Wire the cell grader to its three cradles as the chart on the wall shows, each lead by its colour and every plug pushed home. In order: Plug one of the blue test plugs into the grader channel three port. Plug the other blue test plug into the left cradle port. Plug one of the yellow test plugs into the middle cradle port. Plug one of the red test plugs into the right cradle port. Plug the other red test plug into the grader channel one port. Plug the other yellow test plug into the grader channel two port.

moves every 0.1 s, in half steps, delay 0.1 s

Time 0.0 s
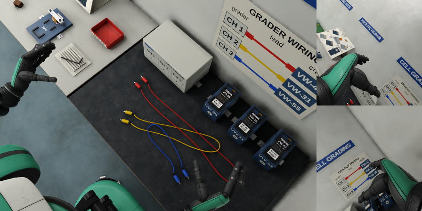C568 R537688279513503599593465489096t515488623i521606624m504606625r487607622l472604602e472737171 L414679356598490519521517404096t515512623i521394624m504394625r487393622l472396602e343709247

hold
B504500501
B513500503
B523501506
B530501507
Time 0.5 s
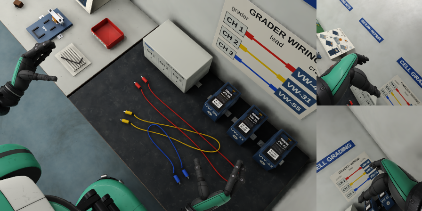C568 R539687281513503599593465489096t515488623i521606624m504606625r487607622l472604602e474737173 L415679358597489520522518404096t515512623i521394624m504394625r487393622l472396602e345709249

B531501508
B526501507
B515501504
hold
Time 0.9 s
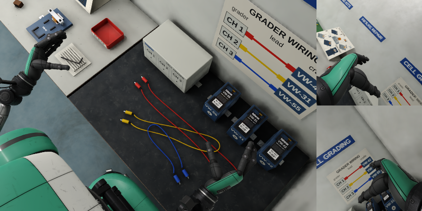C568 R548689294510504599593466491096t515488623i521606624m504606625r487607622l472604602e483737182 L422680368597490522523517404096t515512623i521394624m504394625r487393622l472396602e353709255

hold
hold
hold
hold
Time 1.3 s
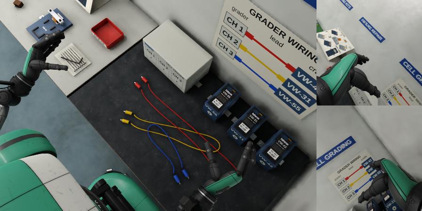C568 R546688293510503599593465491096t515488623i521606624m504606625r487607622l472604602e484737183 L421679366597489522524517404096t515512623i521394624m504394625r487393622l472396602e353709256

Lm500501500
Li498500500m500515500r500508501l500501501
Li496500500m500547485r500538496l502520507
Li495500500m501556465r502563471l505552499
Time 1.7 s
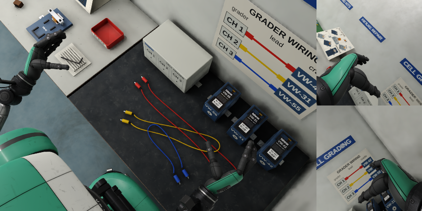C568 R547688293510503599593465491096t515488623i521606624m504606625r487607622l472604602e484737183 L421679367597490522523517404096t515512623i520394624m504402625r487398622l472397603e354709256

Li496500500m502544453r502555450l507563472
Lm502519463r502529451l505543453
Lr501506474l502516460
Ll500500480
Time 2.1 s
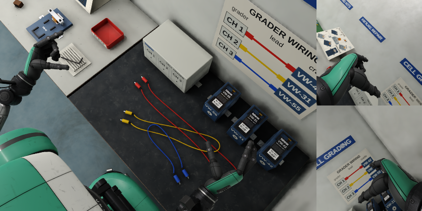C568 R547688293510503599593465491096t515488623i521606624m504606625r487607622l472604602e484737183 L421679367597490522524517404072t515512623i516395624m506456578r489460572l479462571e353709256

Lm500500498r501500498l501500497
L508506498499502502500t500495501i500510501m500500499r500500496l501500497
L519520495498506507500t500489501
L534536510495514514500t500489501i500509501
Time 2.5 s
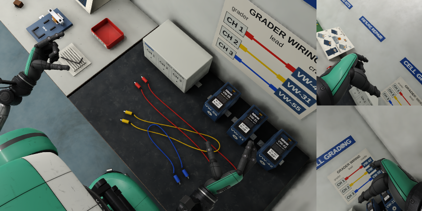C568 R547688293510503599593465491096t515488623i521606624m504606625r487607622l472604602e484737183 L423680367597491521522517404067t515510624i515400625m506456574r490460568l479461561e353709256

L546550539493520521500t500494500i500506500
L562556539493524527500t500494500
L582558505493526529500t500489501i500513501m500500499r500499499l500499499
L599554467496526530500t500497500i500501500m500501500r500499500l500499500
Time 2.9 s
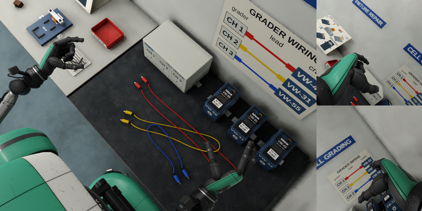C568 R547688293510503599593465491096t515488623i521606624m504606625r487607622l472604602e484737183 L434692372600507506505515401052t515499624i516409625m506456574r490460566l479461560e347705270

L605550451496526532500m500501500e458406598
L589540455497522528500m500500501l500500501e470400603
L563530471499516519500e486420585
L542520478501512512500e500464554
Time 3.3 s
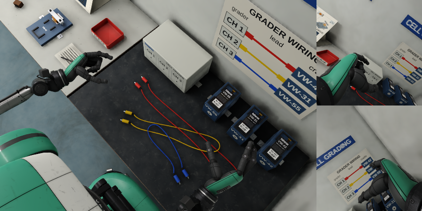C568 R547688293510503599593465491096t515488623i521606624m504606625r487607622l472604602e484737183 L454702362596527488485512402049t515497624i515410625m506457574r490459566l478461560e339688290

L536516480501510510500e513518525
L537514482501510512500e518546514
L539516483501510512500e520542520
L560528467503516518500e527536540
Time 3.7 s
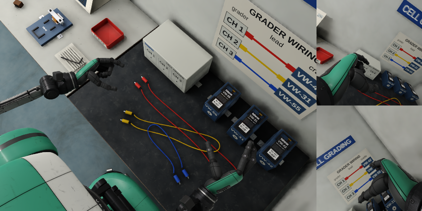C568 R547688293510503599593465491096t515488623i521606624m504606625r487607622l472604602e484737183 L462706358592535481476511404050t515497624i515409625m506456575r490459566l478461560e340688298

L585540448503524528500
L596542433506528531500
L592544426508530529500
L581544418509528527500
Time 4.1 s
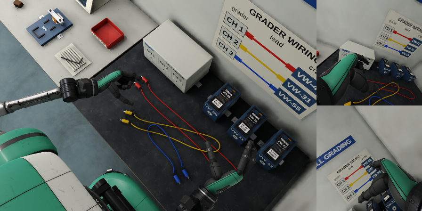C568 R547688293510503599593465491096t515488623i521606624m504606625r487607622l472604602e484737183 L479715346579552467457508410050t515497624i515409625m506456575r490459566l478461560e349695310

L570544415511528524500e563520566
L564546408507528517500e567554532
L563548402503530510500e567572509
L564550400505532511500
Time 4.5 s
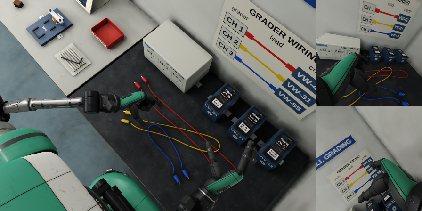C568 R547688293510503599593465491096t515488623i521606624m504606625r487607622l472604602e484737183 L494726327562565456439505421050t515497624i515409625m506456575r490459566l478461560e362701324

L567554403511532518500
L576556407521530525500
L582558414532528533500
L580554427531524529500
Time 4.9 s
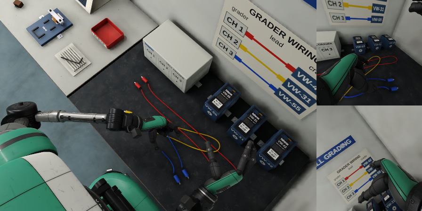C568 R547688293510503599593465491096t515488623i521606624m504606625r487607622l472604602e484737183 L508739307541578453423502436050t515497624i515409625m506456575r490459566l478461560e382717324

L569552442522518519500
L553544457511510509500
L536532472505502503500
L519518485
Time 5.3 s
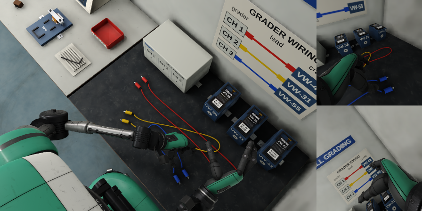C568 R547688293510503599593465491096t515488623i521606624m504606625r487607622l472604602e484737183 L521749296525588460416500446050t515497624i515409625m506456575r490459566l478461560e405725320

hold
hold
L500500500
hold
L503512497
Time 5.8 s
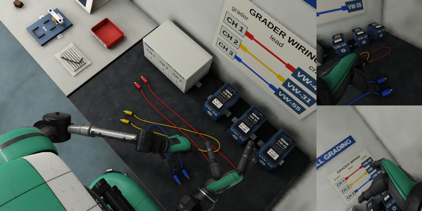C568 R547688293510503599593465491096t515488623i521606624m504606625r487607622l472604602e484737183 L523751295526588461416500445050t515497624i515409625m506456575r490459566l478461560e407727318

L509526494
L513536488
L514540484500502500500
L509534487
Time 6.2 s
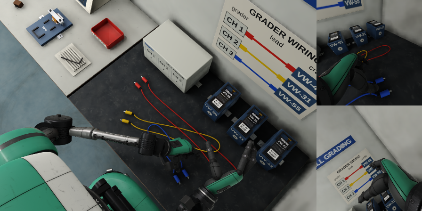C568 R547688293510503599593465491096t515488623i521606624m504606625r487607622l472604602e484737183 L525757293526588461416500445050t515497624i515409625m506456575r490459566l478461560e408728316

L506520490500500500500
L495510491
L487504489
L482500488
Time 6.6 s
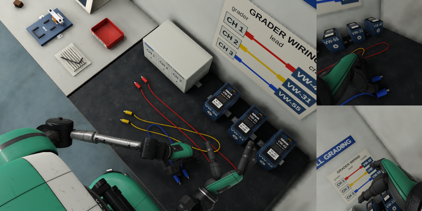C568 R547688293510503599593465491096t515488623i521606624m504606625r487607622l472604602e484737183 L525761291525588460416500446050t515497624i515409625m506456575r490459566l478461560e409729314

L480498489
L480498489
L482500488e484498502
L487500491e491498505
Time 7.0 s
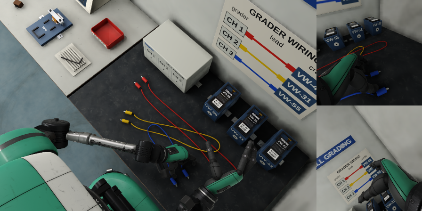C568 R547688293510503599593465491096t515488623i521606624m504606625r487607622l472604602e484737183 L521761288526588460416500446049t515497624i515409625m506456575r490459566l478461560e405730313

hold
hold
hold
L502498501t500498498i500505493
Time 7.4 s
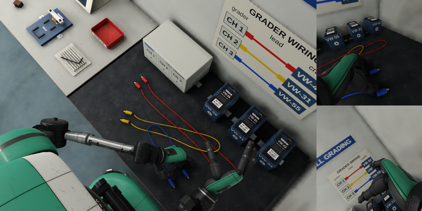C568 R547688293510503599593465491096t515488623i521606624m504606625r487607622l472604602e484737183 L520761287525588461416500446049t515497624i515409625m506456575r490459566l478461560e404730314

L502500501t500493492i500511485
L504502501t500488483i500512483
L504504501t501490485i501510489
L506506498t501490489i501505496
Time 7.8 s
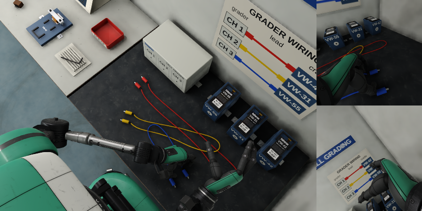C568 R547688293510503599593465491096t515488623i521606624m504606625r487607622l472604602e484737183 L520761287525588460416500446033t516487613i516422610m506456575r490459566l478461560e405730314

L505510497t500497496
L505512497t500497499i500503500
L505514495i500501500
L505512495t500493499i501507498m500500498r500500499l501500499
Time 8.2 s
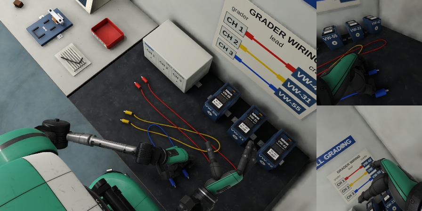C568 R547688293510503599593465491096t515488623i521606624m504606625r487607622l472604602e484737183 L522764287525588460416500446025t516482607i516427608m506456575r490459566l478461560e405730313

L503510497t500499500i500501500m500500499r500501500l501500500
L503506497t500497499i500504499
L501504498t501490497i502510496m500500498r500500498l500500498
Lt500501500i500499500m500500501r500499500l500501500
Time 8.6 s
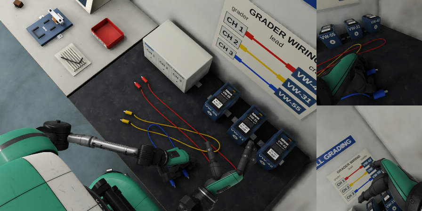C568 R547688293510503599593465491096t515488623i521606624m504606625r487607622l472604602e484737183 L522766286525588460416500446020t516478606i517430607m506456574r490460566l479461560e406731312

L500502500t500502501m500500501
Lr500500501l500500501
hold
Lt500499501i500503501
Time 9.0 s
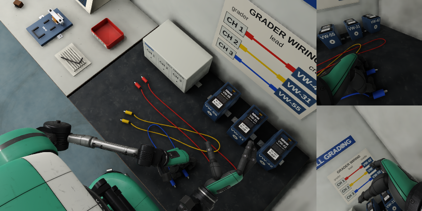C568 R547688293510503599593465491096t515488623i521606624m504606625r487607622l472604602e484737183 L522766286525588460416500446020t517477606i517429607m506457574r490459566l479461559e406731312

Lt500496500i500504500
Li500505500
Lt501496500i501505500
L500500500i500505500
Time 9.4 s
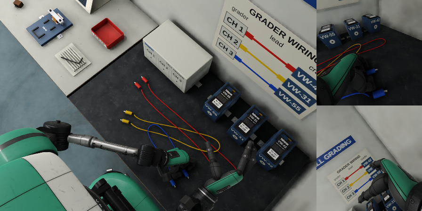C568 R547688293510503599593465491096t515488623i521606624m504606625r487607622l472604602e484737183 L522766286525588460416500446015t517474606i517433608m506456574r490460566l478461559e406731312

Lt500498500i500505500
Lt500497500i501505500
Lt500497500i501505500
Lt500496500i501505500
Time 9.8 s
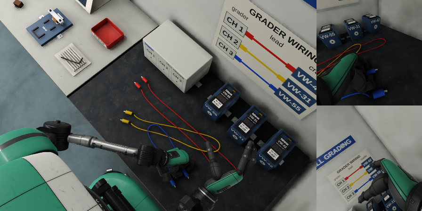C568 R547688293510503599593465491096t515488623i521606624m504606625r487607622l472604602e484737183 L522766286525588460416500446009t518471606i518439608m506457574r490460566l478461559e406731312

Lt500496500i500505500
Lt500496500i500505500
Lt500500499i500501500
Lt501492496i502508495m500500498r500500499l500500499
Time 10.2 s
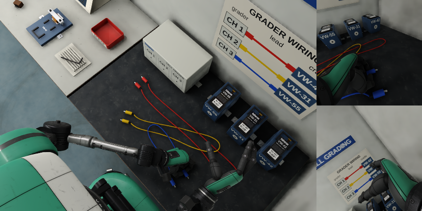C568 R547688293510503599593465491096t515488623i521606624m504606625r487607622l472604602e484737183 L522766286525588460416500446003t518468607i518443609m506457574r490460566l478461559e406731312

Lt502483490i504516488m500500497r500500497l501500497
Lt503477486i505521483m500500497
Lt502482490i504518488m500500497r500500497
Lt501485492i503516490m500500497r500500497l501499497
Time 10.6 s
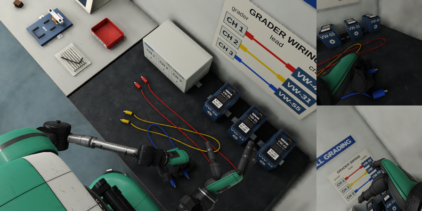C568 R547688293510503599593465491096t515488623i521606624m504606625r487607622l472604602e484737183 L522766286525588461416500446001t518466605i519444607m506456571r490460563l479461557e406731312

Lt501490495i503512493m500500497
Li503512493m500500497r500500497
L500496500m500500497r500500497l500500498
L499478504
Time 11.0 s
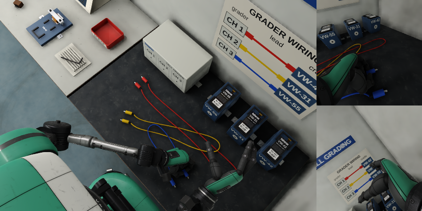C568 R547688293510503599593465491096t515488623i521606624m504606625r487607622l472604602e484737183 L522766286525588461416500446001t518466606i518444608m506456568r490460560l479460554e406731312

L496454509498498499500m500500497r500499497l500500498
L493434519489488499500
L489426528477476498500
L483434538465470495500t501489494i503513492m500499498r499499499l500499499
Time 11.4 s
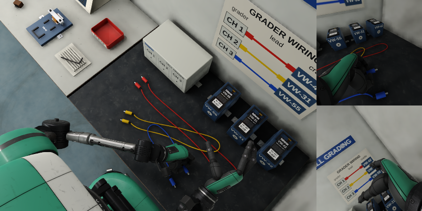C568 R547688293510503599593465491096t515488623i521606624m504606625r487607622l472604602e484737183 L521755289529586457420497441001t518466606i518444608m506456564r490459557l479460552e406730313

L480450547459466493500t501486493i503515491
L474466559457464495500t502484491i504517489r500499499e457494501
L473480567458464499500t501487493i503515491m500499499r500499499l500499499
L471492576465460507500t500490495i502512493
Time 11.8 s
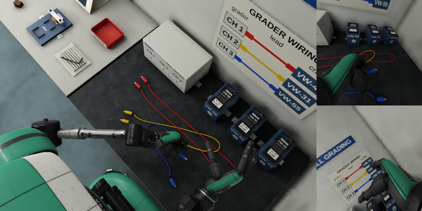C568 R547688293510503599593465491096t515488623i521606624m504606625r487607622l472604602e484737183 L517745299545569444437480425001t518466606i519444608m506455563r490458556l478459551e398729313

L470500581473456516500r500499499
L469504579479454520500t501489494i502513492
L469504579479452522500t502486492i499515490
L469504579479450520500t503483490i500517488
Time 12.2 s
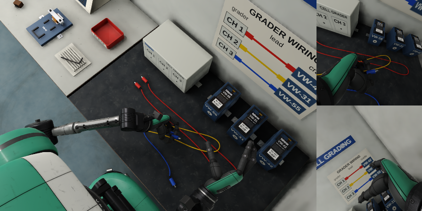C568 R547688293510503599593465491096t515488623i521606624m504606625r487607622l472604602e484737183 L511745316556563447466458416002t516466607i520444608m506455562r490457555l478458550e394729312

L469504577480450518500t503481489i504519487
L469506577481450515500t504479487i504521485e511500503
L469504579481448515500t504477485i505522483e514500507
L468504581483448515500t504479486i505521484
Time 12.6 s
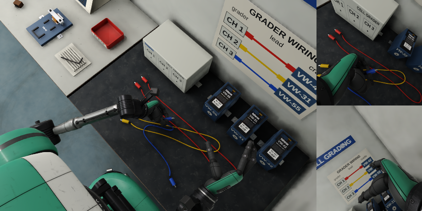C568 R547688293510503599593465491096t515488623i521606624m504606625r487607622l472604602e484737183 L506745331565563458499445417002t517466606i519444608m506455562r490457555l478458550e395730312

L470504583486448516500t503478486
L478512589488448516500t503477485i505522482
L492520593490448515500
L510530584491456511500
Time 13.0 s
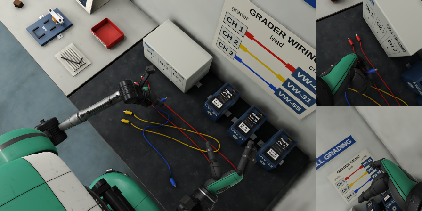C568 R547688293510503599593465491096t515488623i521606624m504606625r487607622l472604602e484737183 L500748353571567479540437433001t518466606i519444608m506455562r490457555l478458550e401730313

L527538569493468504500
L532536549496482499500
L529526530
L516514514
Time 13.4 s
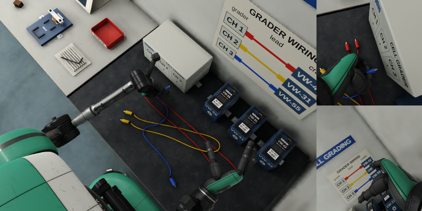C568 R547688293510503599593465491096t515488623i521606624m504606625r487607622l472604602e484737183 L505755367572568490554435446001t518465606i519444608m506455562r490457555l478458550e412729315

hold
Lt503479487i505521484
Lt502483490i504518487r499499499
Lt502488493i503514490m500500499l500499499
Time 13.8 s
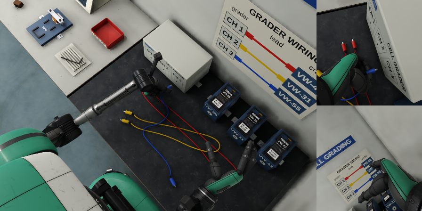C568 R547688293510503599593465491096t515488623i521606624m504606625r487607622l472604602e484737183 L506756368572568490554435446001t518465606i519444608m506455562r490457555l478458550e414728316

L505498503501502502500t501491495i502512493
L510498508499504504500e510488516
L513498511497506505500m500500501r500500501l500501501
L514496515497506505500
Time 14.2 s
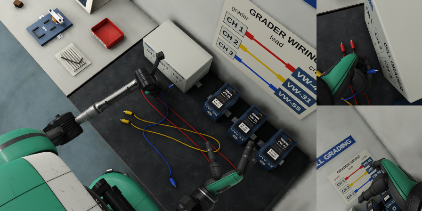C568 R547688293510503599593465491096t515488623i521606624m504606625r487607622l472604602e484737183 L507756369571570489554436445002t518466607i523444609m506455561r489457555l478457550e415727317

L516498512
L516498512t503489494i497511492
L514500513
L512498513
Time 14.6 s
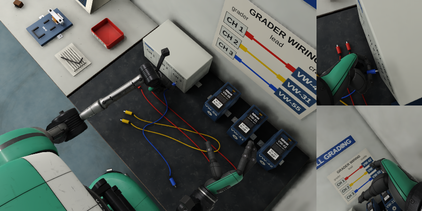C568 R547688293510503599593465491096t515488623i521606624m504606625r487607622l472604602e484737183 L511756371569571486554436445002t517466607i522444608m506455562r490457556l477458551e419725320

hold
L505498505t504487493i502514491l501500500
Lt504484491i503516489
Lt505482489i504518487
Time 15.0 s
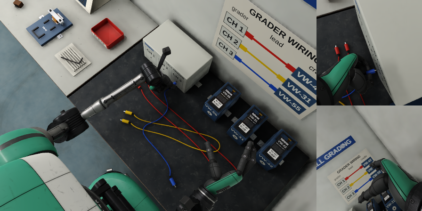C568 R547688293510503599593465491096t515488623i521606624m504606625r487607622l472604602e484737183 L511756372569571486554436445002t517466606i519444608m506455562r490457556l478458551e421724320

L503498503t505479486i504520484
L498498499t505477485i505522483
L490500494t505477485
L487502491
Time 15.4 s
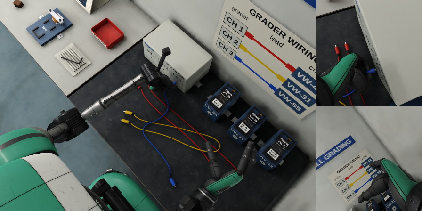C568 R547688293510503599593465491096t515488623i521606624m504606625r487607622l472604602e484737183 L511756372569571486554436445001t518466606i519444608m506455562r490457556l478458551e420724320

L489500491t503481489i505519486
L494498493t502486492i504516489m500500499r500499498l500499499
Lt501490495i503512492
Lt501491495i503511493r500500499
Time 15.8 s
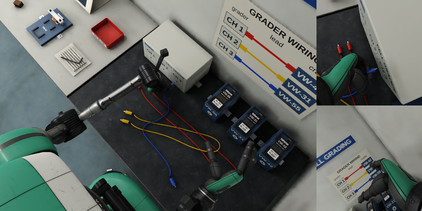C568 R547688293510503599593465491096t515488623i521606624m504606625r487607622l472604602e484737183 L509756370569571486554436445001t519466606i519444608m506455562r490456555l478458550e418725319

Ll501501501
L500500500498502501500
L501500502497512503500
L501500504497520503500
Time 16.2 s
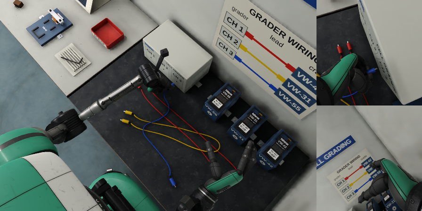C568 R547688293510503599593465491096t515488623i521606624m504606625r487607622l472604602e484737183 L509756370569571484553436445002t520466606i519444608m506455561r490457555l478458550e418725319

L503500505497516503500
L506500507
L510498508
L511498509
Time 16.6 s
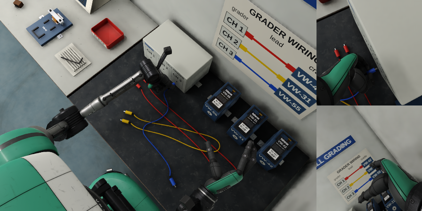C568 R547688293510503599593465491096t515488623i521606624m504606625r487607622l472604602e484737183 L510756371566572477549436441002t520466606i519444608m506455561r490457555l478458550e420723322

L508498506
Lt500489495i503513492m500500501r500500501
Lt500487494i503515490
Lt501484492i504517488
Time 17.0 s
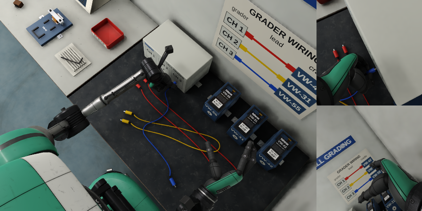C568 R547688293510503599593465491096t515488623i521606624m504606625r487607622l472604602e484737183 L511756372566572477549436441002t519466606i519444608m506455562r490457555l478458551e422722322

L503498503t502481489i505520485
L503498505500502500500t502479487i505522483
L506496509498506501500t503478486i506522482
L511496509499502502500
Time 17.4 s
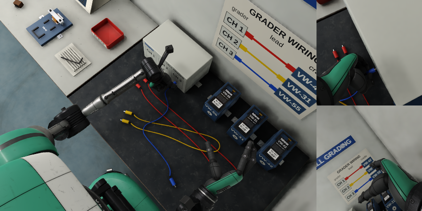C568 R547688293510503599593465491096t515488623i521606624m504606625r487607622l472604602e484737183 L511756372565572476549436441001t518466606i519444608m506455562r490457556l478458551e422722322

L513494511499498502500t503478487
L513494511499496502500
L514494513499498502500
L515494510497498503500
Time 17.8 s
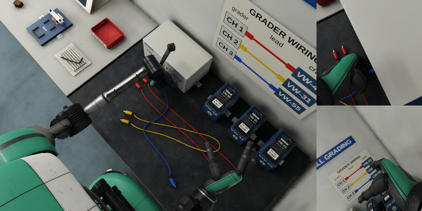C568 R547688293510503599593465491096t515488623i521606624m504606625r487607622l472604602e484737183 L512756373564573475551436442001t517465606i519444608m506455562r490457556l478458551e424721324

L512494507495498503500
L505496505500502500500
L500498500505504495500
L495500497506506492500
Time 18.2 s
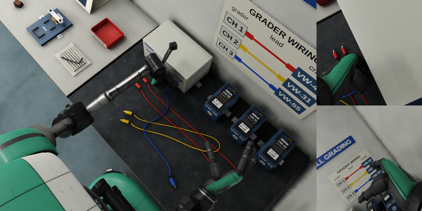C568 R547688293510503599593465491096t515488623i521606624m504606625r487607622l472604602e484737183 L513756374563573474552436443001t517465606i519444608m506455562r490457556l478458551e426719324

L493502496506506492500
L495502495505504497500
hold
hold
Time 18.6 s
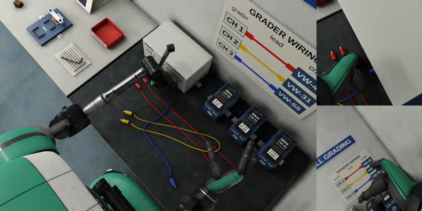C568 R547688293510503599593465491096t515488623i521606624m504606625r487607622l472604602e484737183 L512756373565572475547436439001t519465606i519444608m506455562r490457556l478458551e422722323

L500500500t501488494i503513492
L501500502t499500500i500501500
L500498500t500501500i500499500
L498500499t500502500i500499500
Lt500502499i500499499
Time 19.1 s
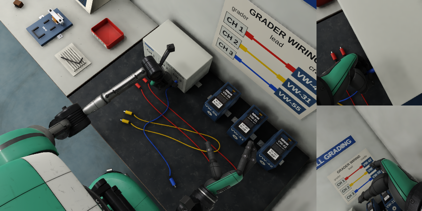C568 R547688293510503599593465491096t515488623i521606624m504606625r487607622l472604602e484737183 L512756374565572475547436439003t519466606i518442609m506455562r490457556l478458551e423721323

Lt500503499i500498499
Lt499509500i499489499m500501504r500502503l500501503
Lt498510501m500501506r500501503
Lt498505501i499493500r500502506l501502506
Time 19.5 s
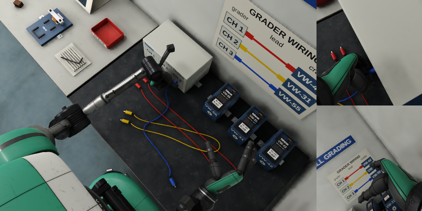C568 R547688293510503599593465491096t515488623i521606624m504606625r487607622l472604602e484737183 L512756373565572475547436439009t519471606i518439608m506455563r490457556l478459551e422722323

Lt499499500m500500506r500501504
L494492502m500500505l500500503
L483480505m500501505r500500502l500500502
L468462504500504500500r500500502l500500502
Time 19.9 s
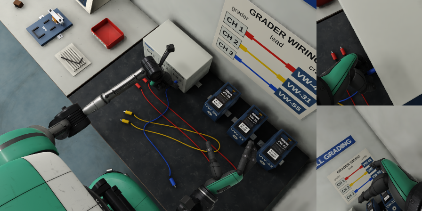C568 R547688293510503599593465491096t515488623i521606624m504606625r487607622l472604602e484737183 L512756373565572475547436439016t517475606i517432608m506456571r490459562l479461557e422722323

L456444499502512499500r500500502l501501502e461494517
L453436480505524495500m500500501r500500502
L456438446507538488500
L472454419507546481500
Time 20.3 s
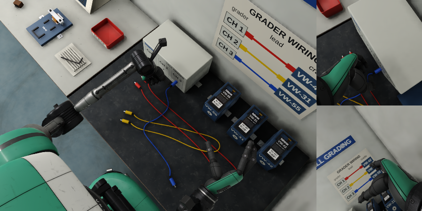C568 R547688293510503599593465491096t515488623i521606624m504606625r487607622l472604602e484737183 L503745372564571471541437434015t517474606i517432608m506457574r490459564l479461559e414721325

L490478403506552478500r500501501
L503498398509554479500
L510506398515552479500
L512508399518552481500
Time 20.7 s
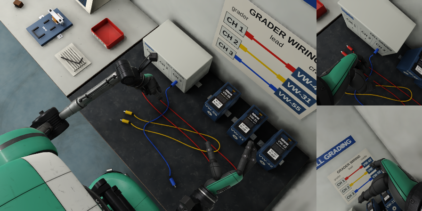C568 R547688293510503599593465491096t515488623i521606624m504606625r487607622l472604602e484737183 L500739353560565453506439421015t517474606i517432608m506457574r490460566l479461559e401725320

L511508402519552478500
L511508404520550476500
L512508406520548474500
L510506406520546474500
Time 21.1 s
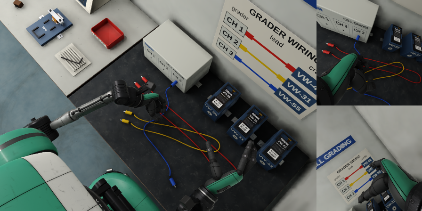C568 R547688293510503599593465491096t515488623i521606624m504606625r487607622l472604602e484737183 L502741331550565442466453418015t517474606i517432608m506457574r490460566l479461559e393728313

L509506404522544473500
L512508406527542478500
L511508410536538488500
L510508414543536497500
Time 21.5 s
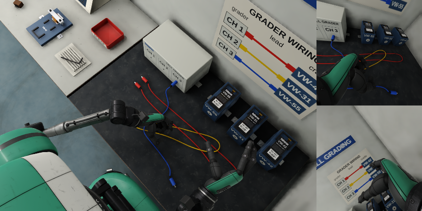C568 R547688293510503599593465491096t515488623i521606624m504606625r487607622l472604602e484737183 L504743311541567439434476429015t517474606i517432608m506457574r490460566l479461559e386729309

L511514418546534502500
L510524421540530504500
L510532423529528500500
L507534434518520499500
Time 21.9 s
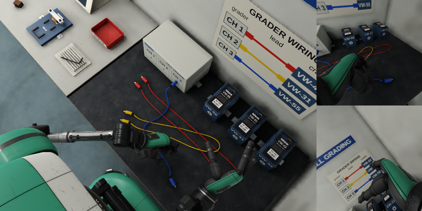C568 R547688293510503599593465491096t515488623i521606624m504606625r487607622l472604602e484737183 L506747293527585454418496443015t517474606i517432608m506457574r490460566l479461559e390730308

L503532451508510500500
L502522470
hold
hold
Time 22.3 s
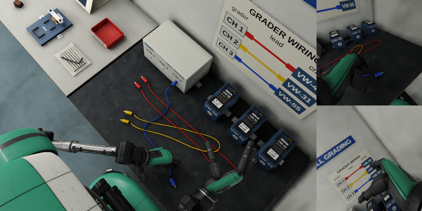C568 R547688293510503599593465491096t515488623i521606624m504606625r487607622l472604602e484737183 L507754283523588459413501452015t517474606i517432608m506457574r490460566l479461559e392732304

hold
L500500500
hold
L503512495
L508524492
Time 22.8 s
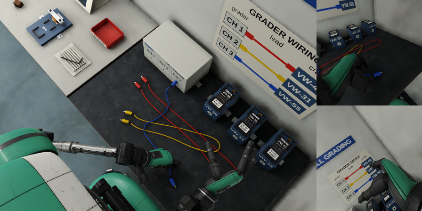C568 R547688293510503599593465491096t515488623i521606624m504606625r487607622l472604602e484737183 L507754282523588459413501451015t517474606i517432608m506457574r490460566l479461559e392732304

L509532489500498500500
L511536487
L510536485
L508534485
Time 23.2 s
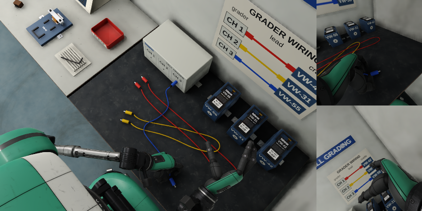C568 R547688293510503599593465491096t515488623i521606624m504606625r487607622l472604602e484737183 L509762280523588459413500451015t517474606i517432608m506457574r490460566l479461559e392733301

L507526488e505504495
L504516493500498500500
L501508498
hold
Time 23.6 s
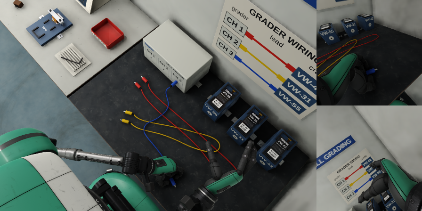C568 R547688293510503599593465491096t515488623i521606624m504606625r487607622l472604602e484737183 L510766278524588459413500450015t517474606i517432608m506457574r490460566l479461559e393734299

hold
Li500501500
Lt500498500i500503500
Lt500495500i501505500
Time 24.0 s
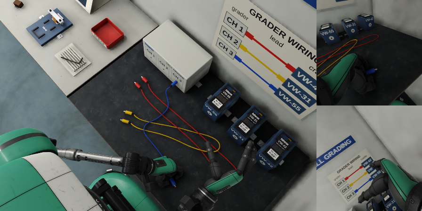C568 R547688293510503599593465491096t515488623i521606624m504606625r487607622l472604602e484737183 L510766278524588459413500450015t518474606i517432608m506457574r490460566l479461559e393734299

hold
Li501505500
Li500505500
hold
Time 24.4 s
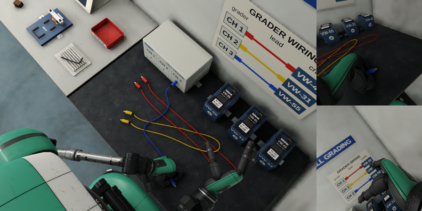C568 R547688293510503599593465491096t515488623i521606624m504606625r487607622l472604602e484737183 L510766278524588459413500450007t518469606i518438608m506457574r490460566l479461559e393734299

Lt499498500i500505500
Lt500497500i501504500
Lt500496500i501505500
L500502500t500497499i501504498
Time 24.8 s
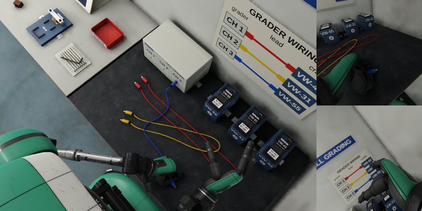C568 R547688293510503599593465491096t515488623i521606624m504606625r487607622l472604602e484737183 L510766278524588459413500450003t518468606i519442608m506457574r490460566l479461559e393734299

Lt501487494i502512493m500500497r500499498l500499498
Lt502478487i504520486r500500497l501500497
Lt503476485i505522484m500500497
Lt503476485m500500497r500500497l501500498
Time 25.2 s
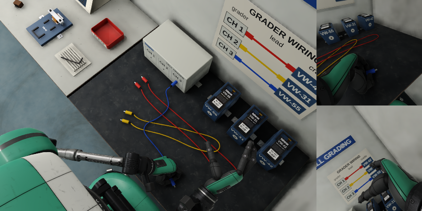C568 R547688293510503599593465491096t515488623i521606624m504606625r487607622l472604602e484737183 L510766278524588459413500450001t518466606i519444607m507456572r490460564l479461557e393734299

Lm500500497r500500497l500500498
Li505522484m500500497l500500498
Lm500500497r500500497l500500498
L500498500
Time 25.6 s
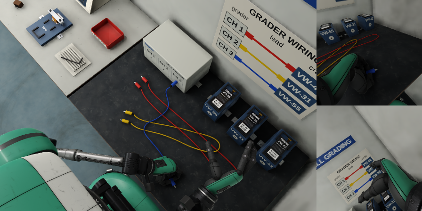C568 R547688293510503599593465491096t515488623i521606624m504606625r487607622l472604602e484737183 L510766278524588459413500450000t518465606i519444608m507456568r490460561l479461555e393734299

L501478504t503476484i505523483m500500497r500499497l500499498
L505456509498498501500t503477485i505522484m500500497l500499498
L506440515487488499500t502481489i504519488r500499497l500499498
L505438519477474498500t501485492i503515491m500500497l500499498
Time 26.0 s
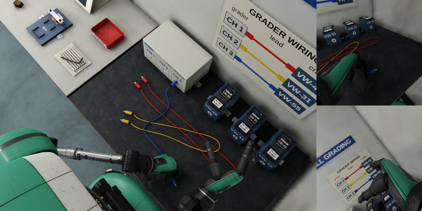C568 R547688293510503599593465491096t515488623i521606624m504606625r487607622l472604602e484737183 L511760279524588459414500449000t518465606i519444608m507456565r490459558l479460552e394734300

L505444526467468494500t501488494i502512493m500499498
L506454529461466492500t501486493i503513492r499499499l500499499
L510464537457464493500t501487493m500499499
L514472544460460498500t502487493i499512493m500499500r499498500l500499500
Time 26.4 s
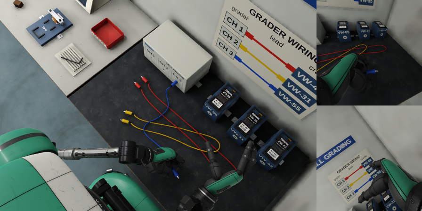C568 R547688293510503599593465491096t515488623i521606624m504606625r487607622l472604602e484737183 L513749284539574445428487431001t517466607i520444608m507455562r490458556l478459551e394735295

L518480551469456506500r500498500
L521488554475452515500e546510477
L523496556480452518500t503486492i500513492e549502512
L523502556482450519500t504483490i499515490e549496535
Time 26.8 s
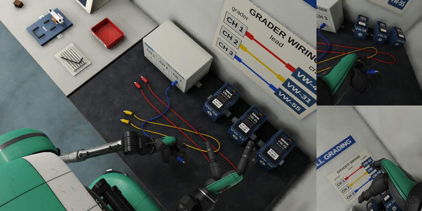C568 R547688293510503599593465491096t515488623i521606624m504606625r487607622l472604602e484737183 L517745295554564445456466417002t516466607i523444608m507455562r490457556l478458551e399737289

L521504556482450517500t505481488i501517488e548494539
L521502554479448516500t504478486i504519487e547490543
L523504554481448513500t504476485i505521485e548488541
L523506556483448513500t504475483i506522483e550486540
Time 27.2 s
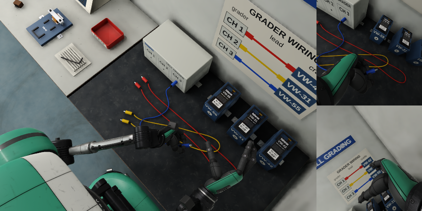C568 R547688293510503599593465491096t515488623i521606624m504606625r487607622l472604602e484737183 L522745307565564458493450413001t518466606i519444608m507455562r490457556l478458551e409736297

L525510555483448513500e555482541
L529512554485448514500t503477485i505521485e561476542
L532516551489448520500t504475483i506523483e570466545
L536522550492450523500e580462534
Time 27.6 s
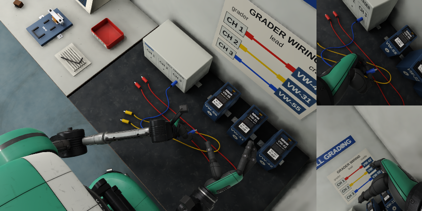C568 R547688293510503599593465491096t515488623i521606624m504606625r487607622l472604602e484737183 L528748320571567477530442424001t518465606i519444608m507455562r490457556l478458551e421732305

L538530548492454517500e575470509
L538538541492462510500e562478492
L532536533495476505500
L525526524
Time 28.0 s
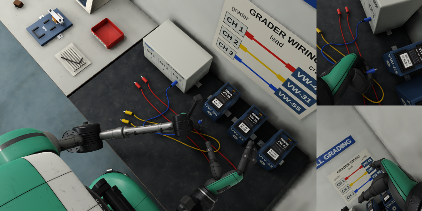C568 R547688293510503599593465491096t515488623i521606624m504606625r487607622l472604602e484737183 L536755330567574494558443442001t518465606i519444608m507455562r490457556l478458551e436726309

L514516513
L503504505
Lt503477484i505521484
Lt502481488i504518488m500500499r500500499l500500499
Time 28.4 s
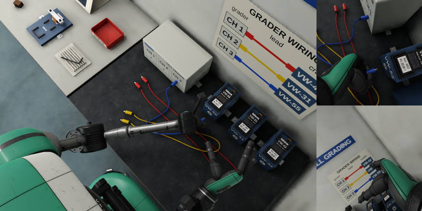C568 R547688293510503599593465491096t515488623i521606624m504606625r487607622l472604602e484737183 L539758333567574495559443443001t518465606i519444608m507455562r490457556l478458551e440724308

Lt502485491i503514491r500499498
Lt501488493i502512493r500500499
L503500503498502501500
L508498508496504501500m500500501l501500501
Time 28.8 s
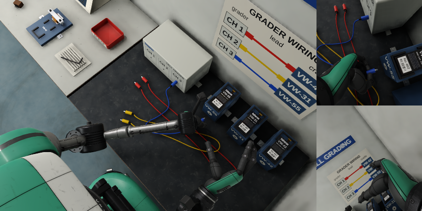C568 R547688293510503599593465491096t515488623i521606624m504606625r487607622l472604602e484737183 L539758333567574495559443443002t518466607i522444609m507455561r490456555l478458550e440724308

L511498511496506501500
L512498515497510503500
L514498515497508503500t504487493r500500501
L514498515
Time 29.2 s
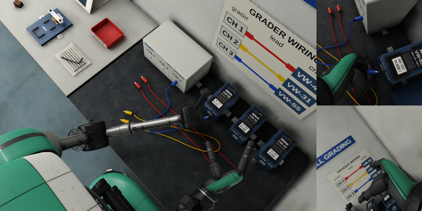C568 R547688293510503599593465491096t515488623i521606624m504606625r487607622l472604602e484737183 L541758335565575489557442441001t516466607i525445608m507455562r490457555l478458550e442722310

L514498515i496512492
L514498513
L511498509t505487492
Lt506485492
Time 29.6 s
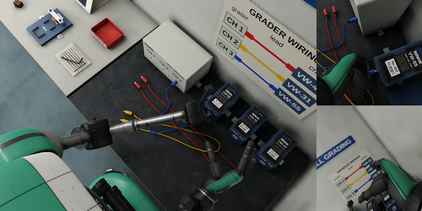C568 R547688293510503599593465491096t515488623i521606624m504606625r487607622l472604602e484737183 L544758338565575488557442441001t516466607i521444608m507455562r490457556l478458551e445720310

Lt506483490i501515491
Lt507481488i502517489
Lt507478486i503519487
L499500502t507475484i504521485
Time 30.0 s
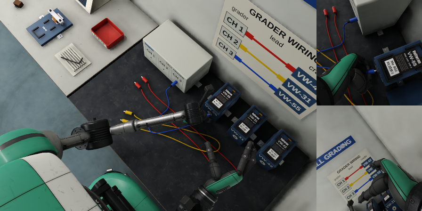C568 R547688293510503599593465491096t515488623i521606624m504606625r487607622l472604602e484737183 L544758338565575489556442441001t516466606i519444608m507455562r490457556l478458551e445719310

L493502498t507474483i505522484
L488502495
L487500491t505477484i505521485
L491500490t503481488i504518488m500500499r499500499l500500499
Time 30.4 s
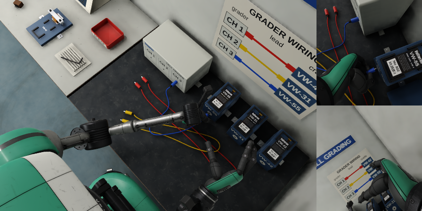C568 R547688293510503599593465491096t515488623i521606624m504606625r487607622l472604602e484737183 L543758337565575489557442441000t520465606i518444608m507455562r490457556l478458551e444720310

L496500493t502485492i503514492r499499498
Lt500488494i502511494
Lr500500499
Li502512493m500500501r500501501l500500501
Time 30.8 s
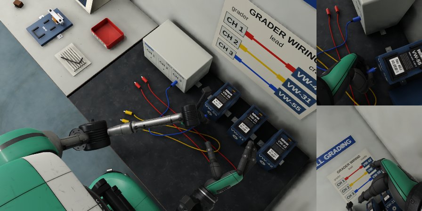C568 R547688293510503599593465491096t515488623i521606624m504606625r487607622l472604602e484737183 L542758336565575489557442441001t521465606i518443609m507455561r489456555l478458550e443721310

L500500500500506500500
L501500502500514500500
L499500502501520498500i498514490
L499500502501522498500e483498521
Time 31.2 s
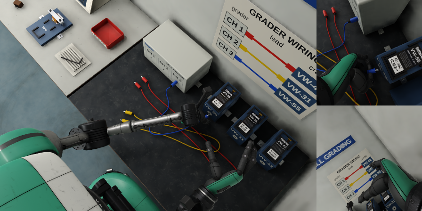C568 R547688293510503599593465491096t515488623i521606624m504606625r487607622l472604602e484737183 L542758336564575484552442438001t519466607i525444609m507455562r490457556l477458551e443721310

L501500502499518498500e487492528
L505498505t503487493i501512493l501500500
L508500508500502500500e506488513
L511498511
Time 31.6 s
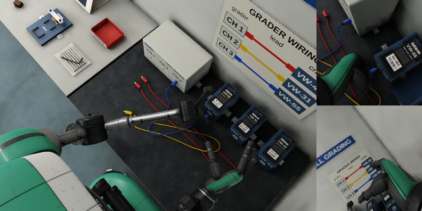C568 R547688293510503599593465491096t515488623i521606624m504606625r487607622l472604602e484737183 L543758336563574478545442433001t520465607i518444608m507455562r490457556l478458551e440720314

L509498510
Lt501486492i503513492
Lt501484491i504515491
Lt501482489i504517489
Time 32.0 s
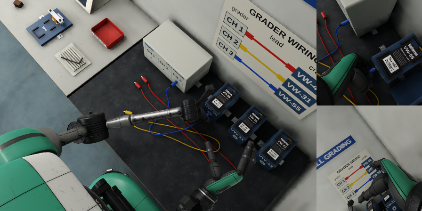C568 R547688293510503599593465491096t515488623i521606624m504606625r487607622l472604602e484737183 L544758338563574478545442432001t521465606i518444608m507455562r490457556l478458551e442718316

Lt501480488i504519487
L503498503500502500500t502477485i506522484
L506498507501506498500t502476484i506523483
L509498510
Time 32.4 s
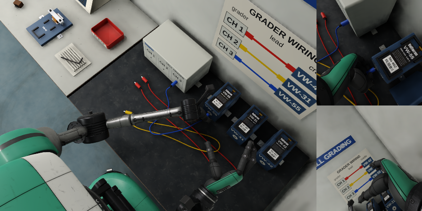C568 R547688293510503599593465491096t515488623i521606624m504606625r487607622l472604602e484737183 L544758338563574478545442432001t521465606i518444608m507455562r490457556l478458551e442718316

L511496511500500500500i506523482
L514494513499496502500
L514494513497496503500
L516492512497498503500
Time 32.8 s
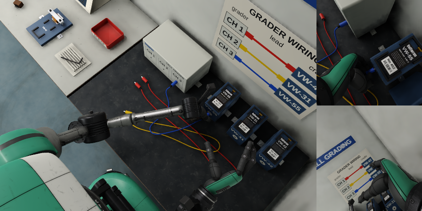C568 R547688293510503599593465491096t515488623i521606624m504606625r487607622l472604602e484737183 L545758339562575477545442433000t519464606i518443608m507455562r490457556l478458551e443717316

L513492509495498505500
L508494506t502476484
L503496503503502497500
L500500500506506492500
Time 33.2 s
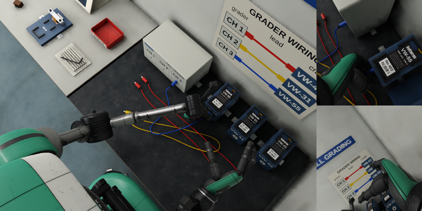C568 R547688293510503599593465491096t515488623i521606624m504606625r487607622l472604602e484737183 L545758339561576476548441435000t519464606i518443609m507455562r490457556l478458551e446716316

L495502497506508492500
L495502495505506495500
L497500495503504497500
hold
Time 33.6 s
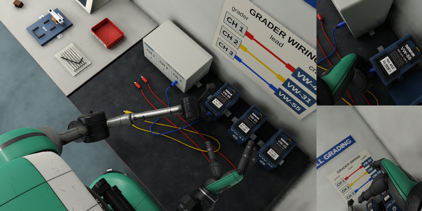C568 R547688293510503599593465491096t515488623i521606624m504606625r487607622l472604602e484737183 L545758339563574477542442430000t519464606i518443609m507455562r490457556l478458551e442718316

hold
L499498498t501482488i504519487
L502498501t500493497i501507497
L502498499t500501500i500500501
L499500498t500501500i500499500
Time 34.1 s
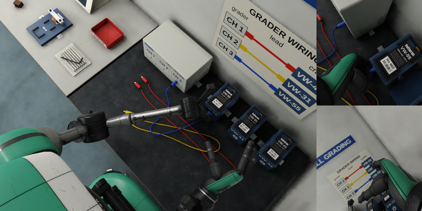C568 R547688293510503599593465491096t515488623i521606624m504606625r487607622l472604602e484737183 L545758339563574476542442430001t520465606i518443609m507455562r490457556l478458551e442718316

Lt500502500i500499499
Lt500502501i500498499
Lt499506500i499493499m500501502r500501501l500501501
Lt498510500i499489499m500501505r500501502l501503503
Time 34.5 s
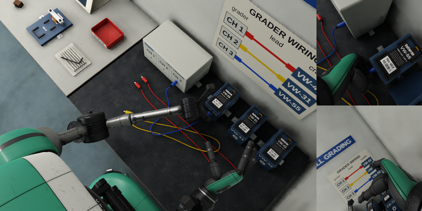C568 R547688293510503599593465491096t515488623i521606624m504606625r487607622l472604602e484737183 L545758339563574477542442430004t520467607i518441609m507455562r490457556l478458551e442718316

Lt497509500i499492499m500501506r500502506l501502505
Lt498503499m500500506r500501504l501501503
L494492502m500500506r500501506l500499504
L483480505i500501500m500500505r500501505l500501504
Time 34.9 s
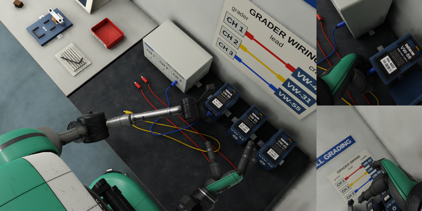C568 R547688293510503599593465491096t515488623i521606624m504606625r487607622l472604602e484737183 L545758339563574477542442430018t517476607i517431608m507456568r490459561l478460555e442718316

L468460504504502499500t500499500m500501504e469498525
L455440496510504499500r500500502l501501503e455494541
L446422484518510497500r500500501e446496539
L440410469531516494500e442502532
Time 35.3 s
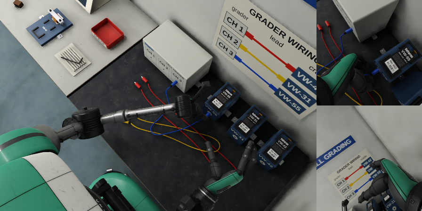C568 R547688293510503599593465491096t515488623i521606624m504606625r487607622l472604602e484737183 L539750339563574479541445427016t517475606i517432608m507457574r490460565l478461559e436718321

L439396465541522489500e438498531
L437392474546526486500e433490537
L440394483543526482500e429480538
L445402490537526482500e431478535
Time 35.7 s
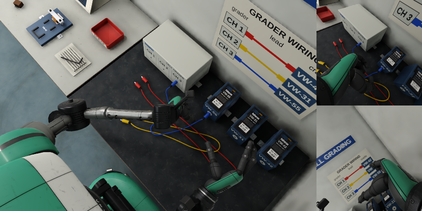C568 R547688293510503599593465491096t515488623i521606624m504606625r487607622l472604602e484737183 L526729334567574490525465410015t517474606i517432608m507457574r490460566l479461560e422717328

L454416492529522484500e441478528
R500500500 L465436495520516488500e456482522
L479458497510510491500
L489480499
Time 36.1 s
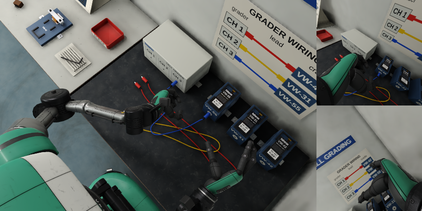C568 R547688293510503599593465491096t515488623i521606624m504606625r487607622l472604602e484737183 L516711332574567495508484402015t517474606i517432608m507457574r490460566l479461560e410713334

L498494499502500499500
hold
L500500500500500500500
L500500500 B500502500
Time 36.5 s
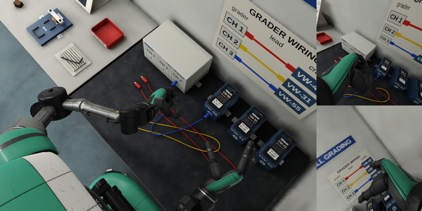C568 R547688293510503599593465491096t515488623i521606624m504606625r487607622l472604602e484737183 L515709332575566495506486401015t517474606i517432608m507457574r490460566l479461560e409712335

B500508500
B500518500
B499528500
B499537500
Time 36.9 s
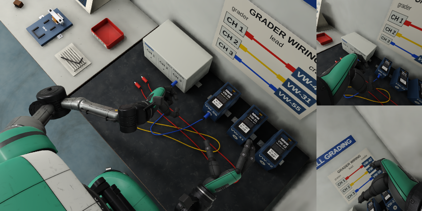C568 R545688295510503599593466491096t515488623i521606624m504606625r487607622l472604602e482737186 L513709334574567495506486401015t517474606i517432608m507457574r490460566l479461560e406712338

B500545501
B500551501
B500554500
B500556500
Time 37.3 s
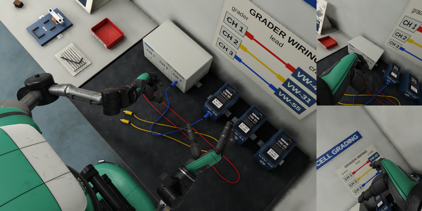C568 R532688309510503599593465492096t515488623i521606624m504606625r487607622l472604602e469737199 L499709348575566495506486401015t517474606i517432608m507457574r490460566l479461560e393712351

B500557500
B499555500
B500550500
B500544500
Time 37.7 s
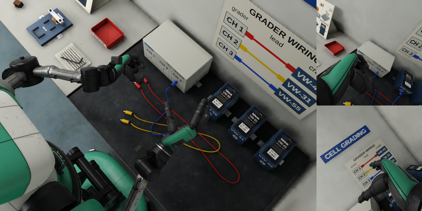C568 R515688327510503599593465492096t515488623i521606624m504606625r487607622l472604602e452737216 L483709366575566495506485401015t517474606i517432608m507457574r490460566l479461560e377712368

B500537500
B500529501
B500519501
B500509500
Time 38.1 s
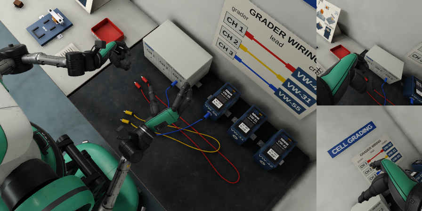C568 R503688339510503599593465492096t515488623i521606624m504606625r487607622l472604602e441737228 L471709378575566495506485401015t517474606i517432608m507457574r490460566l479461560e365712380

hold
hold
hold
hold
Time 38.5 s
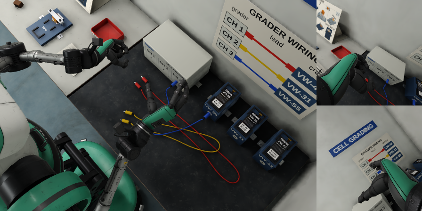C568 R503688340510503599593465492096t515488623i521606624m504606625r487607622l472604602e440737230 L470709379575566495506486401015t517474606i517432608m507457574r490460566l479461560e364712381

hold
hold
hold
hold
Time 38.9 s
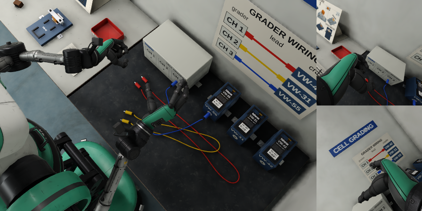C568 R502688340510503599593465492096t515488623i521606624m504606625r487607622l472604602e440737230 L470709379575566495506486401015t517474606i517432608m507457574r490460566l479461560e364712381

Ri499500500m500495500r500499500
Ri497500500m500471496r500482501l500495503
Ri495500500m501446477r501452490l503467506
Ri495500500m502446460r502437461l507440489
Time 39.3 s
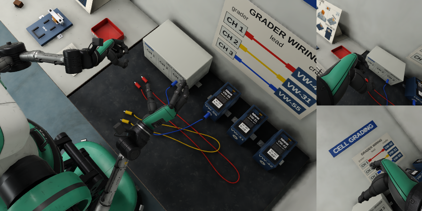C568 R502688340510503599593465492096t515488623i520606624m504598625r487603622l472604603e440737230 L470709379575566495506486401015t517474606i517432608m507457574r490460566l479461560e364712381

Rm502467455r502454449l507441461
Rm501488470r501481456l502468454
Rm500499488l501493468
Rm500499496r501500493l501501491
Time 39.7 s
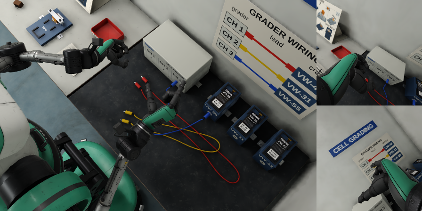C568 R502688340510503599593465492072t515488623i515605624m506544578r489540574l478537573e440737230 L470709379575566495506486401015t517474606i517432608m507457574r490460566l479461560e364712381

Rt500501500i500496501r501500497l501501495
R497512505496496501500t500506502i500490502
R495532512488490503500t500512501i500490501
R493552514481480505500t500514501i500493501
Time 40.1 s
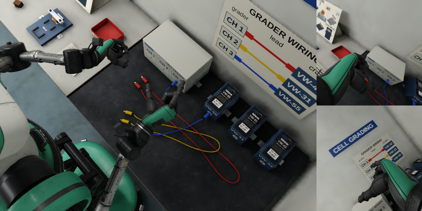C568 R502689340509504599594465493068t515489623i515601625m506543575r490541566l479539560e441737229 L470709379575566495506486401015t517474606i517432608m507457574r490460566l479461560e364712381

R492564515473472507500t500510500i500495500
R486568510467466507500t500503500i500496500
R478568502462462506500t500505500i500492500m500500499
R475566500459460503500t499500500i499500500
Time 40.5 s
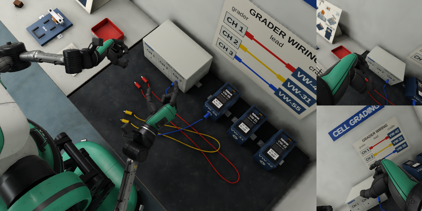C568 R499703343490522597594471517050t515503625i515592625m506543575r490541566l479540559e459730217 L470709379575566495506486401015t517474606i517432608m507457574r490460566l479461560e364712381

R478562504460458498500i500501500
R484560509461458494500t500498500i500502500
R486558510462458491500m500500501
R486560510466458490500
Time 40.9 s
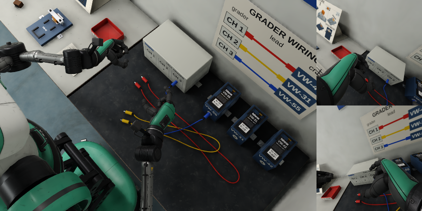C568 R493718344463548580584480551049t515503625i515591625m506543574r490541566l479540559e486709209 L470709379575566495506486401015t517474606i517432608m507457574r490460566l479461560e364712381

R486564510473456491500
R482566511477454492500
R477566515479454491500
R468560519477456483500
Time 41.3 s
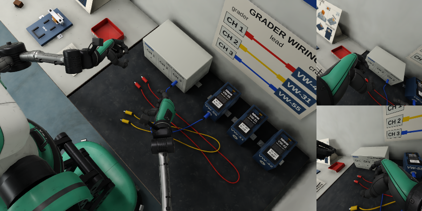C568 R489733345445565553562490578049t515503625i515591626m506543575r490541566l479540559e500693216 L470709379575566495506486401015t517474606i517432608m507457574r490460566l479461560e364712381

R462552519474460472500
R461542517475468467500
R462536514477476467500
R464530514485484475500
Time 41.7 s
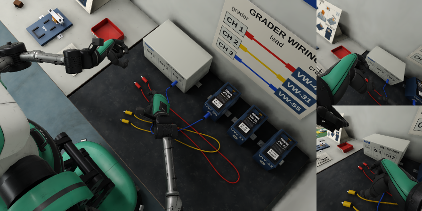C568 R482745347446581523536497593049t515503625i515591626m506543575r490541566l479540559e504695229 L470709379575566495506486401015t517474606i517432608m507457574r490460566l479461560e364712381

R468526511494492485500
R477520506
R488508503
R496500501500500500500
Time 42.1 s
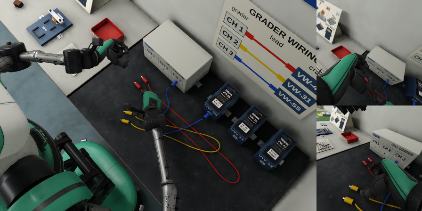C568 R476751349455588514529500596049t515503625i515591626m506543575r490541566l479540559e504698236 L470709379575566495506486401015t517474606i517432608m507457574r490460566l479461560e364712381

hold
hold
hold
R496510499
R489524499
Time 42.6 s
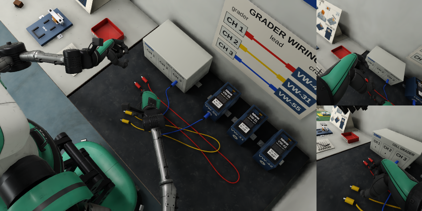C568 R475751349455588514529500596049t515503625i515591626m506543575r490541566l479540559e504699236 L470709379575566495506486401015t517474606i517432608m507457574r490460566l479461560e364712381

R484532500e495508505
R484532500
R482532503
R482534501499500502500
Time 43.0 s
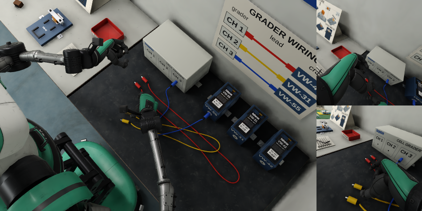C568 R472758349455588514529500596049t515503625i515591626m506543575r490541566l479540559e503700237 L470709379575566495506486401015t517474606i517432608m507457574r490460566l479461560e364712381

R486526502
R492516500500500500500
R494506493
R493502483
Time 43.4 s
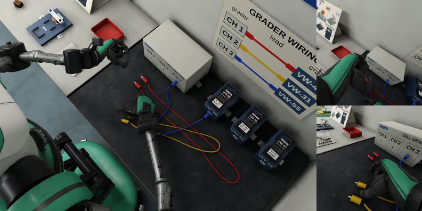C568 R469762349454588513529500596049t515503625i515591626m506543575r490541566l479540559e501703238 L470709379575566495506486401015t517474606i517432608m507457574r490460566l479461560e364712381

R492502477
R494502477
R494502477
R494502479t498499499
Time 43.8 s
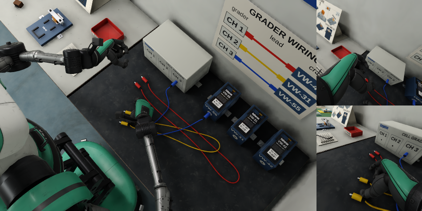C568 R468762345455588513529500596048t516504625i515591626m506543575r490541566l479540559e501703235 L470709379575566495506486401015t517474606i517432608m507457574r490460566l479461560e364712381

R496502485
Rt497498499
hold
Rt497497500
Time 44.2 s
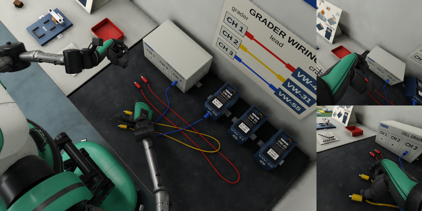C568 R467763342455588513529500596048t516504624i515591626m506543575r490541566l479540559e501702232 L470709379575566495506486401015t517474606i517432608m507457574r490460566l479461560e364712381

Rt498499499i500498497
R502500501t499504495i500492489
Rt500511486i501488482
R501502504t500512484i501490485
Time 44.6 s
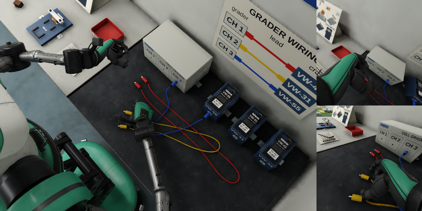C568 R467763343455588513529501596042t515506622i515584619m506543575r490541566l479540559e501702232 L470709379575566495506486401015t517474606i517432608m507457574r490460566l479461560e364712381

R498504507t501510487i501491492
R496506507t500506494i500497498
R495510505t500502498i500496500
R495512503t500502500i500499500
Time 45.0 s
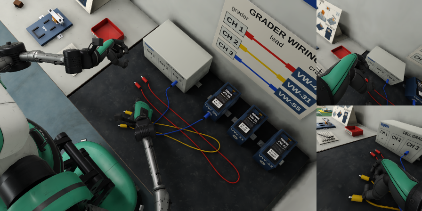C568 R467764344455588513529500596025t516519607i516574607m506543575r490541566l479540559e501703233 L470709379575566495506486401015t517474606i517432608m507457574r490460566l479461560e364712381

R495512503t501506498i501494498m500500498r500500499l500500499
R494512502t500501500i500499500m500500499r499500500l500499500
R494510502t500503499i500496499
R496506501t501511498i502489497m500500498r500500498l500500498
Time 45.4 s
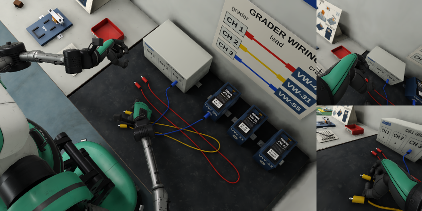C568 R466767344454588513529500596020t516522606i517571607m506543573r490540565l478539559e500705234 L470709379575566495506486401015t517474606i517432608m507457574r490460566l479461560e364712381

R498506501t501500501i500501501m500500501r500500501l501500500
Rt500498501
Rt499493502
Rt499494502l500500501
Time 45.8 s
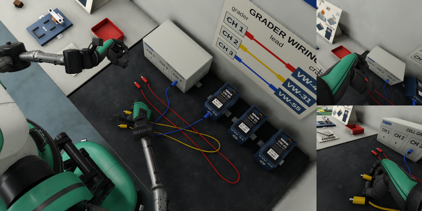C568 R465767345455588513529500596014t518526605i517568607m506543574r490540566l479539559e499705234 L470709379575566495506486401015t517474606i517432608m507457574r490460566l479461560e364712381

Rt498494502i499503501
Rt499499502i500498501
R499504498t499502501i500495501
R499502498
Rt500504500i501495500
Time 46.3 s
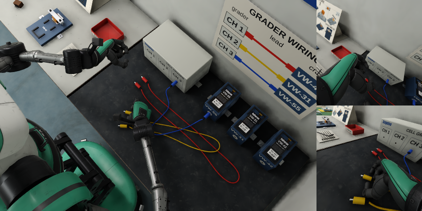C568 R465767345455588513529500596017t517524606i517568608m506543574r490540566l479539560e499705235 L470709379575566495506486401015t517474606i517432608m507457574r490460566l479461560e364712381

Rt500504500i501494500
hold
Rt500503500i501495500
Rt499503500i500494500
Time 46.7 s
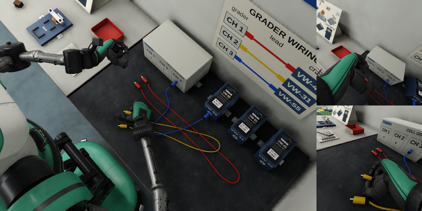C568 R465767345455588513529500596010t518527606i518562608m506543574r490540566l479539560e499705234 L470709379575566495506486401015t517474606i517432608m507457574r490460566l479461560e364712381

Rt499503500
Rt499504500i500495500
Rt500504500i501495500
Rt500502500i501497499
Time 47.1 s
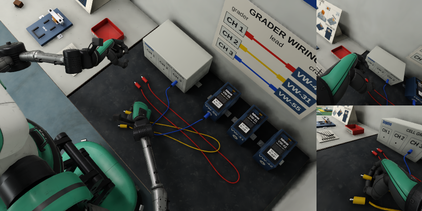C568 R465767345455588513529500596004t518531606i518557608m506543574r490540566l479539560e499705234 L470709379575566495506486401015t517474606i517432608m507457574r490460566l479461560e364712381

Rt501508496i502491494m500500499r500500498l500500499
Rt501517490i503484488m500500497r500500497l501500497
Rt503524485i505479482
R500496500t502520488i504480486m500500497r500500497l501501497
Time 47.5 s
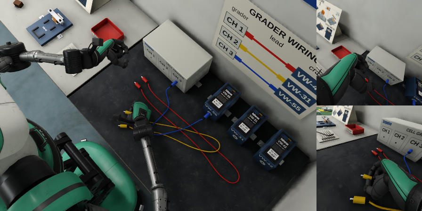C568 R465767345455588513529500596001t518533606i519556608m506543572r490540564l479539558e499705234 L470709379575566495506486401015t517474606i517432608m507457574r490460566l479461560e364712381

R503476497t502519489i504481487m500500497r500500497l501501497
R509452495501502502500t501515492i503484490m500500497
R520428488499514511500t501510495i503487493m500500497r500500497l500500498
R528416482497528521500m500500497l500500498
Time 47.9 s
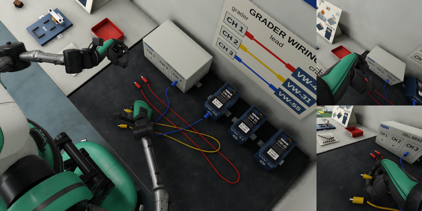C568 R467760344454588514530501595000t518534606i519556608m506543569r490540561l479540555e500703233 L470709379575566495506486401015t517474606i517432608m507457574r490460566l479461560e364712381

R541424476498534532500t501511494i503486492m500500497r500501497l500500498
R556444468500536539500t501514492i504484490m500500497r500501497l500501498e508454444
R568466461499540544500t501516490i504482487m500500497l500501498
R577484456497544542500t502518489i505480486m500501498r500501498
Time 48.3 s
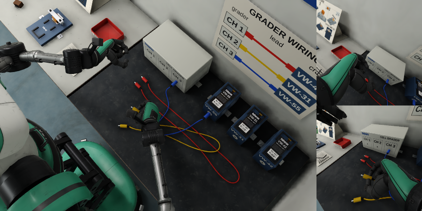C568 R476746339440575527553512584001t518534606i518556608m506543565r490541558l479540552e502695223 L470709379575566495506486401015t517474606i517432608m507457574r490460566l479461560e364712381

R583496453492546533500t502521487i505478484m500501498l500501499
R584500450485550523500t501517490i504482487r500501499l500501499
R582502451482552517500t501513493i503485491m500501498r500501498l500501499
R581504453481552515500t501511494i503487492
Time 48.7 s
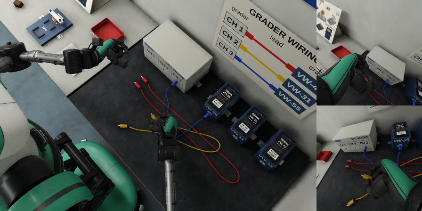C568 R494744329438564545574531559001t518534606i519556608m506544563r490542556l478542551e500687211 L470709379575566495506486401015t517474606i517432608m507457574r490460566l479461560e364712381

R581504453482552517500t501514492i503484490r499501499
R581502453484554517500t502516490i504482488
R578502452486554516500t502519488i504480485m500500501
R578502452486554518500t503521486i505479483
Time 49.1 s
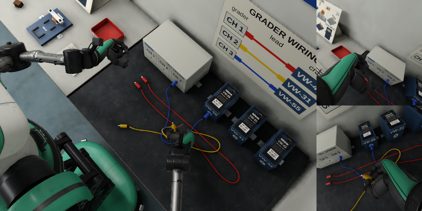C568 R509745321449564558585545527002t518534606i519556609m506545562r490543555l478542550e499681205 L470709379575566495506486401015t517474606i517432608m507457574r490460566l479461560e364712381

R580504451488556518500t503520487i505479484
R581502453490556515500t502516490i504482488r500501500
R583502453487554512500i504483488m500500499
R585504454482554511500t501511494i503487492
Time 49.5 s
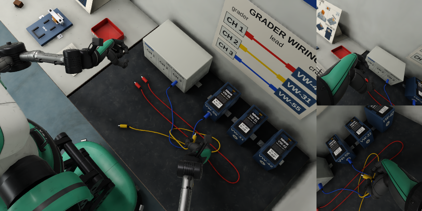C568 R529746310470565570581556482001t518534606i519556608m506545563r490543555l478542550e498677203 L470709379575566495506486401015t517474606i517432608m507457574r490460566l479461560e364712381

R592514465480554512500t501514492i503484490
R596528480482552509500t501516491i504482488e521536546
R584544504488542508500t502518488i505480485m500500501
R566552523495530505500t502521486i505479483
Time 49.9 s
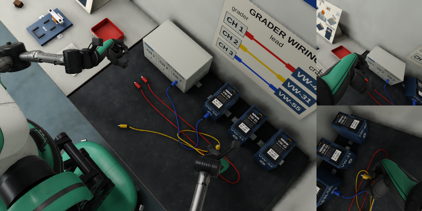C568 R550750303492572569563557447001t518534606i519556609m506545562r490543555l478542550e500681208 L470709379575566495506486401015t517474606i517432608m507457574r490460566l479461560e364712381

R545550529499516502500t503523485i506477482
R530536525500506500500
R512518515
hold
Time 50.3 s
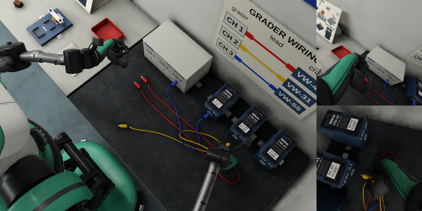C568 R559760308498573569555558440001t518534606i519556608m506545563r490543555l478542550e503690219 L470709379575566495506486401015t517474606i517432608m507457574r490460566l479461560e364712381

Rt502521486i505478483
R498500501t501517490i504481487m500500499
Rt501513492i503485490m500501498r500501499l500501499
Rt501510494i503488492m500501499
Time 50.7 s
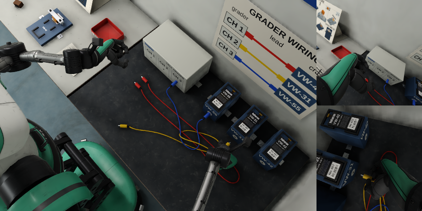C568 R559760308498573569556558440001t518534606i519556608m506545562r490543555l478542550e503691220 L470709379575566495506486401015t517474606i517432608m507457574r490460566l479461560e364712381

R502500501498500501500l501500500
R506500507497498503500m500499501r500499500l501499501
R511498511495496503500
R514498513495496503500
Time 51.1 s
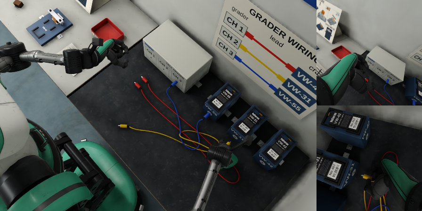C568 R560760309496574567555557440002t518534606i518556608m506545562r490544555l478542550e503691221 L470709379575566495506486401015t517474606i517432608m507457574r490460566l479461560e364712381

R514498515495496505500
R514498515
R514498515
R514500513
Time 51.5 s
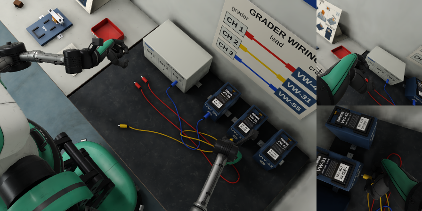C568 R563760312493576565555557440001t518534606i518556608m506545562r490543555l478542550e505693227 L470709379575566495506486401015t517474606i517432608m507457574r490460566l479461560e364712381

R511498509
R505498505
Rt501512493i503485491m500500501r500500501
Rt502515491i504483489
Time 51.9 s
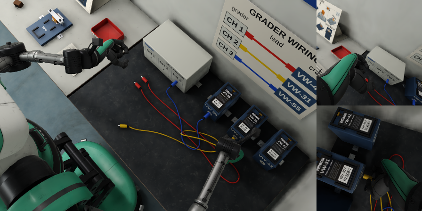C568 R565760313493576565555557439001t517534606i518556608m506545562r490543555l478542550e505693230 L470709379575566495506486401015t517474606i517432608m507457574r490460566l479461560e364712381

Rt502517490i504481487
R503500505t503520487i505478484
R504498507500502500500t504523485i506477482
R507498511498506501500
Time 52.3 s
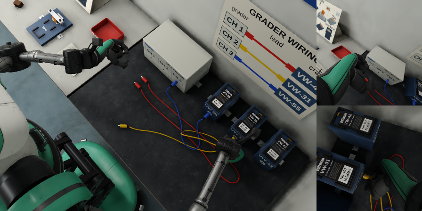C568 R565760314493576565555557439001t517534606i519556608m506545563r490543556l478542551e505693230 L470709379575566495506486401015t517474606i517432608m507457574r490460566l479461560e364712381

R510496514498506501500
R510496516499504502500t504522485
R510494516499502502500
R513494517499502502500
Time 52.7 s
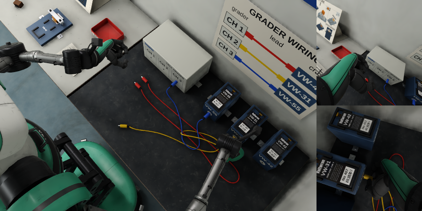C568 R566760315494577564552557436001t516535606i519556608m506545563r490543556l478542551e505694233 L470709378575566495506486401015t517474606i517432608m507457574r490460566l479461560e364712381

R508494514495504505500
R505494511497502503500
R503498505501498498500
R500500500507494494500
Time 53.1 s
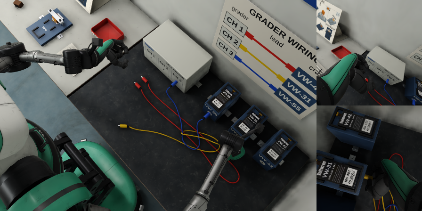C568 R566760315494578562549556434000t516535606i518556608m506545563r490543556l478542551e506694236 L470709378575566495506486401015t517474606i517432608m507457574r490460566l479461560e364712381

R497502497507492494500
R497502495507492494500
Ri505478483
Rt502518489i504481487m500501499r500501499
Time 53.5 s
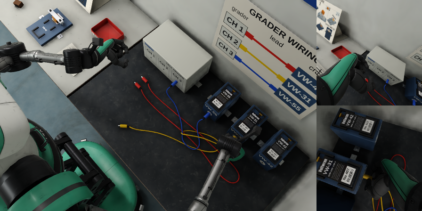C568 R566760315494575565555557439001t518535606i519556608m506545563r490543556l478542551e505694231 L470709379575566495506486401015t517474606i517432608m507457574r490460566l479461560e364712381

R498500499t501513492i503484491l500501499
Rt501512493i503486492
Rt500508496i501491495l500500499
R501500502t500502499i500498499l500499501
R503500503t500500499i500501500m500499501r500499501
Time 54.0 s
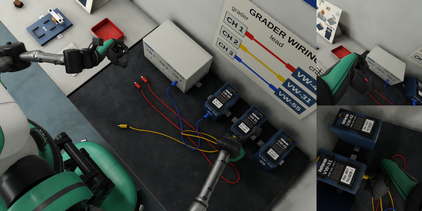C568 R566760315494575565555557439002t518534607i518556608m506546562r490544555l478543550e505694231 L470709379575566495506486401015t517474606i517432608m507457574r490460566l479461560e364712381

R501500502t500499500i500501500
R498502501t500498499i500501499
Rt500497500i500502499
Rt500492499i499509499m500499503r500499502l501499502
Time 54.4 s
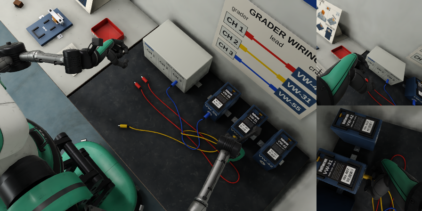C568 R566760315494575565555557439004t517533607i518558609m506545563r490543556l478542551e505694231 L470709379575566495506486401015t517474606i517432608m507457574r490460566l479461560e364712381

Rt500489502i499512500m500499507r500497503l501498503
Rt500493501i499508500m500498507r500498506l501498505
Rt500499500m500499507r500499504
R499498498t500503499m500500505r500500503
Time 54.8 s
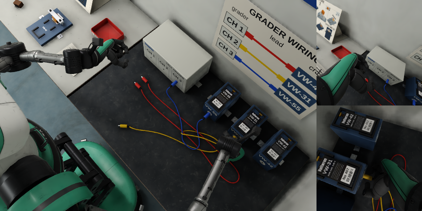C568 R566760315494575565555557439019t517523607i517569608m506543569r490540559l478540554e505694231 L470709379575566495506486401015t517474606i517432608m507457574r490460566l479461560e364712381

R501488489i500499500r500500502l500500502 L492500515500498500500
R501474479m500501502r500500502 L478502535500496500500
R494454464499496498500r500500502l500500502 L460504560500492500500
R486438454501488496500r500500502 L444508584500488500500e425474512
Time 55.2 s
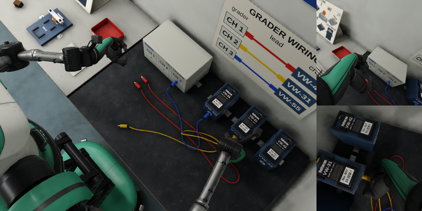C568 R566758313494575565555557439016t517525606i517568608m506543574r490540563l478539557e505693229 L468709382575566496507486401015t517474606i517432608m507457574r490460566l479461560e361712382

R461430463507478494500r500500502l501500502 L437506596502486499500e416464512
R431434483514468492500 L437506598502486499500e421462507
R413454517520460490500 L451504578500488500500e441468504
R405480548524454489500 L465504553500492500500
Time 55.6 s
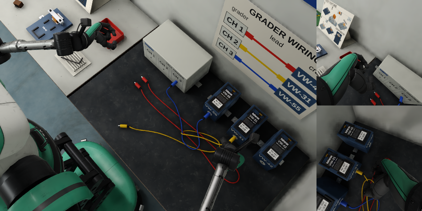C568 R558744306488573568566557451015t517526606i517568608m506544574r490540565l479539559e503684214 L456711402575566503516486402015t517474606i517432608m507457574r490460566l479461560e344705384

R405496569521452486500 L483502529
R406500575514452482500e502508506
R405502577513450478500
R405500577514450475500
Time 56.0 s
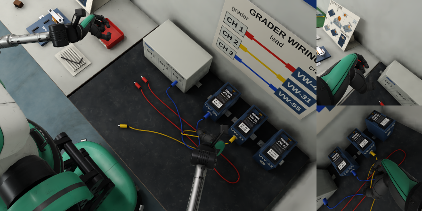C568 R537741319471565570583554484015t517526606i517568608m506544574r490541566l479539559e501683210 L451711409575566506520486403015t517474606i517432608m507457574r490460566l479461560e339702384

R404500576514452475500
R404500576516452473500
R404500576517454473500
R404500576517456471500e501536543
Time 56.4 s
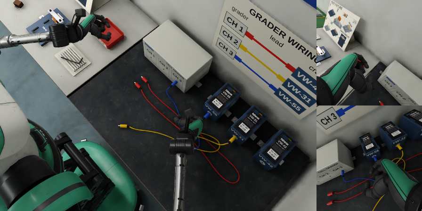C568 R516741335458565564590537522015t517526606i517568608m506544574r490541566l479539559e502689216 L451711409575566506520486403015t517474606i517432608m507457574r490460566l479461560e339702384

R408500573505460465500
R412498572493462460500
R413504569483466459500
R417510568478468458500
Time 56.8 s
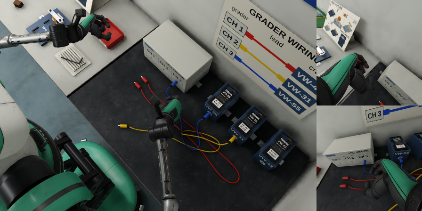C568 R499742349456571555586516548015t517526606i517568608m506544574r490541566l479539559e502698228 L451711409575566506520486403015t517474606i517432608m507457574r490460566l479461560e339702384

R424524562482472465500e496524594
R432536554491478475500e490522577
R446536539497486488500
R464530526
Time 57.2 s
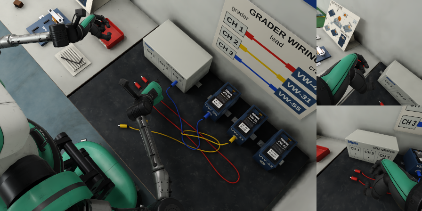C568 R480747363468588535574501567015t517526606i517568608m506544574r490541566l479539559e502704247 L451711409575566506520486403015t517474606i517432608m507457574r490460566l479461560e339702384

R481518513
hold
hold
hold
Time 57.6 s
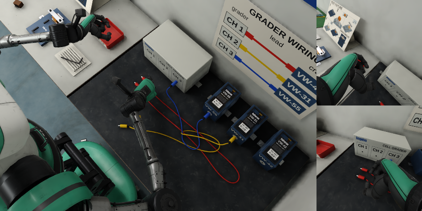C568 R475751367468588534573500569015t517526606i517568608m506544574r490541566l479539559e499707252 L451711409575566506520486403015t517474606i517432608m507457574r490460566l479461560e339702384

hold
R498506501t500498500i500502500
R494514502t499493501i499507500
R493520504t498488504i498512503
R493522504t497485511i498516511
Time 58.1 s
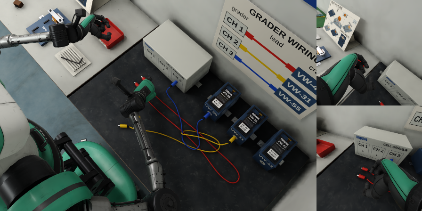C568 R475753367468588534573500569019t517524606i517570608m506544574r490541566l479539559e499707252 L451711409575566506520486403015t517474606i517432608m507457574r490460566l479461560e339702384

R491522505t499485515i499516517
R491522505500498500500t501489513
R491520505t503494507
R493520506t501498503i500500501
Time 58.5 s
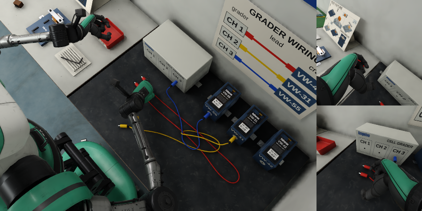C568 R473758368468588534572500569048t516504623i515591625m506544574r490541566l479539559e497710253 L451711409575566506520486403015t517474606i517432608m507457574r490460566l479461560e339702384

R493518506t499499501
R493516506
R495512503
R496508501
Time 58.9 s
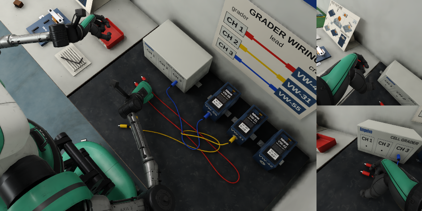C568 R471762370468588534572500569049t515503624i515591625m506544574r490541566l479539559e495711255 L451711409575566506520486403015t517474606i517432608m507457574r490460566l479461560e339702384

R492504494
R486502487
R481502484
R481502482t499499500e501500489
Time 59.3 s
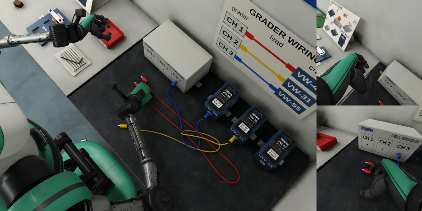C568 R469762368467588534572500569049t516503624i515591625m506544574r490541566l479539559e495712254 L451711409575566506520486403015t517474606i517432608m507457574r490460566l479461560e339702384

R483502482t498499500
R485502483
R489502489
hold
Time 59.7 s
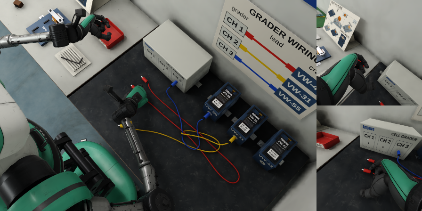C568 R466762365468588534572500569048t516504625i515591625m506544574r490541566l479539559e495713252 L451711409575566506520486403015t517474606i517432608m507457574r490460566l479461560e339702384

hold
Rt497498500
R500502500t498499499i500497496
R505502505500496500500t499504494i500491488
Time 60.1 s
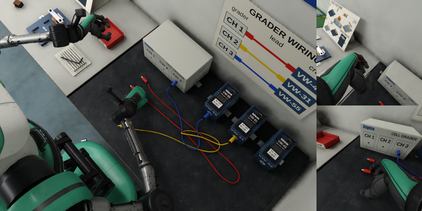C568 R466762365467588534572500569048t516504625i515591625m506544574r490541566l479539559e494713251 L451711409575566506520486403015t517474606i517432608m507457574r490460566l479461560e339702384

R511502511500492500500t500510486i501488483
R515502517499490498500t500512483i501490486
R513502517502488499500t501510487i502491493
R510506516500490500500i500497499
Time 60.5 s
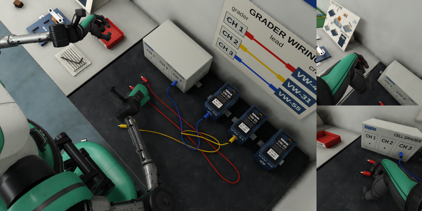C568 R468763367466589532569500573033t516513613i516578609m506544574r490541566l479539559e495712253 L451711409575566506520486403015t517474606i517432608m507457574r490460566l479461560e339702384

R510508516500492500500i500496500
R506510515500492500500t500502500i500499500
R505510511502494499500t500506499i501493498m500500499r500500499l500500499
R500510508t500501500i500499500m500500501r500500501l500500501
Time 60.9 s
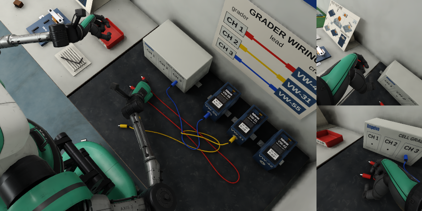C568 R470765370464588529563500578024t516519607i517573608m506544574r490541566l479539559e496710256 L451711409575566506520486403015t517474606i517432608m507457574r490460566l479461560e339702384

R497510505t500503499i500496499m500499500r499500500l500499500
R497508503500500500500t501510497i502491496m500500498r500500498l500500498
Rt500499500i500501500m499500500r500499500l501500500
R498504501t500499501i499504501m500500501r500500501l500500501
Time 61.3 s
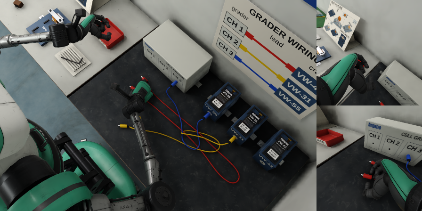C568 R469767371463588529562500578013t517526605i518565605m506543573r490540565l479539558e495711257 L451711409575566506520486403015t517474606i517432608m507457574r490460566l479461560e339702384

Rt500495502
Rt500496502
hold
R500502500500498500500t499500501i500498500
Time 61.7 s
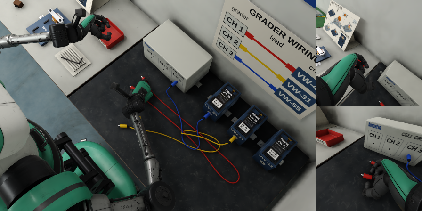C568 R469767371463588530562500578019t517524606i517571607m506543574r490540566l479539560e495711257 L451711409575566506520486403015t517474606i517432608m507457574r490460566l479461560e339702384

R498502501500490500500t500503501i501496501
R498500501500484500500i501496500
Rt500504500i500495500
R502500501500496500500i500495500
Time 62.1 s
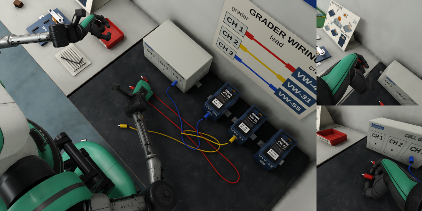C568 R469767371461588527556500583015t518526607i518568608m506543575r490540566l479539560e496709257 L451711409575566506520486403015t517474606i517432608m507457574r490460566l479461560e339702384

Ri500495500
Rt500502500i501495500
Rt500503500i501495500
Rt500503500i501495500
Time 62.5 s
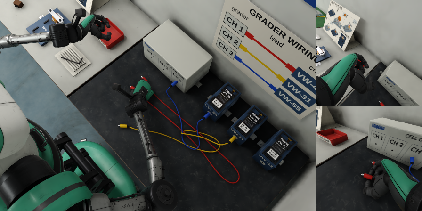C568 R469767371461588526556500583009t517528606i518562608m506543575r490540566l479539560e497709258 L451711409575566506520486403015t517474606i517432608m507457574r490460566l479461560e339702384

Rt500504500i500495500
Rt500504500i500495500
Rt500504500i500497500
Rt500503498i501496497m500500499r500500499l500500499
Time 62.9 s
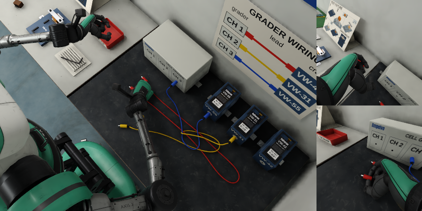C568 R469767371461588526556500583003t517532607i518557608m506543575r490540566l479539560e497709258 L451711409575566506520486403015t517474606i517432608m507457574r490460566l479461560e339702384

Rt502512493i503487491m500500497r500500497l501500498
Rt503520487i505480485l501500497
Rt503522486i505479484m500500497r500500497
Rt503522487i505479486m500500497r500500497l501501497
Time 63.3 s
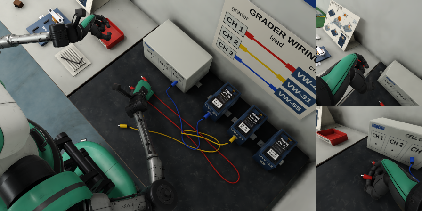C568 R469767371461588526556500583001t518534606i519556607m506543572r490540564l479539558e497709258 L451711409575566506520486403015t517474606i517432608m507457574r490460566l479461560e339702384

R498500501t502517490i504482489m500500497r500500497
Rt501513493i503486492m500500497r500500497l501501498
Rt501510494i503488493m500500497r500500497l500500498
Rm500500497l500500498
Rt501512493i503486491m500500497r500501497l500500498
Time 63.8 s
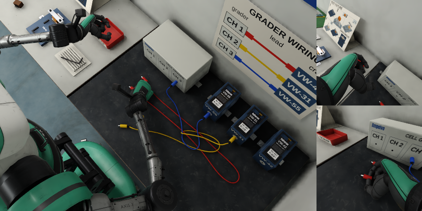C568 R469767372461588526556500583001t518534606i518556608m507543568r490540560l479540555e497709258 L451711409575566506520486403015t517474606i517432608m507457574r490460566l479461560e339702384

Ri503486492m500500497l500501498
R499488498t501511494i503487492m500500497r500501498
R503468495t501514493i503485491m500501498r500501498l500501499e514482496
R510442491501504502500t501510495i503488493l500501499
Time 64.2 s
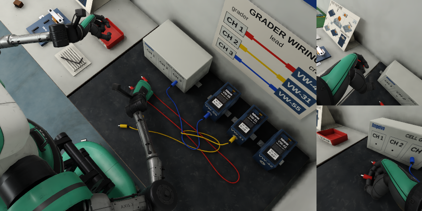C568 R469766371461588526556500583001t518534606i519556608m507543564r490541557l479541552e497709257 L451711409575566506520486403015t517474606i517432608m507457574r490460566l479461560e339702384

R518420483500512508500m500502499r499501499
R534414466503520518500t501511494i503487492r499502499l500501499
R554422448508526529500t501514492i503485490
R573448433510530537500t502516490i504483488e520468404
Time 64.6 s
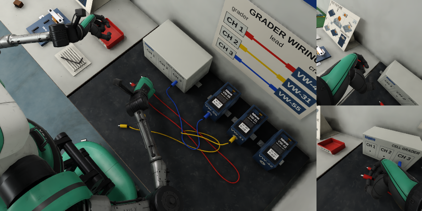C568 R471753369459586529561502580002t518534606i518556608m507545563r490542556l478541551e501703251 L451711409575566506520486403015t517474606i517432608m507457574r490460566l479461560e339702384

R584476421509534541500t502519489i504481487e511466394
R590494418507536540500t502521487i504479485e501466396
R587504416503536534500t503523485i505477483e496464408
R587504416495536526500t503521486i505479484
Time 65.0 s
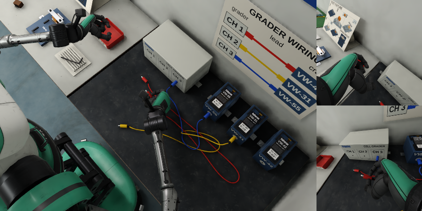C568 R489744353446570548577518561002t518534606i519556608m507546562r490543556l478542551e504697230 L451711409575566506520486403015t517474606i517432608m507457574r490460566l479461560e339702384

R587502416489538522500t502517489i504482487m500500499
R585502417486540518500t502513493i503486491r500501499l500500499
R585504417484540519500t501514492i503485490
R585502417484540519500t502516490i504483488
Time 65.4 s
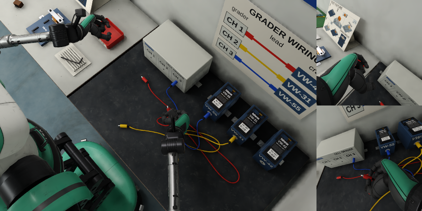C568 R508744335451564559587534536002t518534606i519556608m507546562r490543555l478542550e502688215 L451711409575566506520486403015t517474606i517432608m507457574r490460566l479461560e339702384

R585502417486542518500t501512493i503487491
R585502417488544518500t501510495i502488493l501500501
R585502417490544517500m500500501r500499501
R583502417492542515500
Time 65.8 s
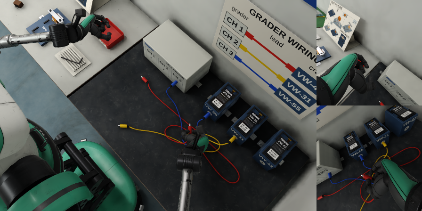C568 R526745317462564566587549504002t518534606i519556608m507545561r490544555l478542550e499680206 L451711409575566506520486403015t517474606i517432608m507457574r490460566l479461560e339702384

R584502419493540514500t501511494
R584502419491540513500
R584500419487540512500
R584500419484540509500t501512493i501487492
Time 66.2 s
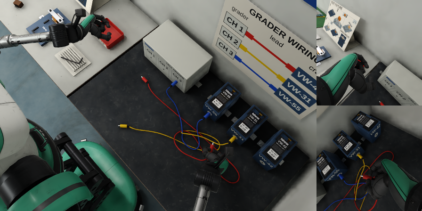C568 R545746300476565572578557475002t517534607i520556608m507546562r490543556l478542551e497674201 L451711409575566506520486403015t517474606i517432608m507457574r490460566l479461560e339702384

R584500421481538507500
R586510429484534509500t502514492i502485490
R591524444489532507500t502517490i502483488
R586540473495526505500t503519488i503481486e522536544
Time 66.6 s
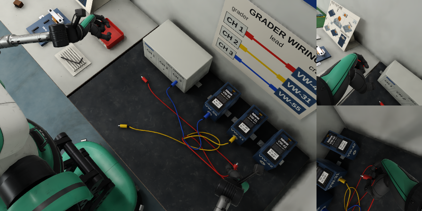C568 R564747283491573568564557448002t517534607i520556608m507546562r490543556l478542551e498674202 L451711409575566506520486403015t517474606i517432608m507457574r490460566l479461560e339702384

R573552503499516502500t503521486i504480484
R554550525498508501500t504523484i505478482
R534542526
R518524520499502498500
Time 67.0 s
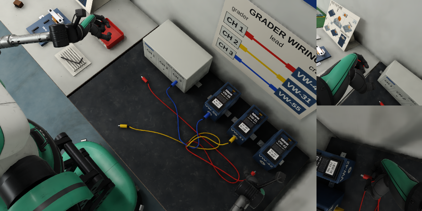C568 R580757281498574567554558439002t518534606i519556608m507546562r490543556l478542551e503683213 L451711409575566506520486403015t517474606i517432608m507457574r490460566l479461560e339702384

R507510511
Rt502521487i505479484
Rt502517490i504482487m500500499r500501499
Rt501512493i503486491r500501498l500501499
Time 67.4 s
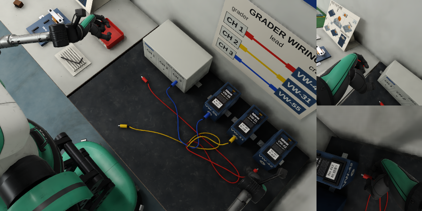C568 R582760284499574567554557438001t518535606i519556608m507546562r490543556l478542551e504686217 L451711409575566506520486403015t517474606i517432608m507457574r490460566l479461560e339702384

Rt501509495i503488493r500501499l500500499
hold
R505498503499496502500m500500501r500500501l500499501
R511498509497492503500
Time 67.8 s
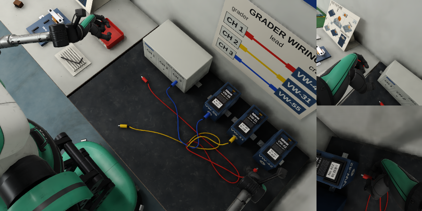C568 R582760284499574567554557438002t518534606i518556608m507545561r490544555l478542550e504686217 L451711409575566506520486403015t517474606i517432608m507457574r490460566l479461560e339702384

R514498515495488505500
R514498515495488505500
R514498515497492503500
R514498515
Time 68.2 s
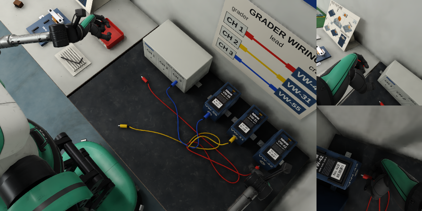C568 R585760286491576565556558441002t518534606i518556608m507546562r490544556l478542551e506688224 L451711409575566506520486403015t517474606i517432608m507457574r490460566l479461560e339702384

R514498513
R511500511
R506500509
Rt501512494i503487492r500499500l501500500
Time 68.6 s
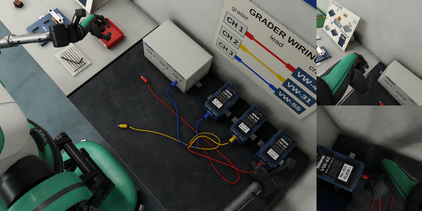C568 R588760289490576564557557441002t518534606i519556608m507546562r490544556l478542551e507689229 L451711409575566506520486403015t517474606i517432608m507457574r490460566l479461560e339702384

R501498504t501514492i503485490
Rt502516491i504483488
Rt502520488i505480485
R504498507t503522486i505479483
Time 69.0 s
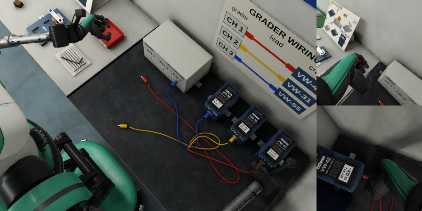C568 R588760289490576564557557441002t518534606i519556608m507546562r490543556l478542551e507689230 L451711409575566506520486403015t517474606i517432608m507457574r490460566l479461560e339702384

R507498511500502500500t503523485i506478482
R508496514500504500500
R509496516498504501500
R509496518499504502500
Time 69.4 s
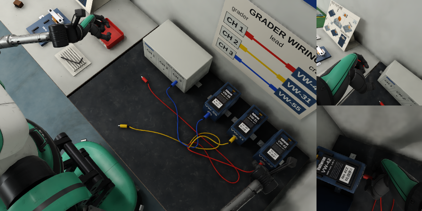C568 R588760289491577564555557439001t517535606i519556608m507546562r490543556l478542551e507689231 L451711409575566506520486403015t517474606i517432608m507457574r490460566l479461560e339702384

R509496518499502502500
R509496516497502505500
R506494513497502505500
R502496508500498500500
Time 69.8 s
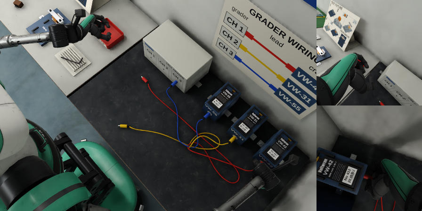C568 R589760290491578562552557437001t516535606i518556608m507546562r490543556l478542551e508689236 L451711409575566506520486403015t517474606i517432608m507457574r490460566l479461560e339702384

R499498502505494495500
R498500499506492492500
R495502495507494494500
R495500495505496497500
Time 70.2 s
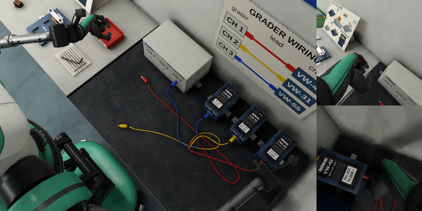C568 R589760290491577563555557439001t517535606i519556608m507546562r490543556l478542551e508689233 L451711409575566506520486403015t517474606i517432608m507457574r490460566l479461560e339702384

L498500501
hold
hold
R501500502t501517490i504482487
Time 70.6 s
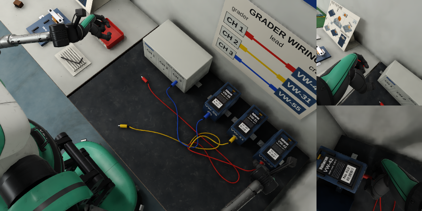C568 R589760290491575565557557442001t519535606i519556608m507546562r490543556l478542551e507689231 L451711409575566506520486403015t517474606i517432608m507457574r490460566l479461560e339702384

R503500503t500506497i501493496
R501498502t500499500i500500501
R498500501i500501500
Rt500498500i500501500
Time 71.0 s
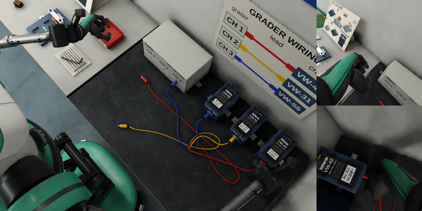C568 R589760290491575565557557441003t518534607i518557609m507546562r490543556l478542551e507689232 L451711409575566506520486403015t517474606i517432608m507457574r490460566l479461560e339702384

R498500499t500497500i500502499
Rt500494500i499507499m500499502r500499501l500499501
R500500500t499489500i499512499m500498506r500499502
Rt499494500i499509499m500498507r500498506l500499504
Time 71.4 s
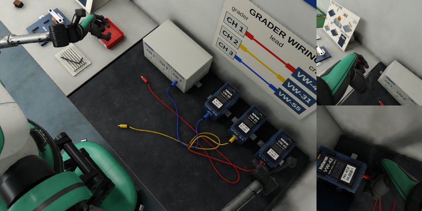C568 R589760290491576565557557442010t518529606i518562608m507545563r490542556l478541551e507689231 L451711409575566506520486403015t517474606i517432608m507457574r490460566l479461560e339702384

Rt499498500m500499507r500499504l501499504
R499496498t500502500i499500500m500500506l501499506
R501486487t500502500i500499501r500498503
R500470475500498500500m500500503r500498503l500499504
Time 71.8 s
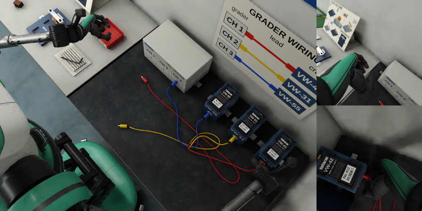C568 R589759290491576565557557442016t517525607i517569607m507543572r490541561l479540556e507689231 L451711409575566506520486403015t517474606i517432608m507457574r490460566l479461560e339702384

R492450463499494498500r500499503l500500502
R478434458501490498500r500500502
R451430474505482497500
R426438503511474495500r500501502
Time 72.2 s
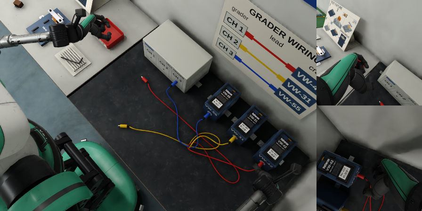C568 R586748283489575565561557445015t517526607i517568608m507543574r490539565l478539559e506685221 L451711409575566506520486403015t517474606i517432608m507457574r490460566l479461560e339702384

R414464542519468493500
R412486572523466494500
R414500587521464492500
R417502591518462489500e499500498
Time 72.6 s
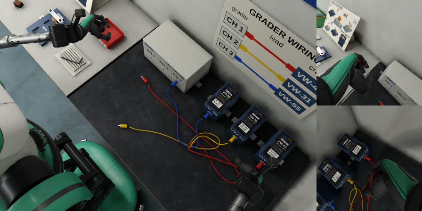C568 R567742293477568570574559468015t517526607i517568608m507543574r490540566l478539559e501678208 L451711409575566506520486403015t517474606i517432608m507457574r490460566l479461560e339702384

R415504591513460486500
R415502591512462482500
R413504592511462480500
R415504591511462480500
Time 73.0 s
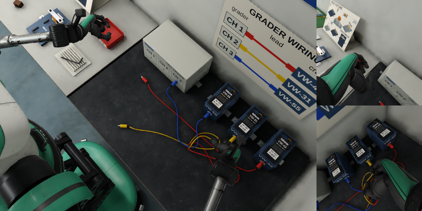C568 R549742312465564568586551496015t517526607i517568608m507543574r490540566l478539559e501680209 L451711409575566506520486403015t517474606i517432608m507457574r490460566l479461560e339702384

R417502591513464480500
R415502591515464477500
R414502589515464477500
R414502589515466477500e506534546
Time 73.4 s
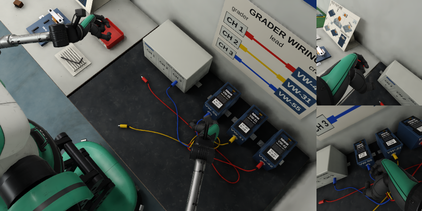C568 R530743332457564563590536525015t517526607i517568608m507543574r490540566l478539559e502687215 L451711409575566506520486403015t517474606i517432608m507457574r490460566l479461560e339702384

R415502591510468475500e506534554
R413500592505468472500
R411500592493468465500
R411500592485468459500
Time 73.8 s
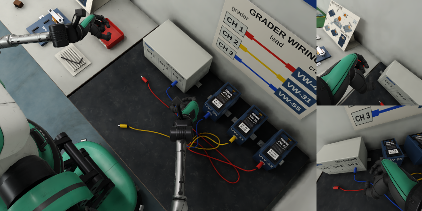C568 R512744351455570555586517549015t517526607i517568608m507543574r490540566l478539559e504694226 L451711409575566506520486403015t517474606i517432608m507457574r490460566l479461560e339702384

R412506594481470460500e499526610
R415516591482474465500e491520614
R426528578489480476500e482520596
R438538562496486486500e476522573
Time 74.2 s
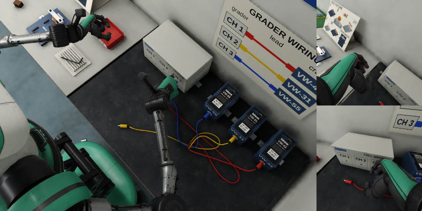C568 R494746370466587537576502565015t517526607i517568608m507543574r490540566l478539559e503701249 L451711409575566506520486403015t517474606i517432608m507457574r490460566l479461560e339702384

R456538543498494494500
R472530528
R487516512
hold
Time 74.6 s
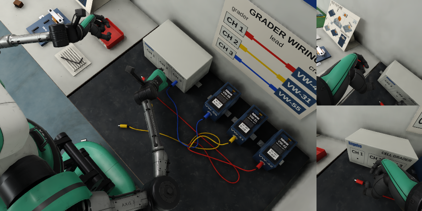C568 R486754379468588534573500568015t517526607i517568608m507543574r490540566l478539559e499705261 L451711409575566506520486403015t517474606i517432608m507457574r490460566l479461560e339702384

R500500500
hold
R500502500
R496514501
R491526505
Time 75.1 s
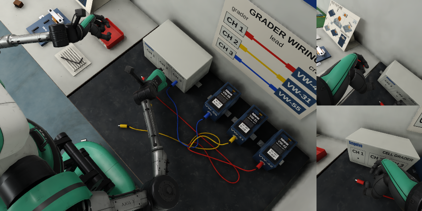C568 R486754379468588534573500568015t517526607i517568608m507543574r490540566l478539559e498705261 L451711409575566506520486403015t517474606i517432608m507457574r490460566l479461560e339702384

R488534508
R486538510
R484542510500498500500
R487538512
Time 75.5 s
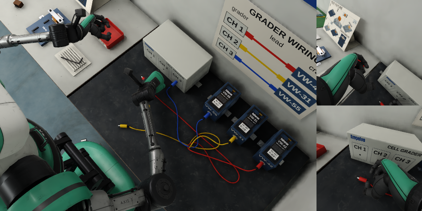C568 R483761380468588534573500568015t517526607i517568608m507543574r490540566l478539559e495709263 L451711409575566506520486403015t517474606i517432608m507457574r490460566l479461560e339702384

R490528509
R493518506
R497508503
hold
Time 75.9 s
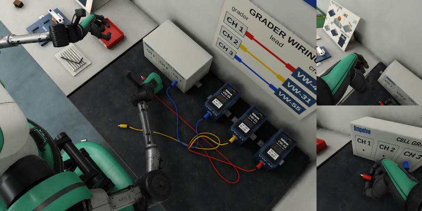C568 R481767382467588534572500569015t517526606i517568608m507543574r490540566l478539559e492711266 L451711409575566506520486403015t517474606i517432608m507457574r490460566l479461560e339702384

hold
Rt500503500i500497500
Rt500505500i501495500
hold
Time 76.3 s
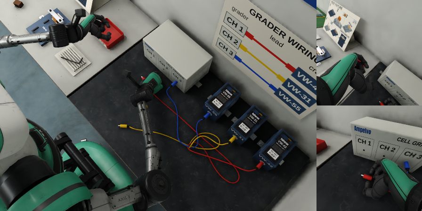C568 R481767382467588534572500569014t518526606i517567608m507543574r490540566l478539559e492711266 L451711409575566506520486403015t517474606i517432608m507457574r490460566l479461560e339702384

Ri501495500
Ri500495500
Rt499502500i500495500
Rt499502500i500495500
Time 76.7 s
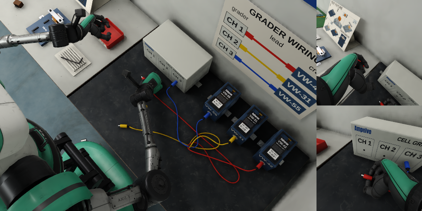C568 R481767382467588534572500569006t518531606i518561608m507543574r490540566l478539559e492711266 L451711409575566506520486403015t517474606i517432608m507457574r490460566l479461560e339702384

Rt500503500i501495500
Rt500501500i500499500
Rt501508496i502492495m500500499r500500498l500500499
Rt501517490i503485489m500500497r500500497l500500497
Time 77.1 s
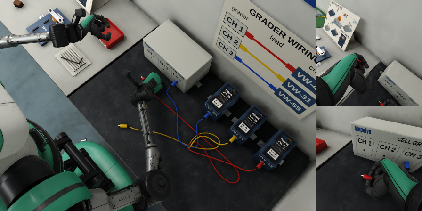C568 R481767382467588534573500569003t518532606i519557608m507543574r490540566l478539559e492711266 L451711409575566506520486403015t517474606i517432608m507457574r490460566l479461560e339702384

Rt503523485i505479484l501500497
Rt502522487i504480486m500500497r500500497
Rt503523486i505478485m500500497r500500497l501501498
Rm500500497l501501498
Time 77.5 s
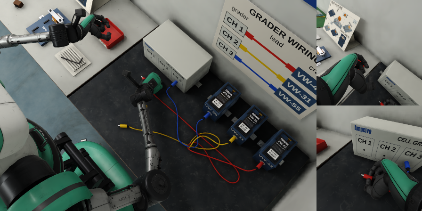C568 R481767382468588534572500569001t518534605i519557607m507543571r490540563l479540556e492711266 L451711409575566506520486403015t517474606i517432608m507457574r490460566l479461560e339702384

Rm500500497r500500497l500500498
Rm500500497r500500497l500500498
R500500500
R499482498500502500500m500500497r500501497l500501498e510492499
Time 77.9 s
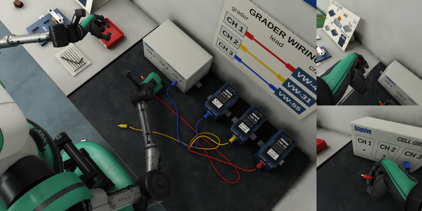C568 R481767382468588534572500569000t518535606i519557608m507543567r491540560l479540554e492711266 L451711409575566506520486403015t517474606i517432608m507457574r490460566l479461560e339702384

R499462498501506504500e514488496
R502456499506516515500t502519488i504481486m500500497l500501498
R501462498512524528500t501515492i503485490m500500497r499501498l500501498
R501468496514528538500t501511494i503488492m500501498
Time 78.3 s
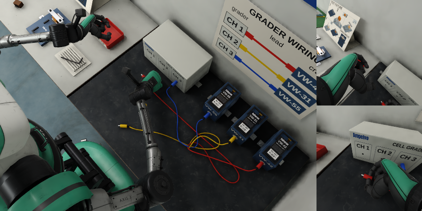C568 R481761382466586538576502565000t518535606i518556608m507543564r491541557l479541552e494710265 L451711409575566506520486403015t517474606i517432608m507457574r490460566l479461560e339702384

R503470495517528541500t501510494i502489493r499501499
R499470498513530540500m500502500r500502499
R496468499505534540500r500502500
R490464501495540535500t501510495r500501500e487508512
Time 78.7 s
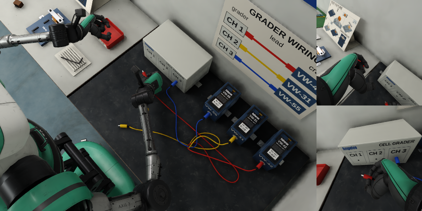C568 R481754382454570555586519548001t518534606i519557608m507545562r490542555l478542550e492714259 L451711409575566506520486403015t517474606i517432608m507457574r490460566l479461560e339702384

R482464503485542529500t501511494i502488493e486504531
R475468509482544526500t502514492i503486491l500500501e479506545
R468478511482544526500t502517490i503484489
R462490512484546525500t502519489i504482488
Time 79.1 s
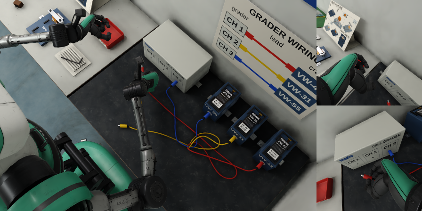C568 R478747383457564564589542518002t518534606i518557608m507546562r490543556l478542550e488716264 L451711409575566506520486403015t517474606i517432608m507457574r490460566l479461560e339702384

R460502515485548523500t503521487i505480486
R466514521487548520500t503523485i505478483
R476522527489548520500
R491526529486550518500i505478485e455490562
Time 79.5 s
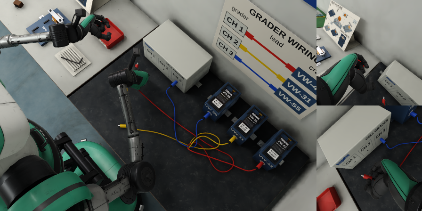C568 R471747387470564570580557483002t517535606i519556608m507546562r490543556l478542551e479719276 L451711409575566506520486403015t517474606i517432608m507457574r490460566l479461560e339702384

R504528530483548515500t503521487i505480486e468472565
R514528527487544512500t502517491i503483490l500500499e485462558
R519526524495538512500t502520488i504481487e497462544
R520522521500526508500t503522486i505479485l501500500e504468530
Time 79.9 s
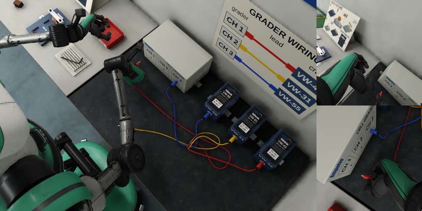C568 R472753393487569572562562451002t517535606i519556608m507546562r490543556l478542551e472714289 L451711409575566506520486403015t517474606i517432608m507457574r490460566l479461560e339702384

R520518520501514504500t504524484i505477483e508474521
R513512511t504525483i505476482
hold
Rt503524484i505478483
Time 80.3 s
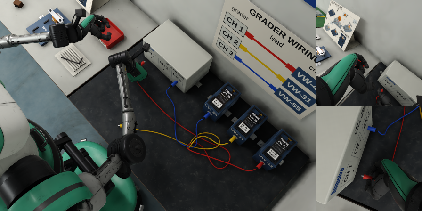C568 R476757397494568573552564444001t517535606i518556608m507546562r490543556l478542551e473709294 L451711409575566506520486403015t517474606i517432608m507457574r490460566l479461560e339702384

Rt503520488i504481487m500500499r500501499l500500499
Rt502516491i503485490m500500498l500501499
R505500503499500502500t502513493i503487492m500500499
R510498508495502505500e504482514
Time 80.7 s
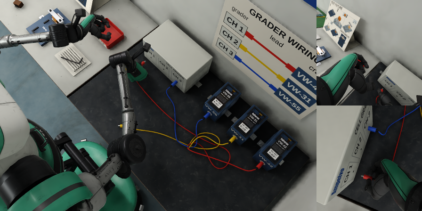C568 R476757397494568573552564444002t517534607i519556609m507546562r490544555l478542550e473709294 L451711409575566506520486403015t517474606i517432608m507457574r490460566l479461560e339702384

R515496510493502506500m500500501l500499501e503472520
R518496512494502508500e500470523
R516498512495502505500e499472521
R514498513e500476516
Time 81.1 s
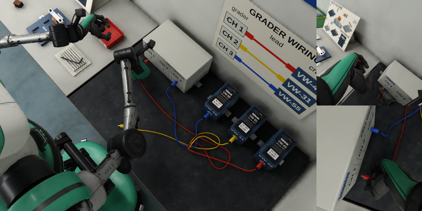C568 R479757399492571570549564441002t517534607i518556608m507546562r490544555l478542550e473704297 L451711409575566506520486403015t517474606i517432608m507457574r490460566l479461560e339702384

R513498511r500499501e500480515
R513498511e499482513
R510498508
hold
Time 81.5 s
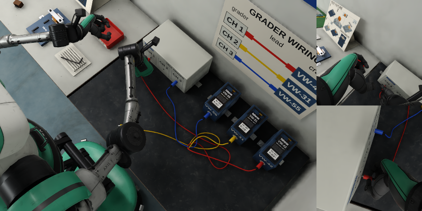C568 R482757402492572569548564440002t517534607i518556608m507546562r490543556l478542551e473699300 L451711409575566506520486403015t517474606i517432608m507457574r490460566l479461560e339702384

Rt502516492i503485491l501500500
Rt503518490i504483489
Rt504521487i505480486m500499501
R503498503499502502500t504524485i505478484
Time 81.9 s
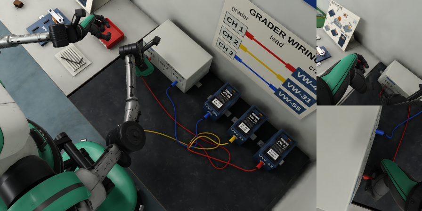C568 R482757402491571569548564440002t516534607i519556608m507546562r490543556l478542551e473699301 L451711409575566506520486403015t517474606i517432608m507457574r490460566l479461560e339702384

R506498507497506503500t505526483i506476482
R509496510497508503500e491476519
R511496511497506503500e491472519
R513496511497504503500t505525483e490474517
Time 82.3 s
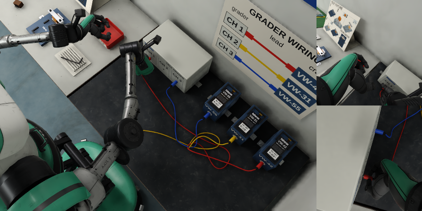C568 R483757403492573568545564437001t516535606i518556609m507545563r490543556l478542551e471697303 L451711409575566506520486403015t517474606i517432608m507457574r490460566l479461560e339702384

R513496511499502502500e490476515
R515496510497502503500e486474518
R513494511495502505500e481472522
R508496506499500502500e496486507
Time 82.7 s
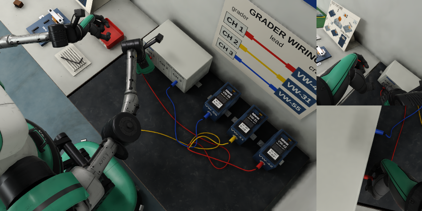C568 R483757404492574567542563435000t515535606i518557609m507545563r490543556l478542551e469692306 L451711409575566506520486403015t517474606i517432608m507457574r490460566l479461560e339702384

R502498501505496495500e520504488
R499500496506494492500
R496502493507494494500
R494502493505494497500
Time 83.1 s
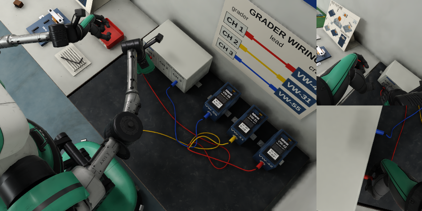C568 R483757403492573568544564436000t516535607i518556609m507545563r490543556l478542551e472693305 L451711409575566506520486403015t517474606i517432608m507457574r490460566l479461560e339702384

Rt504523485i505478484m500501499
Rt503521486i505480485
Rt503523484i505478484
Rt503521486i505480486
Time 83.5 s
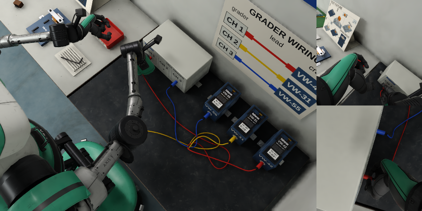C568 R483757403492572569546564439001t517535607i518556609m507546562r490543556l478542551e474694303 L451711410575566506520486403015t517474606i517432608m507457574r490460566l479461560e339702384

R498500499t501510495i502491495e501490504
R501498502t500499500i500500501e500486506
Ri500501500e501488504
R499500498t500498500i499501500
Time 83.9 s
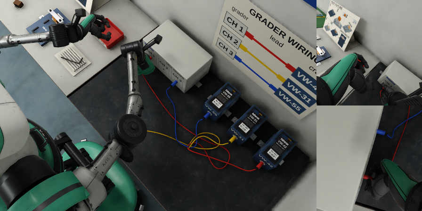C568 R483757403492572569546564439003t516534607i519557610m507546562r490543556l478542551e474693303 L451711409575566506520486403015t517474606i517432608m507457574r490460566l479461560e339702384

R498500499t501498500i500502499
Rt500495500i499504499m500500501
Rt500490499i499511498m500499505r500499502l500499501
Rt500492500m500499506r500498506l501498505
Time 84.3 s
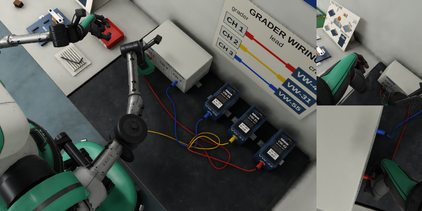C568 R483757403491572569546564439008t517530607i518561609m507546562r490543556l478542551e475692303 L451711409575566506520486403015t517474606i517432608m507457574r490460566l479461560e339702384

Rt500497499i499506499m500498508r500498505l500498504
Ri500501500m499499507r500497505l501498504
R502490491r500498503l500499505
R503476479t500501500m500500503r500499503
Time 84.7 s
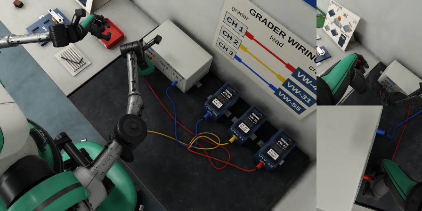C568 R483757403491572569546564439016t517525606i517569608m506543572r490540562l479539556e475692303 L451711409575566506520486403015t517474606i517432608m507457574r490460566l479461560e339702384

R499460467499492498500m500500502e553494465
R492448456499480496500r500500502e563488456
R486446454502464493500r500501501
R480448456510450491500r500501501
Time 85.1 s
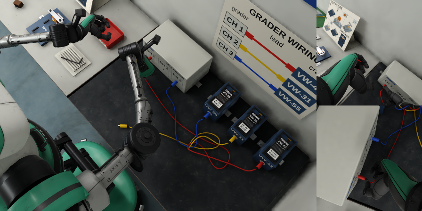C568 R482748395487572568553563444015t517526607i517568608m506543574r490539565l478539559e485691296 L451711409575566506520486403015t517474606i517432608m507457574r490460566l479461560e339702384

R477460454516444491500r500501501
R482474449519444493500
R487488445516442491500e550500416
R489494445514442490500e543494420
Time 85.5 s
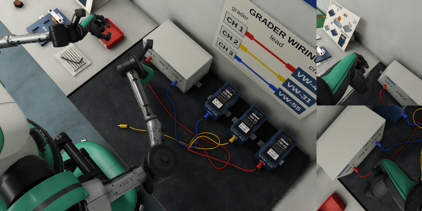C568 R477740385464566566573564477015t517526607i517568608m506543574r490540566l478539559e498692281 L451711409575566506520486403015t517474606i517432608m507457574r490460566l479461560e339702384

R492498446513442488500e535492424
R494504448515444486500e528494426
R497504449517444485500
R495506450517444485500
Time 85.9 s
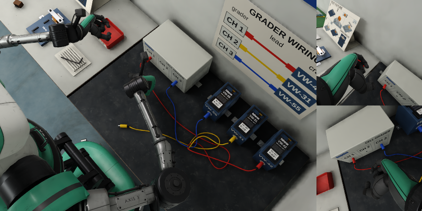C568 R474740373445564553581556516015t517526607i517568608m506543574r490540566l478539559e505690264 L451711409575566506520486403015t517474606i517432608m507457574r490460566l479461560e339702384

R497506449519444485500
R497506449521446486500
R495506450521446486500
R495506450524448487500e508482444
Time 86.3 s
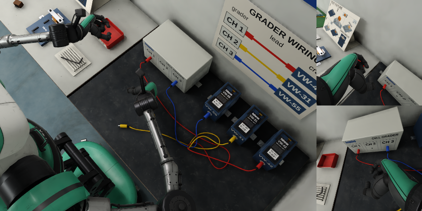C568 R473741363434564539574545551015t517526607i517568608m506543574r490540566l478539559e508689250 L451711409575566506520486403015t517474606i517432608m507457574r490460566l479461560e339702384

R495506450525448485500
R494508448524448483500
R492510448518450476500
R491512451514454467500
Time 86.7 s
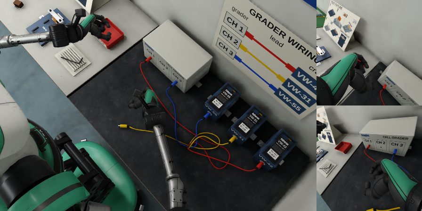C568 R471743350429567522548524584015t517526607i517568608m506543574r490540566l478539559e509686239 L451711409575566506520486403015t517474606i517432608m507457574r490460566l479461560e339702384

R487514454512456461500
R488518456510456460500
R488522456509458464500
R490526455509462473500
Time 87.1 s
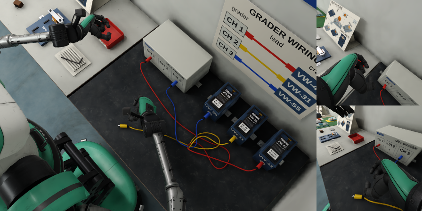C568 R469747340445583507522506597015t517526607i517568608m506543574r490540566l478539559e509684233 L451711409575566506520486403015t517474606i517432608m507457574r490460566l479461560e339702384

R493530458508472483500e497494480
R494528464504486493500
R496518476
R497508488
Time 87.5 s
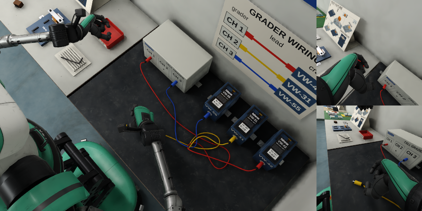C568 R468753331453588503506500600015t517526607i517568608m506543574r490540566l478539559e508683228 L451711409575566506520486403015t517474606i517432608m507457574r490460566l479461560e339701384

hold
hold
R494514500t500501500i500499500
R485528498500498500500
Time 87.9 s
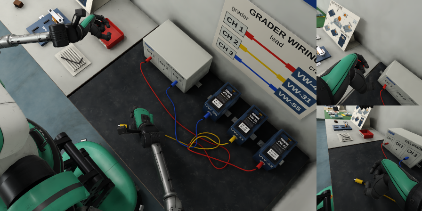C568 R468754330453588503506500600015t517526607i517568608m506543574r490540566l478539559e508683227 L451711409575566506520486403015t517474606i517432608m507457574r490460566l479461560e339702384

R479536497
R479538497498498501500
R477540498
R479538499
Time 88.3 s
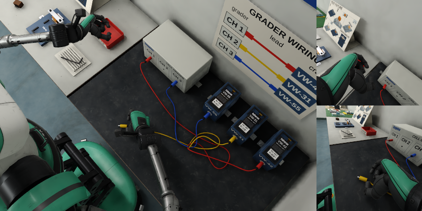C568 R463762330453588501504501600014t517526607i517568608m506543574r490540566l478539559e507687230 L451711409575566506520486403015t517474606i517432608m507457574r490460566l479461560e339702384

R484528500
R491518498
R496508499
hold
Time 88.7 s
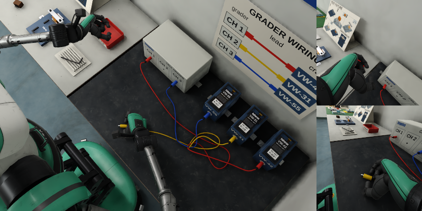C568 R460767330453588502504501600014t517527606i517568608m506543574r490540566l478539559e507690232 L451711409575566506520486403015t517474606i517432608m507457574r490460566l479461560e339701384

hold
R498502501t500502500i500497500
Rt500504500i500495500
R500500500
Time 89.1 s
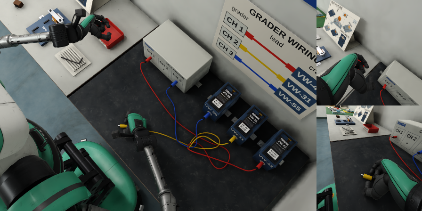C568 R460767330453588501504501600013t517527606i517566608m506543574r490540566l478539559e507690232 L451711409575566506520486403015t517474606i517432608m507457574r490460566l479461560e339702384

Ri501495500
Rt500502500i501495500
Rt500502500i501495500
Rt500502500i500495500
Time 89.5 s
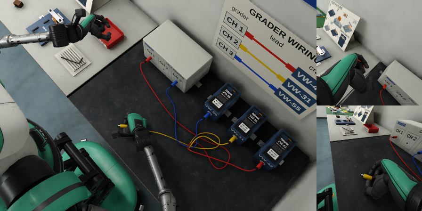C568 R460767330453588501504501600007t518531606i518561608m506543574r490540566l478539559e507690232 L451711409575566506520486403015t517474606i517432608m507457574r490460566l479461560e339702384

Rt500503500i500495500
Ri500499500
Rt501508496i502492495m500500499r500500499l501500499
Rt502517491i504484489m500500497r500500497l501501497
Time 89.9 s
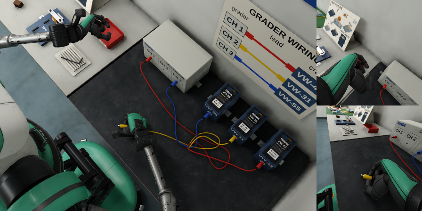C568 R460767330453588501504501600003t518533606i518558608m506543574r490540566l478539559e507690232 L451711409575566506520486403015t517474606i517432608m507457574r490460566l479461560e339701384

Rt502518490i504483488
Rt501512494i502488493m500500497r500500497
Rt501510495i502489494m500500497r500500497l501500498
R498496501m500500497l500500498
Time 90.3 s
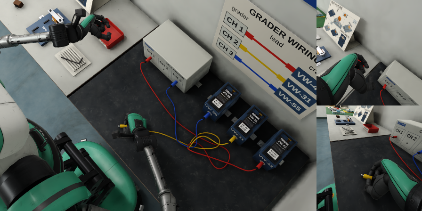C568 R460767330453588501504501600001t518534606i520557607m506543571r490540563l479540556e507690232 L451711409575566506520486403015t517474606i517432608m507457574r490460566l479461560e339701384

R501476504i501489494m500500497r500500497l500500498
R504456507501502502500m500500497r500500497l500500498
R505444511496514509500
R508442512493530519500m500500497r500501497l500501498
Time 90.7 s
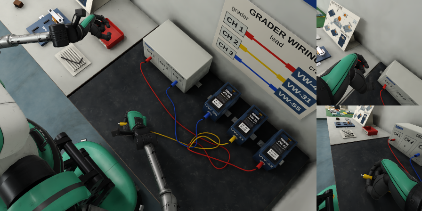C568 R461761331452588502506501600001t518534606i519557607m506543567r491540559l479540554e507689231 L451711409575566506520486403015t517474606i517432608m507457574r490460566l479461560e339701384

R510448514489538530500
R512456515489538536500t502513493i503487493m500501498l500501498e502488491
R515464523490540538500t501510495i502489495m500501498r499501499
R517470526489542536500l500501499
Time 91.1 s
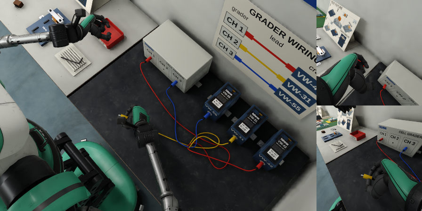C568 R463750335436576511532513594001t518534606i518557608m506544564r491541557l479541552e507686228 L451711409575566506520486403015t517474606i517432608m507457574r490460566l479461560e339702384

R517476533486544531500i502489494m500501499r499501499
R519482538482548524500r500502499
R517488541479550516500t502512494i503488493
R517494541478552512500
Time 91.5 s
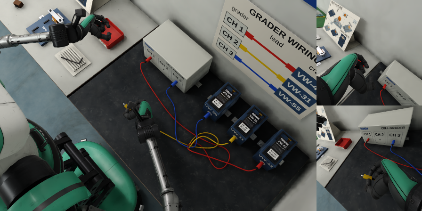C568 R466745343428564527557532576002t517534606i518556608m506545563r490543556l478542551e507687230 L451711409575566506520486403015t517474606i517432608m507457574r490460566l479461560e339702384

R517498541478554512500t502514492i503486491
R518502543480554512500t503517490i504484489
R515502541480554512500t503519488i504482487e498520554
R515502541483554513500t503521487i504480486
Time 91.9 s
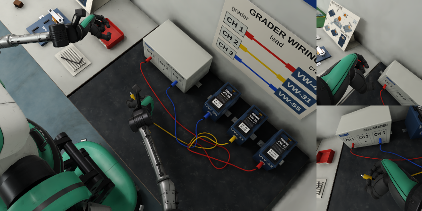C568 R471745352437564544577547543002t517534606i519556608m506545563r490543556l478542551e507693238 L451711409575566506520486403015t517474606i517432608m507457574r490460566l479461560e339702384

R515504541485554512500t503523485i505478484
R513504542487554514500t503521486i504480485
R515506541489554513500t503522485i504479484
R517506541489556513500t503523485i505478484e482516565
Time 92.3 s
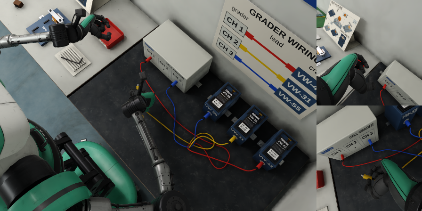C568 R475746362451564560582558505001t517535606i519556608m506545563r490543556l478542551e505697250 L451711409575566506520486403015t517474606i517432608m507457574r490460566l479461560e339702384

R518510543487556512500
R520512544486556508500t504525483i505476482
R522516544486554508500t503523485i505478484
R525520545488554509500t504525483i506476482e452528569
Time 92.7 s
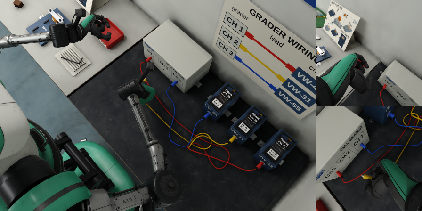C568 R480748372473567569571562468001t517535606i519556608m506545563r490543556l478542551e500701264 L451711409575566506520486403015t517474606i517432608m507457574r490460566l479461560e339702384

R528528542494550510500e442542555
R528534536498542507500e441546541
R528532528501526504500e454534529
R525526522
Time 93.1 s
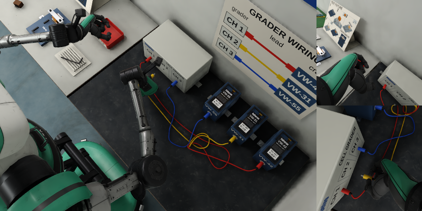C568 R487755380493569572552564444001t517535607i518556609m506545563r490543556l478542551e489708277 L451711409575566506520486403015t517474606i517432608m507457574r490460566l479461560e339702384

R516514512
hold
R500500500t504524484i506477483
Rt503520488i504481487m500500499r500500499l500501499
Rt502516491i503484490m500501498r499501498
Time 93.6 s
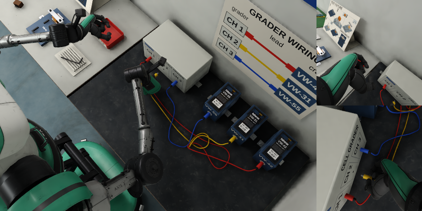C568 R490757382494568573551565443001t517535607i518556609m506545563r490543556l478542551e486710279 L451711409575566506520486403015t517474606i517432608m507457574r490460566l479461560e339702384

R503498503498500501500t502513493i503487492r500501499
R508498506497500503500m501500500
R513498511495500505500m500499501r500500501
R516498512493500506500
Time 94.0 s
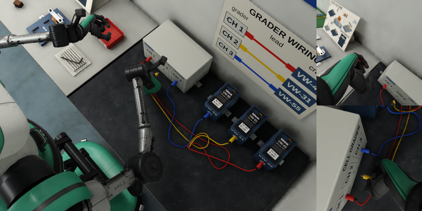C568 R491757383493569572551564443002t517534607i518556609m506546561r490544555l478543550e486709280 L451711409575566506520486403015t517474606i517432608m507457574r490460566l479461560e339702384

R518498512
R516498512
R514498513
R514498513
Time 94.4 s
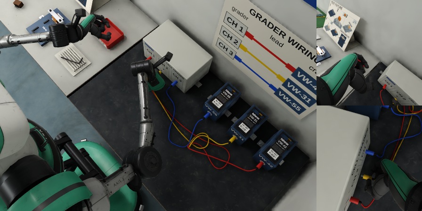C568 R494757386491571570549564441002t517534607i518556608m506545562r490544555l478543550e485707284 L451711409575566506520486403015t517474606i517432608m507457574r490460566l479461560e339702384

R508498508
R503498503l501499501
Rt503516491i504484490
Rt503519489i504482488
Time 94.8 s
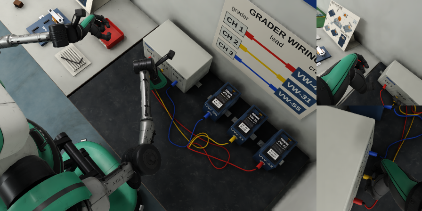C568 R496757387491571570549564441001t517534606i518556608m506545562r490544555l478543550e484706286 L451711409575566506520486403015t517474606i517432608m507457574r490460566l479461560e339702384

Rt504522487i505480486
R503498503t504524484i505477483
R506498507499502502500t505526483i506476482
R509496510497504503500
R511496511497504503500t505525483
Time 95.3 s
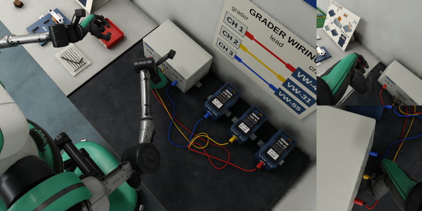C568 R496757388491572569547564440001t516535606i518556608m506545562r490544556l478542551e484706286 L451711409575566506520486403015t517474606i517432608m507457574r490460566l479461560e339702384

R514496513497504503500
R514496513
R514494513497502503500
R509494510495502505500
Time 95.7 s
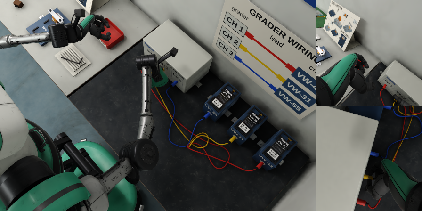C568 R497757389491573568545563437000t515535606i518556609m506545562r490544556l478542551e483704289 L451711409575566506520486403015t517474606i517432608m507457574r490460566l479461560e339702384

R505496505499500502500
R502498501503496497500
R499502498506494492500
R497502495508494492500
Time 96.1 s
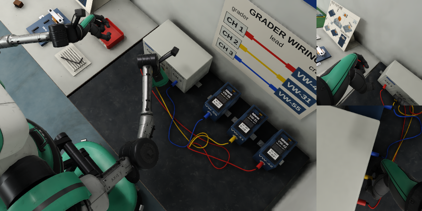C568 R497757389491573567545563437000t516535606i518556609m506545562r490544556l478542551e483704290 L451711409575566506520486403015t517474606i517432608m507457574r490460566l479461560e339702384

R494502493
R495502495501498498500t504523484i505477483
R495500497t504525482i506476481
hold
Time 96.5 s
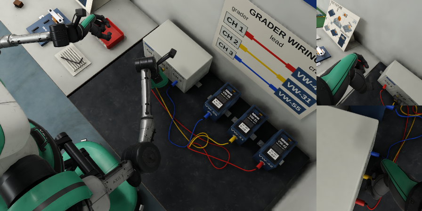C568 R497757389492572569549564440001t517535607i519556609m506545562r490544556l478542551e484706287 L451711410575566506520486403015t517474606i517432608m507457574r490460566l479461560e339702384

Rt504523484i505478483
R498500499t501511494i502489494
R501500502t500499500i500499500
R502500501i500501500
Rt500498500i500502500
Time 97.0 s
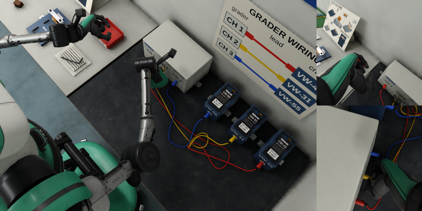C568 R497757389491572569549564440002t517534607i518556609m506545562r490544556l478542551e484705287 L451711409575566506520486403015t517474606i517432608m507457574r490460566l479461560e339702384

R500500500t500498499i500502499
R498500499t501496500i500503499
R489500489t501490501i499510499m500499505r500498503l500498504
R477498475t500488500i499514499m500498507r500496504l500499503
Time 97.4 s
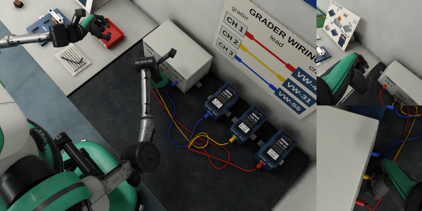C568 R497757389491572569549564440006t517531607i518560608m506545562r490544556l478542551e484705287 L451711409575566506520486403015t517474606i517432608m507457574r490460566l479461560e339702384

R474484457499498498500t499492499i498511499m500498508r500498505l501498506e523512461
R480462443499496496500t499497499i499505500m500500507r500497506l501499504
R484436442497494490500m500501505r500500507l500500503
R485414446495490483500t500501500r500500504l500500502
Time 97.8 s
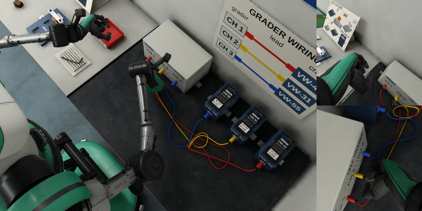C568 R492753380492572569551563441022t516521606i517572607m506543571r490540561l479539556e488708279 L451711409575566506520486403015t517474606i517432608m507457574r490460566l479461560e339702384

R505410443496486476500m500500502l500500502
R534420433495484472500r500500501e549470450
R556434425496482470500e552466432
R566444422499480467500e548466417
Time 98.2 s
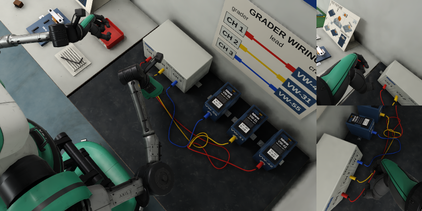C568 R494736367497575566565552444021t516522606i517572608m506544574r490540566l478539559e496704270 L451711409575566506520486403015t517474606i517432608m507457574r490460566l479461560e339702384

R570448421501480466500e542466404
R570450423503478466500e536462395
R570450423506478467500e527458385
R570450421508478469500e516454375
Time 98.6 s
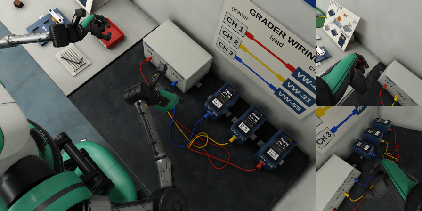C568 R508725351505574567583534456021t516522606i517572608m506543574r490540566l478539559e505697250 L451711409575566506520486403015t517474606i517432608m507457574r490460566l479461560e339702384

R566454424509480473500e503452379
R560458432508484477500e493450390
R549466445506488484500
R537474459506492490500
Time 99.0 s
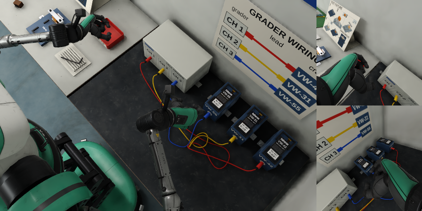C568 R523715335509568573594518471021t516522606i517572608m506543574r490540566l478539559e506687225 L451711409575566506520486403015t517474606i517432608m507457574r490460566l479461560e339702384

R521484478503496495500
R508494492501498498500
hold
hold
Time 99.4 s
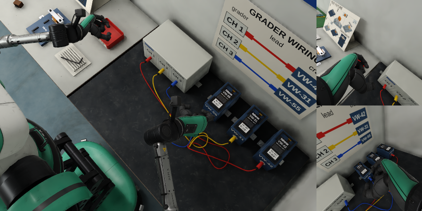C568 R528711330509566575596514475021t516522606i517572608m506543574r490540566l478539559e504682216 L451711409575566506520486403015t517474606i517432608m507457574r490460566l479461560e339702384

hold
hold
hold
hold
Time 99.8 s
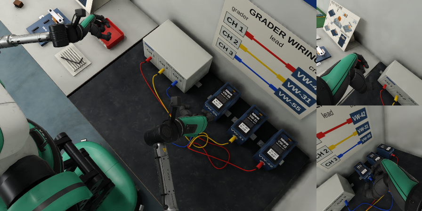C568 R528711330510566575596514475021t516522606i517572608m506543574r490540566l478539559e504682216 L451711409575566506520486403015t517474606i517432608m507457574r490460566l479461560e339702384

hold
hold
hold
hold
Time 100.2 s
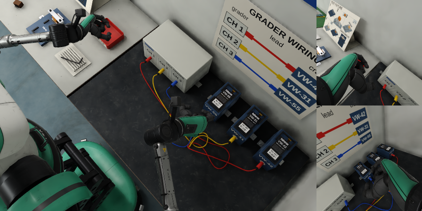C568 R528711330510566575596514475021t516522606i517572608m506543574r490540566l478539559e504682216 L451711409575566506520486403015t517474606i517432608m507457574r490460566l479461560e339702384

done
